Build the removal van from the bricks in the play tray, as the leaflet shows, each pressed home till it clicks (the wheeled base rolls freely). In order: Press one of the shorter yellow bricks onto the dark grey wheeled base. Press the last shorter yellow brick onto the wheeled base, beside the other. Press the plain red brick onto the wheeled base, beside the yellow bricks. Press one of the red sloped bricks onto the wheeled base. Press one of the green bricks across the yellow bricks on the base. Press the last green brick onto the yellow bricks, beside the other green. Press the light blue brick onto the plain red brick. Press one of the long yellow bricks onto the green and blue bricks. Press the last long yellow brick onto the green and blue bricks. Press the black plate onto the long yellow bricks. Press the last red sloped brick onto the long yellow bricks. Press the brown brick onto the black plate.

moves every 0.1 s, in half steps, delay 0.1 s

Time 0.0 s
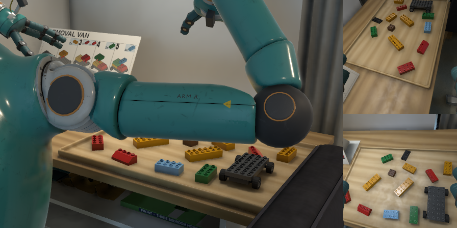C518 R526535495513565575594516470126t500425646i512574647m488574647e540552405 L419553546581559492478516404126t500575645i512426647m488426647e324576547

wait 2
R501502503
R501504506499500502500
R500506507e503502507
R500506512500500504500e504504512
R501508517500500504500e506504513
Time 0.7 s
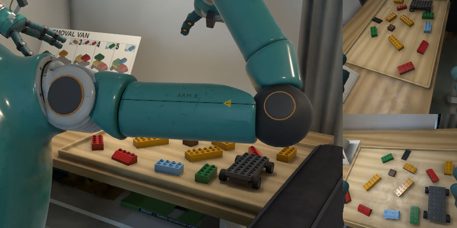C518 R526535496512565575594517470126t500425646i512574647m488574647e540552406 L419553546581559492478516404126t500575645i512426647m488426647e324576547

R502512520498500503500e507504516
R501514522497500505500e504506519 Le502500501
R500516526497500508500e503506521
R499518528497500508500e503504521
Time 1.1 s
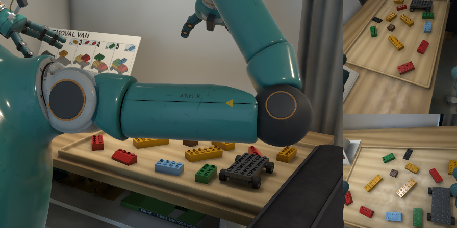C518 R526538500510567574593520470126t500425646i512574647m488574647e541553409 L419554546580559492478516404126t500575645i512426647m488426647e324576547

R500520531497500505500e505506527
R498520534497500505500e505504529
R497522536496500507500e505504529
R497524538494502506500e505498529
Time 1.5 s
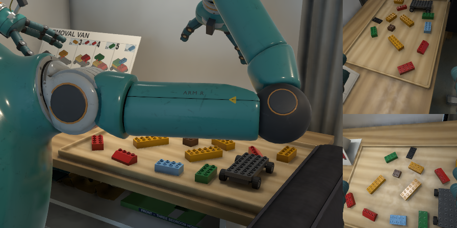C518 R526542507507569572592524469126t500425646i512574647m488574647e542554415 L419553546581559492478516404126t500575645i512426647m488426647e324576547

R496524540494502506500e505498534
R496526540494500506500e504498535
R495526542495502504500e504500535
R495528542493502503500e503494537
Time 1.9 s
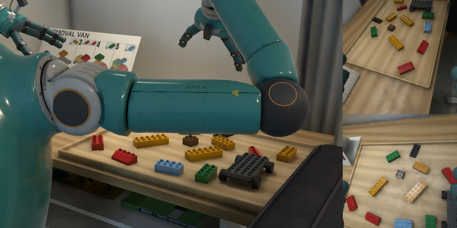C518 R526548515504573569591526467126t500425646i512574647m488574647e543553422 L419553546581559492478516404126t500575645i512426647m488426647e324576547

R493524541493502503500e502490534
R494528539492502502500e502492534
R494526539493504500500e501490536
R497528538493504500500e500490533
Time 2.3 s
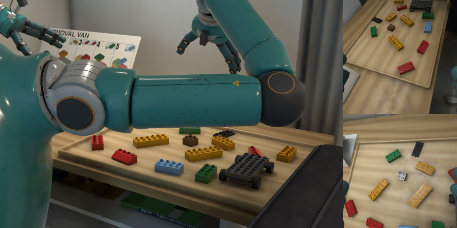C518 R525554524504577564589526464126t500425646i512574647m488574647e544551429 L419553546581559492478516404126t500575645i512426647m488426647e324576547

R498524537492504497500
R500526533492506497500e499486532
R501524532493506496500e498484529
R505524529493506496500e497480527
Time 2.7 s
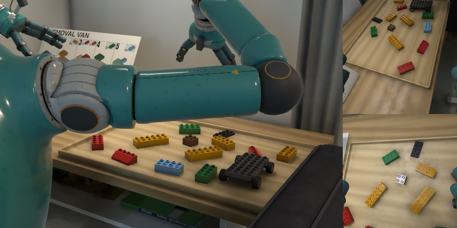C518 R525559532507580559588523459126t500425646i512574647m488574647e544549437 L419553546581559492479516404126t500575645i512426647m488426647e324576547

R507522526493506496500e497478524
R508520524494506494500e497476519
R511518521495508492500e498476518
R513518517494508491500e497478517 Le500500500
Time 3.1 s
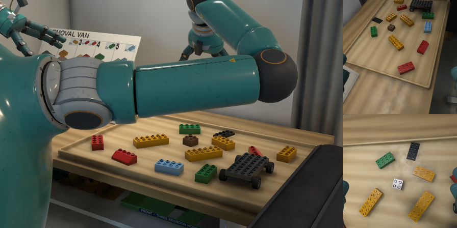C518 R526564538513583554587517453126t500425646i512574647m488574647e544544442 L419553546581559492479516404126t500575645i512426647m488426647e324576547

R514516516494508494500e495480516
R518514513494508494500e495482511
R519512512495506492500e495480511
R516510508497506493500e496480507
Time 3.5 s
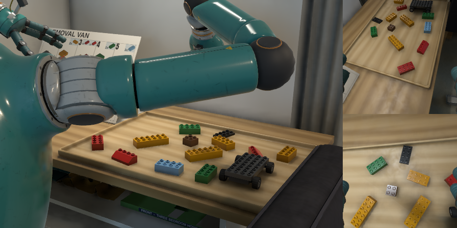C518 R530568541521584550584510447126t500425646i512574647m488574647e543540445 L419553546581559492478516404126t500575645i512426647m488426647e324576547

R517506506497508493500e496480507
R518508504497508493500e497486505
R516508505497506493500e497486505
R515506502499504494500e497490505
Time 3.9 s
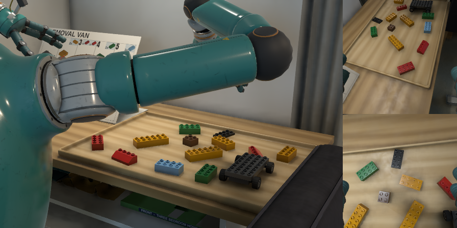C518 R534570543527584546582505443126t500425646i512574647m488574647e542536447 L419554546581559492478516404126t500575645i512426647m488426647e324576547

R512502503500504496500e498492503
R512504500498504496500e498492503
R509500501e497490505
R507502500498502499500e498494503
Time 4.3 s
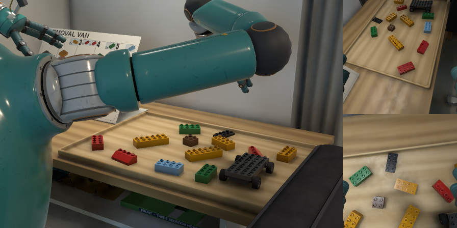C518 R537571543532584544580501440126t500425646i512574647m488574647e541534448 L419553546581559492478516404126t500575645i512426647m488426647e324576547

hold
hold
hold
R500500500497502501500t500506500i500494500m500494500 L499486502
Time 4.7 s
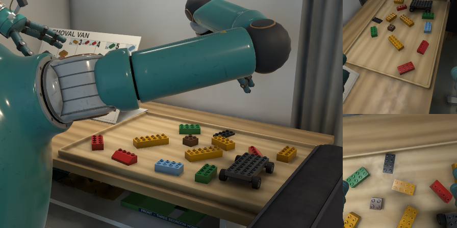C518 R538571543533584543579500439126t500425646i512574647m488574647e541533448 L419553546581559492478516404126t500575645i512426647m488426647e324576547

R502500501493506503500t500512500i500488500m500488500 L500474507501498498500
R501502503489512510500t500511500i500489500m500489500 L504468535504490498500
R502504504483516515500t500510499i500490499m500490499 L508468566506482499500
R502504504479518518500t500507500i500489500m500489500 L511470587505478503500
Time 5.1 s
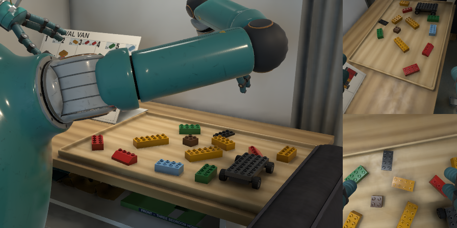C518 R538571543531588536576500434108t500436646i512562647m488562647e541533451 L419548551581558497483518403126t500575645i512426647m488426647e325573548

R502504504478520519500t500506500i500489500m500489500 L512472597501474510500
R503506502477520521500t500505500i500488500m500488500 L513474600495470516500
R503508502479520522500t500506500i500496500m500496500 L513476596490470520500
R503526502482518522500t500507500i500496500m500496500 L511478587485474524500
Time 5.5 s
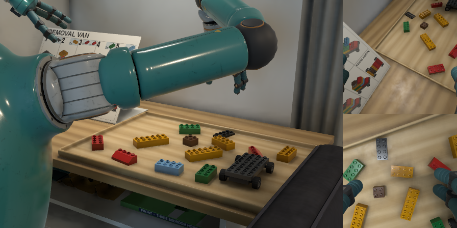C518 R538573543520597517565500424088t500444646i512549647m488549647e538534461 L422543572575565511501516401126t500575645i512426647m488426647e330562552

R502550501484516518500t500508500i500498500m500498500 L510480577482476524500
R502578501490512512500t500502500i500494500m500494500 L511488566482480522500
R500594500i500498500m500498500 L508498552481484519500
R500598500499500502500t500501500i500498500m500498500 L504514531487490513500
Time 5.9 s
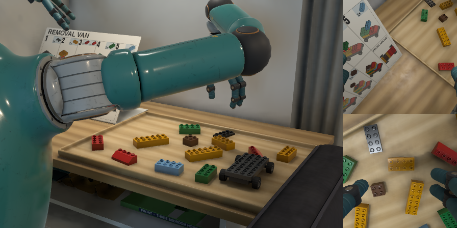C518 R538586543509599506557500418078t500450646i512545647m488545647e537538467 L424540588561579512515503401126t500575645i512426647m488426647e341548555

R500588500t500512499i500492499m500492499 L501522513496496507500
R497564501t500503500i500501500m500501500 L500518504499498502500
R498540499
R500516500t500496500e500496500
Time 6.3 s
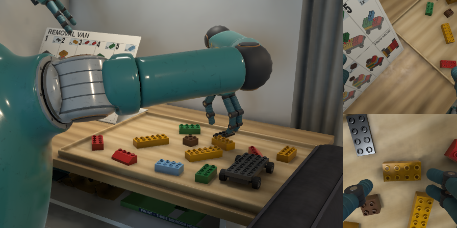C518 R538602543509599506557499418069t500456646i512542647m488542647e538546466 L424544591556582510518500402126t500575645i512426647m488426647e345546556

Re500496500
hold
R501502498
hold
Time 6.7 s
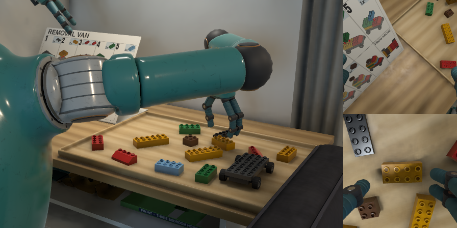C518 R538604543509599506557500418076t500453646i512545647m488545647e538546466 L424544591557582510518500402126t500575645i512426647m488426647e345546556

R504508498502502501500
R506516499
R506530499499502502500
R503540499499502502500
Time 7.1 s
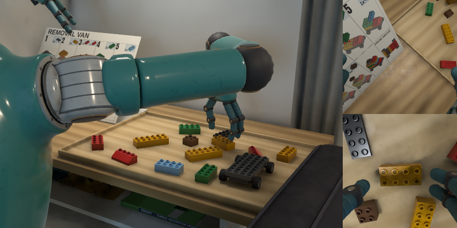C518 R539606543509599507556500417076t500453646i512545647m488545647e538546465 L424543591557582510518500402126t500575645i512426647m488426647e345546556

R503536499t500504500i500497500m500497500
R501524498t500502500i500499500m500499500
R500510500t500504500i500497500m500497500
Rt500500499i500499500m500499500
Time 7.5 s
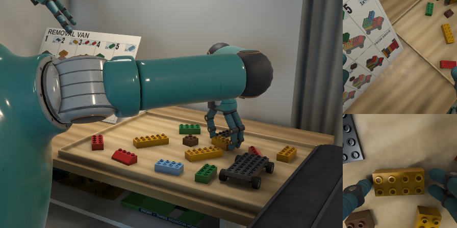C518 R540613543508599506556500417072t500455646i512544647m488544647e538549465 L424543591557582510518500402126t500575645i512426647m488426647e345546556

Rt500499500i500500499m500500499
Rt500504500i500496500m500496500
Rt500512500i500488500m500488500
Rt500512500i500488500m500488500
Rt500502500i500498500m500498500
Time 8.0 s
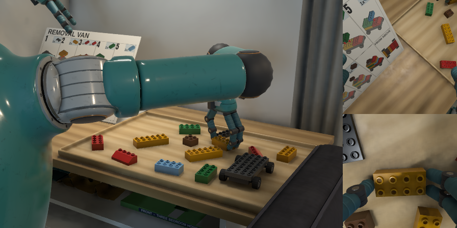C518 R540613543508599506556500417060t500461646i512538647m488538647e538549465 L424543591557582510518500402126t500575645i512426647m488426647e345546556

Rt500511498i500493499m500493499
Rt500521495i500486497m500486497
R500498500t500526493i500482496m500481496
R500488500t500524494i500482496
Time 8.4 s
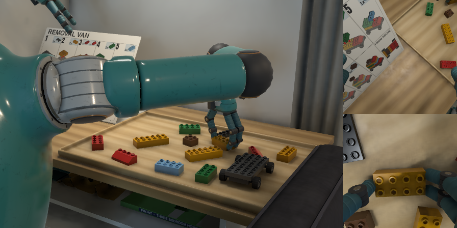C518 R540613543508599506556500417058t500462645i512537647m488537647e538549465 L424543591557582510518500402126t500575645i512426647m488426647e345546556

R501474498501502498500t500527493i500479496m500479496
R501460487507506497500
R503454473513514494500
R506466461517522492500
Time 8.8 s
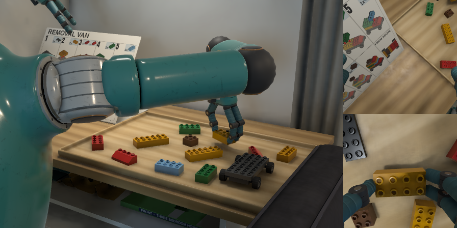C518 R540606541510599509553502415058t500463645i512537646m488537646e539547463 L424543591557582510518500402126t500575645i512426647m488426647e345546556

R505484454520526491500
R505494447518528490500
R505494444515530491500
R507494440510534492500
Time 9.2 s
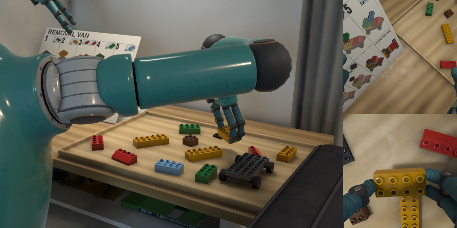C518 R541602531521596519536511407058t500463645i512537646m488537646e542542449 L424543591557582510518500402126t500575645i512426647m488426647e345546556

R507492440506536494500
R508492439505536496500
R511492438501536498500
R512492436500536500500
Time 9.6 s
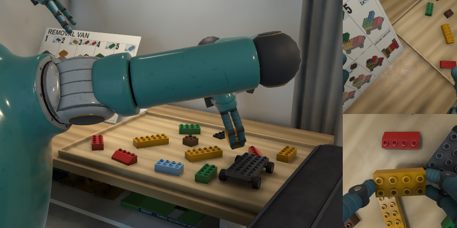C518 R543600518531594518511515402058t500463645i512537646m488537646e543537437 L424543591557582510518500402126t500575645i512426647m488426647e345546556

R509492440499534502500
R509490440498534503500
R509490440496534507500
R511492441494532510500
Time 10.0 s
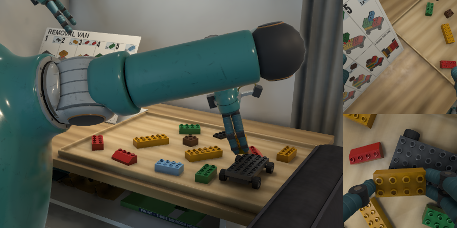C518 R545598504532594509485514402058t500463645i512537646m488537646e542532428 L424543591557582510518500402126t500575645i512426647m488426647e345546556

R512492444493530515500
R511492448493530519500
R509494451494528520500
R508500458496524521500
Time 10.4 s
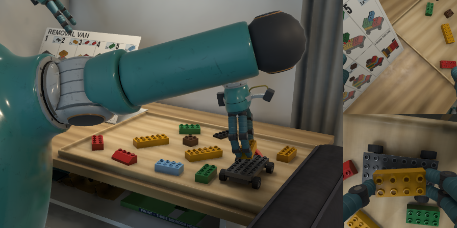C518 R547597492522598499462507408058t500463645i512537646m488537646e539527421 L424543591557582510518500402126t500575645i512426647m488426647e345546556

R508508465497520519500
R507518478498512515500
R502524489
R499518497
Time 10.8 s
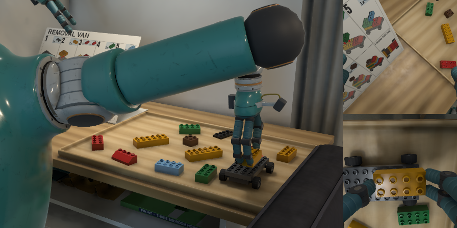C518 R548599486509599495450501413058t500463645i512537646m488537646e537524416 L424543591557582510518500402126t500575645i512426647m488426647e345546556

hold
hold
hold
R501506503500502500500
R501512506502504501500
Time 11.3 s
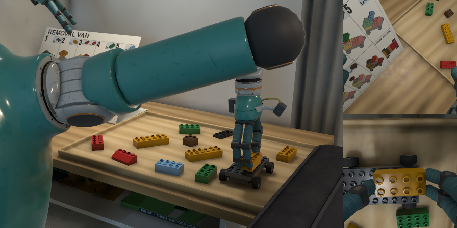C518 R548601485509599495451500413058t500463645i512537646m488537646e537525416 L424543591557582510518500402126t500575645i512426647m488426647e345546556

R501512503
R499506502
R500506500
R500508500
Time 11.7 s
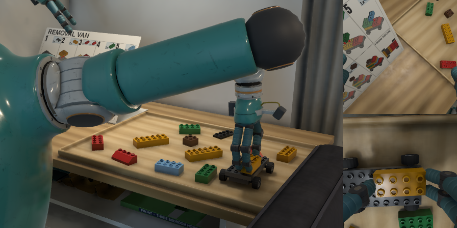C518 R548603486509600496449501414058t500463645i512537646m488537646e538525417 L424543591557582510518500402126t500575645i512426647m488426647e345546556

R500512500
R498514499
R498520496499500502500
R498524496
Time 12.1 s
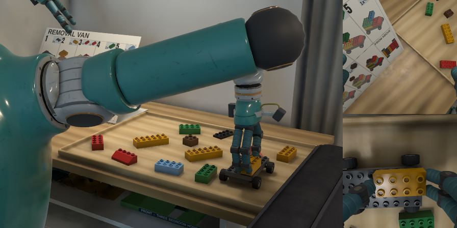C518 R548604486509599496449501414057t500463645i512537646m488537646e538525417 L424543591557582510518500402126t500575645i512426647m488426647e345546556

R499528497
R499528497496500502500
R498528496
R498528496
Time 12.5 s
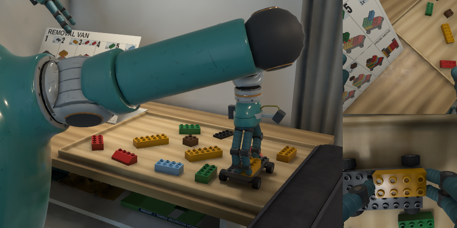C518 R548605486509599495449500414057t500463645i512537646m488537646e538526417 L424543591557582510518500402126t500575645i512426647m488426647e345546556

R498528496499500502500
hold
hold
hold
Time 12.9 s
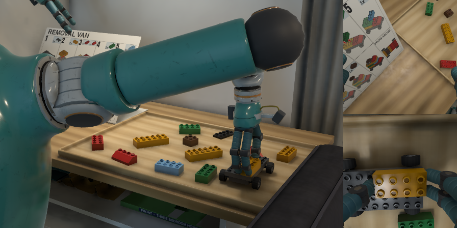C518 R548605486509599496449501414057t500463645i512537646m488537646e538526417 L424543591557582510518500402126t500575645i512426647m488426647e345546556

R501514498499500502500
R500502500500500500500t500520496i500484498m500484498
R502500501t500507499i500494499m500494499
Rt500499500i500501500m500501500
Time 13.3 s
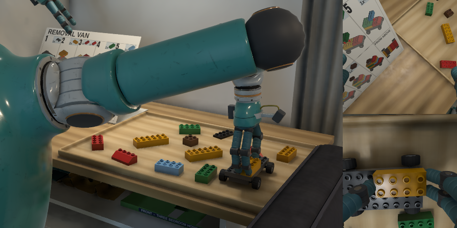C518 R548605486509599496449501414058t500463645i512537646m488538646e538526417 L424544591557582510518500402126t500575645i512426647m488426647e345546556

Rt500498500i500502500m500502500
Rt500497500i500503500m500503500
R500500500t500497500i500503500m500503500
hold
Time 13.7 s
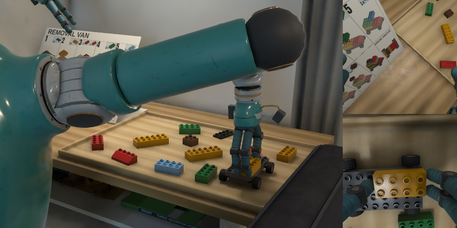C518 R548605486509599496449501414064t500459645i512540646m488540646e538526417 L424543591557582510518500402126t500575645i512426647m488426647e345546556

Rt500498500
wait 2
R500496500t500496500i500504500m500504500
R500486500
R502472501501500498500
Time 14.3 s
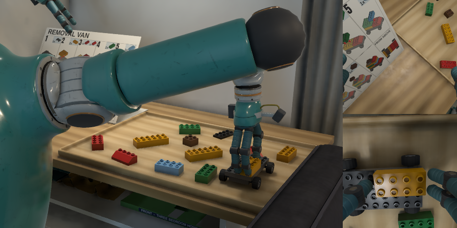C518 R548604486509599496449501414071t500456645i512543646m488543646e538525417 L424543591557582510518500402126t500575645i512426647m488426647e345546556

R509454508504502493500
R518444521509502486500
R532460539512502477500
R542484557514504474500
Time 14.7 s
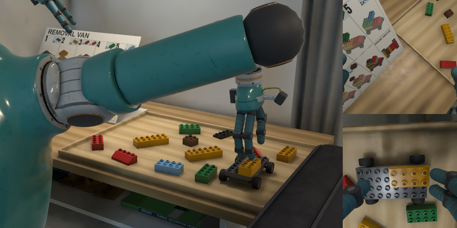C518 R551594489517599500449509415074t500454645i512545646m488545646e537524416 L424543591557582510518500402126t500575645i512426647m488426647e345546556

R552502571511506479500
R562508579507506485500
R567510582503504495500e520542577
R565510581499502502500e514538587
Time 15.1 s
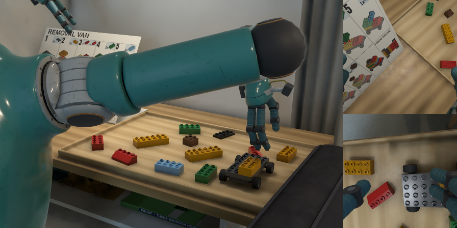C518 R563594504530595505447521418074t500454645i512545646m488545646e541530425 L424543591557582510518500402126t500575645i512426647m488426647e345546556

R559506575494502510500
R555508567488502519500
R548518556489500521500
R538538545489500521500
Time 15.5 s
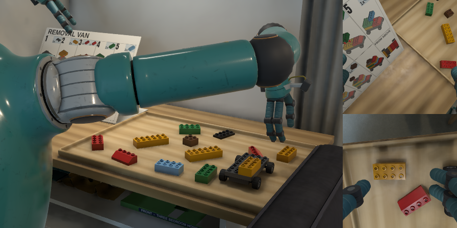C518 R575596519519598499444510418074t500454645i512545646m488545646e543539446 L424543591557582510518500402126t500575645i512426647m488426647e345546556

R525544528492500516500
R509538513496500507500
R502524501
R501510498500500500500
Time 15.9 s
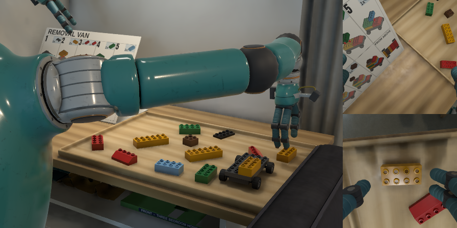C518 R579605524509599494444500417074t500454645i512545646m488545646e540546461 L424543591557582510518500402126t500575645i512426647m488426647e345546556

hold
hold
hold
R500506500
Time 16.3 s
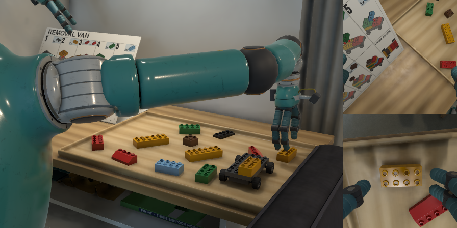C518 R579605524508599494444500417074t500454645i512545646m488545646e540547461 L424543591557582510518500402126t500575645i512426647m488426647e345546556

R498514499500502500500
R498526499
R498532499500502500500t500501500i500499500m500499500
R498528499
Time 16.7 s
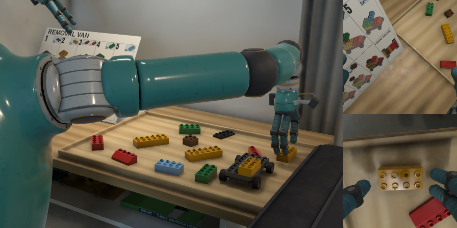C518 R579609523509599494443500418074t500454645i512545646m488545646e540548461 L424543591557582510518500402126t500575645i512426647m488426647e345546556

R498520499
R500510500
hold
hold
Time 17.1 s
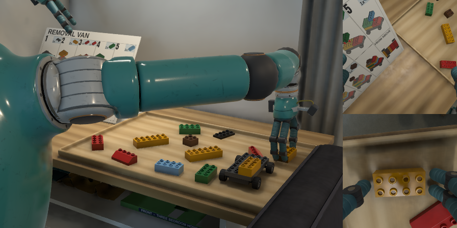C518 R579613523509599494442500418073t500454645i512545646m488545646e540549461 L424543591557582510518500402126t500575645i512426647m488426647e345546556

Rt500505500i500495500m500495500
Rt500513500i500488500m500488500
Ri500488500m500488500
Rt500502500i500498500m500498500
Rt500510499i500493499m500493499
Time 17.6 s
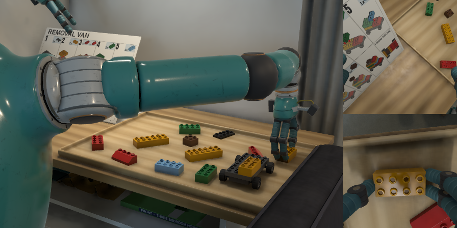C518 R579612523509599494442500418061t500460645i512538647m488538647e540549461 L424543591557582510518500402126t500575645i512426647m488426647e345546556

Rt500520496i500486498m500486498
R500498500t500526494i500481497m500481497
R500486500
R497472498501500498500t500526493i500478496m500478496
R484456488506500490500
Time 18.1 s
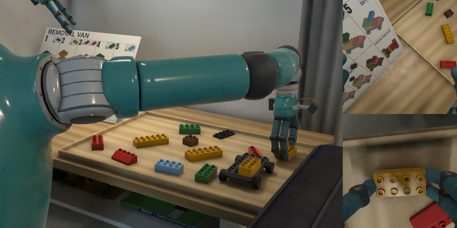C518 R579611523509599494442501418058t500463645i512538646m488538646e540549461 L424543591557582510518500402126t500575645i512426647m488426647e345546556

R469448474509500482500i500479496m500479496
R452456460511498479500
R440472453513498480500i500485497m500477495
R430478446511498483500
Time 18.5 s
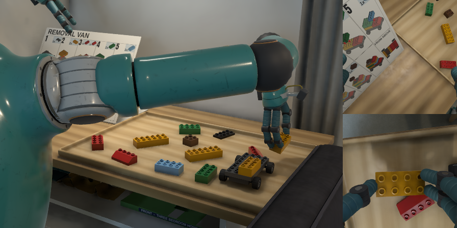C518 R572601518523597502444514418055t500464645i512533646m488538647e543541447 L424543591557582510518500402126t500575645i512426647m488426647e345546556

R421474441506496490500
R416472438
R417472436498496503500
R421474438493494512500
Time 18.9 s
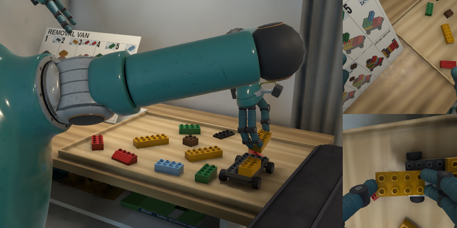C518 R555595505530595506447522418055t500464645i512533646m488538647e542532429 L424543591557582510518500402126t500575645i512426647m488426647e345546556

R425478439486492522500
R440502448484494525500
R462534459485496524500
R481548474488496519500
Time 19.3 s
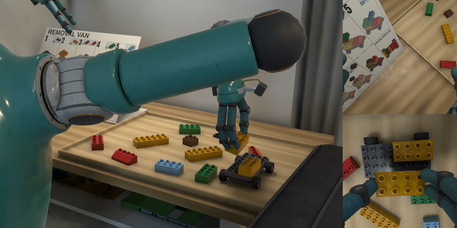C518 R540593493517599500449508415055t500464645i512533646m488538647e539527421 L424543591557582510518500402126t500575645i512426647m488426647e345546556

R496540488493498512500
R502526497
hold
hold
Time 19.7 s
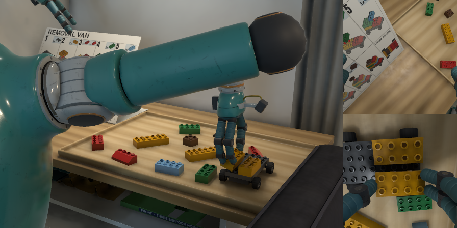C518 R539601491510599495449501414055t500464645i512533646m488538647e539528421 L424543591557582510518500402126t500575645i512426647m488426647e345546556

hold
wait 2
R497500505
R492500509497498501500
R492500509496498502500
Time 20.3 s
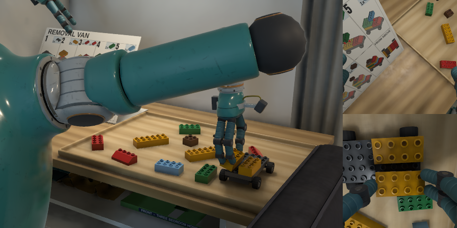C518 R539601491509599495450500414055t500464645i512533646m488538647e540528421 L424543591557582510518500402126t500575645i512426647m488426647e345546556

R494500506
R496504502
R497510501500498500500
R498512499
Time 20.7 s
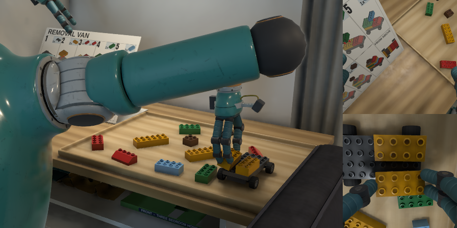C518 R537601492509599494450499413055t500464645i512533646m488538647e540529424 L424543591557582510518500402126t500575645i512426647m488426647e345546556

R499514497499500502500
R501514498
hold
hold
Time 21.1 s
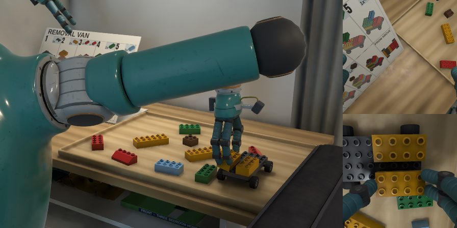C518 R537602492508599493451498413055t500464645i512534646m488538647e540530424 L424543591557582510518500402126t500575645i512426647m488426647e345546556

hold
hold
hold
R501498498
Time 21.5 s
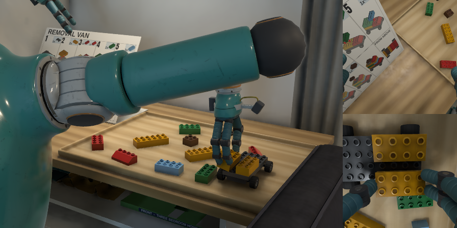C518 R537602493508599493451498413055t500464645i512534646m488538647e540530424 L424543591557582510518500402126t500575645i512426647m488426647e345546556

R500490500501500498500
R498490499500502496500
R496494495
R496498495499502497500 L500500500
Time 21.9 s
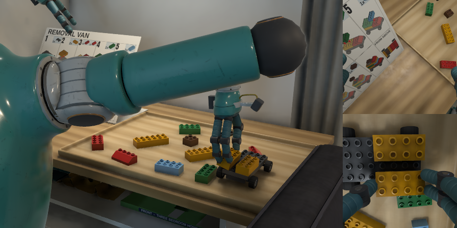C518 R537601492509599493450498414055t500464645i512534646m488538647e540529424 L424543591557582510518500402126t500575645i512426647m488426647e345546556

R498500496499502497500
R498506499499500497500
R498510499
R498512499
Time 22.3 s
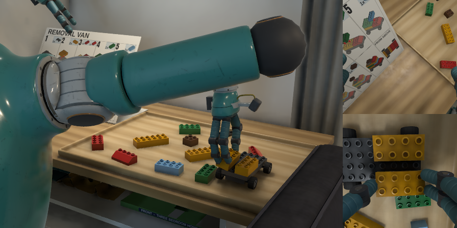C518 R536601492511599492449499414055t500464645i512534646m488538647e540529424 L424543591557582510518500402126t500575645i512426647m488426647e345546556

R501510498
R501510498
hold
hold
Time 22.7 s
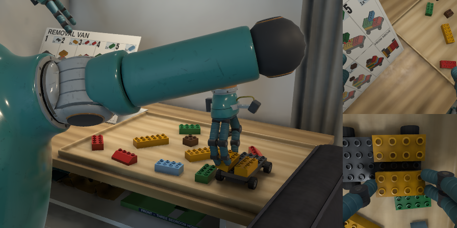C518 R536602492511599492450499414055t500464645i512534646m488538647e540530424 L424543591557582510518500402126t500575645i512426647m488426647e345546556

R502494501
R500480500
R498482496501500498500
R494492491
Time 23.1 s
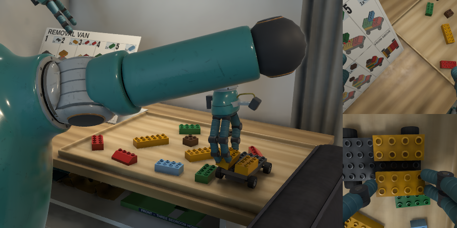C518 R536600492511599492449499414055t500464645i512534646m488538647e540529424 L424543591557582510518500402126t500575645i512426647m488426647e345546556

R495498492501498498500
R496500495
R498504496
R498508499498500499500
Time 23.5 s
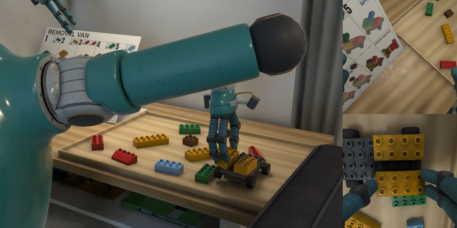C518 R535600490513599493450500413055t500464645i512534646m488538647e540528422 L424543591557582510518500402126t500575645i512426647m488426647e345546556

R500510500
R500512500
hold
hold
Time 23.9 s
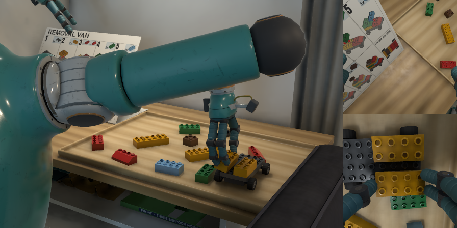C518 R535602490513599492450499413055t500464645i512534646m488538647e540529423 L424543591557582510518500402126t500575645i512426647m488426647e345546556

hold
hold
R500496500
R500492500
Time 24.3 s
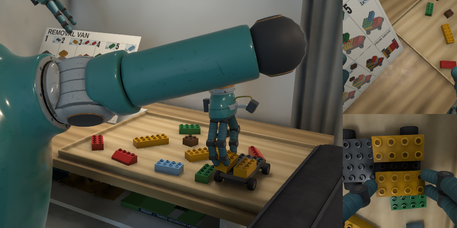C518 R535602490513599492450499413055t500464645i512534646m488538647e540529423 L424543591557582510518500402126t500575645i512426647m488426647e345546556

R494494494499498497500
R488498490498496496500
R487500487
R489500491498498499500
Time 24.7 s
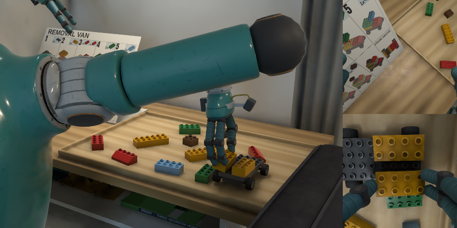C518 R533601489515599491452499412055t500464645i512534646m488538647e540528422 L424543591557582510518500402126t500575645i512426647m488426647e345546556

R494504494
R497510498
R498512499499500502500
R500510500
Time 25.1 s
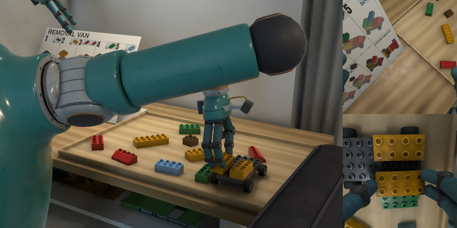C518 R532602487515598491452499412055t500464645i512534646m488538647e540528422 L424543591557582510518500402126t500575645i512426647m488426647e345546556

R500510500
hold
hold
hold
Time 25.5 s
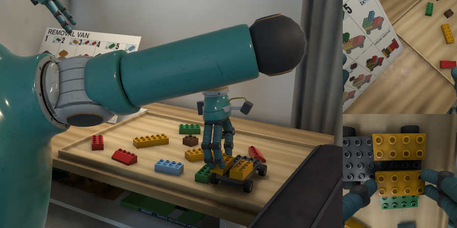C518 R532602488515598490452498412055t500464645i512534646m488538647e540529423 L424543591557582510518500402126t500575645i512426647m488426647e345546556

hold
R500494500
R500484500501500498500
R498484499500500496500
R494492494500500493500
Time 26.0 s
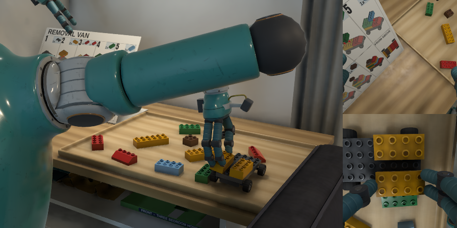C518 R532600487515598490452499412055t500464645i512533646m488538647e540528422 L424543591557582510518500402126t500575645i512426647m488426647e345546556

R494498491500498493500
R495502492500500493500
R498506496
R498510499
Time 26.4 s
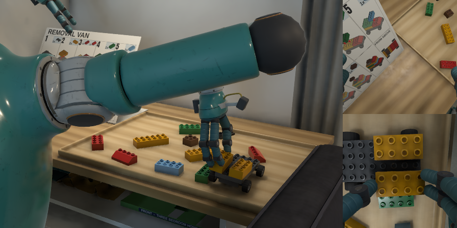C518 R531600486521597490452501412055t500464645i512533646m488538647e540528422 L424543591557582510518500402126t500575645i512426647m488426647e345546556

R500510500
R500510500499500502500
hold
hold
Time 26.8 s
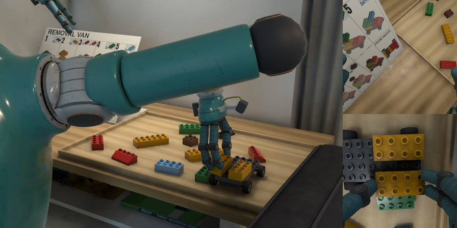C518 R531602486520597489452500412055t500464645i512534646m488538647e540529423 L424543591557582510518500402126t500575645i512426647m488426647e345546556

hold
hold
R502500501t500514497i500492499m500487498
R502498501501500498500t500501500i500499500m500499500
R502496501t500499500i500501500m500501500
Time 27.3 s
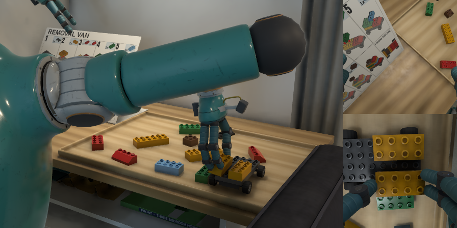C518 R531602486520597489452500412055t500464645i512534646m488538647e540529423 L424543591557582510518500402126t500575645i512426647m488426647e345546556

R500496500502500501500t500497500i500503500m500502500
R500492500503500507500t500497500i500504500m500503500
R503488502505500510500t500500501i500500501m500499500
R516486512510502518500t500510499i500492499m500492499
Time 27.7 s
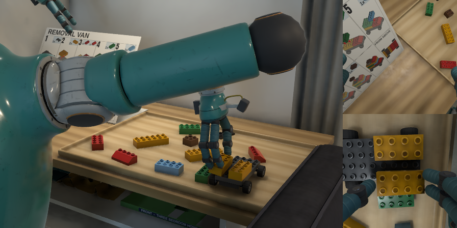C518 R531601486518598491452501412061t500460645i512537646m488541647e540528422 L424543591557582510518500402126t500575645i512426647m488426647e345546556

R529488521513502525500t500521496i500484498m500484498
R536496525511502524500t500503500i500498500m500495500
R534504524508502517500m500499500
R520510517505502508500t500492502m500503501
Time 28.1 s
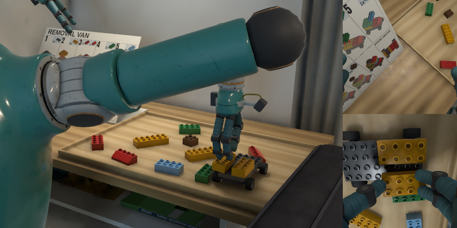C518 R537599491502600499451500413041t500472644i512528646m488531646e538525418 L424543591557582510518500402126t500575645i512426647m488426647e345546556

R506514506
R498516499
R498522496503500499500
R498522499
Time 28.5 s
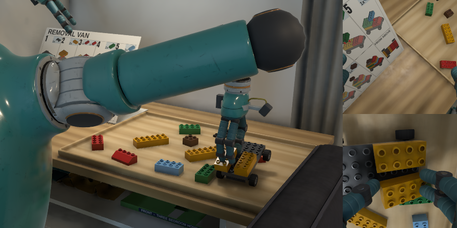C518 R539601492500600501451501413050t500466645i512533646m488533646e539526419 L424543591557582510518500402126t500575645i512426647m488426647e345546556

R497528498503500499500
R497528498m500501502
hold
R497528498
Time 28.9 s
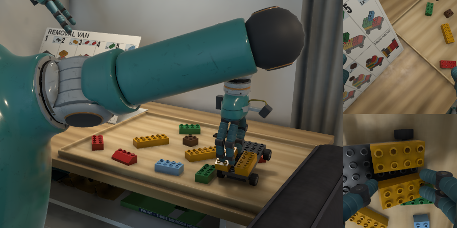C518 R539601492501600504450504413051t500464645i512533646m488532644e538526418 L424543591557582510518500402126t500575645i512426647m488426647e345546556

Rm500502504
Rt500503501m500503504
hold
Rt500504501m500503504
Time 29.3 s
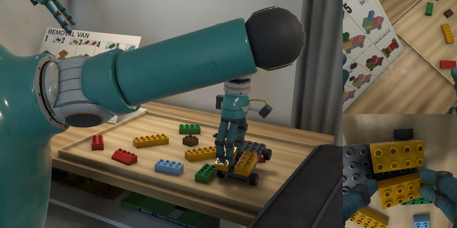C518 R539601492501600504450504413051t500464645i512533646m488533646e538526418 L424543591557582510518500402126t500575645i512426647m488426647e345546556

R498530499498498499500
R501534503498496499500
R503530502498494499500t500504500m500498502
R504532500498492499500m500497502
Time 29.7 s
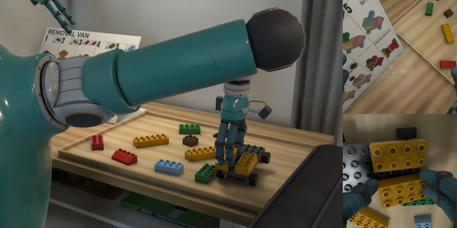C518 R539602493501600504452503413053t500465646i512533646m488537647e538526419 L424543591557582510518500402126t500575645i512426647m488426647e345546556

R504534500494494494500t500505500m500496502
R503534499491498487500
R502534497492498486500m500495501
Rm500494501
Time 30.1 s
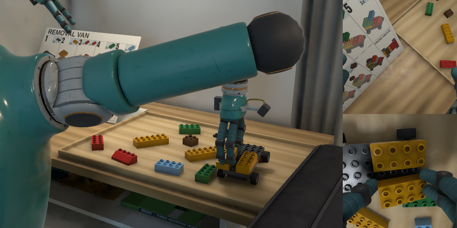C518 R539602494505600501454503411053t500464646i512533646m488537647e539528421 L423543591557582510518500402126t500575645i512426647m488426647e345546556

R503534492500498500500t500506499
R504534493504500509500m500493502
R504534493506500513500t500507499
R504532493505498515500t500508499m500493502
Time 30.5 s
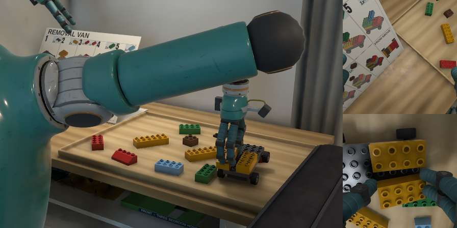C518 R539603494501600503454503411054t500464646i512533646m488536646e539527420 L424543591557582510518500402126t500575645i512426647m488426647e345546556

R504532493504498509500m500492502
R503532495501500503500t500508499m500491502
R500532496496500495500t500508499
R500532496493500489500t500509499m500490501
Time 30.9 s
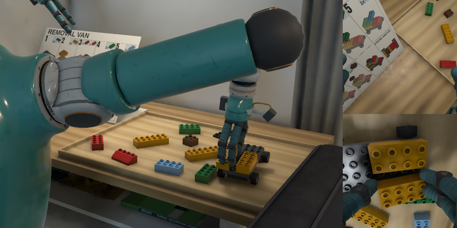C518 R539603494495600506454503411053t500464645i512533646m488536647e538526418 L424543591557582510518500402126t500575645i512426647m488426647e345546556

R500532496494500487500m500489501
hold
Rt500510499m500488501
hold
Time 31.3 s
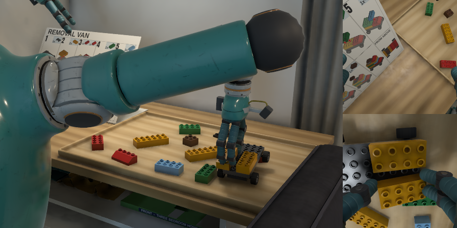C518 R539603494500600504454503411053t500464645i512533646m488536646e539527420 L424543591557582510518500402126t500575645i512426647m488426647e345546556

Rm500487501
R502526497t500511499m500486501
R501518498
R502510501501500498500m500485500
R500504500t500509499i500502500m500486499
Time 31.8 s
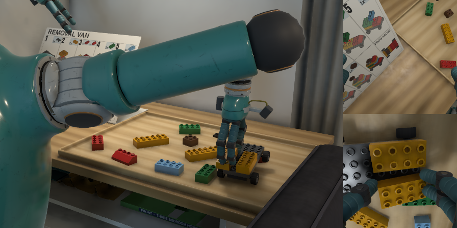C518 R539602494500600503454503411053t500465646i512533646m488536648e539527420 L424543591557582510518500402126t500575645i512426647m488426647e345546556

R500502500t500507499i500503500m500487499
R500502500
R500500500m500488498
Rt500508499i500500501m500486497
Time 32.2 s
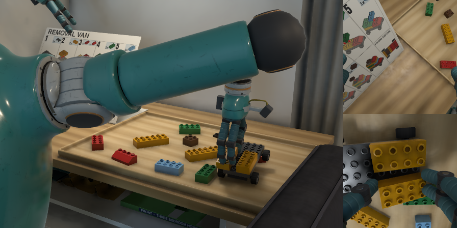C518 R539602494500600504454504411053t500465646i512535646m488536648e539527420 L424543591557582510518500402126t500575645i512426647m488426647e345546556

R500498500t500502499i500504500m500491497
R500496500t500506499i500499500m500488497
R500492500t500497500i500507500m500497498
R501490498t500493500i500509500m500503499
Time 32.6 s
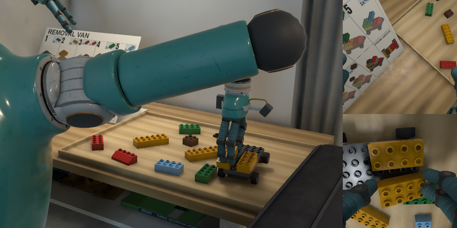C518 R539601494501600504454504411055t500463646i512537647m488534647e539526419 L424543591557582510518500402126t500575645i512426647m488426647e345546556

R496486502497500498500t500491500m500506500
R491480511491500492500t500492500m500510501
R488482516490498489500t500495500m500510501
R489488514492498490500m500507500
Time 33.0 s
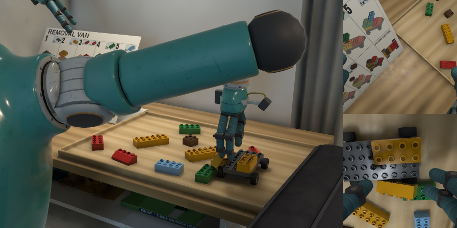C518 R538598495503600501454502411069t500456646i512545647m488539647e539527421 L424543591557582510518500402126t500575645i512426647m488426647e345546556

R493494507494500494500i500501500
hold
hold
R500502500498500499500i500499500
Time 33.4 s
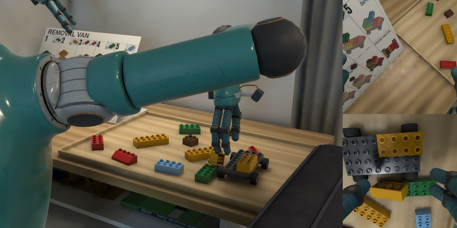C518 R537596497508600497455500411075t500453646i512546647m488545647e541530425 L424543591557582510518500402126t500575645i512426647m488426647e345546556

R498500503496498495500t500501500m500499500
R497500508493498493500
R495498511485498486500
R493498515479498477500
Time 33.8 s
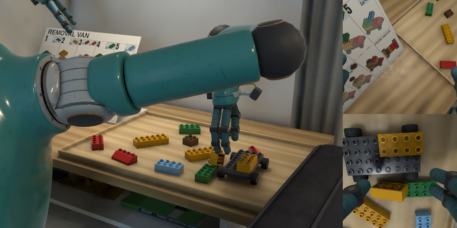C518 R536596497510599494456499410074t500454646i512545647m488545647e541532428 L424543591557582510518500402126t500575645i512426647m488426647e345546556

R492498521477498473500
R491498522474496474500
R491498522472494473500e494528588
R490500520473494471500e485504588
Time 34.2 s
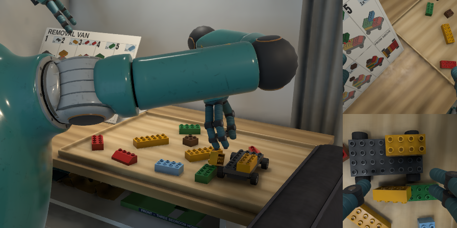C518 R535596501527593477457491410074t500454646i512545647m488545647e543540444 L424543591556582510518500402126t500575645i512426647m488426647e345546556

R490504520475494472500e479478582
R490510520474494474500e472466579 Le500504500
R491512518474492474500e465462582
R492516516474490474500e462470580
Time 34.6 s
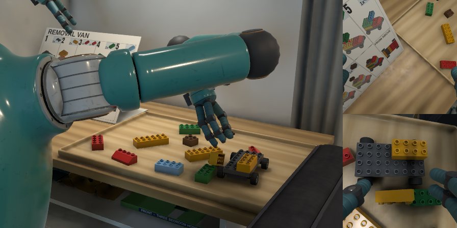C518 R533596505546580461458481411074t500454646i512545647m488545647e538537462 L424543591557582510518500402126t500575645i512426647m488426647e345546556

R492516516475490475500e457476577 Le497500501
R493518515476492478500e455488571
R495510511483492482500e463488552
R497504508490494489500e475490532
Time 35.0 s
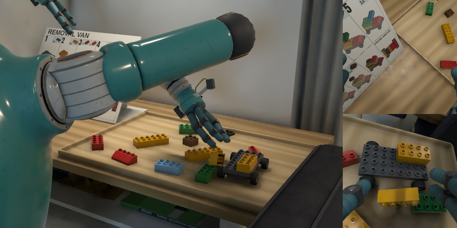C518 R532599508562562451459471413074t500454646i512545647m488545647e529532478 L424544591556582510518500402126t500575645i512426647m488426647e345546556

R499504502494498494500
hold
R500502500
hold
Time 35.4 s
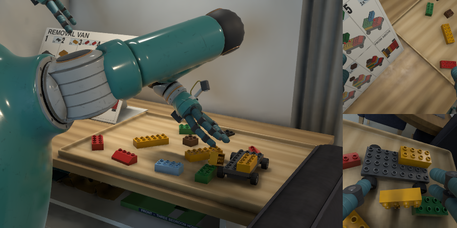C518 R531599509566555449460469414074t500454646i512545647m488545647e526531483 L424543591557582510518500402126t500575645i512426647m488426647e345546556

hold
R498506499
R497512498e495496504
R494520494e489492510
R491528492501502503500e487494513
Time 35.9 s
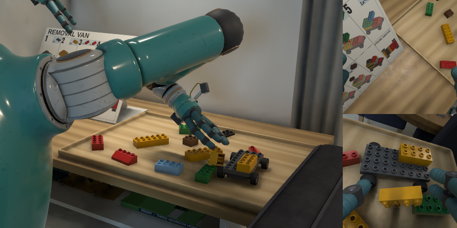C518 R531601509566555450460469414074t500454646i512545647m488545647e526531484 L424543591557582510518500402126t500575645i512426647m488426647e345546556

R492534490e486496515
R495532492e490500512
R497524493e496506507
R499518494e501508503
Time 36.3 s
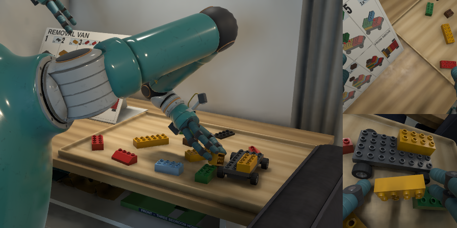C518 R529608508565556449460469414074t500454646i512545647m488545647e523530486 L424543591557582510518500402126t500575645i512426647m488426647e345546556

Re502508501
R498502499
hold
R500500500t500503500i500497500m500497500
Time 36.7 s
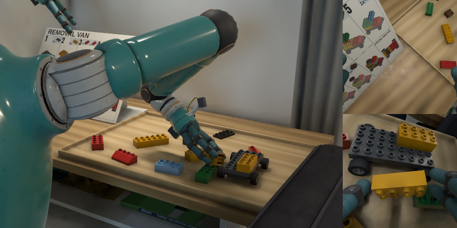C518 R529610507565556449460469414074t500454646i512545647m488545647e523532487 L424543591557582510518500402126t500575645i512426647m488426647e345546556

Rt500511500i500488500m500488500
Rt500511500i500488500
Rt500511500i500488500m500488500
Rt500503499i500499499m500498499
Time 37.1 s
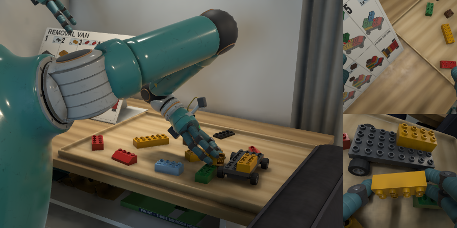C518 R529610507565556449460469414060t500460646i512537647m488538647e523532487 L424543591557582510518500402126t500575645i512426647m488426647e345546556

Rt500510498i500496499m500494499
R500498500t500516496i500491498m500489498
R500488500t500515497
R500472500t500516497i500487498m500485498
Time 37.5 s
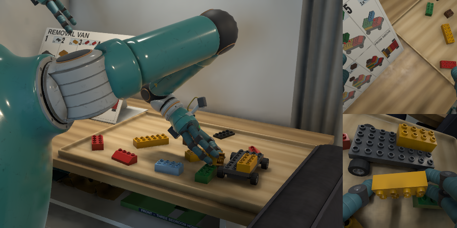C518 R529609507565556449460469414059t500462645i512537647m488539647e523532487 L424543591557582510518500402126t500575645i512426647m488426647e345546556

R502450504503500502500e497456486
R505434510506502506500e498442477
R509450520511506516500e507458469
R515480528517508525500
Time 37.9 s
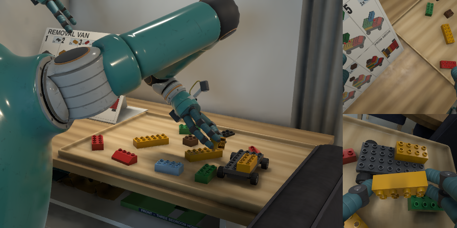C518 R530598509563560451460471413059t500462645i512537646m488538647e523524483 L424543591557582510518500402126t500575645i512426647m488426647e345546556

R519494533521508527500
R518496535521508527500
R516498534522508528500
R516500534522506528500
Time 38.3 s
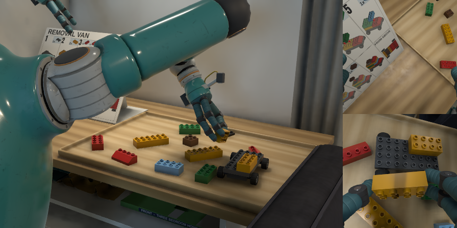C518 R533597516545579458460476412059t500462645i512537646m488538647e527521476 L424543591557582510518500402126t500575645i512426647m488426647e345546556

R518500532522506528500
R518500535521506530500
R516500534521504530500
R518500532522504528500
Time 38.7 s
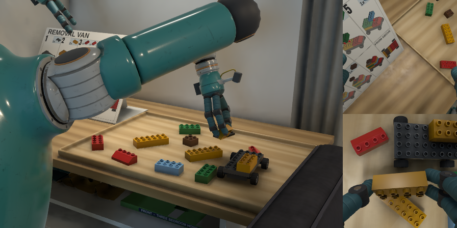C518 R537597523525592471460482410059t500462645i512537646m488538647e531523470 L424543591557582510518500402126t500575645i512426647m488426647e345546556

R518500532522504528500
R518500532521504530500
R518500535521502530500
R518500535521502530500
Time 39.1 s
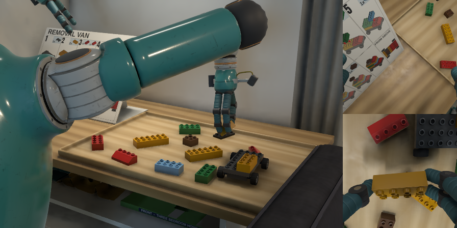C518 R540597531504599486461489409059t500462645i512537646m488538647e534525466 L424543591557582510518500402126t500575645i512426647m488426647e345546556

R518500532521502530500
R518502532521500530500
R519502533521500530500
R518504535521500530500
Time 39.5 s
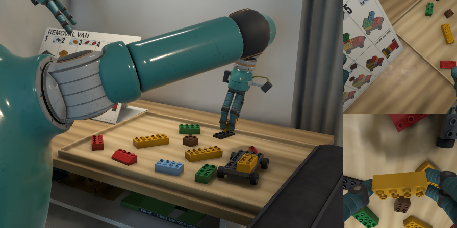C518 R544598538482598502462495408059t500462645i512537646m488538647e536530465 L424543591557582510518500402126t500575645i512426647m488426647e345546556

R515524528519500526500
R512548522515500521500
R506550513509500513500
R501538506
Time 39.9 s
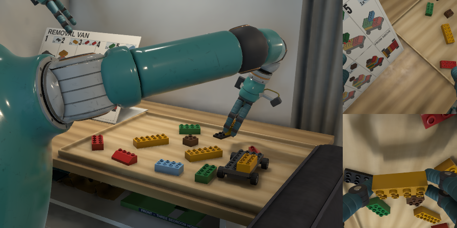C518 R547604544464592514463500407059t500462645i512537646m488538647e536538469 L424543591557582510518500402126t500575645i512426647m488426647e345546556

R500520500
hold
hold
R500504500
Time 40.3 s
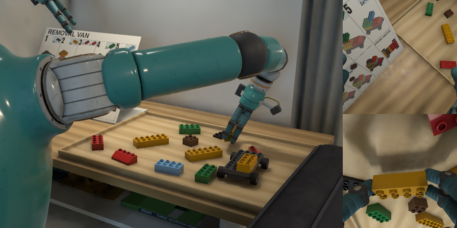C518 R547608544464592515463501407059t500462645i512537646m488538647e536541470 L424543591557582510518500402126t500575645i512426647m488426647e345546556

R500510500501500503500
R500518500502500504500
R502522501502500504500
R502518501
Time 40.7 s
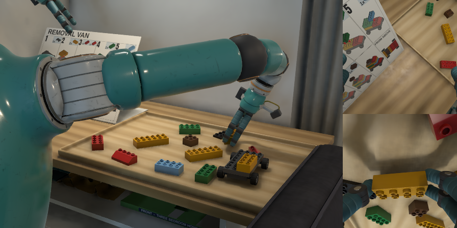C518 R547610544463591516463501407059t500462645i512537646m488538647e536542470 L424543591557582510518500402126t500575645i512426647m488426647e345546556

R500514500501500503500
hold
Rt500512498i500490498m500489498
Rt500504500i500497500m500496500
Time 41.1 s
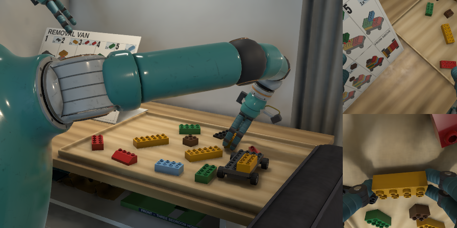C518 R547613544461591516463501407058t500462645i512537646m488538647e536544470 L424543591557582510518500402126t500575645i512426647m488426647e345546556

Rt500499500i500501500m500501500
Rt500498500i500503500m500502500
Rt500497500i500504500m500504500
Rt500497500i500505500m500505500
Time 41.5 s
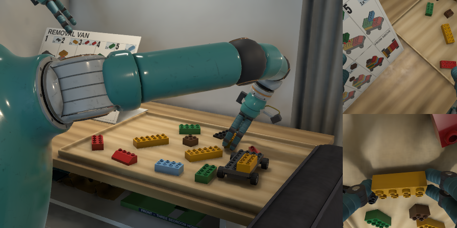C518 R547613545461591516463501407063t500459645i512538646m488540647e536544470 L424543591557582510518500402126t500575645i512426647m488426647e345546556

Rt500493500i500509500m500506500
Rt500495500i500509500
Ri500508500
Ri500506500
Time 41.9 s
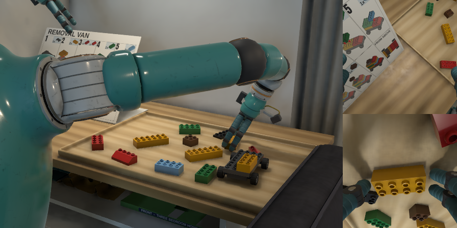C518 R547613545461591516463501407075t500454645i512546646m488545647e536544470 L424543591557582510518500402126t500575645i512426647m488426647e345546556

R501498498
R500486500i500502501
R500472500499500494500i500498501
R497470501495498482500i500496500
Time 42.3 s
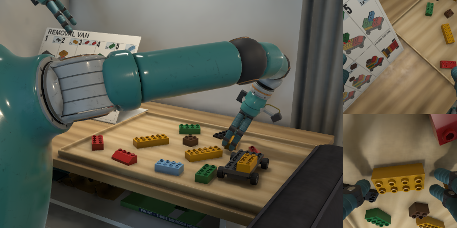C518 R547611544461591516463501407078t500453645i512550647m488546647e536544470 L424543591557582510518500402126t500575645i512426647m488426647e345546556

R496478502489496469500
R493484503487494464500
R493490503487494464500e488462511
R494492501487496464500
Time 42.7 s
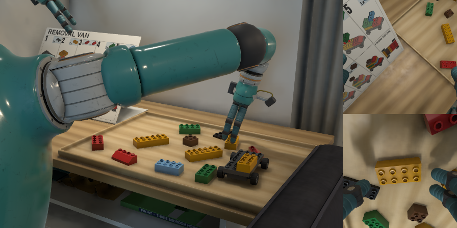C518 R546607545482598508466501406076t500453645i512547646m488546647e535537470 L424543591557582510518500402126t500575645i512426647m488426647e345546556

R493492503487496464500
R496498500489496469500
R496496502492496479500
R498498499497498489500
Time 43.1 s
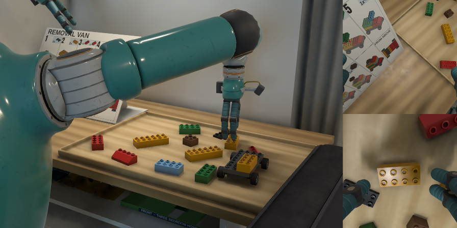C518 R546605545505600499469500405076t500453645i512547646m488546647e532531473 L424544591557582510518500402126t500575645i512426647m488426647e344545555

R500498500499500497500
hold
hold
R499508502500498500500
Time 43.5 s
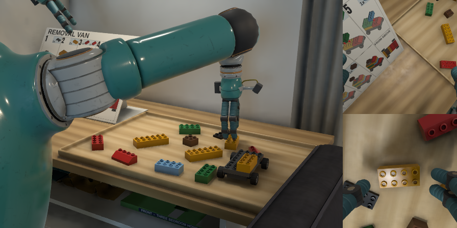C518 R546605545508600498469500405076t500453645i512547646m488546647e532530474 L424543591557582510518500402126t500575645i512426647m488426647e344545555

R499516502
R499526502500498500500
R499532502500498500500
R499528502
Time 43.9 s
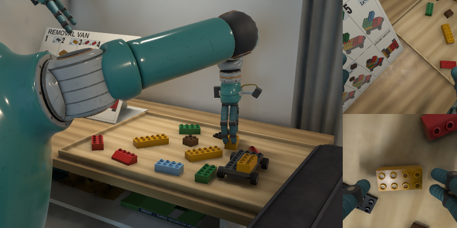C518 R546609545508600498470500405076t500453645i512547646m488546647e532532475 L424543591557582510518500402126t500575645i512426647m488426647e344545555

R499520502
hold
hold
Rt500503500i500496500m500496500
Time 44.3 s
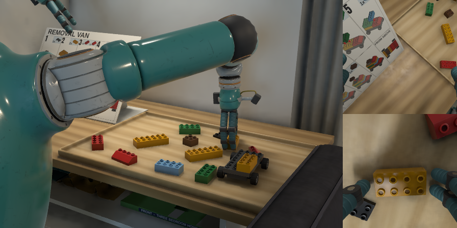C518 R546613545509600498471500404076t500453645i512547646m488546647e531534476 L424543591557582510518500402126t500575645i512426647m488426647e344545555

Rt500511500i500488500m500488500
Ri500488500
Rt500511500i500488500m500488500
Rt500504500i500498500m500497500
Rt500514497i500491498m500491498
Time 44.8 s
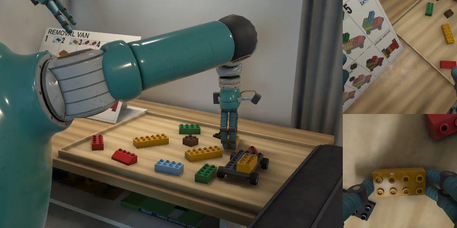C518 R546613545509600498471500404060t500460646i512537647m488537647e531534476 L424543591557582510518500402126t500575645i512426647m488426647e344545555

Rt500524494i500484497m500484496
Rt500526493i500482496m500482496
Rt500527493i500479496m500479496
R500490500m500478496
R499476497
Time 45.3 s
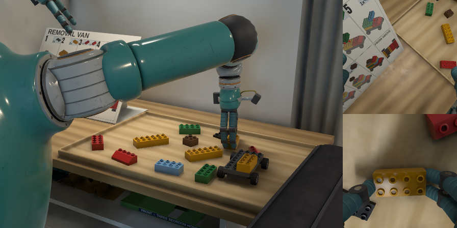C518 R546613545509600498471500404058t500463645i512537646m488537647e531534476 L424543591557582510518500402126t500575645i512426647m488426647e344545555

R496460483506500494500
R492452467513502487500
R488460443517506480500
R484476424520510479500
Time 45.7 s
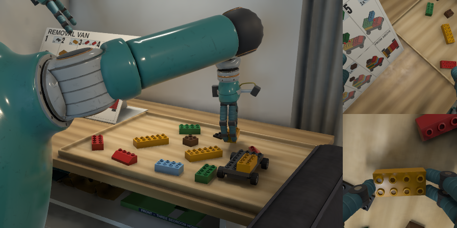C518 R545605542513599502470506405058t500463645i512537646m488537647e534529469 L424543591557582510518500402126t500575645i512426647m488426647e344545555

R481486410517510485500
R478486403511510490500
R480486405502508497500
R480486405496508502500
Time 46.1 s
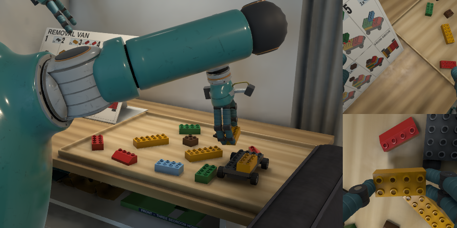C518 R541601524526596513465522409058t500463645i512537646m488537647e539525446 L424543591557582510518500402126t500575645i512426647m488426647e344545555

R482484408491508511500
R485486411485508516500
R492498426482506522500
R499508445483504523500
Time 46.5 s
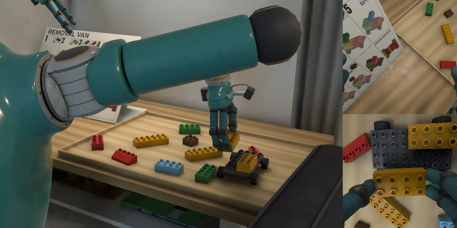C518 R537597504521598506458515410058t500463645i512537646m488537647e540526429 L424543591557582510518500402126t500575645i512426647m488426647e344545555

R506518468487502518500
R509522486491500511500
R506516494
R503504499
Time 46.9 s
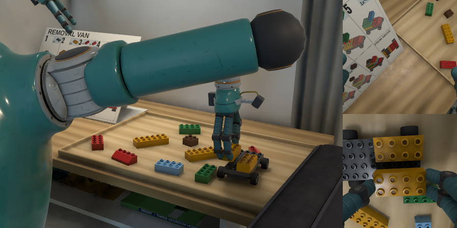C518 R538601495508600497456501410058t500463645i512537646m488537647e540527425 L424543591557582510518500402126t500575645i512426647m488426647e344545555

hold
hold
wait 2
R503504499
R507506497
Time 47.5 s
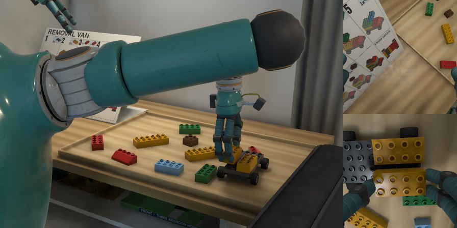C518 R538601495508600496456500410058t500463645i512537646m488537647e540527425 L424543591557582510518500402126t500575645i512426647m488426647e344545555

R509508496
R507508497
R504506498
R501506498
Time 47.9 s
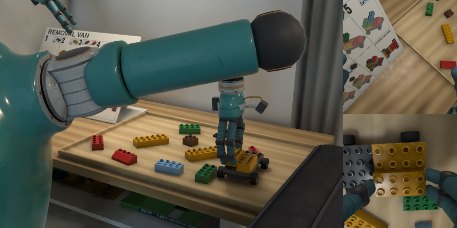C518 R539603495508600496456500410058t500463645i512537646m488537647e540527425 L424543591557582510518500402126t500575645i512426647m488426647e344545555

R500508500
R499510502
R500510500
R499514497
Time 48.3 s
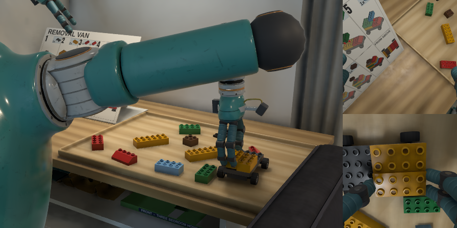C518 R540604495508600496456500410057t500463645i512537646m488537647e540527425 L424543591557582510518500402126t500575645i512426647m488426647e344545555

R498520496
R499524494497500501500
R500528496
R500528496
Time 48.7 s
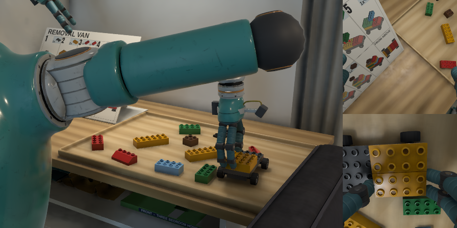C518 R539605495509600496456501410057t500463645i512537646m488537646e540528425 L424543591557582510518500402126t500575645i512426647m488426647e344545555

R499528494
hold
hold
R501514498499500502500
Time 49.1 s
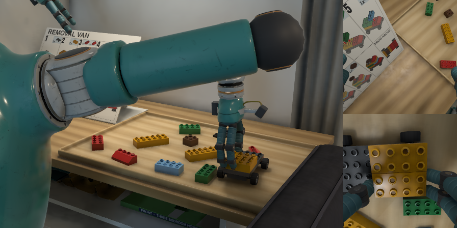C518 R539605495509600497456501410057t500463645i512537646m488537646e540528425 L424543591557582510518500402126t500575645i512426647m488426647e344545555

R500502500500500500500
R498500496
R494502487
R491502480
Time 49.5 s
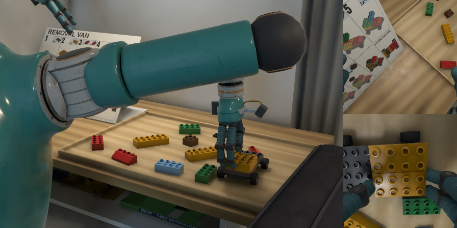C518 R539605494509600497456501410057t500462645i512537646m488537646e540528424 L424543591557582510518500402126t500575645i512426647m488426647e345545555

R489502476
R489502479
R490502482
R495502490
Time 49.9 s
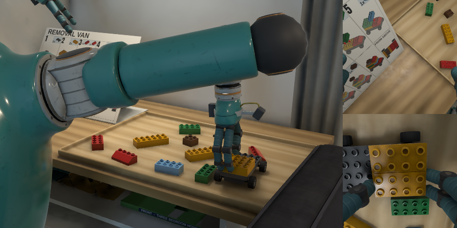C518 R537605490509600497456501410057t500462645i512537646m488537646e540528420 L424543591557582510518500402126t500575645i512426647m488426647e344545555

Rt500520496i500484498m500484498
Rt500507499i500495499m500494499
R500500500t500499500i500501500m500501500
Rt500498500i500502500m500502500
Rt500497500i500503500m500503500
Rt500497500i500503500m500503500
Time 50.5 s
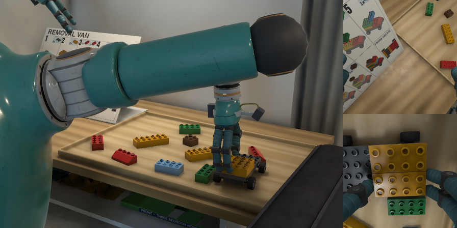C518 R537605489509600497456501410062t500460645i512539646m488539647e539528419 L424543591557582510518500402126t500575645i512426647m488426647e344545555

hold
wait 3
R500496500t500496500i500504500m500504500
R500484500i500505500m500505500
R496472502501498498500
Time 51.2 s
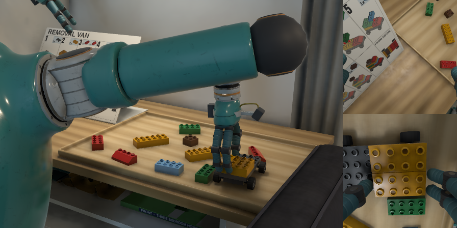C518 R537605489509600497456501410068t500457645i512542646m488542647e539528419 L424543591557582510518500402126t500575645i512426647m488426647e344545555

R474464515499494497500
R451462529499490494500
R428476542500486493500
R413494552500482493500
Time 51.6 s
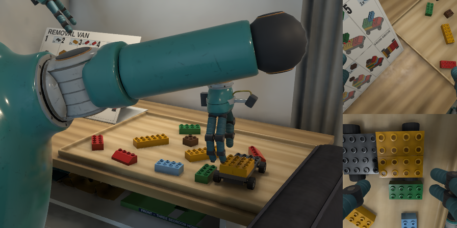C518 R531597492511599497460502408075t500454645i512546646m488546647e540527422 L424543591557582510518500402126t500575645i512426647m488426647e344545555

R408506553499480494500e498482600
R409506554499482494500
R408504556500482493500
R408506553498480492500
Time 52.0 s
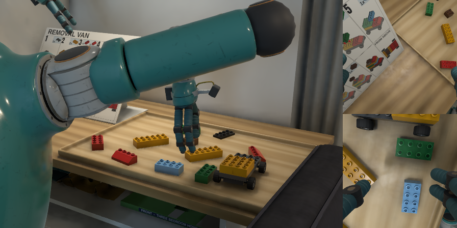C518 R512597504517599499473503404075t500454645i512546646m488546647e539523442 L424543591556582510518500402126t500575645i512426647m488426647e345545555

R408506553499480494500
R408506556499480494500e452486614
R408506556499480494500
R409504554500482493500
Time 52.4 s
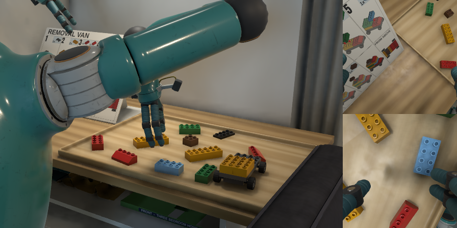C518 R492598516522597500488503401075t500454645i512546646m488546647e532521468 L424543591556582510518500402126t500575645i512426647m488426647e345545555

R409506554499482494500
R409506554499480494500
R408506556500480496500e416500582
R408506556500480496500
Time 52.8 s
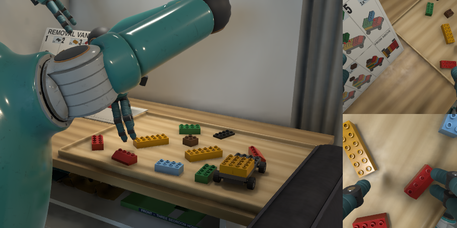C518 R472600528527596502502502400075t500454645i512546646m488546647e517521489 L424543591556582510518500402126t500575645i512426647m488426647e345545555

R416510551499482494500
R427516544499484494500
R454524528
R482526510500496500500
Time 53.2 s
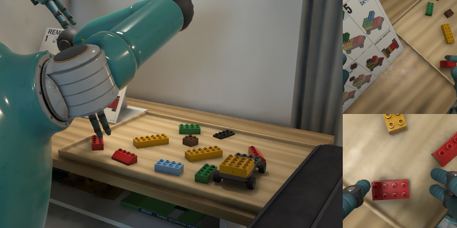C518 R454602540530595505515500401075t500454645i512546646m488546647e499523504 L424543591556582510518500402126t500575645i512426647m488426647e344545555

R499518502
hold
hold
hold
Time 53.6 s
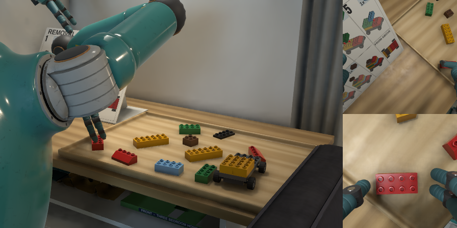C518 R452606541530595505517500401075t500454645i512546646m488546647e496526506 L424543591557582510518500402126t500575645i512426647m488426647e344545555

R495504504
R493512507500502500500
R494524506
R496534502t500502500i500499500m500499500
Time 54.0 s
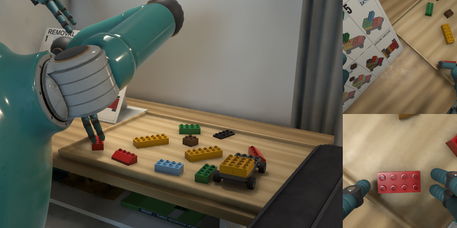C518 R451607542530595505516500401075t500454645i512546646m488546647e496527506 L424543591557582510518500402126t500575645i512426647m488426647e344545555

R499530502t500501500i500498500m500498500
R500520500
R500510500
hold
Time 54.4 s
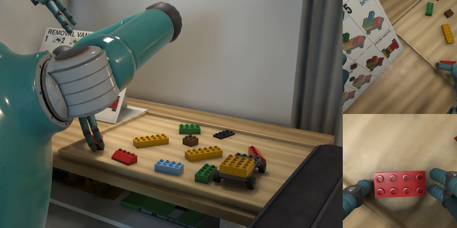C518 R451613542531595505516500401073t500455645i512545646m488545647e495530508 L424543591557582510518500402126t500575645i512426647m488426647e344545555

hold
Rt500504500i500495500m500496500
Rt500512500i500488500m500488500
Rt500512500i500488500m500488500
Rt500503500i500499500m500498500
Rt500508499i500494499m500495499
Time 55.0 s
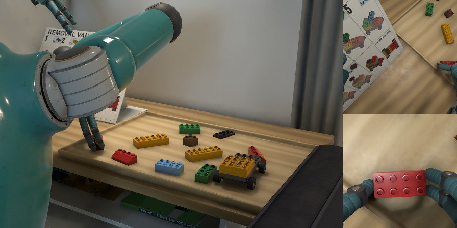C518 R451613542530595505516500401060t500461645i512538646m488538647e495530508 L424543591557582510518500402126t500575645i512426647m488426647e344545555

Rt500518496i500486498m500488498
R500498500t500526494i500480497m500481497
R500486500
R503474499t500526493i500478495m500479496
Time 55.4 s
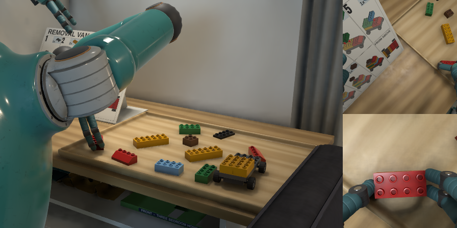C518 R451613542530595505516500401058t500463645i512538646m488538646e495530508 L424543591557582510518500402126t500575645i512426647m488426647e344545555

R522460491502494497500e520466484
R546454479503486495500e536458469
R571466469504480493500i500478496
R588486461504476493500
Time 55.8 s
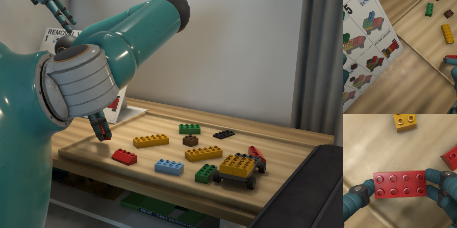C518 R457604539532594509523502403057t500463645i512537646m488537646e499524504 L424544591557582510518500402126t500575645i512426647m488426647e344545555

R594490460505474496500
R593494457502474497500
R594494460502472497500e581490412
R594494460502472497500e576492401
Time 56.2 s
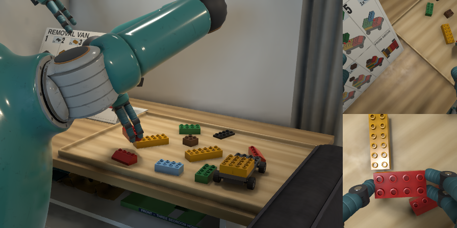C518 R478602530533593519541504409057t500463645i512537646m488537646e517521489 L424543591557582510518500402126t500575645i512426647m488426647e345545556

R594492460501474498500e572498389
R594494460500474500500e568508377
R593492461500474500500e558514371
R595492461500474500500e546516363
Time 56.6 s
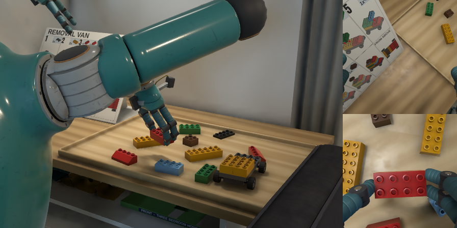C518 R499601522529592526559504419057t500463645i512537646m488537646e533521465 L424543591557582510518500402126t500575645i512426647m488426647e344545555

R594494462500474500500e531518364
R594492462497472501500e517516367
R594492462497472501500
R596492464497472501500
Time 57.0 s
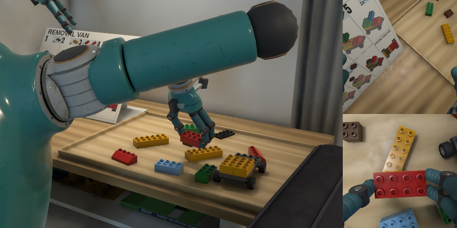C518 R519599513523592531574504433057t500463645i512537646m488537646e540524436 L424543591557582510518500402126t500575645i512426647m488426647e344545555

R596494464493472500500
R593494464493474500500
R584500463493476500500
R572510465491478499500
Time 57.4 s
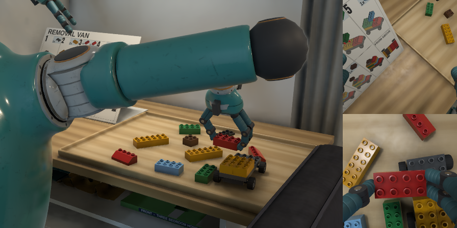C518 R540598504516594530586502448057t500463645i512537646m488537646e539529415 L424543591557582510518500402126t500575645i512426647m488426647e344545555

R539518475494486499500
R512522484496494500500
R500514493
hold
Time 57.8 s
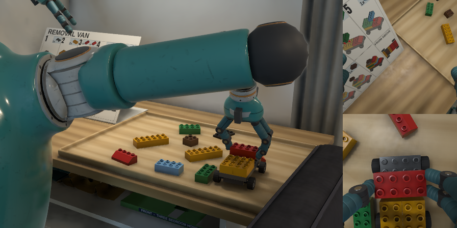C518 R547602499513595528590500456057t500463645i512537646m488537646e537530410 L424543591557582510518500402126t500575645i512426647m488426647e344545555

R498502499
hold
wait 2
R498502496
R496504491
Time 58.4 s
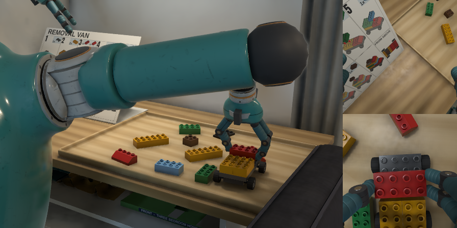C518 R547602499514595528590500456057t500463645i512537646m488537646e537530410 L424543591557582510518500402126t500575645i512426647m488426647e344545555

R497504489503502499500
R498504492
R498506496500500500500
R500506500
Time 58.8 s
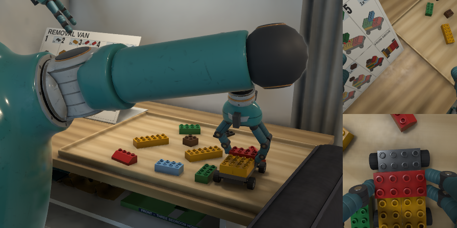C518 R546603497514595529589500455057t500463645i512537646m488537646e537530408 L424543591557582510518500402126t500575645i512426647m488426647e345545555

R500508500
R500508500
R500510500
R499514497
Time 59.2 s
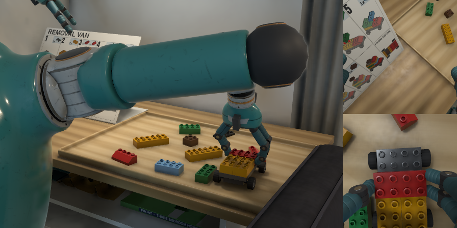C518 R546604497514595529590500455057t500463645i512537646m488537646e537530408 L424543591557582510518500402126t500575645i512426647m488426647e345545555

R499520497497500501500
R500524496
R499530494496500502500
R499530494
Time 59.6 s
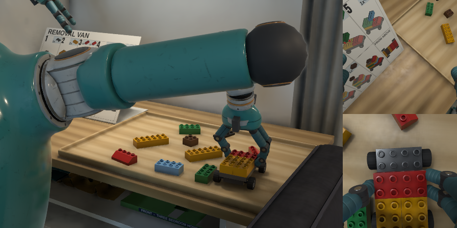C518 R546605497515595529590499456057t500463645i512537646m488537646e537530409 L424543591557582510518500402126t500575645i512426647m488426647e344545555

R499528494495502504500
R500528496
R500528496496500502500
hold
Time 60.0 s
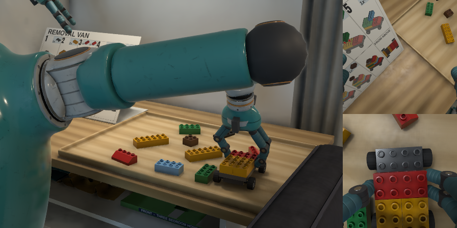C518 R546606497515595528589499455057t500463644i512538646m488538646e537530409 L424543591557582510518500402126t500575645i512426647m488426647e344545555

hold
hold
hold
R501512498499500502500
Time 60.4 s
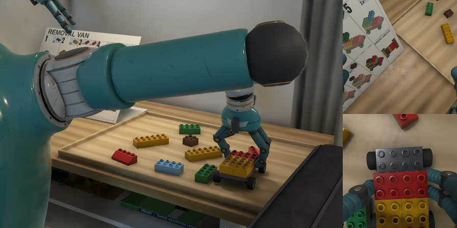C518 R546606497515595528590499455057t500463644i512538646m488538646e537530409 L424543591557582510518500402126t500575645i512426647m488426647e344545555

R502502501500500500500t500519496i500483498m500484498
R501500503t500507500i500494500m500495500
Rt500499500i500501500m500501500
Rt500498500i500502500m500502500
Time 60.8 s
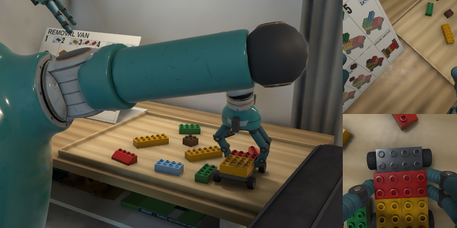C518 R546605497515595528589499455059t500462645i512538647m488538646e537530409 L424543591557582510518500402126t500575645i512426647m488426647e345545555

Rt500497500i500503500m500503500
R500500500t500497500i500503500m500503500
hold
Rt500498500i500501500m500501500
hold
Rt500499501
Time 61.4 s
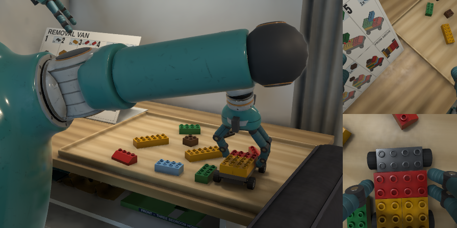C518 R546605497515595528590499455067t500458645i512542647m488542646e537530409 L424543591557582510518500402126t500575645i512426647m488426647e345545555

R500496500t500496501i500503500m500503500
R500486500t500495500i500504500m500504500
R502474501t500496500e500508493
R505462508503508499500
R508458517503520499500
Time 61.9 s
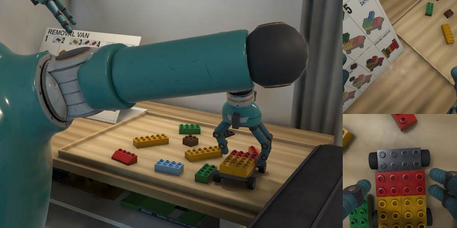C518 R546602497515595528589499455074t500454645i512545647m488545646e537531408 L424543591557582510518500402126t500575645i512426647m488426647e344545555

R513474525502528501500
R515490533499534502500
R515500533495536504500
R514502530493534507500
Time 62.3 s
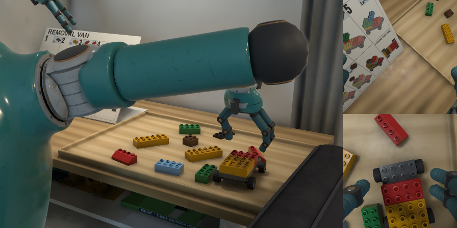C518 R548596502520594526579500439076t500453645i512546647m488546646e538529413 L424543591557582510518500402126t500575645i512426647m488426647e344545555

R515500528491534511500
R515500528490534512500
R516500531490532512500
R515500528489530514500
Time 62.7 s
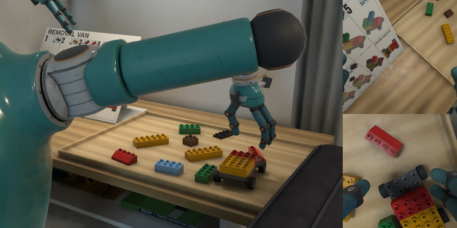C518 R552597508518597515561501421076t500453645i512546647m488546646e540526426 L424543591557582510518500402126t500575645i512426647m488426647e344545555

R516500527490530515500
R516502527491530518500
R515502526490530520500
R515500526492528521500
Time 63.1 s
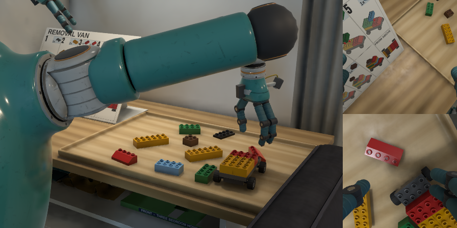C518 R555597514508600505541502409076t500453645i512546647m488546646e540525438 L424543591557582510518500402126t500575645i512426647m488426647e344545555

R515500526492526521500
R514500523492524524500
R512502522494524525500
R513504520494524525500
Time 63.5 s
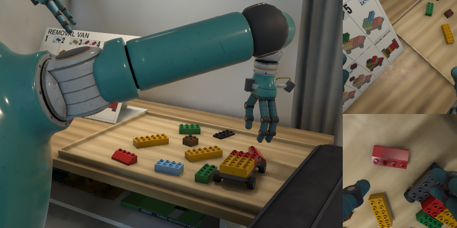C518 R557597519491600499522501402076t500453645i512546647m488546646e539526450 L424543591557582510518500402126t500575645i512426647m488426647e344545555

R513522517494520525500
R509540515498516522500
R506542509499510513500e495526530
R503532502e498512515
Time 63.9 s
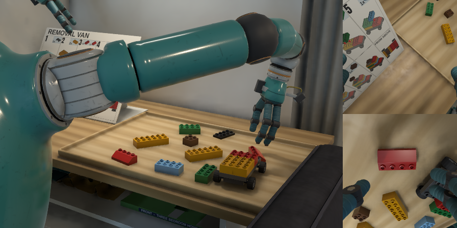C518 R559601523473596499507500400076t500453645i512546647m488546646e538532460 L424543591557582510518500402126t500575645i512426647m488426647e344545555

R500518500
hold
hold
hold
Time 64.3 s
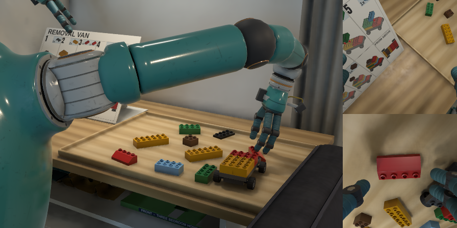C518 R559606523471596499505500400076t500453645i512546647m488546646e538534462 L424543591557582510518500402126t500575645i512426647m488426647e345545555

R500506500
R500514500
R499524502
R499532502t500501500i500499500m500499500
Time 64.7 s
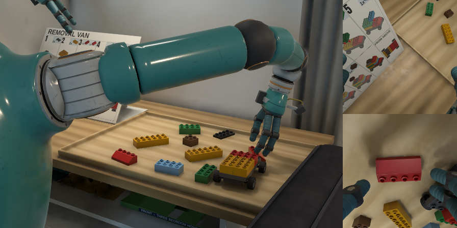C518 R559608523471596499505500400076t500453645i512546647m488546646e538535462 L424543591557582510518500402126t500575645i512426647m488426647e345545555

R500528500t500505500i500497500m500496500
R500518500t500501500i500499500m500499500
R500510500t500504500i500497500m500497500
Rt500499500i500499500m500500501
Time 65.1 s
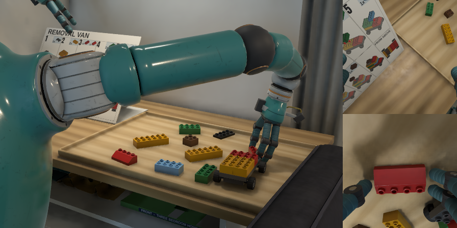C518 R559613523471596499505500400071t500456645i512544647m488544646e538537463 L424543591557582510518500402126t500575645i512426647m488426647e345545555

hold
Rt500504500i500496500m500496500
Rt500512500i500488500m500488500
Ri500488500
Rt500502500i500498500m500498500
Rt500510498i500493499m500493498
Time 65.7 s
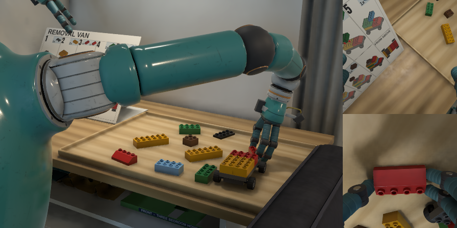C518 R559613523471596499505500400060t500461646i512538647m488538647e538537463 L424543591557582510518500402126t500575645i512426647m488426647e345545555

Rt500521495i500486498m500485497
R500498500t500526493i500481496m500481496
R500486500
R498472499t500526493i500479496m500478496
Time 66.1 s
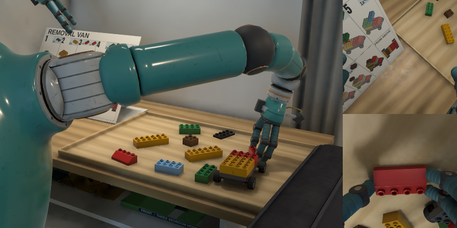C518 R559613523471596499505500400058t500463645i512538646m488538646e538537463 L424543591557582510518500402126t500575645i512426647m488426647e345545555

R497458493502490497500
R495452490501478494500
R492464486501470491500
R491482485503466492500
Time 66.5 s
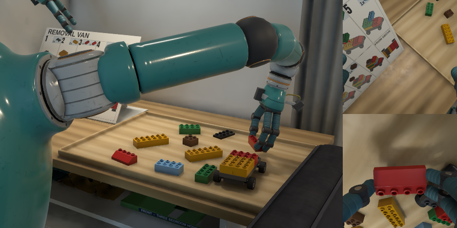C518 R558604522474597497515501401058t500463645i512538646m488537646e538533460 L424543591557582510518500402126t500575645i512426647m488426647e345545555

R492490483503464495500
R493492481502462497500
R491492480501462498500e500486488
R490492482501464498500
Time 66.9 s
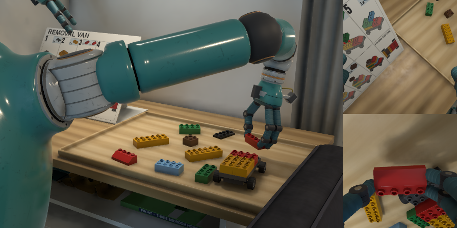C518 R557602518480598492542501409058t500463645i512538646m488537646e539530456 L424543591557582510518500402126t500575645i512426647m488426647e345545555

R490490482500462500500
R491490480500462500500
R492492483499462502500
R492492483496462502500
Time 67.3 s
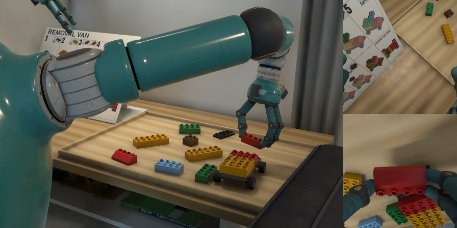C518 R555600514484598487566501425058t500463645i512538646m488537646e539528453 L424543591557582510518500402126t500575645i512426647m488426647e345545555

R492492483495464504500
R490492482495464504500
R490498482492466505500
R491506480491470504500
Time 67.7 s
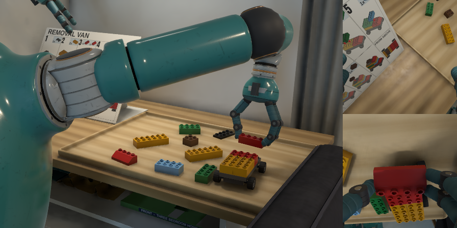C518 R553598510486597480584501446058t500463645i512538646m488537646e539528452 L424543591557582510518500402126t500575645i512426647m488426647e345545555

R490518482493482503500
R492524486
R496518491
R499506494500500500500
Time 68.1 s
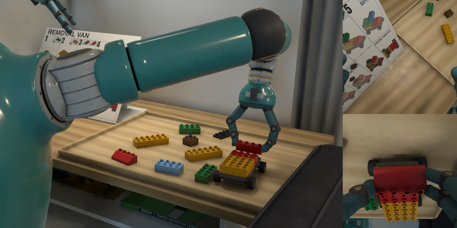C518 R551602506487596474589501455058t500463645i512538646m488537646e540529452 L424543591557582510518500402126t500575645i512426647m488426647e345545555

R500500500
hold
hold
hold
R495502497498498499500
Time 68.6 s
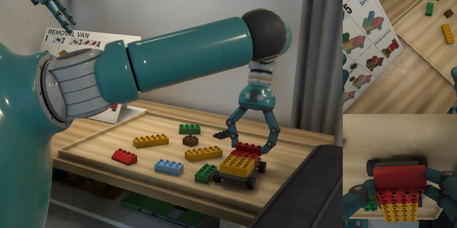C518 R551602506487596474589501455058t500463645i512538646m488537646e540529451 L424543591557582510518500402126t500575645i512426647m488426647e345545555

R490504494
R491506492498498499500
R494506494
R497506498
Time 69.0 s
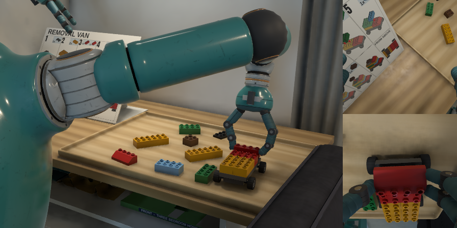C518 R549603505488596473590499457058t500463645i512538646m488537646e540529450 L424543591557582510518500402126t500575645i512426647m488426647e345545555

R498506499
R500508500
R500508500
R498510499
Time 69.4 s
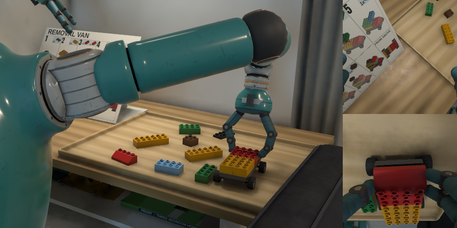C518 R549604505488596473590499457057t500463645i512538646m488537646e540529450 L424543591557582510518500402126t500575645i512426647m488426647e345545555

R498514499
R499518497
R499522497
R499528497
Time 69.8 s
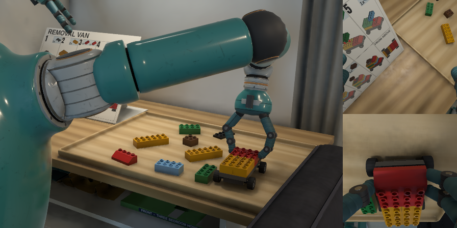C518 R549605504488596473590499457057t500463645i512538646m488538646e540529450 L424543591557582510518500402126t500575645i512426647m488426647e345545555

R499528497
R500526496
R500526496
hold
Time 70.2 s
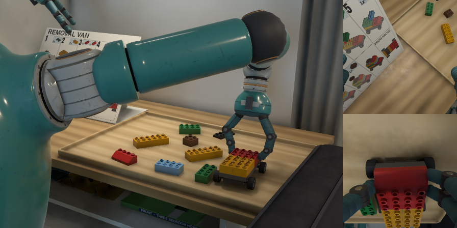C518 R549606504488596473590499457057t500464644i512539646m488538646e540530451 L424543591557582510518500402126t500575645i512426647m488426647e345545555

hold
hold
R501512498e498494503
R500502500500500500500t500519496i500483498m500483498
R500500500t500507499i500494500m500494500
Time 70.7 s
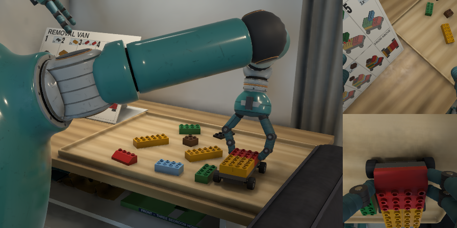C518 R549606504488596473590499457057t500464644i512539646m488538646e540529451 L424543591557582510518500402126t500575645i512426647m488426647e345545555

Rt500499500i500501500m500501500
Rt500498500i500502500m500502500
Rt500497500i500503500m500503500
Ri500503500m500503500
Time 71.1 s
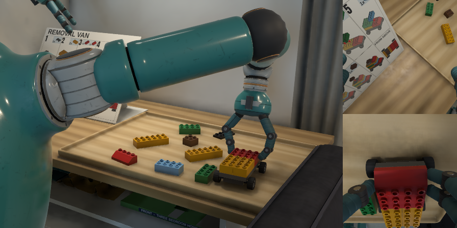C518 R549605505488596474590499457062t500462645i512541646m488540647e540529450 L424543591557582510518500402126t500575645i512426647m488426647e344545555

Rt500498500
Rt500497500i500500499m500501500
Ri500499500
R502498501t500498501m500499500
R502496501t500495501i500503501m500503500
R500486500i500504501
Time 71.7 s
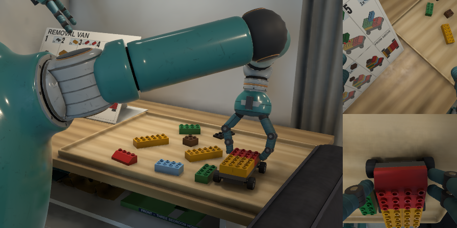C518 R549605504488596473590499457068t500458645i512542646m488543647e540528450 L424543591557582510518500402126t500575645i512426647m488426647e344545555

R499476502503500499500i500503500
R494464510509498494500t500498500m500502500
R487460520516494489500
R481472530521492485500i500501500
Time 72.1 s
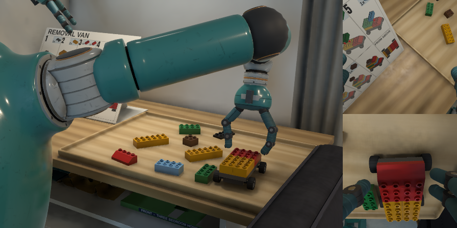C518 R548601506490597476590499457075t500454646i512545647m488545647e540527449 L424543591557582510518500402126t500575645i512426647m488426647e344545555

R478490538527492484500
R475500543530490483500
R473502547530488483500
R470504552530486486500
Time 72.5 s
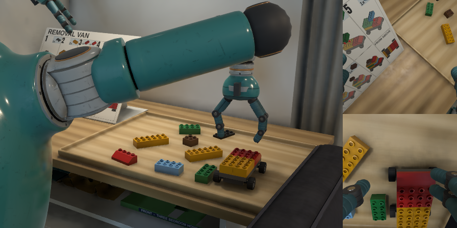C518 R544597514503600494593495462076t500453646i512546647m488546647e540525444 L424543591557582510518500402126t500575645i512426647m488426647e344545555

R468504558529484488500
R464506569529482488500
R459506576530482490500
R456506581528480494500e493498538
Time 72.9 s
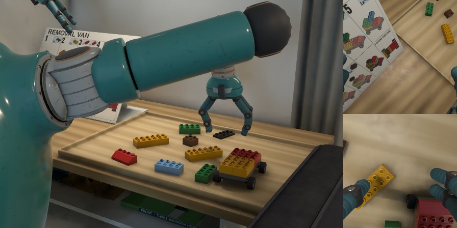C518 R538598527514598516596491472076t500453646i512546647m488546647e540525446 L424543591557582510518500402126t500575645i512426647m488426647e344545555

R457508584524480496500e490496546
R456506588519480500500
R456506588514480504500
R458508589506482506500
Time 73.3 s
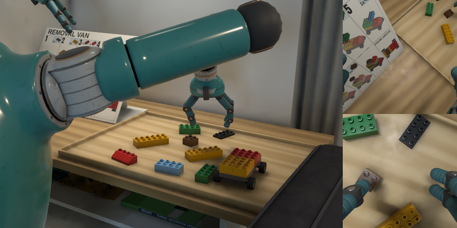C518 R529599546513593535599492485076t500453646i512546647m488546647e538525456 L424543591557582510518500402126t500575645i512426647m488426647e344545555

R461506589499482506500
R465512582490484508500
R469518568486488510500
R481524542489492507500
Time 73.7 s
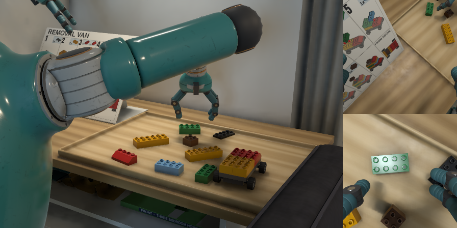C518 R520601565503593536600497498076t500453646i512546647m488546647e532529473 L424543591556582510518500402126t500575645i512426647m488426647e344545555

R492524516
R499516502
hold
hold
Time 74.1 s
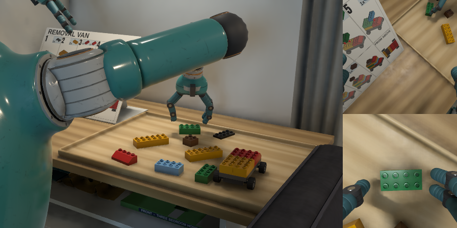C518 R517606571499595531600500502076t500453646i512546647m488546647e528533481 L424543591557582510518500402126t500575645i512426647m488426647e344545555

hold
R502506501
R502512501
R502524501500502500500
R502532501
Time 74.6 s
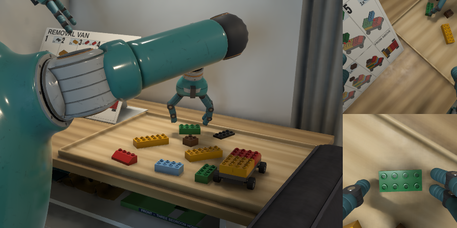C518 R518607571499595531600500502076t500453646i512546647m488546647e528534481 L424543591557582510518500402126t500575645i512426647m488426647e344545555

R502530501t500504500i500497500m500497500
R502520501t500502500i500498500m500498500
R501510498t500505500i500496500m500496500
Rt500499500i500499500m500499500
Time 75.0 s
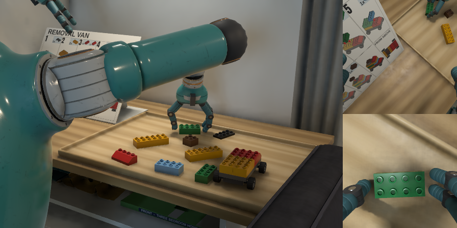C518 R518613571500595531600500501072t500455646i512544647m488544647e528536482 L424543591557582510518500402126t500575645i512426647m488426647e344545555

Rt500499500
Rt500504500i500496500m500496500
Rt500512500i500488500m500488500
hold
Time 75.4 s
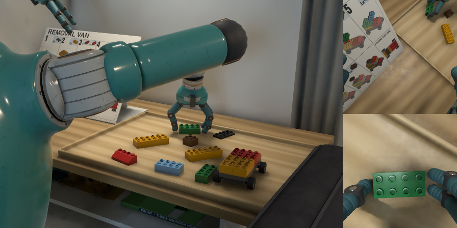C518 R518613571500595531600500501068t500457646i512542647m488542647e528536482 L424543591557582510518500402126t500575645i512426647m488426647e344545555

Rt500502500i500499500m500499500
Rt500510498i500493499m500494499
Rt500521495i500486497m500487498
R500498500t500526493i500481496m500482496
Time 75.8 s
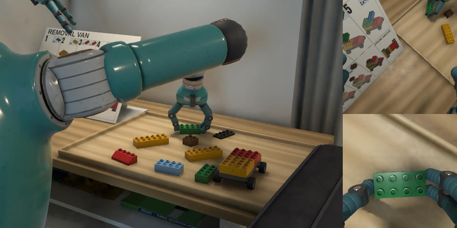C518 R518613571500595531600500501059t500462646i512538647m488538647e528536482 L424543591557582510518500402126t500575645i512426647m488426647e344545555

R500488500t500524494i500481496m500482497e497486501
R501474498502500501500t500526493i500477495m500478496
R505460484508502498500m500479496
R512452463517506496500
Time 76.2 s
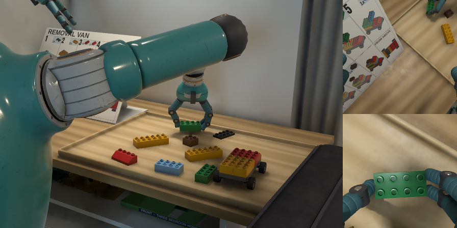C518 R518609571500595532600500501058t500463645i512537647m488538646e528534482 L424543591557582510518500402126t500575645i512426647m488426647e344545555

R517462440523510493500
R521480421529512492500
R523488411526512493500
R524488406520512494500
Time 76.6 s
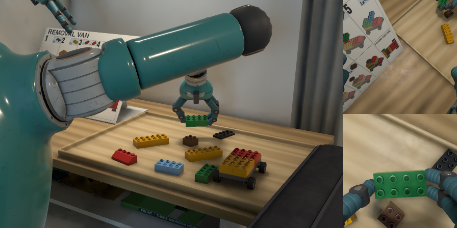C518 R522602557509587548600494492057t500463645i512537647m488538646e536528464 L424543591557582510518500402126t500575645i512426647m488426647e344545555

R525488404515514495500
R527488404509516496500
R528486407504516498500
R528486407501514498500
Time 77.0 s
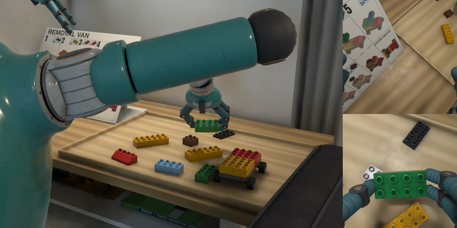C518 R528599536518581556598492481057t500463645i512537647m488538646e541528440 L424543591557582510518500402126t500575645i512426647m488426647e344545555

R528486407497516501500
R528486407495516504500
R530486408490516508500
R530486410485516509500e478510418
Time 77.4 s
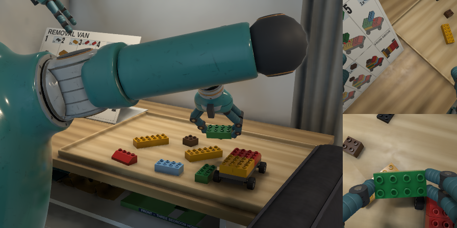C518 R534596515523582552595493470057t500463645i512537647m488538646e539528418 L424543591557582510518500402126t500575645i512426647m488426647e344545555

R529486412480516513500e478514430
R528488418476516516500
R525496431475514517500
R521506445478510517500
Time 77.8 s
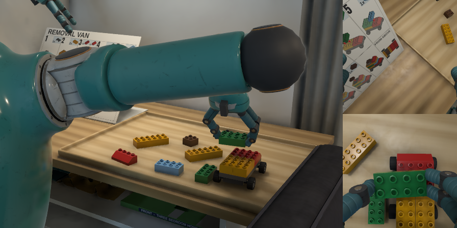C518 R540593496519591536591497459057t500463645i512537647m488538646e534530402 L424543591557582510518500402126t500575645i512426647m488426647e344545555

R513516468486506510500
R506522487
R501516498
R500506500499500502500
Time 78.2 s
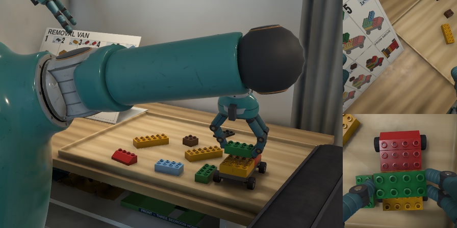C518 R542597490514595528590500456057t500463645i512537647m488538646e533530400 L424543591557582510518500402126t500575645i512426647m488426647e344545555

hold
hold
R502504501499502497500
R503508499
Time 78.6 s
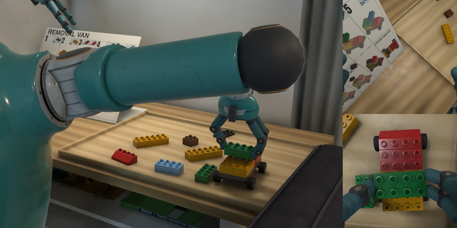C518 R542597490513595528590501456057t500463645i512537647m488538646e533530400 L424543591557582510518500402126t500575645i512426647m488426647e344545555

R501508498498502499500
R500506500
R500506500
R500508500
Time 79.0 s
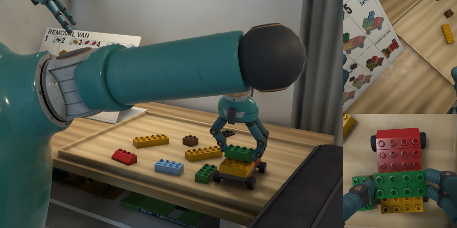C518 R542599490514595527589499454057t500463645i512537647m488538646e533530401 L424543591557582510518500402126t500575645i512426647m488426647e344545555

R500512500
R499514497
R499520497
R499524497496500502500
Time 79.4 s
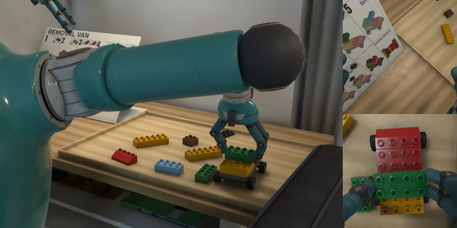C518 R543600490515595527589499454057t500463645i512537646m488538646e533529401 L424543591557582510518500402126t500575645i512426647m488426647e344545555

R500528496
R500528496
R499528494
Ri500479496
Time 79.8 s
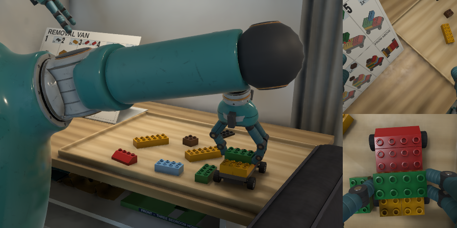C518 R543601490515595527589499455057t500463645i512537646m488538646e534529401 L424543591557582510518500402126t500575645i512426647m488426647e344545555

hold
hold
hold
R501512498499500502500
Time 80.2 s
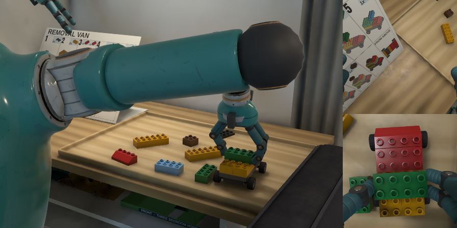C518 R542601490515595527589499455057t500463645i512538646m488538646e534529401 L424543591557582510518500402126t500575645i512426647m488426647e344545555

R502500501500500500500t500520496i500484498m500484498e500508496
R501500503t500507499i500494500m500495500
R502500501t500499500i500501500m500501500
R500500500t500498500i500502500m500502500
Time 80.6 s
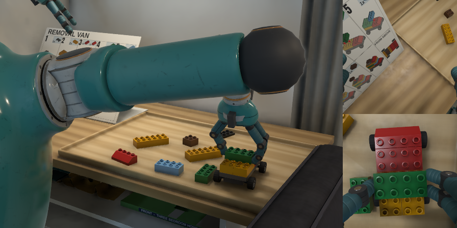C518 R543601490515595527589499455059t500462645i512538646m488538646e534530401 L424543591557582510518500402126t500575645i512426647m488426647e345545555

R500500500t500497500i500503500m500503500
Ri500503500m500503500
Rt500498500
Rt500498500i500501500m500501500
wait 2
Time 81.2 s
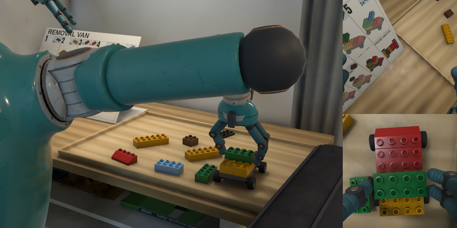C518 R543600490515595527589499455067t500458645i512542646m488542646e534530401 L424543591557582510518500402126t500575645i512426647m488426647e344545555

R500496500t500496500i500504500m500503500
R500486500t500495500m500504500
R500474500502502501500
R496462500502510501500
R492460502501520498500
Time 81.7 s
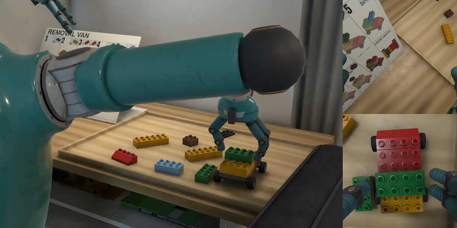C518 R543597490515595528589499454074t500454645i512545646m488545646e533530400 L424543591557582510518500402126t500575645i512426647m488426647e344545555

R486476503501528498500
R483494504500534500500
R485504502500536500500
R485506502503536499500
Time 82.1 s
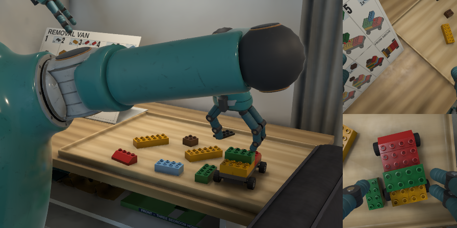C518 R540592490521595525578499437075t500453645i512545646m488545646e534529402 L424543591557582510518500402126t500575645i512426647m488426647e344545555

R485506502503536499500
R483504504500536500500
R483504504500536500500
R485504502500536500500
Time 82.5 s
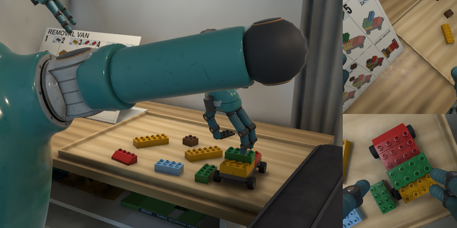C518 R537593491527594520559500419075t500453645i512545646m488545646e536528407 L424543591557582510518500402126t500575645i512426647m488426647e344545555

R485504502500536500500
R485504502500538500500
R483504504500538500500
R483504504499536502500
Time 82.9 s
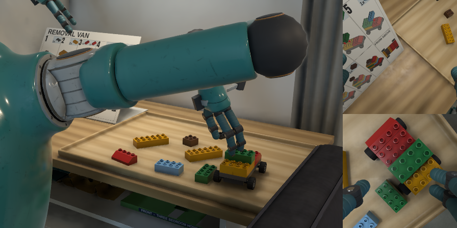C518 R533594491531594512534500406075t500453645i512545646m488545646e538527415 L424543591557582510518500402126t500575645i512426647m488426647e344545555

R485506502499536502500
R485506502500536500500
R486504503500536500500
R486504503500536500500
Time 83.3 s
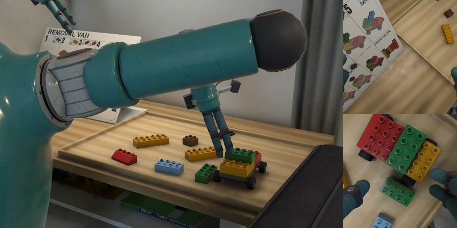C518 R530595492533594503508500400075t500453645i512545646m488545646e540527423 L424543591557582510518500402126t500575645i512426647m488426647e344545555

R486504503500536500500
R483504504502536501500
R483504504501538503500e499490532
R486508503499536502500e500492531
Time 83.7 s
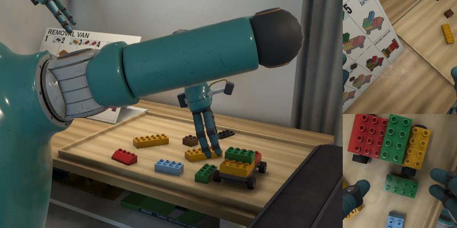C518 R526596492532595495481501402075t500453645i512545646m488545646e541527430 L424543591557582510518500402126t500575645i512426647m488426647e344545555

R488522504500532500500
R488542500499526502500
R493542500501514503500
R497534501502504501500
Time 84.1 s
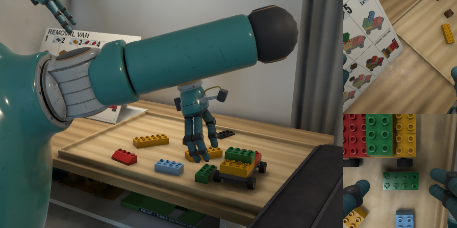C518 R523601493529595487457500409075t500453645i512545646m488545646e541526437 L424543591557582510518500402126t500575645i512426647m488426647e345545555

R500518500
hold
R500500500
hold
R500502500
R500506500
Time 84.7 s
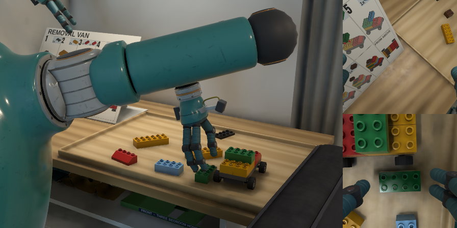C518 R523605493528595487456501410075t500453645i512545646m488545646e541527438 L424543591557582510518500402126t500575645i512426647m488426647e345545555

R499514502
R498526503500502500500
R498534503t500502500i500499500m500499500
R499528502
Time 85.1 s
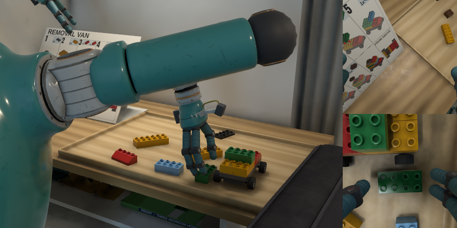C518 R523609493528595487455501410075t500453645i512545646m488545646e541528440 L424543591557582510518500402126t500575645i512426647m488426647e345545555

R500518500
R500510500m500499500
hold
R500500500
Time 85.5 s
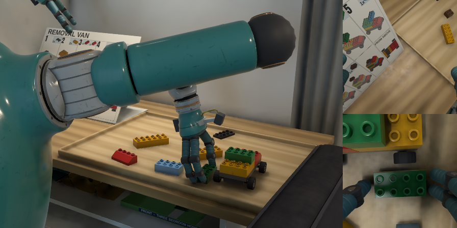C518 R523613493528595487455501411073t500455645i512545646m488545646e541530442 L424543591557582510518500402126t500575645i512426647m488426647e345545555

Rt500505500i500495500m500495500
Rt500512500i500488500m500488500
Rt500512500i500488500m500488500
Rt500501500i500499500m500499500
Rt500509499i500494499m500494499
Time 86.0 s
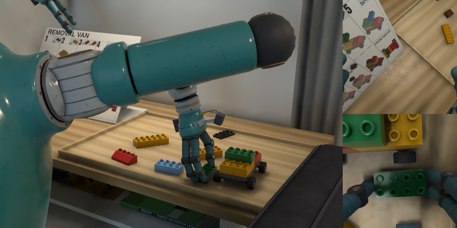C518 R523613493528595487455501411060t500461645i512538647m488538646e541530442 L424543591557582510518500402126t500575645i512426647m488426647e345545555

Rt500519496i500487498m500487498
R500498500t500526494i500481497m500481497
R500486500i500481497
R500468500t500526493i500478496m500479496
R502438501
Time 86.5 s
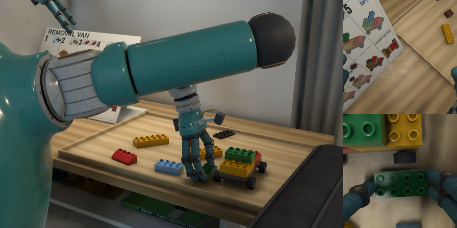C518 R523612493528595487455501411058t500463645i512538646m488538646e541529441 L424543591557582510518500402126t500575645i512426647m488426647e345545555

R503414499500496500500
R506414494498486499500
R508430491498474499500
R509460489498466499500
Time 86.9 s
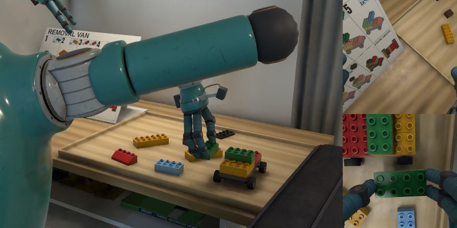C518 R523596493529595488459501409058t500463645i512538646m488538646e541526435 L424543591557582510518500402126t500575645i512426647m488426647e345545555

R510488488500464500500
R513500487500462500500
R513502487500462500500
R511502486500462500500
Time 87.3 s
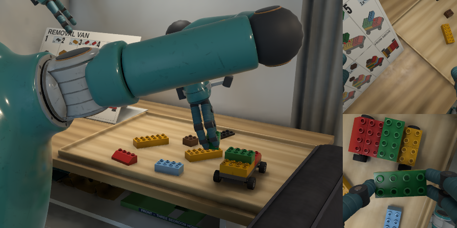C518 R526591490531595496485500401058t500463645i512538646m488538646e540526427 L424543591557582510518500402126t500575645i512426647m488426647e345545555

R511502486500460500500
R511502486500460500500
R513502487500462500500
R513502487500462500500
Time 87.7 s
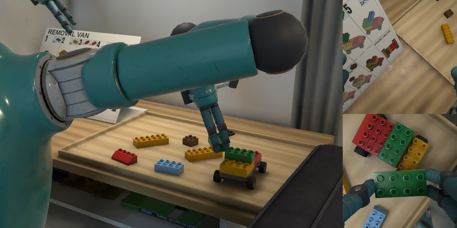C518 R528591487531595505514500401058t500463645i512538646m488538646e538527416 L424543591557582510518500402126t500575645i512426647m488426647e345545555

R513502487500462500500e488512448
R511500486500462500500e487516449
R512500489500460500500
R513502487500460500500
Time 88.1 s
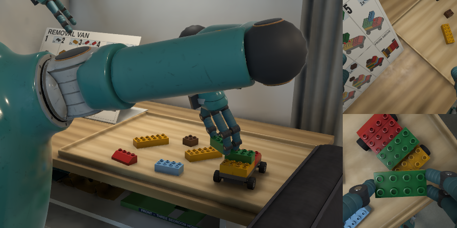C518 R531591485529595514542500409058t500463645i512538646m488538646e535529406 L424543591557582510518500402126t500575645i512426647m488426647e344545555

R513502487500462500500
R513500487500462500500
R513500487500460500500
R513502487500460500500e480516464
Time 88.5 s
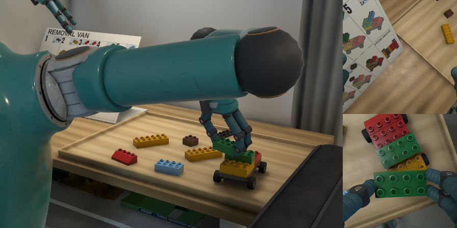C518 R534592482524595521566500425058t500463645i512538646m488538646e531531396 L424543591557582510518500402126t500575645i512426647m488426647e344545555

R513504487499462502500
R514506492499464502500
R514512497500468500500
R511522502500480500500
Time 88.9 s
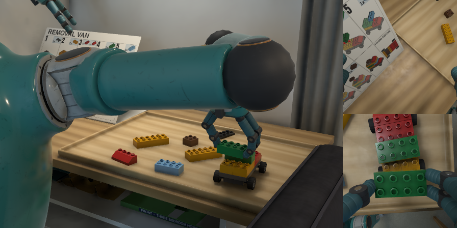C518 R537592479516595527585501447058t500463645i512538646m488538646e528533390 L424543591557582510518500402126t500575645i512426647m488426647e345545555

R507526507500492500500
R505518508
hold
hold
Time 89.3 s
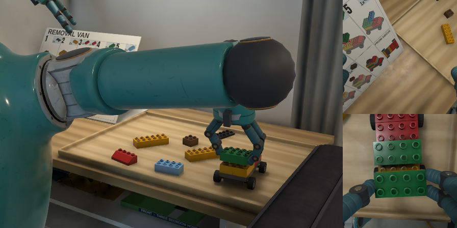C518 R539597480514595528589500455058t500463645i512538646m488538646e528533390 L424543591557582510518500402126t500575645i512426647m488426647e345545555

hold
R500502504
R502504508
R502506508
R503506507
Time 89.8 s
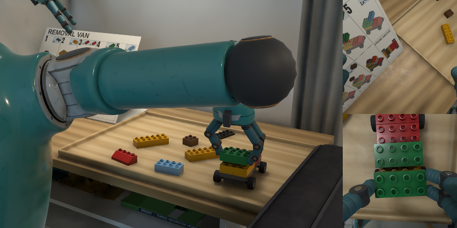C518 R539597481514595528589500455058t500463645i512538646m488538646e529532391 L424543591557582510518500402126t500575645i512426647m488426647e345545555

R502504504
R500504500
R500508500
R500510500
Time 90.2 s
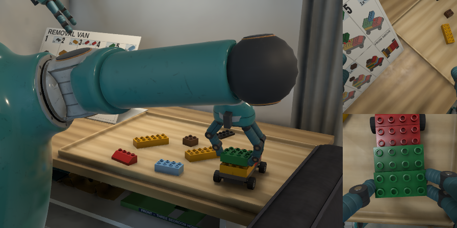C518 R539599482514595528589500455058t500463645i512538646m488538646e529532392 L424543591557582510518500402126t500575645i512426647m488426647e345545555

R500510500
R499514497499500502500e502504504
R499518497e503508502
R499522497496500502500
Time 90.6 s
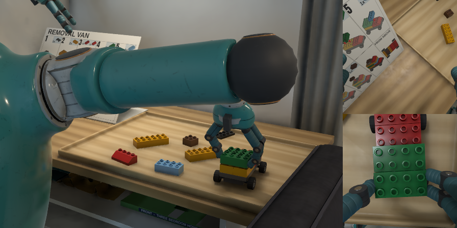C518 R539600482514595528589500455057t500463645i512538646m488538646e529532393 L424543591557582510518500402126t500575645i512426647m488426647e344545555

R498528496
R499526497
R499526494
hold
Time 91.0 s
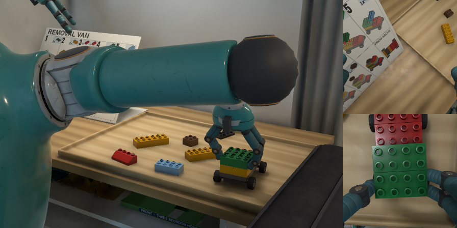C518 R539601482514595528589500455057t500464645i512538646m488538646e530533393 L424543591557582510518500402126t500575645i512426647m488426647e344545555

hold
hold
R499512497499500502500
R500502500500500500500t500519496i500484498m500484498
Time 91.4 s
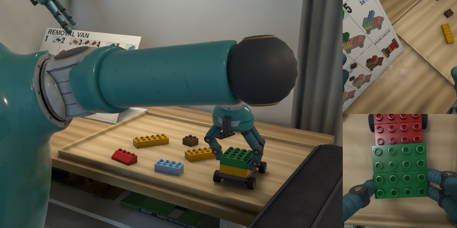C518 R539601482514595528589500455057t500464644i512538646m488538646e530533393 L424543591557582510518500402126t500575645i512426647m488426647e344545555

R501500503t500507499i500494500m500494500
Rt500499500i500501500m500501500
R498500499t500498500i500502500m500502500
Rt500497500i500503500m500503500
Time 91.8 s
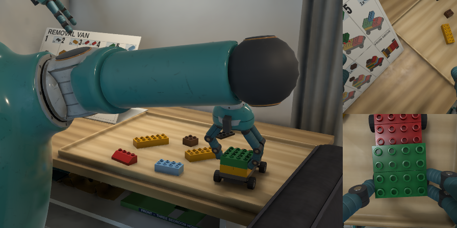C518 R539600482515595528589500455060t500462645i512539647m488539646e530533393 L424543591557582510518500402126t500575645i512426647m488426647e344545555

Ri500503500m500503500
Rt500498500
Rt500497500i500501500m500501500
hold
Rm500499500
R500496500t500496501i500503500m500503500
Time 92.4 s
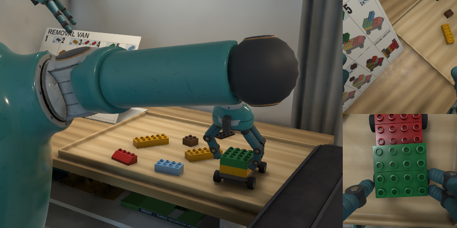C518 R539600482514595528589500455067t500458645i512542646m488543646e529532393 L424543591557582510518500402126t500575645i512426647m488426647e344545555

R500486500t500495501
R499474502i500503500
R489454507499498502500t500498500
R473444514496498502500
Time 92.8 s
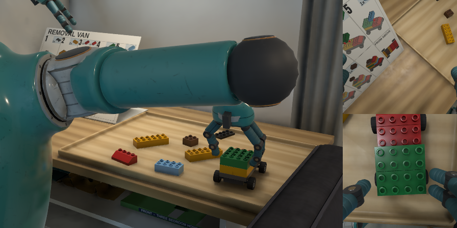C518 R539597482514595528589500455074t500453646i512545647m488545646e529532392 L424543591557582510518500402126t500575645i512426647m488426647e344545555

R446466525491498504500
R424496538487498506500
R413514545484498507500
R413520545484498507500
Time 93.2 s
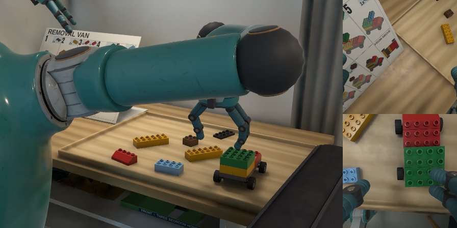C518 R528590488511597523590500456075t500453645i512545647m488545646e534530401 L424543591557582510518500402126t500575645i512426647m488426647e344545555

R412522542486498508500
R416524539486498508500
R431538535489498507500
R448550526492498505500e503494582
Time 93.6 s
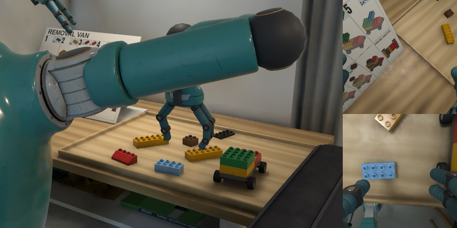C518 R509595497506599512591500458075t500453645i512545647m488545646e540526425 L424543591556582510518500402126t500575645i512426647m488426647e344545555

R473546514496498502500e501498548
R491530504
R500516500
R500506500
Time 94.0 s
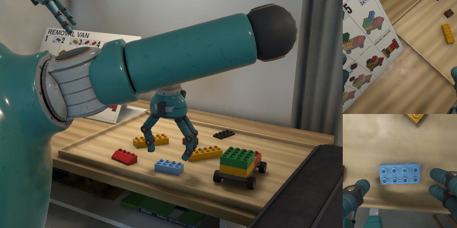C518 R501604501503600508591500459075t500453645i512545647m488545646e540526438 L424543591557582510518500402126t500575645i512426647m488426647e345545555

hold
hold
R502506501
R502514501500502500500
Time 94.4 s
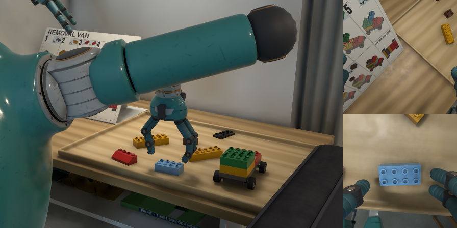C518 R501605501503600508591500459075t500453645i512545647m488545646e540526438 L424543591557582510518500402126t500575645i512426647m488426647e345545555

R501526503
R499532502
R500528500
R500518500
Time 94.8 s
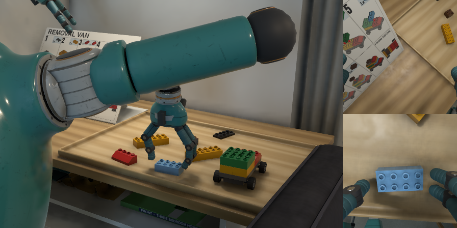C518 R502610502504600508591500458075t500453645i512545647m488545646e541527440 L424543591557582510518500402126t500575645i512426647m488426647e345545555

R500510500
hold
hold
Rt500504500i500496500m500495500
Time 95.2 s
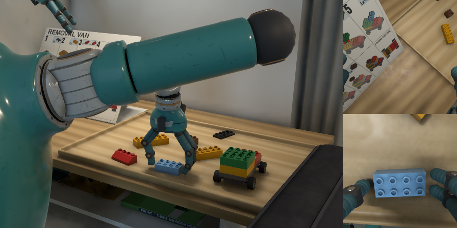C518 R502613502504600508591500458075t500453645i512545647m488545646e541528441 L424543591557582510518500402126t500575645i512426647m488426647e345545555

Rt500512500i500488500m500487500
Rt500512500i500488500
Rt500512500i500489500m500490500
Rt500505499i500497500m500497500
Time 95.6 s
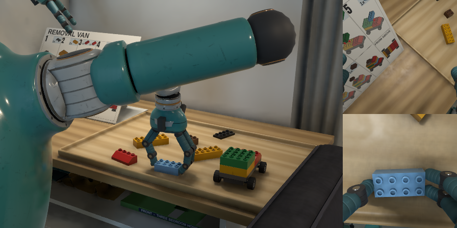C518 R502613502504600508591500458060t500460646i512537647m488537646e541528441 L424543591557582510518500402126t500575645i512426647m488426647e345545555

Rt500515497i500491498m500490498
Rt500525494i500483497m500482497
Rt500525494i500482496m500481496
R500498500t500527493i500479496m500478496
R500488500
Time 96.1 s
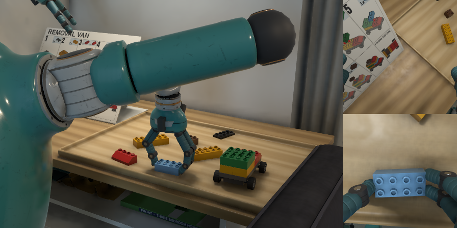C518 R502613502504600508591500458058t500462645i512537647m488537646e541528441 L424543591557582510518500402126t500575645i512426647m488426647e345545555

R500474500
R504450500
R513432499501500498500
R536428499505502496500
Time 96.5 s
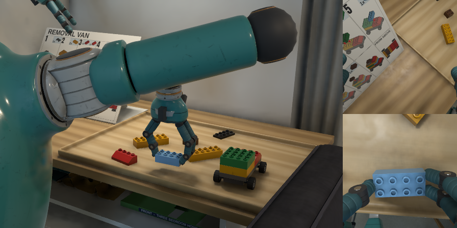C518 R502605502504600508591500458058t500462645i512537647m488537646e541527439 L424543591557582510518500402126t500575645i512426647m488426647e345545555

R559438500506502494500
R580458501506502494500
R592476501505500496500
R599484501
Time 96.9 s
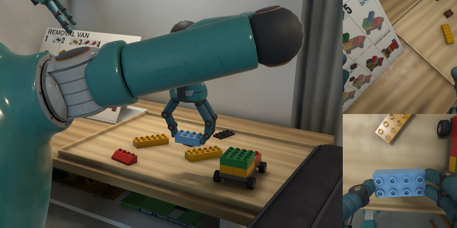C518 R516593501507599513590499457058t500462645i512537647m488537646e540526427 L424543591557582510518500402126t500575645i512426647m488426647e344545555

R599486501500502500500
R599486501497504501500
R593490502496502502500
R579510498495502504500
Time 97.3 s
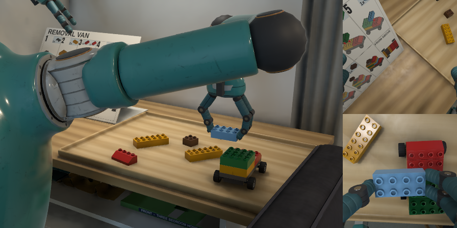C518 R538590501507599512590499456058t500462645i512537647m488537646e539527420 L424543591557582510518500402126t500575645i512426647m488426647e344545555

R557532491493502503500
R530536490494500501500
R507528493497500501500
R499516494
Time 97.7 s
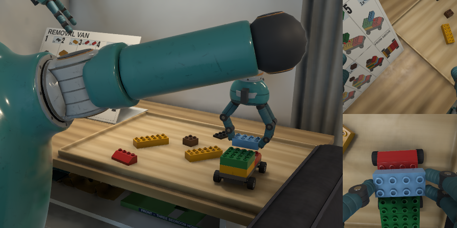C518 R548595499504600508590500456058t500462645i512537647m488537646e539527421 L424543591557582510518500402126t500575645i512426647m488426647e345545555

R498506499
hold
hold
R495502497
R493504493499498502500
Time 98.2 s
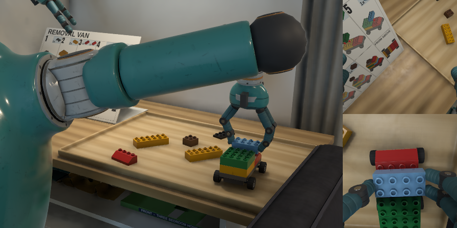C518 R548597499504600508589500455058t500462645i512537647m488537646e540527421 L424543591557582510518500402126t500575645i512426647m488426647e345545555

R494504494
R496504495
R497504498
R498506499
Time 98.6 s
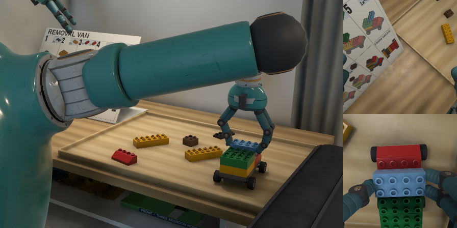C518 R546598497503600507590500456058t500462645i512537647m488537646e539528420 L424543591557582510518500402126t500575645i512426647m488426647e345545555

R498508499
R500508500
R500510500
R501514498
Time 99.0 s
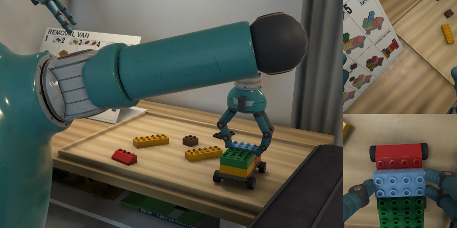C518 R546599497503600507590500456057t500462645i512537647m488537646e539528420 L424543591557582510518500402126t500575645i512426647m488426647e345545555

R499520497497500501500
R499524497
R500528496
R499532494
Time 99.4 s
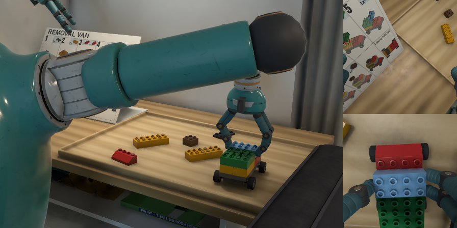C518 R546599497504600507590500456057t500463645i512537646m488537646e539528420 L424543591557582510518500402126t500575645i512426647m488426647e344545555

R500528496
R500528496
hold
hold
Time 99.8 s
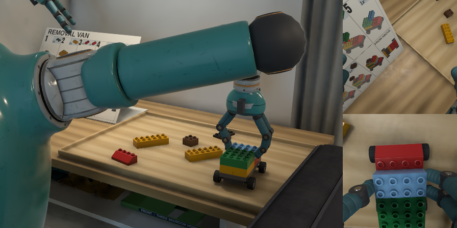C518 R546600497504600508590500456057t500463645i512537646m488537646e540528420 L424543591557582510518500402126t500575645i512426647m488426647e344545555

hold
R501512498
R500500500500500500500t500520496i500484497m500483497
R501500503t500507499i500494499m500494499
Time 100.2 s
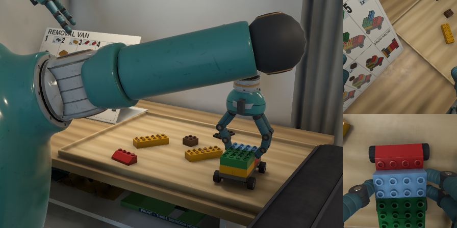C518 R546600497504600507590500456057t500463645i512537646m488537646e540528420 L424543591557582510518500402126t500575645i512426647m488426647e345545555

Rt500499500i500501500m500501500
R500500500t500498500i500502500m500502500
Rt500497500i500503500m500503500
R500500500t500497500i500503500m500503500
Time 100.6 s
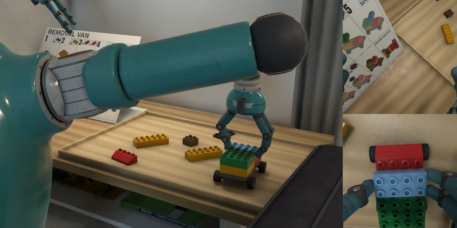C518 R546600497504600508590500456062t500461645i512539646m488539646e539528420 L424543591557582510518500402126t500575645i512426647m488426647e345545555

hold
Rt500498500i500501500
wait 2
R500496500t500496500i500504500m500504500
R500486500t500488500i500512500m500512500
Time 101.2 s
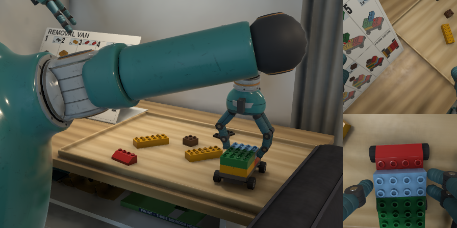C518 R546600497504600508590500456067t500457645i512542646m488542646e539528420 L424543591557582510518500402126t500575645i512426647m488426647e345545555

R498474503501498498500t500480501i500520500m500520500
R485464512506492494500
R469460523513486491500t500489500
R453476534517480487500
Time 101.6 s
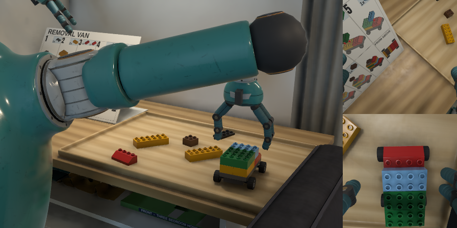C518 R544594499507599511592498460104t500439646i512560647m488560647e539527419 L424543591557582510518500402126t500575645i512426647m488426647e345545555

R442496544520476487500m500501500
R433508550519472488500t500500499
R430508555517468492500t500501500
R426508557515466495500
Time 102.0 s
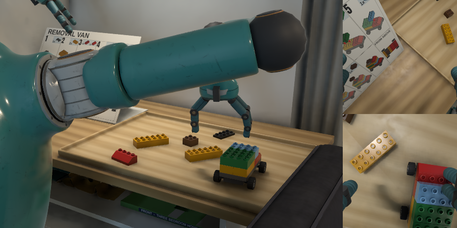C518 R531592510512596526597494478108t500437645i512562646m488562647e539527421 L424543591557582510518500402126t500575645i512426647m488426647e345545555

R425508559514466497500
R423508563512466500500
R423508563508466503500e500500571
R423508563505466503500e496498578
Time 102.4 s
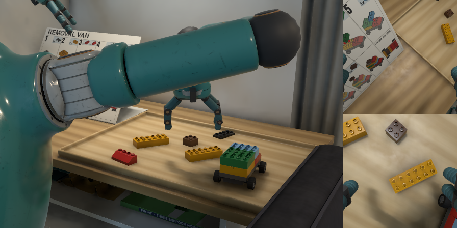C518 R515594524506593537600493502108t500437646i512562646m488562647e541528433 L424543591556582510518500402126t500575645i512426647m488426647e345545555

R422508564502466504500e493500583
R424508565497466505500e486506593
R428510561491468506500e479504593
R438526553488472504500
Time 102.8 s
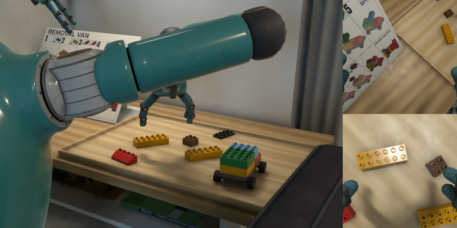C518 R498596538493593536596496527108t500437646i512562646m488562647e539528451 L424543591557582510518500402126t500575645i512426647m488426647e344545555

R453542541489478503500
R475542522492488502500
R494534506
R500518500
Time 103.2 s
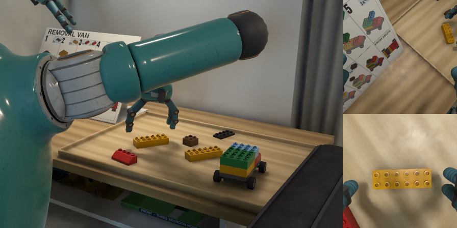C518 R489604545487595528592501540108t500437646i512562646m488562647e535531467 L424543591557582510518500402126t500575645i512426647m488426647e345545556

hold
hold
hold
R502506501
R503514502500502500500
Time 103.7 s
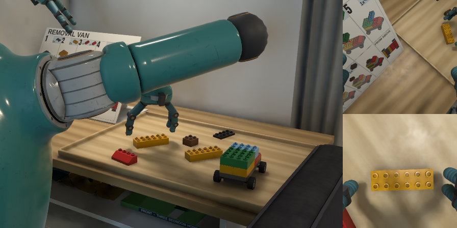C518 R489605545487595528592500540108t500437646i512562646m488562647e535532468 L424543591557582510518500402126t500575645i512426647m488426647e345545556

R503526502
R502534504i500499500
R501530503t500504501i500496501m500497501
R500518500t500501500i500498500m500498500
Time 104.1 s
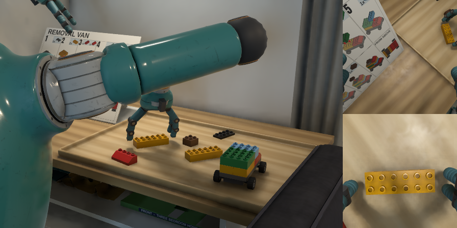C518 R490610546488595528592500539107t500437646i512562646m488562647e535534469 L424543591557582510518500402126t500575645i512426647m488426647e345545556

R501508498t500503501i500497501m500497501
R498504499t500506501i500495501m500495501
Rt500501500i500499500m500499500
Rt500504500i500496500m500497500
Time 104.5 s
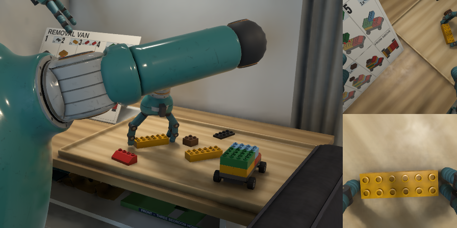C518 R490613546488595528592500539101t500441646i512558647m488559647e535535470 L424543591557582510518500402126t500575645i512426647m488426647e345545556

Rt500511500i500490500m500490500
Rt500523500i500482501m500482501
Rt500525499i500480500m500480500
R500498500t500526498i500478499m500480500
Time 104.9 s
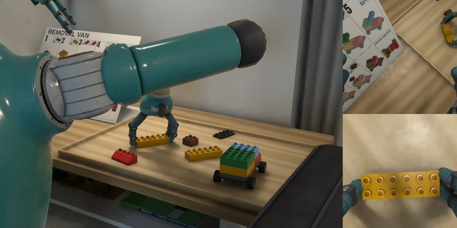C518 R490613546488595528592500539090t500447647i512554647m488554647e535535470 L424543591557582510518500402126t500575645i512426647m488426647e345545556

R500486500i500478499
R503470499502502501500i500478499
R507448493502508501500
R513432487503516502500
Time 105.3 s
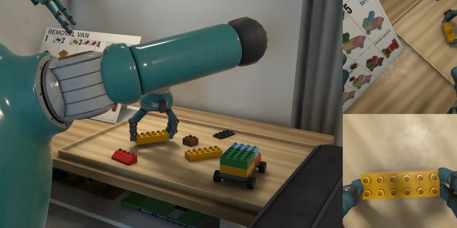C518 R490609546488595529592500538089t500447646i512553647m488554647e535534469 L424543591557582510518500402126t500575645i512426647m488426647e345545556

R520448479505524503500
R526476474508532503500e513480454
R528492470508536503500
R528492470508536503500
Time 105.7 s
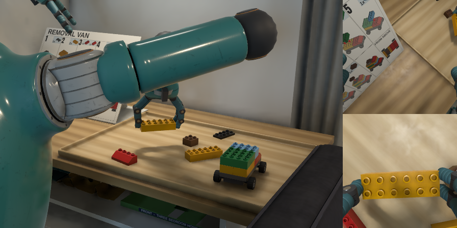C518 R495599541492593535598501519089t500447646i512553647m488554647e537529460 L424543591557582510518500402126t500575645i512426647m488426647e345545555

R529496469508536503500
R528494470506536501500
R528494470504538500500
R528494470504538500500
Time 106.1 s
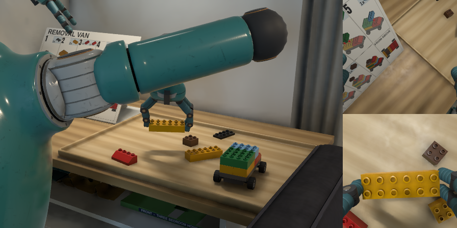C518 R501598534502591541600502492089t500447646i512553647m488554647e540528450 L424543591557582510518500402126t500575645i512426647m488426647e344545555

R529494469504538500500
R528492470503538499500
R527492472503536499500
R530492471501536498500
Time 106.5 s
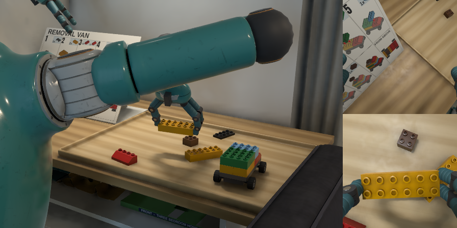C518 R507596528514590542593503464089t500447646i512553647m488554647e541528444 L424543591557582510518500402126t500575645i512426647m488426647e344545555

R531494470501538498500
R530494471501538498500
R528494470500538500500
R527492472500536500500
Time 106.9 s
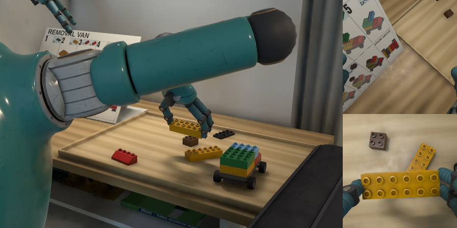C518 R514595521526589537580503439089t500447646i512553647m488554647e541528440 L424543591557582510518500402126t500575645i512426647m488426647e344545555

R529492473500538500500
R530494471498538499500
R530494471498538499500
R531492473500536500500
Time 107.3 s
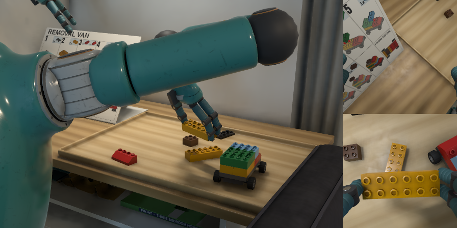C518 R520593514535589528560502420089t500447646i512553647m488554647e541527437 L424543591557582510518500402126t500575645i512426647m488426647e344545555

R531492473500536500500
R530494471499538502500
R529494473499538502500
R531492473497538501500
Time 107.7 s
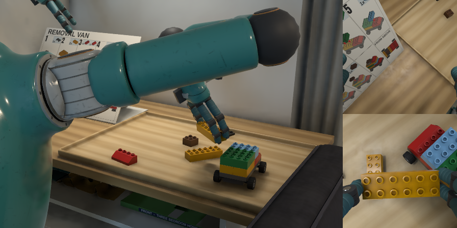C518 R527592508541590518535503406089t500447646i512553647m488554647e541527435 L424543591557582510518500402126t500575645i512426647m488426647e344545555

R531492473496538502500
R530492471498536503500
R530494471500536504500
R531494473500538504500
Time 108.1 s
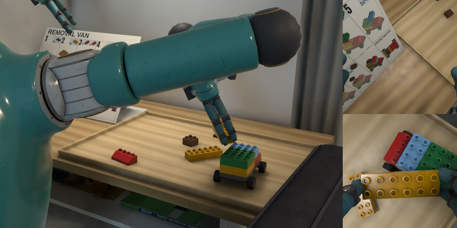C518 R534590501542591505508502400089t500447646i512553647m488554647e541527432 L424543591557582510518500402126t500575645i512426647m488426647e344545555

R531492473499536506500
R530492474499536506500
R531492473500536507500
R531494473500536507500
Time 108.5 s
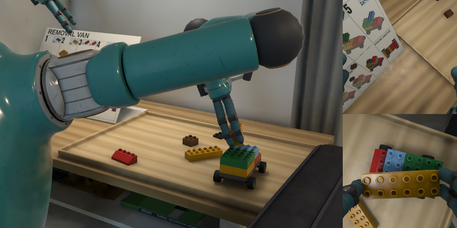C518 R540588495537593494480501402089t500447646i512553647m488554647e540527428 L424543591557582510518500402126t500575645i512426647m488426647e344545555

R529498473502534508500
R525506478502530508500
R516518486501518506500
R506526494499508502500
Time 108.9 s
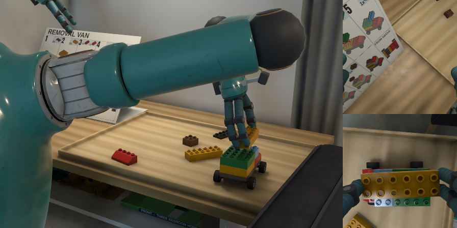C518 R546589489529595487457501410089t500447646i512553647m488554647e540527424 L424543591557582510518500402126t500575645i512426647m488426647e344545555

R501518498
R500506500500500500500
hold
hold
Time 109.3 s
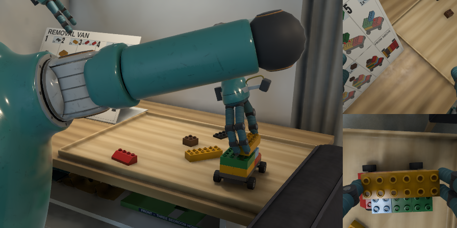C518 R546592489528595486456500410089t500447646i512553647m488554647e540527424 L424543591557582510518500402126t500575645i512426647m488426647e344545555

R497504501502500501500
R497508501503500502500
R497508501503500502500
R500506500
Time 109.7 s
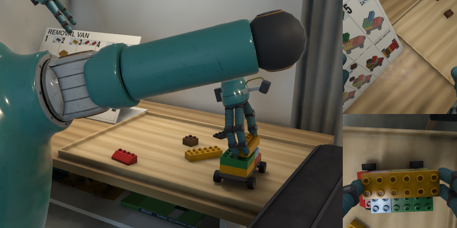C518 R546593489527595488456501410089t500447646i512553647m488554647e540527423 L424543591557582510518500402126t500575645i512426647m488426647e344545555

R500506500
R500508500
R499510502
R500512500
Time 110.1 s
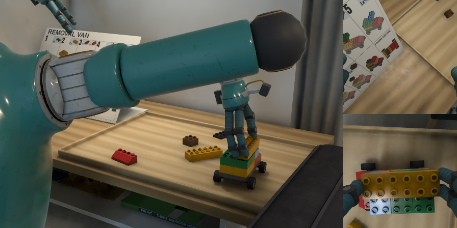C518 R546594489527595488456502410089t500447646i512553647m488554647e540527423 L424543591557582510518500402126t500575645i512426647m488426647e344545555

hold
hold
hold
R500504500
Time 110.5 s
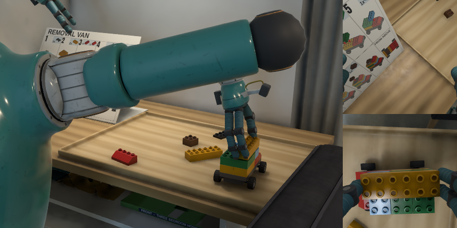C518 R546595489528595488456502410089t500447646i512553647m488553647e540527423 L424543591557582510518500402126t500575645i512426647m488426647e344545555

R500500500500500500500t500520499i500483500m500485500
R502498501t500507500i500494500m500495500
Rt500499500i500501500m500501500
Rt500498500i500502500m500502500
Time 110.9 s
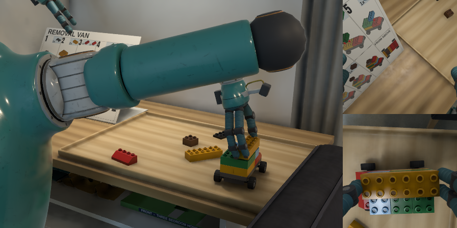C518 R546594489528595488456502410091t500446646i512554647m488554647e540527423 L424543591557582510518500402126t500575645i512426647m488426647e344545555

Rt500497500i500503500m500503500
Rt500497500i500503500m500503500
Rm500503500
Rt500497500m500501500
Rt500498500
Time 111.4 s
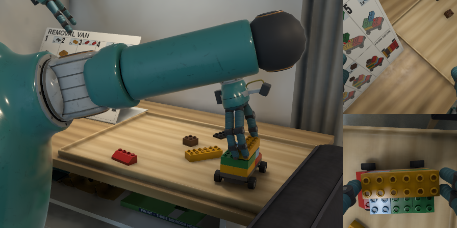C518 R546594489528595488456502410099t500441646i512558647m488558647e540527423 L424543591557582510518500402126t500575645i512426647m488426647e344545555

Ri500501500
R500498500
R500492500502500504500m500501500
R500488500503498507500
R501488498505500508500
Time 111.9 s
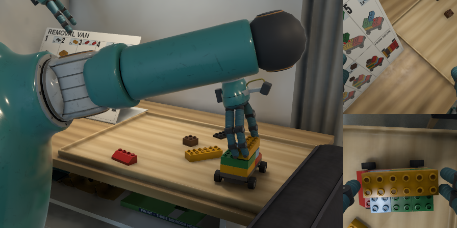C518 R546593489526596489456502410101t500440646i512558647m488558647e540527423 L424543591557582510518500402126t500575645i512426647m488426647e344545555

R502488501505500508500
R506486506506500513500
R507486511507500516500t500504500i500496500m500497500
R509486515507500519500t500512500i500488500m500489500
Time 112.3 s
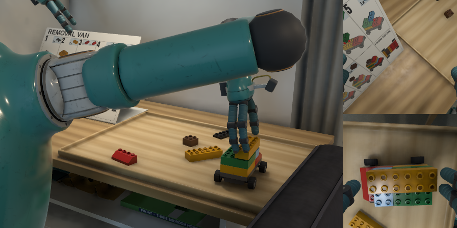C518 R547590490518598493456502410101t500440646i512558647m488558647e539526420 L424543591557582510518500402126t500575645i512426647m488426647e344545555

R509486515507500519500
R511492516505500515500i500488500m500489500
R512500519504500512500t500505500i500488500m500489500
R511504521504500509500i500488500m500489500
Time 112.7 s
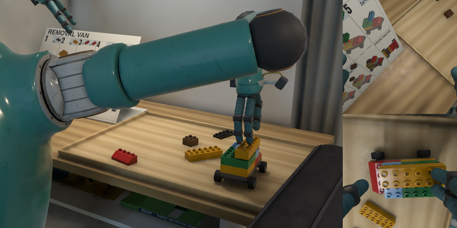C518 R548588494506600498456501410077t500452646i512545647m488547647e539526420 L424543591557582510518500402126t500575645i512426647m488426647e344545555

R510506518504500509500t500505500i500490500m500489500
R505508510t500507500i500495500m500495500
R502512504501500503500t500508500i500497500m500495500
R500516500i500499500m500499500
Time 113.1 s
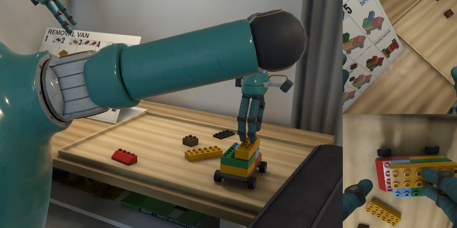C518 R550590497500600500456500410061t500458646i512535647m488536647e540527423 L424543591557582510518500402126t500575645i512426647m488426647e344545555

R498518499503500499500t500505499i500493499m500493499
R498520499m500494499
R498526499t500504499i500496500
R498532499503500499500t500503500i500504501m500504501
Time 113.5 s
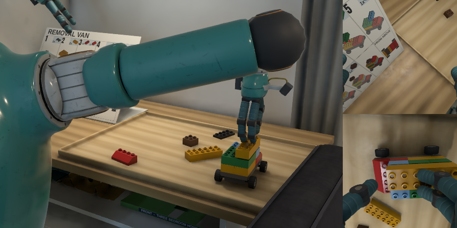C518 R550591497500600501456501410047t500464645i512528645m488528645e540527423 L424543591557582510518500402126t500575645i512426647m488426647e344545555

R498534499i500507502m500507502
R497532498i500509504m500510503
Ri500509504m500509503
Ri500509504m500509503
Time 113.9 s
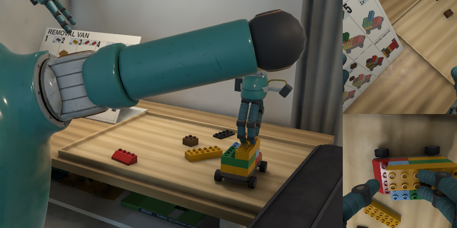C518 R550592496501600501456501410046t500466645i512530644m488529645e540527423 L424543591557582510518500402126t500575645i512426647m488426647e344545555

Ri500508504m500509503
Ri500508504
Ri500508505m500508504
hold
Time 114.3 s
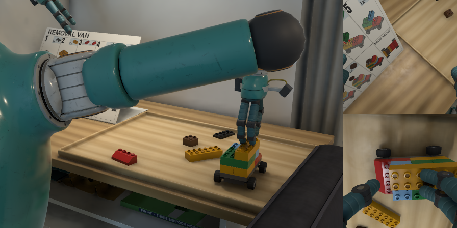C518 R550592496500600500456500410049t500466645i512533645m488533645e540527423 L424543591557582510518500402126t500575645i512426647m488426647e344545555

R500534500
R503538499m500506503
R503540499501500494500i500504503
R500540500500500486500
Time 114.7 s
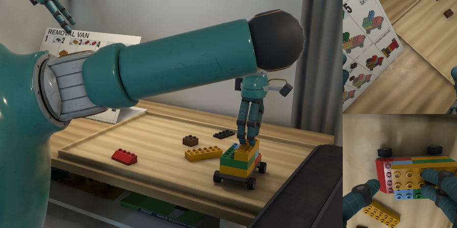C518 R550591496500600500456500410052t500466645i512535647m488535647e540527423 L423543591557582510518500402126t500575645i512426647m488426647e344545555

R501540498500500486500i500503503m500505503
hold
R504542498507502500500i500502502m500504503
R506542499512502507500
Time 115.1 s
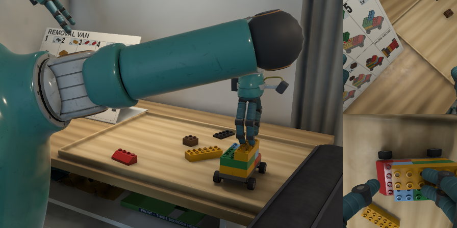C518 R549591497506600497457500410052t500466645i512535648m488535646e540527425 L423543591557582510518500402126t500575645i512426647m488426647e344545555

R507542497513502513500i500501502m500504503
R505542496513500513500m500504503
R504542498511500509500i500501502
hold
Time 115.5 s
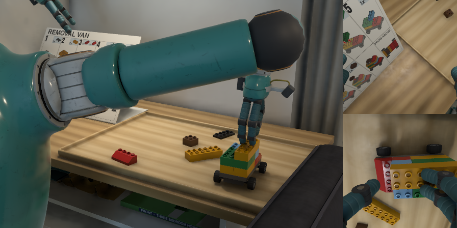C518 R550591496496600502456500410050t500466645i512534646m488533647e540527423 L423543591557582510518500402126t500575645i512426647m488426647e344545555

R501542498505500496500
R500540500501500487500i500502503m500505501
R500540500501500487500
Rm500506502
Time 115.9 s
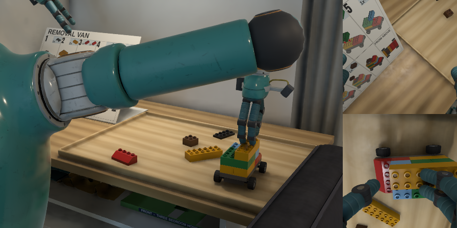C518 R550592496499600500456500410049t500466645i512533646m488532646e540527423 L423543591557582510518500402126t500575645i512426647m488426647e344545555

hold
Ri500503503
hold
R503528499504500498500
R500508500501500498500
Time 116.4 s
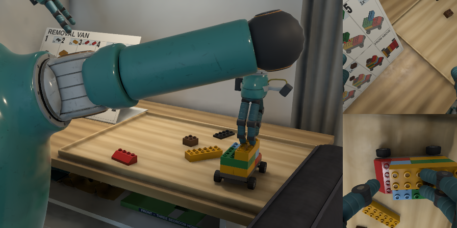C518 R550592496500600500456500410049t500466645i512533646m488533646e540527424 L424543591557582510518500402126t500575645i512426647m488426647e344545555

R502492501m500506502
R502480501t500499500i500502502m500505501
R492470505507506497500t500490500i500510500m500509499
R480468516511514493500t500482500i500516498m500513498
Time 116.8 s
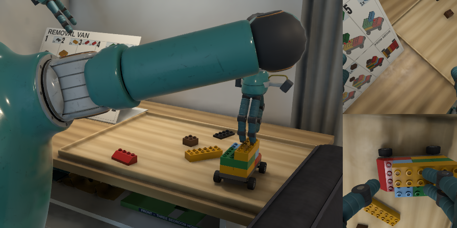C518 R550588497500600500456500410055t500466645i512537649m488539649e540527424 L424543591557582510518500402126t500575645i512426647m488426647e345545555

R470486529514522490500t500476500i500521497m500519498
R462510538511530490500t500482500i500519498m500518499
R456526543508534491500t500486500
R454532547504536493500t500492500
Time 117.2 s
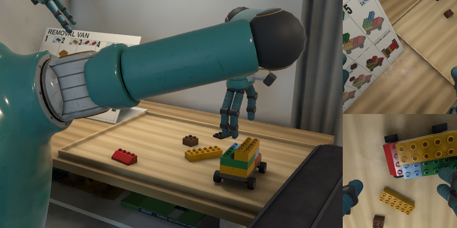C518 R543587504508599507440510420099t500442646i512558647m488559647e540527424 L424543591557582510518500402126t500575645i512426647m488426647e344545555

R454532547500538496500e505504564
R456532548497538498500
R457528549494536499500t500500499
R458530544491536504500t500501500
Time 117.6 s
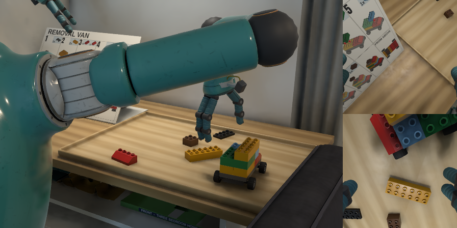C518 R533594514513599503421512439109t500436646i512562647m488562647e541528438 L424543591557582510518500402126t500575645i512426647m488426647e344545555

R462532542490534508500
R467536538488528511500
R476536527491520511500
R488534511496510507500
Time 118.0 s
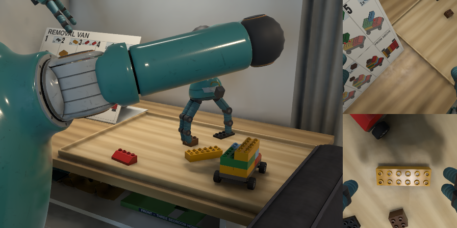C518 R525601523506600493409502458108t500437646i512562647m488562647e540531454 L424543591556582510518500402126t500575645i512426647m488426647e344545555

R497524501
R500510500
hold
R500502500
hold
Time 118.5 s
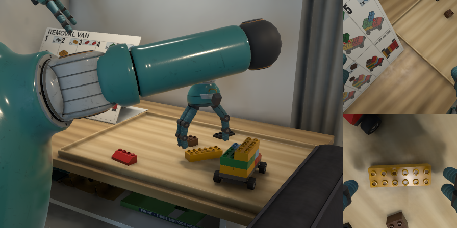C518 R524605524504600492408500461108t500437646i512562647m488562647e539534457 L424543591557582510518500402126t500575645i512426647m488426647e344545555

hold
R500506500
R499514502500502500500
R499526502
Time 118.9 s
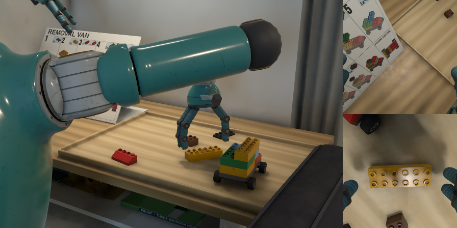C518 R524606524504600492408500461108t500437646i512562647m488562647e539534457 L424543591557582510518500402126t500575645i512426647m488426647e344545555

R499534502
R500530500
R500520500
R500510500
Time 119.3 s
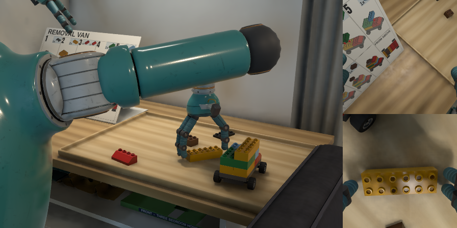C518 R524612524504600492408500462108t500437646i512562647m488562647e539536458 L424543591557582510518500402126t500575645i512426647m488426647e344545555

hold
R500500500
Rt500504500i500497500m500497500
Rt500511500i500489500m500489500
Rt500511500i500489500
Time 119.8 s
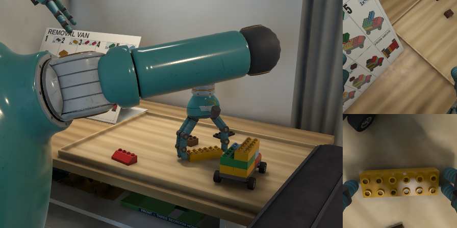C518 R524613524504600492408501462104t500439646i512560647m488561647e539537459 L424543591557582510518500402126t500575645i512426647m488426647e344545555

Rt500509500i500489500m500489500
Rt500496500i500501500m500501500
Rt500506501i500494500m500494500
Rt500518501i500487501m500487501
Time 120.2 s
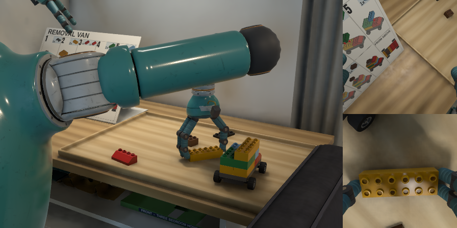C518 R524613524504600492408501462094t500443646i512554647m488554647e539537459 L424543591557582510518500402126t500575645i512426647m488426647e344545555

Rt500526499i500481500m500480500
R500498500t500525499
R500488500t500528498i500478499m500477499
R501472498i500477499
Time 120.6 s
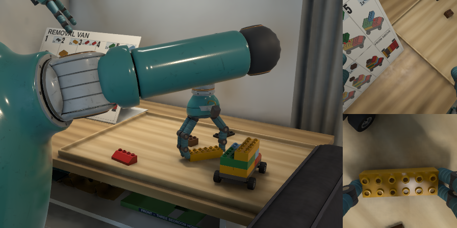C518 R524612524504600492408501462090t500446646i512552647m488552647e539537458 L424543591557582510518500402126t500575645i512426647m488426647e344545555

R503454488502492497500
R509444475504482493500
R513450461504474493500
R515464453504468493500
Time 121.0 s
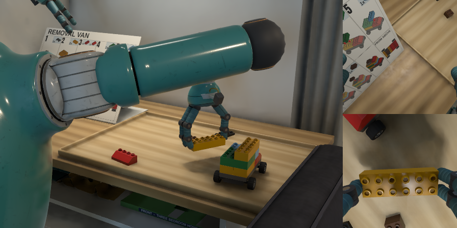C518 R526602520508600495412504454089t500446646i512552647m488552647e540533454 L424543591557582510518500402126t500575645i512426647m488426647e344545555

R518472450503466495500
R518472450502464497500
R519470448500464500500
R519472448499464502500
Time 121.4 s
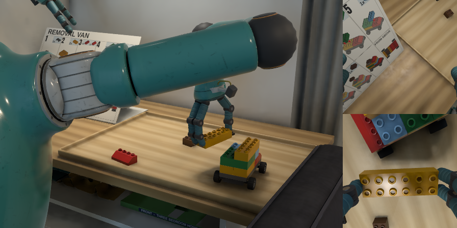C518 R529595509512599500427509432089t500446646i512552647m488552647e541529440 L424543591557582510518500402126t500575645i512426647m488426647e344545555

R520472449496464502500
R519474451493466503500
R520482453492468505500
R521492459491472504500
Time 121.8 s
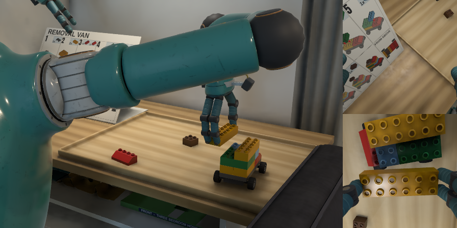C518 R533589498510599500447505415089t500446646i512552647m488552647e540527426 L424543591557582510518500402126t500575645i512426647m488426647e344545555

R520508472493484503500
R515520488496494502500
R508516495497500501500
hold
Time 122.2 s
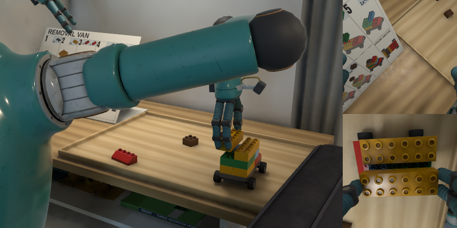C518 R537591493508600497456501410089t500446646i512552647m488552647e539526421 L424543591557582510518500402126t500575645i512426647m488426647e344545555

hold
hold
R503502499
R507504497
R508504495503500499500
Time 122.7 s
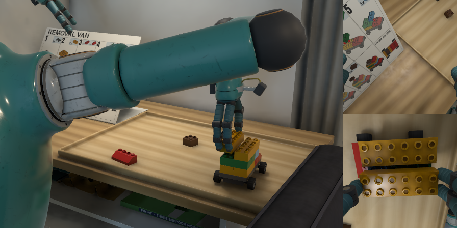C518 R537592493508600496456500410089t500446646i512552647m488552647e539526421 L424543591557582510518500402126t500575645i512426647m488426647e344545555

R505504496
R502504497
R501506498
R500508500
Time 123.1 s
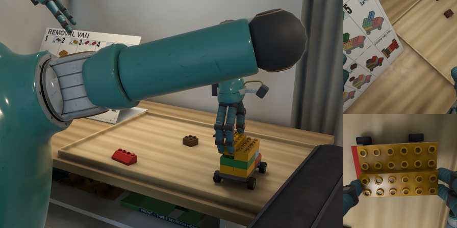C518 R538593492509600497456502410089t500446646i512552647m488552647e539526420 L424543591557582510518500402126t500575645i512426647m488426647e344545555

R500508500
R500510500
R500512500
hold
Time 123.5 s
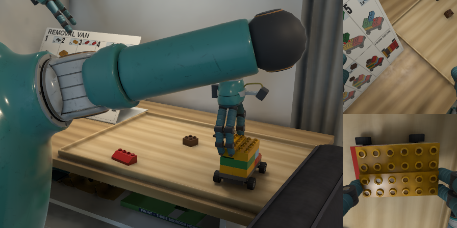C518 R539594492509600498456502410089t500446646i512552647m488552647e539526420 L424543591557582510518500402126t500575645i512426647m488426647e344545555

hold
hold
R500504500
R500500500500500500500t500521500i500483500m500483500
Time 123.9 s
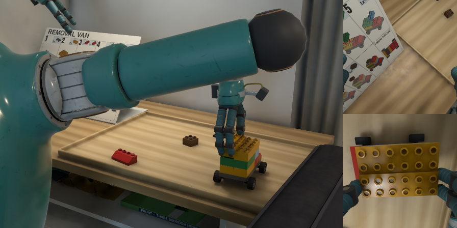C518 R539594492509600498456502410089t500445646i512552647m488552647e539526420 L424543591557582510518500402126t500575645i512426647m488426647e344545555

R500500500t500507500i500494500m500494500
R500500500t500499500i500501500m500501500
Rt500498500i500502500m500502500
Rt500497500i500503500m500503500
Rt500497500i500504500m500504500
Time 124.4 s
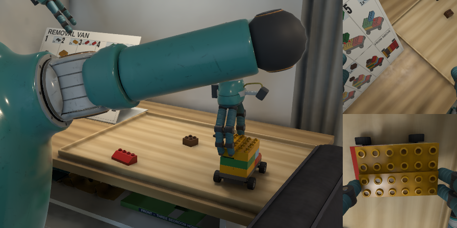C518 R539594492509600498456502410094t500442646i512554647m488554647e539526420 L424543591557582510518500402126t500575645i512426647m488426647e344545555

Rt500497500i500504500m500505500
Rt500498500m500503500
Rt500499500
Rt500501500
R500498500
hold
R500496500
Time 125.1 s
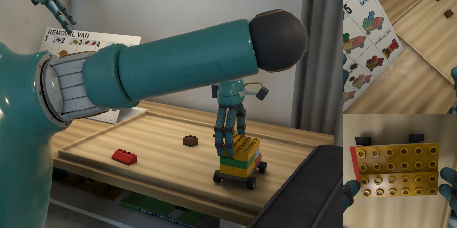C518 R539594492509600498456502410101t500440646i512558647m488558647e539526420 L424543591557582510518500402126t500575645i512426647m488426647e344545555

R500494500
R500490500502500501500
R501488498502500504500
R502486501t500504500i500496500m500496500
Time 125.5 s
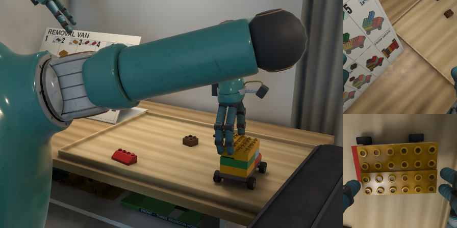C518 R538593492509600498456502410100t500440646i512558647m488558647e539526419 L424543591557582510518500402126t500575645i512426647m488426647e344545555

R505486510501500503500t500512500i500488500m500489500
R509488520501500506500i500488500m500489500
R512488522502500508500t500509500i500488500m500488500
R512490522t500505500i500488500m500488500
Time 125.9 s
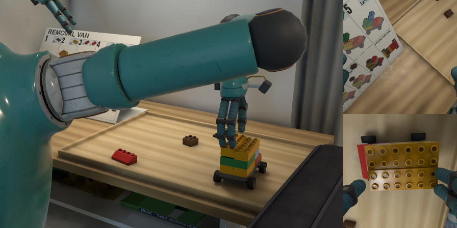C518 R539590494505600499455502410083t500449646i512549647m488550647e539526420 L424543591557582510518500402126t500575645i512426647m488426647e344545555

R511494521500500504500t500504500i500488500m500488500
R508500517501500503500t500505500i500495500m500489500
R508504514501500503500t500507500i500495500m500495500
R509506513501500503500t500509500i500496500m500496500
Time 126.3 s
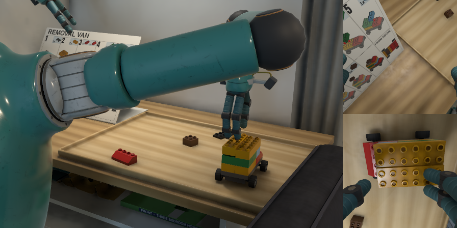C518 R542588498501600500456501410065t500455646i512537647m488537647e540527424 L424543591557582510518500402126t500575645i512426647m488426647e344545555

R505508508t500502500i500497500
R501512503t500509498i500491498m500490498
R500516500t500501500i500499500m500499500
R498522499503500499500t500510498i500494499m500495499
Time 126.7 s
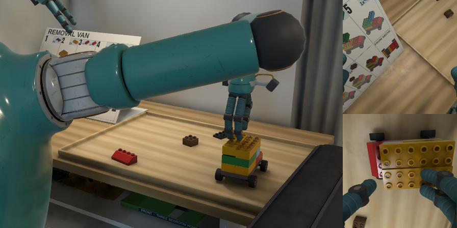C518 R543590500500600500456500410053t500462646i512532646m488532646e540527426 L424543591557582510518500402126t500575645i512426647m488426647e344545555

R498528499t500501501i500505502m500505502
R497534498i500506502m500507502
R497538498503500499500i500510503m500510503
R497544498t500499500i500511504m500512504
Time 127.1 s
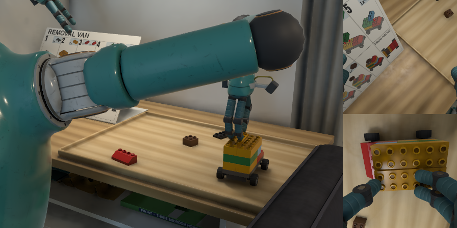C518 R543591500501600501455501410042t500467645i512526644m488526644e540527425 L424543591557582510518500402126t500575645i512426647m488426647e344545555

R498546499i500512505m500513505
R498542499i500513505m500514505
Ri500514506m500515506
Ri500515506m500516506
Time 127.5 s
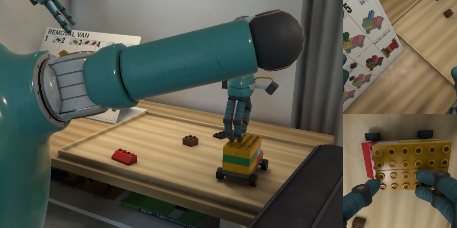C518 R543591499501600501456501410045t500466646i512528644m488527644e540527425 L424543591557582510518500402126t500575645i512426647m488426647e344545555

Rm500515505
Ri500512504m500514504
Ri500509504
Ri500505503m500507503
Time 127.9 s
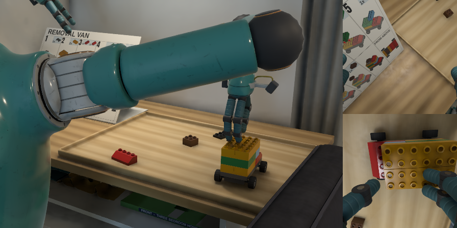C518 R542591499500600500456500410055t500466645i512538646m488538646e540527426 L423543591557582510518500402126t500575645i512426647m488426647e344545555

Ri500500503m500502503
Ri500495503m500497503
Ri500491502m500493502
Ri500487502m500490502
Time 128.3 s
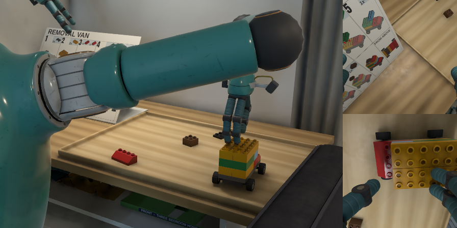C518 R542591499499600497456497410063t500466645i512547648m488546648e541528427 L424543591557582510518500402126t500575645i512426647m488426647e344545555

Ri500485501m500487501
Ri500484501m500487501
Ri500486501m500489501
Ri500490501m500493501
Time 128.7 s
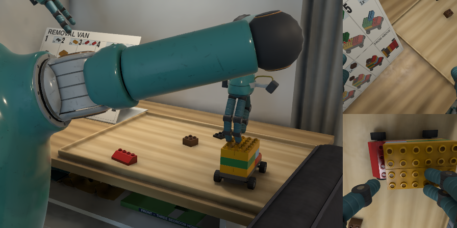C518 R542591499499600498456497410052t500466645i512536647m488535647e541528427 L424543591557582510518500402126t500575645i512426647m488426647e344545555

Ri500497502
Ri500504504m500507504
Ri500510505m500513505
Ri500513506m500517506
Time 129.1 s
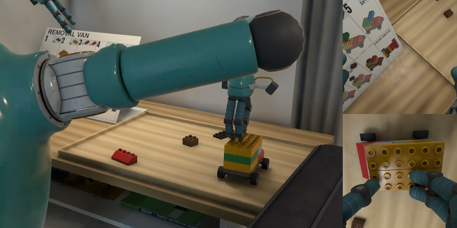C518 R543591500501600501456501410037t500465646i512519643m488519643e540527425 L424543591557582510518500402126t500575645i512426647m488426647e344545555

Ri500517506m500520506
Ri500519506m500523506
Rt500501500i500522506m500525506
Ri500522506m500526505
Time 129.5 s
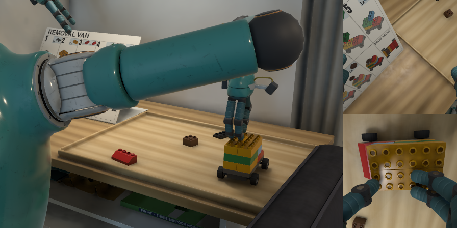C518 R543591499501600502456502410040t500466645i512522644m488522644e540527425 L424543591557582510518500402126t500575645i512426647m488426647e344545555

Ri500520505m500524504
R505504503500500500500t500501500m500519504
hold
Rt500501500i500498501m500500501
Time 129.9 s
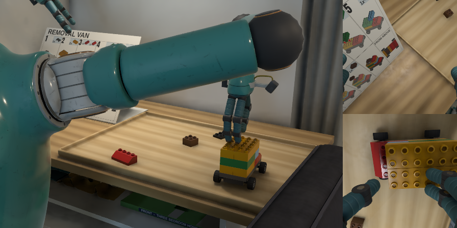C518 R542590499499600499456498410061t500466645i512544649m488544648e540528426 L424543591557582510518500402126t500575645i512426647m488426647e344545555

Ri500490499m500489499
Ri500486499m500486499
Ri500487498m500486498
Ri500490498m500489498
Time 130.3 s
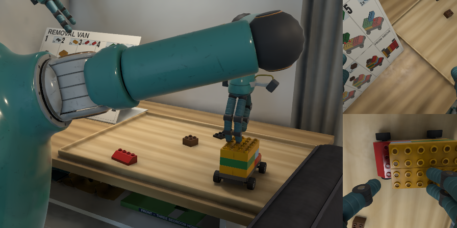C518 R543590500500600500456500410055t500467645i512539648m488540648e540527426 L424543591557582510518500402126t500575645i512426647m488426647e344545555

Ri500493499m500492498
hold
Ri500499500
Ri500502500m500501500
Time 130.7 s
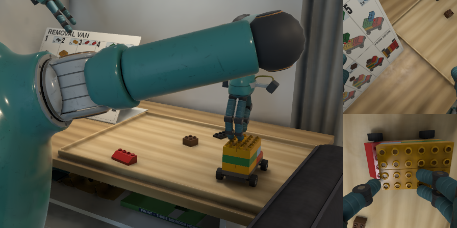C518 R543590500501600501456501410044t500467645i512527646m488529646e540527425 L424543591557582510518500402126t500575645i512426647m488426647e344545555

Rm500503501
Ri500504501m500504501
Ri500504501
Ri500505501m500504501
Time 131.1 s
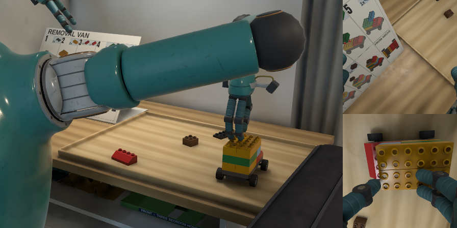C518 R543590500501600501456501410045t500467646i512528646m488529646e540527425 L424543591557582510518500402126t500575645i512426647m488426647e344545555

hold
Ri500504501
Ri500504501m500502501
hold
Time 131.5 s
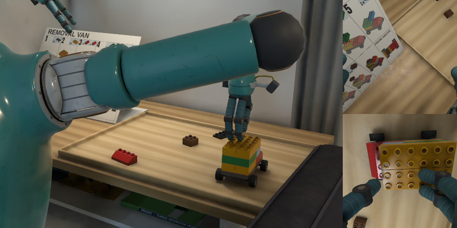C518 R543590500501600501456501410048t500467646i512531646m488532646e540527425 L424543591557582510518500402126t500575645i512426647m488426647e344545555

hold
Rm500500501
hold
R501500498500500500500t500499500i500504501m500501501
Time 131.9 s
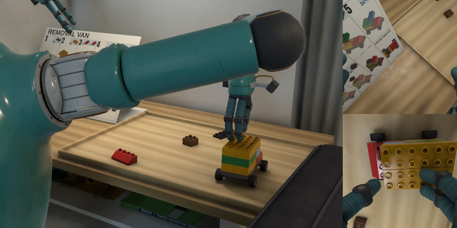C518 R543590500501600501456501410049t500467646i512532647m488533647e540527425 L424543591557582510518500402126t500575645i512426647m488426647e344545555

R501482498497500501500
R503462499i500502500
R502452501i500499499m500499499
R500456500i500498499
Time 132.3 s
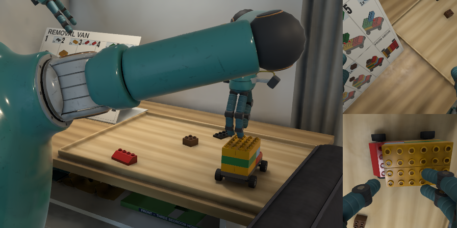C518 R543586500500600500456500410051t500466646i512535647m488534648e540527425 L424543591557582510518500402126t500575645i512426647m488426647e344545555

R500460500
R502464501i500499500
R502478501
hold
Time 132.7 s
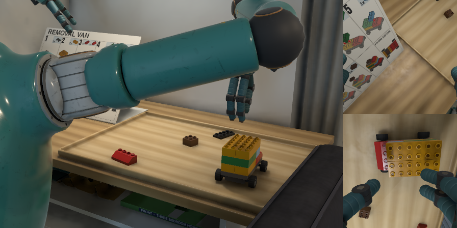C518 R543577500500600500456500410050t500466645i512534646m488533647e540526426 L424543591557582510518500402126t500575645i512426647m488426647e344545555

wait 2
Rt500497501i500502501m500503501
Rt500486503i500513503m500513503
Rt500472503i500527503m500528503
Rt500467500i500531500m500531500
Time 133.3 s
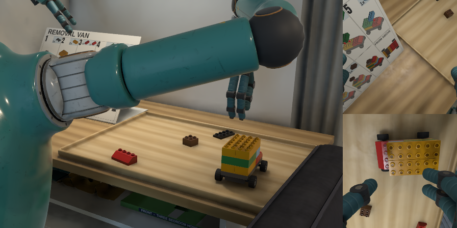C518 R543576500500600500456500410065t500458648i512540649m488540649e540526426 L424543591557582510518500402126t500575645i512426647m488426647e344545555

Rt500474498i500528497m500528497
Ri500518496
Rt500491498i500509498m500509498
Rt500495498
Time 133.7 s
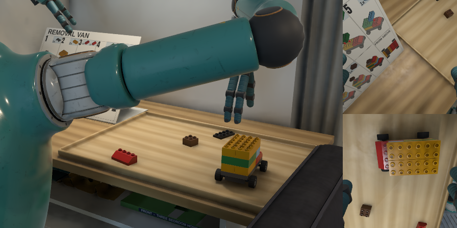C518 R543577500500600500456500410126t500428647i512572647m488572647e540526426 L424543591557582510518500402126t500575645i512426647m488426647e344545555

Rt500499499i500499500m500500499
R500492500t500509500i500490500m500491500
R501478503499500497500t500512500i500488500m500488500
R499480513501494491500t500511500i500489500m500488500
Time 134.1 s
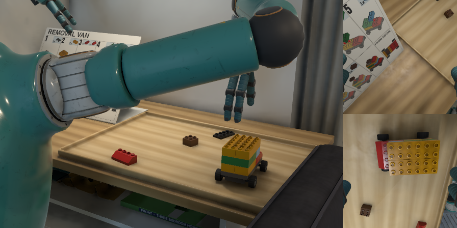C518 R543575500500600500456500410120t500430646i512567647m488568647e540526426 L424543591557582510518500402126t500575645i512426647m488426647e344545555

R498496529503484483500t500508499i500490499m500489499
R497514543504478479500t500507500i500489500m500489500
R496524552507474478500t500506500i500489500m500489500
R495530556507472481500t500506500i500488500m500488499
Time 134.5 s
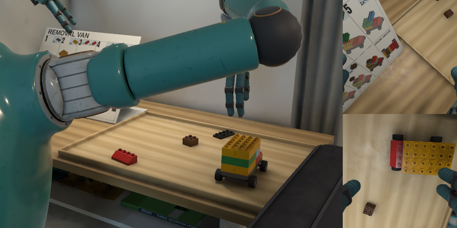C518 R543575507513599503467507406095t500441646i512554647m488554647e541526431 L424543591557582510518500402126t500575645i512426647m488426647e344545555

R497532557506470483500t500507500i500489496m500488496
R497534562507468485500t500508499i500489491m500488490
R497536564506466490500t500509499i500487484m500487485e499508542
R498536567504464493500t500509497i500488488m500489488
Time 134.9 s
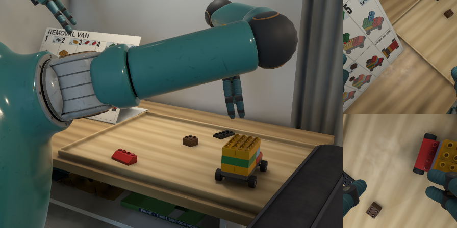C518 R543582520523597511491514401072t500450646i512539641m488538640e541529439 L424543591557582510518500402126t500575645i512426647m488426647e344545555

R499534570503464495500t500509493i500496493m500497493
R499538570503464499500t500509490i500497498m500497498
R499538570502462501500t500513487i500497499
R500536568499462502500t500510492i500501500m500499500
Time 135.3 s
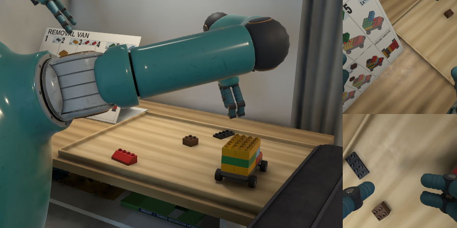C518 R543590535521596519518515403051t500462637i512531631m488530631e541532449 L424543591557582510518500402126t500575645i512426647m488426647e344545555

R500536568495462504500t500505500i500497498m500495498
R500534568492464505500t500495503i500499500m500499500
R501532567489464507500t500499498i500498500m500499500
R500530564486466508500t500502496
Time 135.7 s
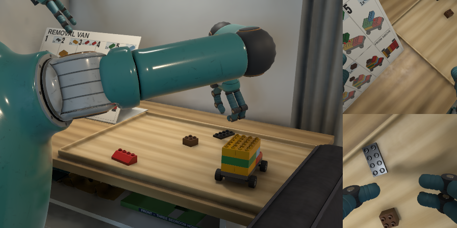C518 R543598550512597519544512411044t500467634i512528630m488527630e538538463 L424543591556582510518500402126t500575645i512426647m488426647e344545555

R501528562481468507500t500504496
R502528553480472506500i500497499m500497499
R502528546482478505500t500502499i500500499m500501500
R502528534486484503500i500501500m500501500
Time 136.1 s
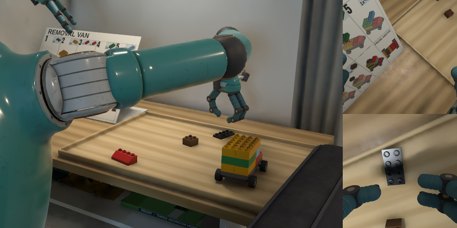C518 R543605562502600506563504422040t500470630i512527630m488527630e528544483 L424543591556582510518500402126t500575645i512426647m488426647e344545555

R502530520490490501500
R502526508496496500500i500501501
R503516502
hold
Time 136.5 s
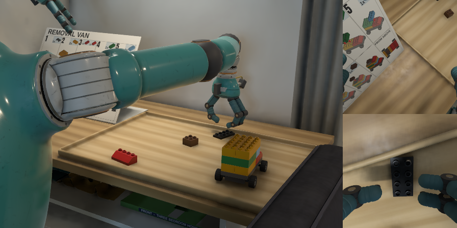C518 R542611566500600500568500426040t500471629i512528631m488528630e517549495 L424543591557582510518500402126t500575645i512426647m488426647e344545555

hold
R500500500500500500500
hold
hold
R500506496
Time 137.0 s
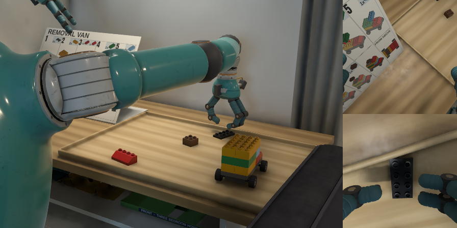C518 R543611566500600500568500426040t500471629i512528631m488528630e517549495 L424543591557582510518500402126t500575645i512426647m488426647e344545555

R500514493500502500500
R501526494
R499534497
R500530500
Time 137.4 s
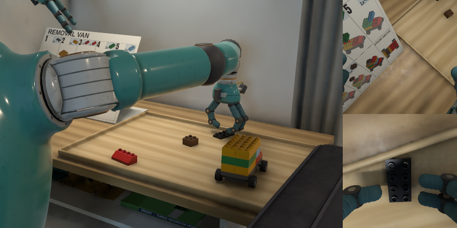C518 R543615564500600500567500426040t500471629i512528631m488528630e519550494 L424543591557582510518500402126t500575645i512426647m488426647e344545555

R500522500
R500510500
hold
Rt500504500i500496500m500496500
Rt500505500i500490500m500490500
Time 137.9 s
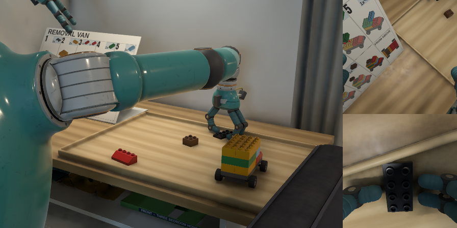C518 R543619564500600500567500426040t500471629i512528631m488528630e518553494 L424543591557582510518500402126t500575645i512426647m488426647e344545555

Ri500495500
Rt500503500i500495500m500495500
Rt500497500i500499500m500501500
Rt500499499i500498499m500500499
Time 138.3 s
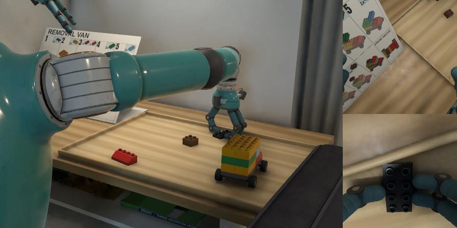C518 R543619564500600500567500426029t500475629i512522631m488520630e518553494 L424543591557582510518500402126t500575645i512426647m488426647e344545555

Rt500502499i500497499m500498499
Rt500506498i500495498m500495498
R500498500m500495499
R500488500i500495499m500495499
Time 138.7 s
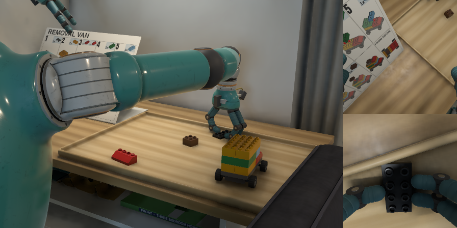C518 R543619564500600500567500426027t500475629i512520630m488520630e518553494 L424543591557582510518500402126t500575645i512426647m488426647e344545555

R501472498t500502500i500497500m500497500
R500448493499494497500t500503499
R499432483500488493500t500505498i500496499m500496499
R499442471501480487500
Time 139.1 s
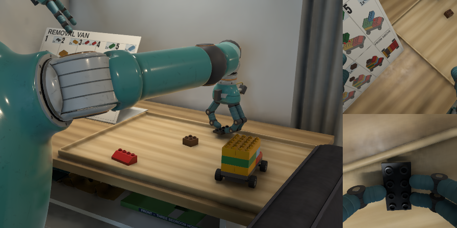C518 R543613564501600500568499427025t500476629i512518630m488518630e520550493 L424543591557582510518500402126t500575645i512426647m488426647e344545555

R498466458503472483500t500506497i500495498m500495498
R498482454505468484500e549468434
R497486453504466486500
R495484455503464488500
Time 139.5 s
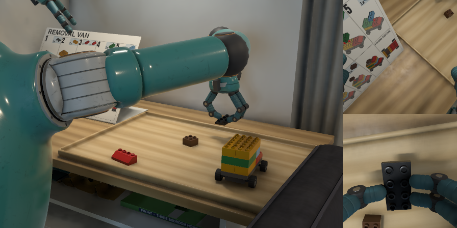C518 R543603556512599504580492441025t500476629i512518630m488518630e530542480 L424543591557582510518500402126t500575645i512426647m488426647e344545555

R497484453504464490500
R500484451505464492500
R500484451504464493500
R499484450503464495500
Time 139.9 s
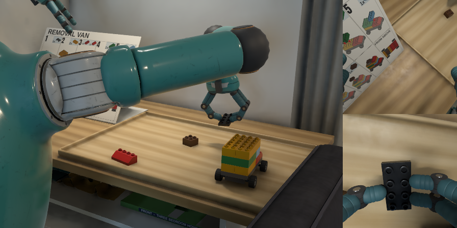C518 R543600546519597512592486464025t500476629i512518630m488518630e537537466 L424543591557582510518500402126t500575645i512426647m488426647e344545555

R499484450502464497500
R500484451501464498500
R500482451503464499500
R500482451503464499500
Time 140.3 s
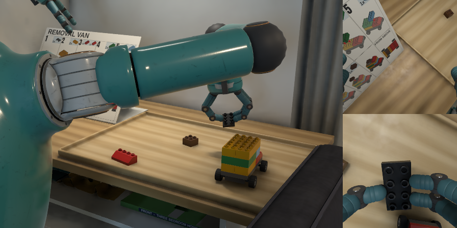C518 R542596536519596519598483490025t500476629i512518630m488518630e541534451 L424543591557582510518500402126t500575645i512426647m488426647e344545555

R500482451500464500500
R500484451499464502500
R500484451499464502500
R500482451499464502500
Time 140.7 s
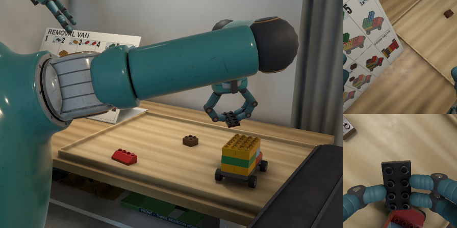C518 R542592525513596525597483517025t500476629i512518630m488518630e542531437 L424543591557582510518500402126t500575645i512426647m488426647e344545555

R500482451497464501500
R501482453496466502500
R501482453494466501500
R501482453493464500500
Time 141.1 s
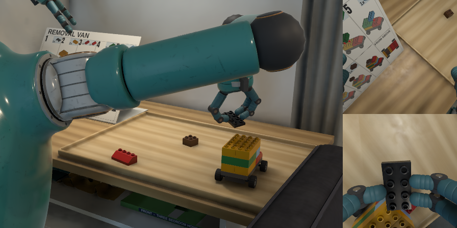C518 R542588515506596526589484542025t500476629i512518630m488518630e540527425 L424543591557582510518500402126t500575645i512426647m488426647e344545555

R501484453490464501500
R503484454490466501500
R503484454488468500500
R502482456487468499500
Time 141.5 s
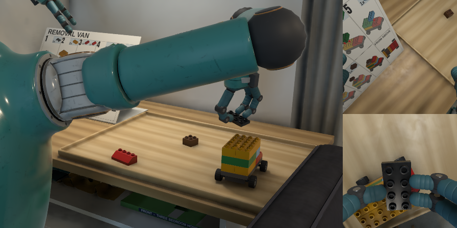C518 R542584504499598520575487565025t500476629i512518630m488518630e538525418 L424543591557582510518500402126t500575645i512426647m488426647e344545555

R501482458485468498500
R501488461483468497500
R501496461483470494500
R500524467484476495500
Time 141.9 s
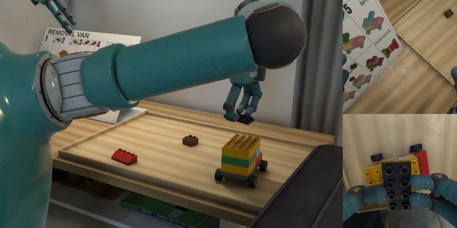C518 R542581495497600509557494582025t500476629i512518630m488518630e537524415 L424543591557582510518500402126t500575645i512426647m488426647e344545555

R497550475489482495500
R500552486492490497500
R500536496
R500518500
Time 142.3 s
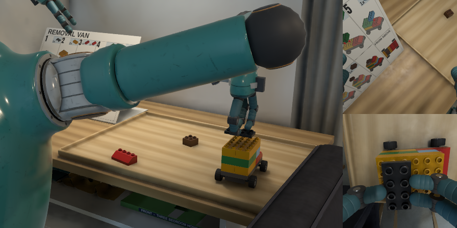C518 R542589489500600500545500589025t500476629i512518630m488518630e537524415 L424543591557582510518500402126t500575645i512426647m488426647e344545555

R500506500
hold
hold
R501506503503498499500
R502510504506498499500
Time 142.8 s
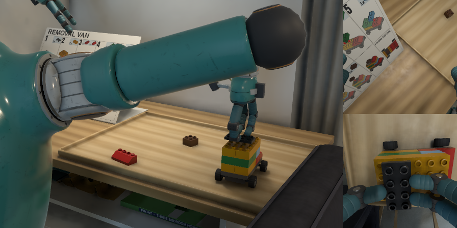C518 R542591489500600500545500589025t500476629i512518630m488518630e537524415 L424543591557582510518500402126t500575645i512426647m488426647e344545555

R503510502506500499500
R502508501
R500508500
R499508502
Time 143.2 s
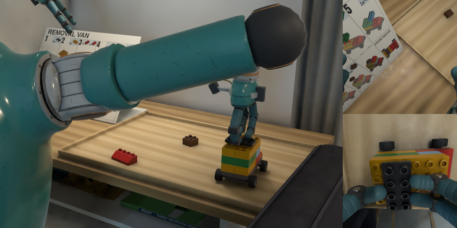C518 R542593489501600503544497590025t500476629i512518630m488518630e537524414 L424543591557582510518500402126t500575645i512426647m488426647e344545555

R499508502
R498508499
R498508499
hold
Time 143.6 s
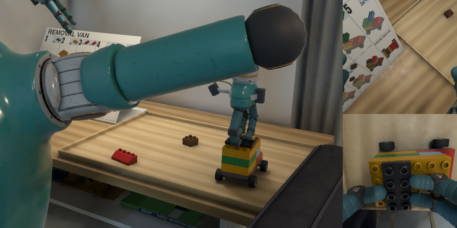C518 R542594489501600503544497590025t500476629i512518630m488518630e537524414 L424543591557582510518500402126t500575645i512426647m488426647e344545555

hold
R500502500t500508498i500494499m500493498
R500500500t500506498i500496499m500495498
R500498500t500502499i500498499m500498499
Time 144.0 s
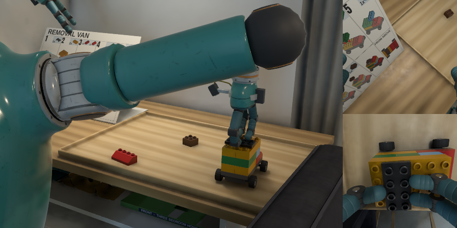C518 R542594489501600503544497590025t500476629i512518630m488518630e537524414 L424543591557582510518500402126t500575645i512426647m488426647e344545555

Rt500499500i500501500m500501500
Rt500497500i500502500m500502500
Rt500496500i500504500m500504500
Ri500506500m500506500
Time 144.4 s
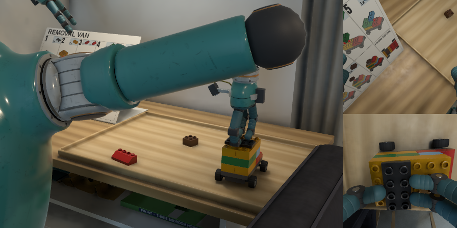C518 R542594489501600503544497590026t500475629i512519631m488519630e537524414 L424543591557582510518500402126t500575645i512426647m488426647e344545555

Rt500499500
Ri500504500m500504500
Rt500501500
hold
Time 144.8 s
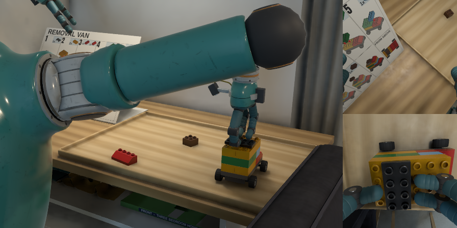C518 R542594489501600503544497590035t500473629i512525631m488525631e537524414 L424543591557582510518500402126t500575645i512426647m488426647e344545555

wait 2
R500496500
R500490500
R501486498497500501500t500505500i500496500m500496500
R499488497494500501500t500512500i500489500m500489500
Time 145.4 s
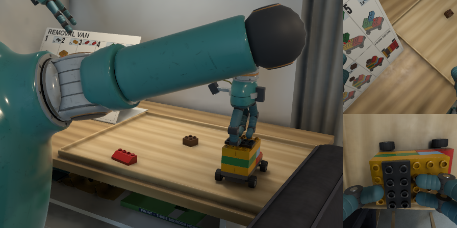C518 R542593489501600503544497590035t500473629i512525631m488525631e537524414 L424543591557582510518500402126t500575645i512426647m488426647e344545555

R498492499t500504499i500497499m500497499
R500498500497500501500t500500501i500498500m500498500
R500502500t500500501i500495500m500495500
R500506500i500495500m500496500
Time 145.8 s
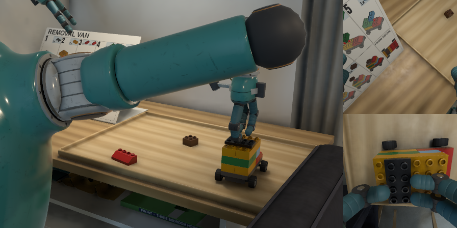C518 R542591489500600500544500590023t500479629i512520630m488520630e537524415 L424543591557582510518500402126t500575645i512426647m488426647e344545555

R500512500t500504500i500495500m500495500
R499516497t500505499
R499518497t500503498i500498499m500497499
R499522497t500503497i500498499
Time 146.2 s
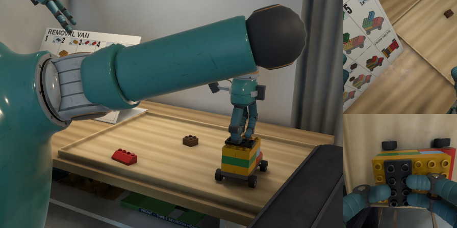C518 R542593489500600500544500590016t500481630i512515630m488515630e537524415 L424543591557582510518500402126t500575645i512426647m488426647e344545555

R499528497t500504497i500497500m500498500
R499532494496498502500m500498501
R497536493t500505498m500498501
Rt500506498i500498502
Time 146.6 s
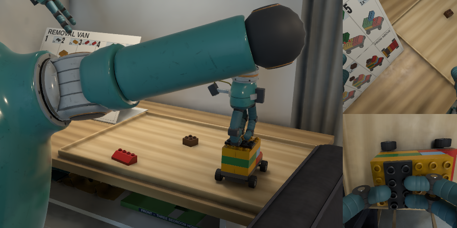C518 R542594489500600501544499590014t500481628i512513627m488513627e537524415 L424543591557582510518500402126t500575645i512426647m488426647e344545555

Rt500507498m500499503
Rt500508498i500498503m500498503
hold
hold
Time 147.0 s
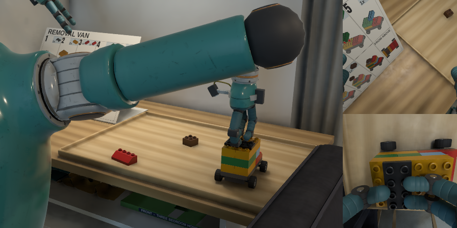C518 R542594489500600501544499590014t500480628i512512626m488512626e537524415 L424543591557582510518500402126t500575645i512426647m488426647e344545555

R499516497497500501500t500508497i500498502
R500500500500500500500t500505499i500501504m500501504
R501484503t500501500i500506504m500506504e500506496
R500468500t500498500i500508503m500507503
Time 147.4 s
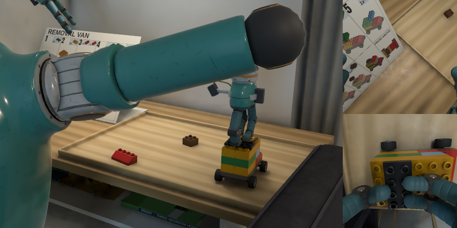C518 R542594489501600501544499590013t500482629i512511627m488512627e537524415 L424544591557582510518500402126t500575645i512426647m488426647e344545555

R500460500
R503462499
R502478501
hold
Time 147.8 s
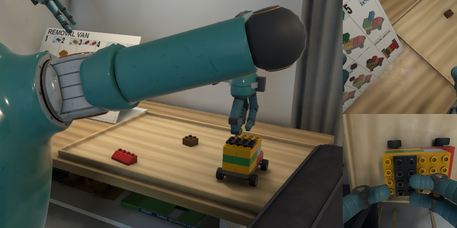C518 R542587489500600501544499590021t500480629i512519630m488518630e537525414 L424543591557582510518500402126t500575645i512426647m488426647e344545555

hold
hold
Rt500498503i500502503m500503503
Rt500489510i500513511m500514511
Rt500469517i500533517m500534517
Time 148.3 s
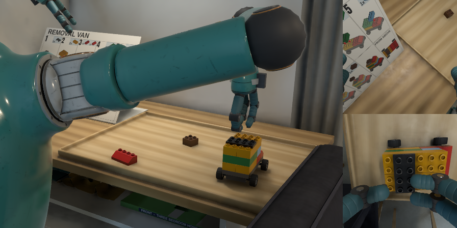C518 R542586489500600501544499590024t500479631i512520632m488520632e537525414 L424543591557582510518500402126t500575645i512426647m488426647e344545555

Rt500455514i500542514m500543514
Rt500459507i500538506m500537506
Ri500522500
Rt500487498i500513498m500513498
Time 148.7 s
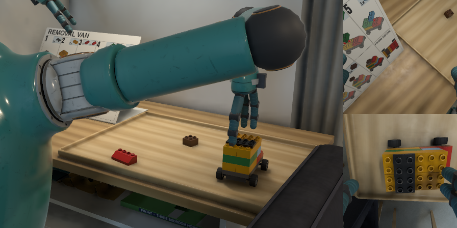C518 R542586489500600501544499590115t500433647i512565648m488564648e537525414 L424543591557582510518500402126t500575645i512426647m488426647e344545555

hold
hold
R500488500t500508500i500492500m500491500
R496476502498496499500t500512500i500489500m500489500
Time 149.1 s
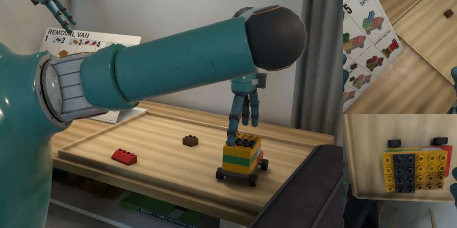C518 R542586489500600501544499590126t500425646i512573647m488573647e537525414 L424543591557582510518500402126t500575645i512426647m488426647e344545555

R476482508498486496500t500511499i500489499m500489499
R453496518499476494500t500509499i500490499m500490499
R440508524499470494500t500507500i500489500m500489500
R436514526497466493500t500506500i500488500m500488500
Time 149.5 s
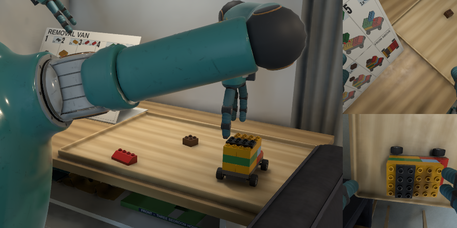C518 R535583491503600500533499595102t500439646i512558647m488558647e538525416 L424543591557582510518500402126t500575645i512426647m488426647e344545555

R435520525498464492500t500506500i500490500m500490500
R435520525498464492500t500507500i500495500m500495500
R433520524500466493500t500508500i500497500m500497500
R433518524500466493500t500501500i500498500m500498500
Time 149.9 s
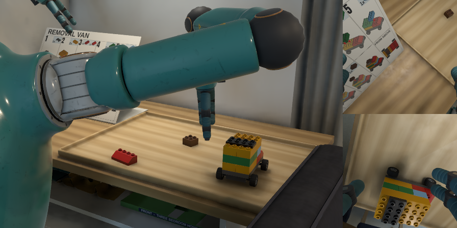C518 R521587497509600500506500600084t500447646i512548647m488548647e540527426 L424543591557582510518500402126t500575645i512426647m488426647e345545555

R435518525500464493500t500506501i500490500m500490500e505508560
R435518525501464494500t500503500i500499500m500499500e499502561
R435518525503466492500t500505500i500497500m500498500e499510566
R436518523503466492500t500501499i500504500m500504500e498516567
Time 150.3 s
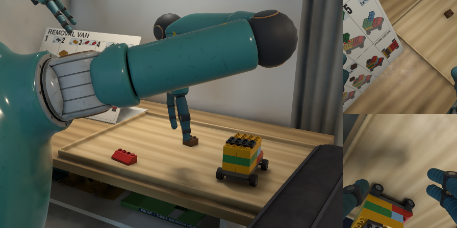C518 R507591503515599503480500598074t500452646i512543647m488543647e541528439 L424544591556582510518500402126t500575645i512426647m488426647e344545555

R436518523501466494500e490512572
R435520525503464492500
R435520525504464493500
R435518525506466494500
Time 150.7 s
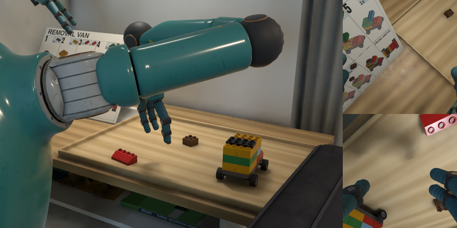C518 R493595509519598509455500589076t500453646i512546647m488546647e539532455 L424544591556582510518500402126t500575645i512426647m488426647e345546555

R436518523503466495500
R436520523503466495500
R441524522506468494500
R449528517505472496500
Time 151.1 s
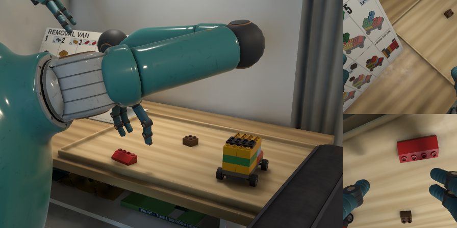C518 R479599515520596517434500575076t500453645i512546647m488546647e534536471 L424543591556582510518500402126t500575645i512426647m488426647e345545555

R468530510504482498500
R487528506
R497518501500498500500
hold
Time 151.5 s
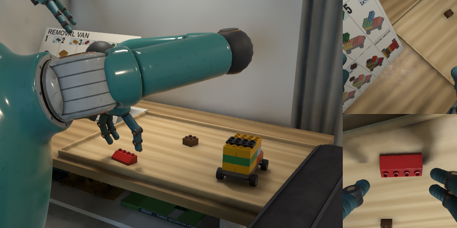C518 R473605517520596522426500568076t500453645i512546647m488546647e531540479 L424543591557582510518500402126t500575645i512426647m488426647e345545555

hold
hold
R501506503
R500514504500502500500
R498526503
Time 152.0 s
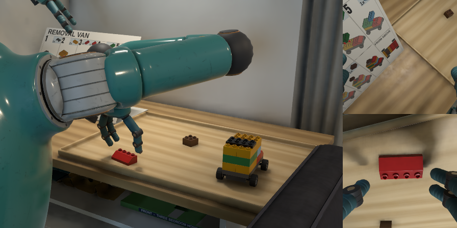C518 R473607517520596521426500567076t500453645i512546647m488546647e531541479 L424543591557582510518500402126t500575645i512426647m488426647e345545555

R496532502499502502500t500501500e496514507
R497528501t500504500i500497500m500497500
R500520500502500501500t500502500i500498500m500498500
Rt500504500i500496500m500496500
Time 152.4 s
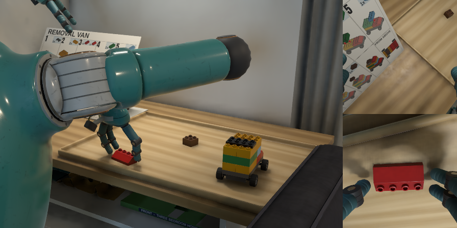C518 R473612518520596521427500568073t500455645i512545647m488545647e530544480 L424543591557582510518500402126t500575645i512426647m488426647e344545555

Rt500499500i500499500m500499500
Rt500499500
Rt500508500i500492500m500492500
Rt500512500i500488500m500488500
Rt500512500
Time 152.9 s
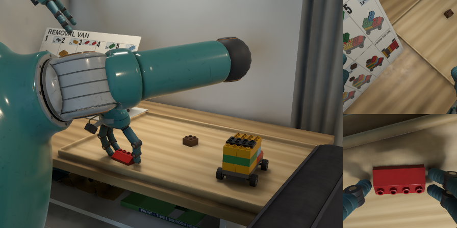C518 R473613518520596521427500568069t500456646i512542647m488542647e530545480 L424543591557582510518500402126t500575645i512426647m488426647e344545555

Rt500504499i500497499m500497499
Rt500514497i500491498m500491498
Rt500524494i500484496m500484496
Rt500525494i500482497m500481497
Rt500527493i500479496m500479496
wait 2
R500488500
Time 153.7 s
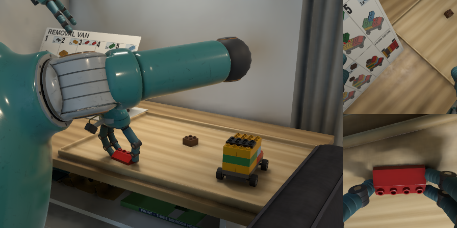C518 R473613518520596521427500568058t500462645i512537646m488537646e530545480 L424543591557582510518500402126t500575645i512426647m488426647e344545555

R500470500500502500500
R507446500500508500500
R515432498500516500500
R524450496500524500500
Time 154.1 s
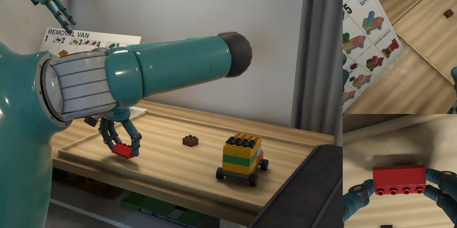C518 R473607518520596521429500570058t500462645i512537646m488537646e530541479 L424543591557582510518500402126t500575645i512426647m488426647e344545555

R529474495502532501500
R534488495502536501500
R535492494502538501500
R535492494500538500500
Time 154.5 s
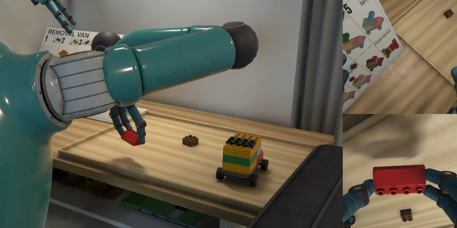C518 R479599516523596517446498584058t500462645i512537646m488537646e533537475 L424543591557582510518500402126t500575645i512426647m488426647e344545555

R532492494500538500500
R534492495503538499500e506490483
R534492495503536499500e507490481
R534492495500536500500e510490480
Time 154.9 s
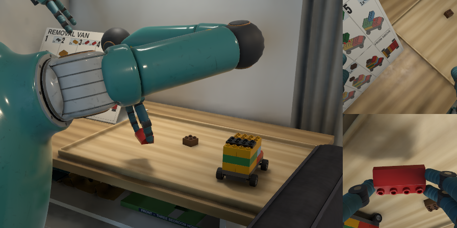C518 R487597515527596511472497596058t500462645i512537646m488537646e535535471 L424543591557582510518500402126t500575645i512426647m488426647e344545555

R535492494500536500500
R535492494500536500500
R532492494500538500500
R534492495501538498500
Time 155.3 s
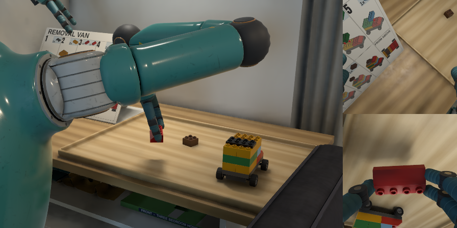C518 R494595513529596503499497600058t500462645i512537646m488537646e536534466 L424543591557582510518500402126t500575645i512426647m488426647e344545555

R534492495501536498500
R534492495500536500500
R535492494500538500500
R535492494501538498500
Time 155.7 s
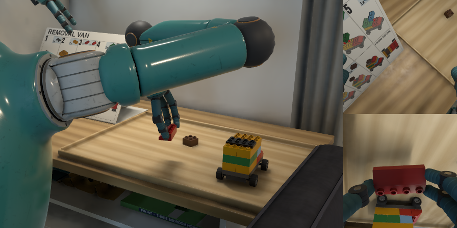C518 R502594512529596495527497596058t500462645i512537646m488537646e538533462 L424543591557582510518500402126t500575645i512426647m488426647e344545555

R534492495501536498500
R534492495500536500500
R535492494500536500500
R535490494500536500500
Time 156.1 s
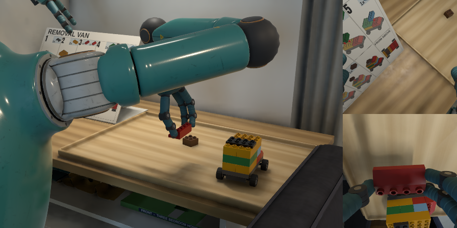C518 R509592510527596488552496585058t500462645i512537646m488537646e539533458 L424543591557582510518500402126t500575645i512426647m488426647e344545555

R534490495500536500500
R535492496500538500500e503492483
R536492495501538498500e503488481
R535492494500536500500
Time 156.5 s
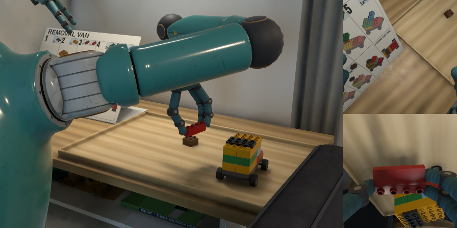C518 R517590508522596481574496567058t500462645i512537646m488537646e540532455 L424543591557582510518500402126t500575645i512426647m488426647e344545555

R535492494500536500500
R534490495500536500500
R535492494500538500500
R536492495500538500500
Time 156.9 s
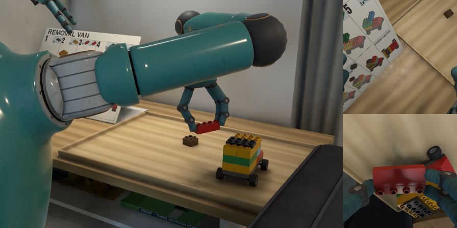C518 R524588507516596476589497545058t500462645i512537646m488537646e540531451 L424543591557582510518500402126t500575645i512426647m488426647e344545555

R535492494500536500500
R535492494500536500500
R536492495500536500500
R536492495500536500500
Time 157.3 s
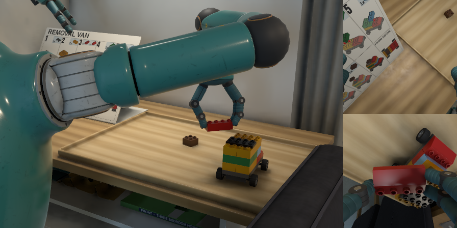C518 R532586505508596472598497518058t500462645i512537646m488537646e541531448 L424543591557582510518500402126t500575645i512426647m488426647e344545555

R535492494499538502500
R535492494499538502500
R535492494500536500500
R535492494502536501500
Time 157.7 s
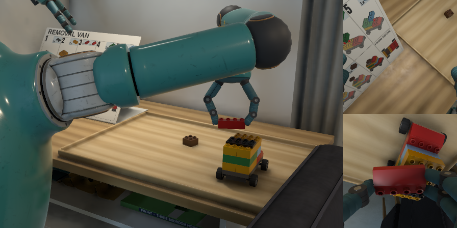C518 R539585504499596471599498490058t500462645i512537646m488537646e541531447 L424543591557582510518500402126t500575645i512426647m488426647e344545555

R535492494501536503500
R533498492501534503500
R529506495500530500500
R518516497500518500500
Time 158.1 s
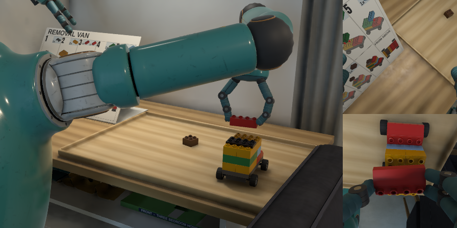C518 R546583502489596473593500463058t500462645i512537646m488537646e541531444 L424543591557582510518500402126t500575645i512426647m488426647e344545555

R507524500
R501520498
R498508499500500500500
R500500500
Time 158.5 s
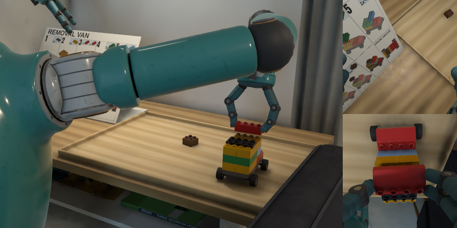C518 R549587502487596474590500456058t500462645i512537646m488537646e542532444 L424543591557582510518500402126t500575645i512426647m488426647e344545555

hold
R500500500
R497502498
R493506496500502500500
R495506497
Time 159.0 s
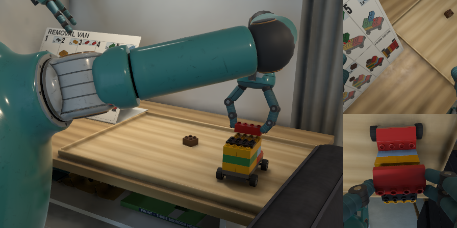C518 R548587501487596474590500456058t500462645i512537646m488537646e542532444 L424543591557582510518500402126t500575645i512426647m488426647e344545555

R497506498
R498506499
R498506499
R500508500
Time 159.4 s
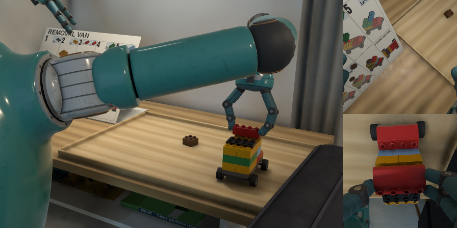C518 R548589501487596474589500455058t500462645i512537646m488537646e542532443 L424543591557582510518500402126t500575645i512426647m488426647e344545555

R500510500
R500510500
R498514499
R499520497
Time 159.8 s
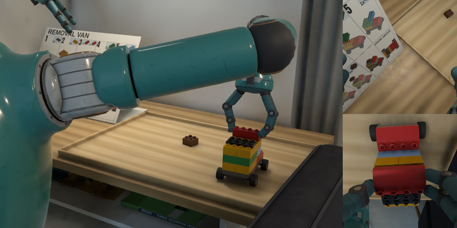C518 R547590501487596474589500455057t500462645i512537646m488537646e542533443 L424543591557582510518500402126t500575645i512426647m488426647e344545555

R501524498
R501528498
R499530497
R499528497
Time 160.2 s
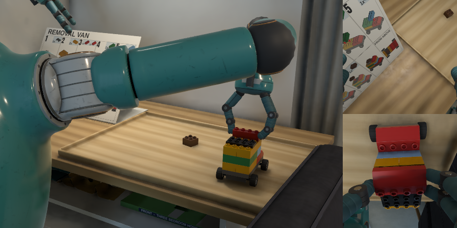C518 R547591501487596475589500455057t500463645i512537646m488537646e542533443 L424543591557582510518500402126t500575645i512426647m488426647e344545555

hold
R501526498
hold
hold
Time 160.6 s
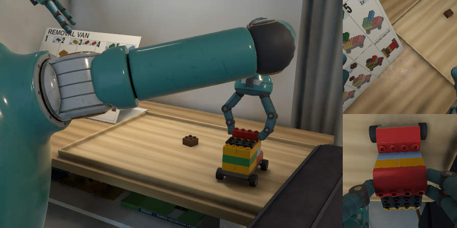C518 R547591501487596475589500455057t500463645i512538646m488538646e542533443 L424543591557582510518500402126t500575645i512426647m488426647e344545555

R500512500
R500502500500500500500t500519496i500484498m500484498
R502500501t500507499i500494499m500494499e498490496
R500500500t500499500i500501500m500501500
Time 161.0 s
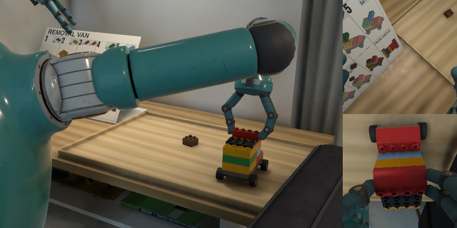C518 R547591501487596474589500455058t500463645i512538646m488538646e542533443 L424544591557582510518500402126t500575645i512426647m488426647e344545555

Rt500498500i500502500m500502500
Rt500497500i500503500m500503500
Rt500497500i500503500m500503500
hold
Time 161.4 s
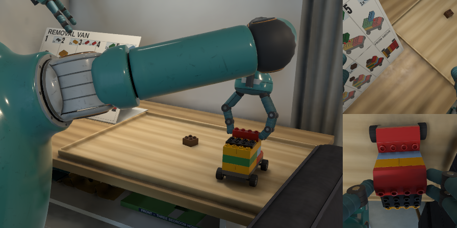C518 R547591501487596475589500455064t500460645i512540646m488540646e542532442 L424543591557582510518500402126t500575645i512426647m488426647e344545555

Rt500498500i500501500m500501500
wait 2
R500496500
R500484500
R499470502503500499500t500505500i500496500m500496500
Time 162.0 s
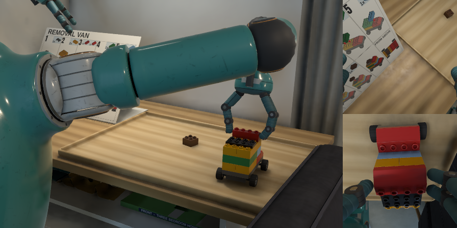C518 R547590501487596475589500455067t500457645i512542646m488542646e542532442 L424543591557582510518500402126t500575645i512426647m488426647e344545555

R493456507510502495500t500511500i500488500m500488500
R488452516518504490500t500507500i500495500m500495500
R480468525525506487500t500502500
R473494532528506485500t500501500i500499500m500499500
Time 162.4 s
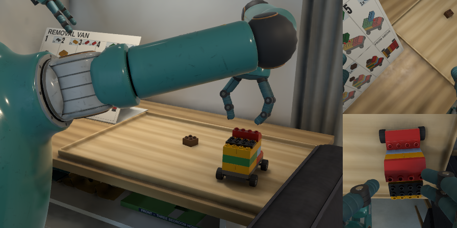C518 R545581503492598484588500453052t500465645i512535646m488535646e541529440 L424543591557582510518500402126t500575645i512426647m488426647e344545555

R466514543532508482500t500510499i500491499m500491499
R462524549532510482500t500503500i500497500m500497500
R453532560530512483500t500503500i500497500m500497500
R445536572526514485500t500511498i500491499m500491499
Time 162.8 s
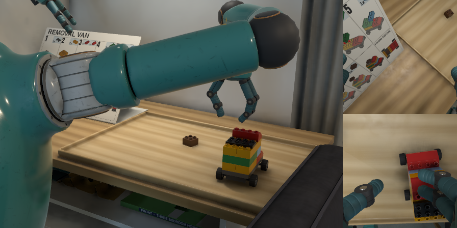C518 R539584514505600507585499447043t500470645i512530646m488531646e541528436 L424543591557582510518500402126t500575645i512426647m488426647e344545555

R443540580519516488500t500499501i500499501m500499501
R443540583514516492500
R443540583506516499500i500504501m500504501e487518591
R447538580495516504500m500502500
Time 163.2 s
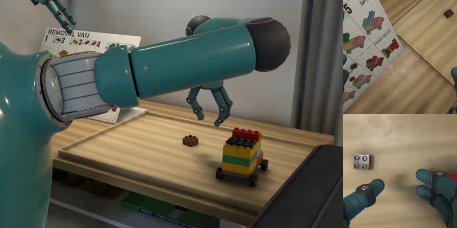C518 R527593532515597518578500438041t500471645i512529647m488529647e541532448 L424543591556582510518500402126t500575645i512426647m488426647e344545555

R454538573488514511500
R462544561483512515500
R477540537488508511500
R491532514494502506500
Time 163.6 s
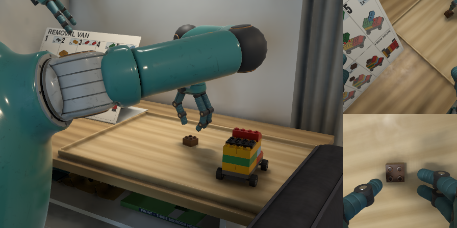C518 R517602546507599507572500430044t500469646i512530647m488530647e535538469 L424543591556582510518500402126t500575645i512426647m488426647e344545555

R499518502
hold
hold
hold
R500506500500502500500
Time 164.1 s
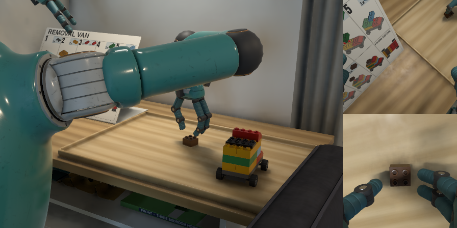C518 R517605547506600506571500430044t500469646i512530647m488530647e534540472 L424543591557582510518500402126t500575645i512426647m488426647e344545555

R501514498
R501526498500502500500
R500532500
R500528500
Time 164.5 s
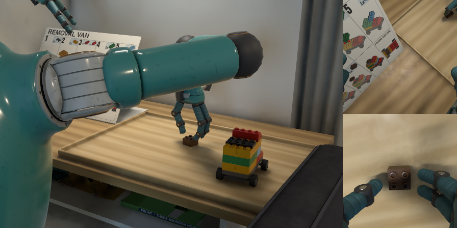C518 R517609547506600506570500429044t500469646i512530647m488530647e534541472 L424543591557582510518500402126t500575645i512426647m488426647e344545555

R500518500
R498510499
hold
R500500500500502500500
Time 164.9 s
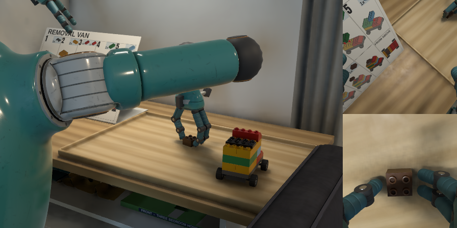C518 R517613547506600506570500429044t500469646i512530647m488530647e534543473 L424543591557582510518500402126t500575645i512426647m488426647e344545555

Rt500504500i500495500m500495500
Rt500512500i500487500m500488500
Rt500512500m500488500
Rt500509500i500492500
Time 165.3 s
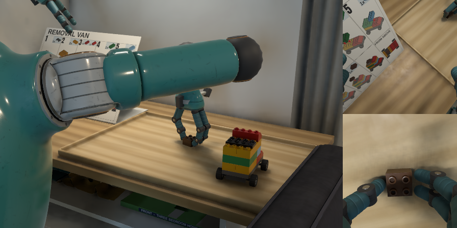C518 R517613547506600506570500428031t500476646i512523647m488523647e534543473 L424543591557582510518500402126t500575645i512426647m488426647e344545555

Rt500506497i500495498m500495498
Rt500516493i500488495m500488495
Rt500524488i500481492m500482492
Rm500482493
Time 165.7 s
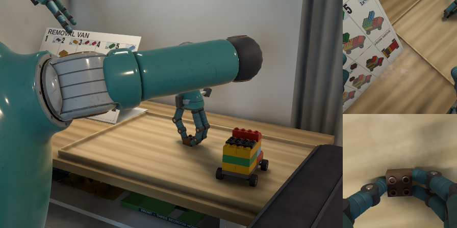C518 R517613547506600506570500428026t500478645i512521647m488521647e534543473 L424543591557582510518500402126t500575645i512426647m488426647e344545555

R500498500t500524490i500481493m500481493
R500486500
R500468500i500480493
R503442495504498498500
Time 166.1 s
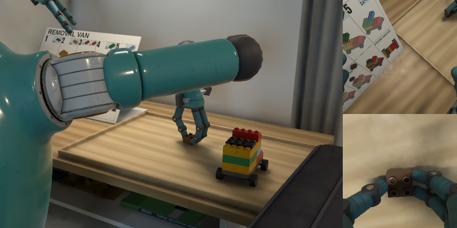C518 R517611547506600506570500428025t500478645i512521647m488521646e534543473 L424543591557582510518500402126t500575645i512426647m488426647e344545555

R508422484506496494500
R517420458513494487500
R527434434519490481500
R536450416521486482500
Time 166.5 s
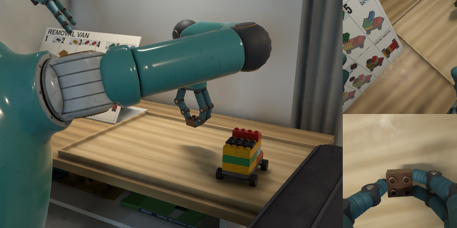C518 R519595541513598514572500431025t500478645i512521647m488521646e537536466 L424543591557582510518500402126t500575645i512426647m488426647e344545555

R540466407516484486500
R542472403508484491500
R543472404502484497500
R544470407499484502500
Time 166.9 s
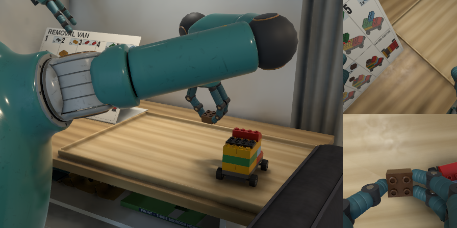C518 R528587521520595526580499440025t500478645i512521647m488521646e541530439 L424543591557582510518500402126t500575645i512426647m488426647e344545555

R544468407494484506500
R544470407485484509500
R544474412478486512500
R539494427475488513500e490500463
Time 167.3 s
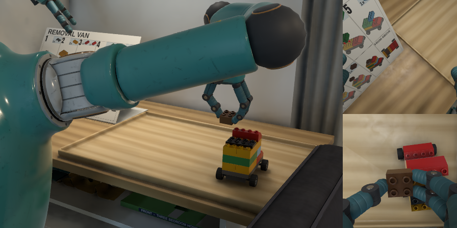C518 R537580500513597521587500450025t500478645i512521647m488521646e537524416 L424543591557582510518500402126t500575645i512426647m488426647e344545555

R530516445475490513500
R516530470483494508500
R506532487
R501520498
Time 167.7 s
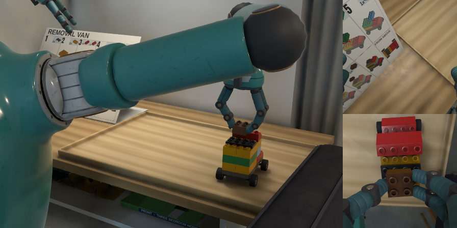C518 R542584490504600508589500455025t500478645i512521647m488521646e536524411 L424543591557582510518500402126t500575645i512426647m488426647e344545555

R500508500500500500500
hold
hold
R501504503499500497500
R501506503499502494500
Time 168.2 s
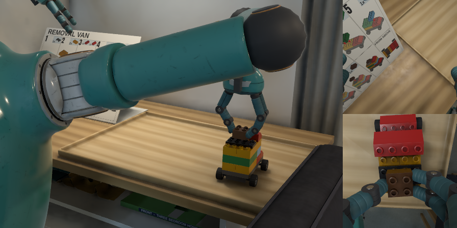C518 R542586490504600508589500455025t500478645i512521647m488521646e536524411 L424543591557582510518500402126t500575645i512426647m488426647e344545555

R502508501
R502506501
R500508500
R500510500
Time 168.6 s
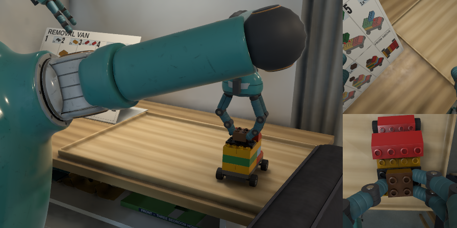C518 R543587490506600507589498455025t500478645i512521647m488521646e536524412 L424543591557582510518500402126t500575645i512426647m488426647e344545555

R498510499
R498512499
hold
hold
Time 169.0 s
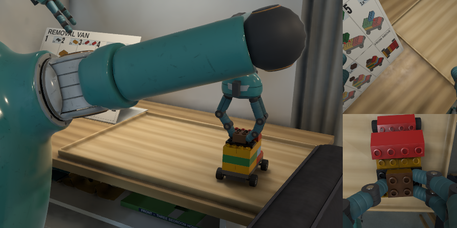C518 R542588490507599508589497455025t500479645i512521647m488521646e536524412 L424543591557582510518500402126t500575645i512426647m488426647e344545555

hold
hold
R500504500
R500500500500500500500t500518494i500485495m500485495
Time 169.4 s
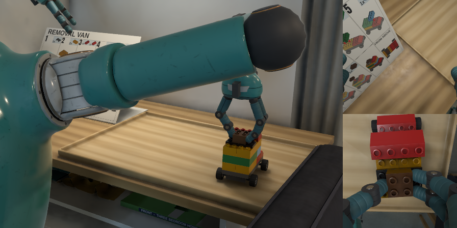C518 R542588490507599508589497455025t500479645i512521647m488521646e536524412 L424543591557582510518500402126t500575645i512426647m488426647e344545555

R500498500t500506499i500495499m500495499
Rt500499500i500501500m500501500
Rt500498500i500502500m500502500
Rt500497500i500503500m500503500
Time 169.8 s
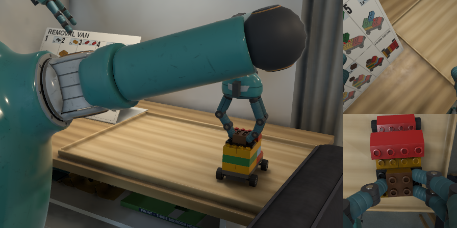C518 R543588490507599508589497455028t500477645i512522647m488522647e536524411 L424543591557582510518500402126t500575645i512426647m488426647e344545555

Ri500503500m500503500
hold
Rt500499500i500502500
Rt500499500
Rt500498500
hold
R500498500
R499494502
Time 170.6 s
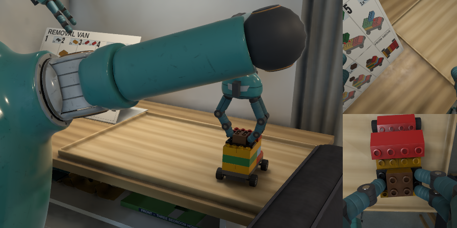C518 R542588490507599508589497455036t500473645i512526647m488526647e536524411 L424543591557582510518500402126t500575645i512426647m488426647e344545555

R499478502496500502500
R495464504491500506500
R479474515490500508500
R463492522490498508500
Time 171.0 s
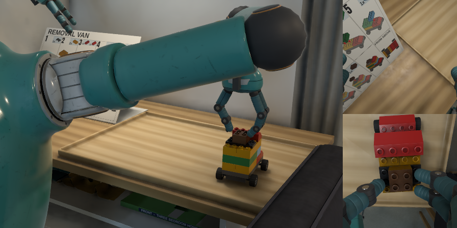C518 R542584490505600505589498455037t500472645i512526647m488526647e537524413 L424543591557582510518500402126t500575645i512426647m488426647e344545555

R472506515494498506500
R490512505
R498516499499500502500t500501500
R499516497499500502500
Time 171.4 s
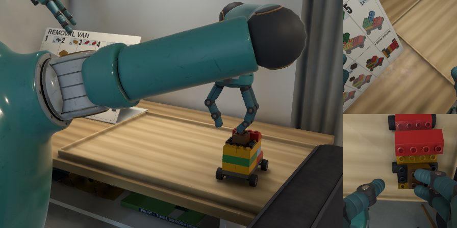C518 R536584494500600501590500456037t500472645i512526647m488526647e539525419 L424543591557582510518500402126t500575645i512426647m488426647e344545555

R499516497
R499520497500500504500i500501500
hold
Rm500501501
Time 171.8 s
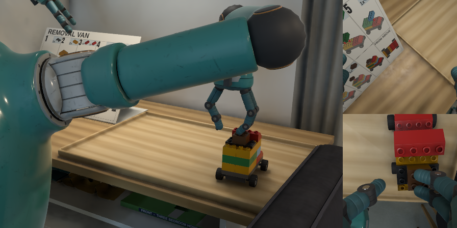C518 R536585493500600500590500455035t500473645i512525646m488526646e539525419 L424543591557582510518500402126t500575645i512426647m488426647e344545555

hold
hold
hold
R500508500501500503500i500502502m500502502
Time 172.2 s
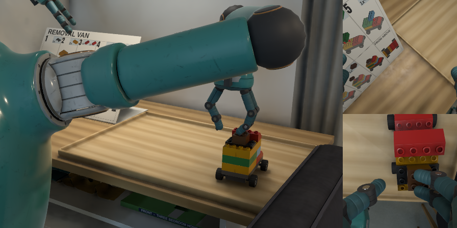C518 R536585493500600500589500455035t500473645i512525646m488525645e539525419 L424543591557582510518500402126t500575645i512426647m488426647e344545555

R500498500500500500500
R500486500m500502502
R498472496503500499500t500495500i500506501m500506501
R489450484509504496500t500487500i500512500m500512500
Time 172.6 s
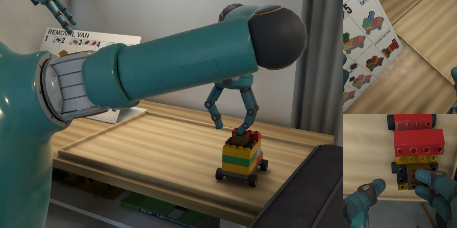C518 R536584493500600500590500455037t500473645i512527647m488527647e539525419 L424543591557582510518500402126t500575645i512426647m488426647e344545555

R476432471517508492500t500483500i500515499m500515499
R466422457521510489500t500487500e475496427
R462420452524512489500e472504424
R462426452525512487500
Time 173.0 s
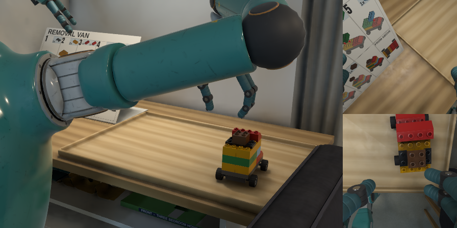C518 R532570488506599510587500451065t500458646i512540647m488540647e535524408 L424543591557582510518500402126t500575645i512426647m488426647e344545555

R464440456519510488500
R475478472511508493500
R489508488
R499516497
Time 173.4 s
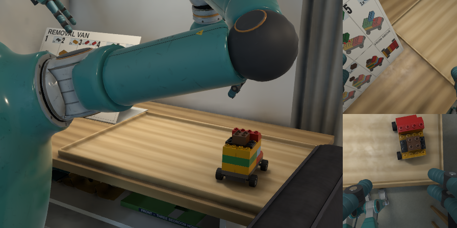C518 R524558479516596524583500445070t500456646i512543647m488543647e529525396 L424543591557582510518500402126t500575645i512426647m488426647e344545555

R502508501500500500500
hold
hold
hold
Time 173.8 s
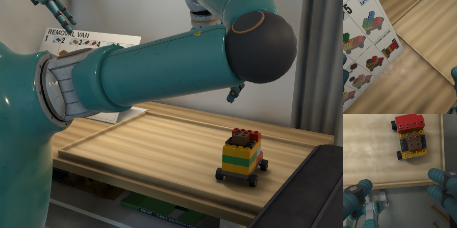C518 R524560479516596524583500444070t500456646i512543647m488543647e529525394 L424543591557582510518500402126t500575645i512426647m488426647e344545555

R500500500
hold
hold
hold
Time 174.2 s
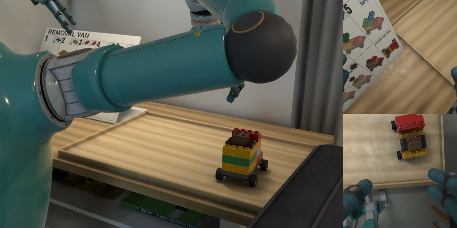C518 R524560479516596524583500444070t500456646i512543647m488543647e529525395 L424543591557582510518500402126t500575645i512426647m488426647e344545555

hold
hold
hold
hold
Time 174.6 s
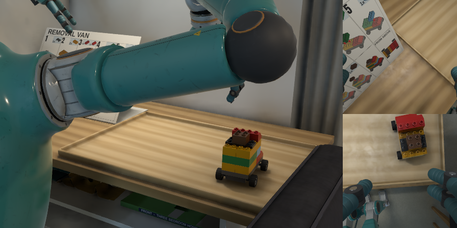C518 R524560479516596524583500444070t500456646i512543647m488543647e529525395 L424543591557582510518500402126t500575645i512426647m488426647e344545555

done
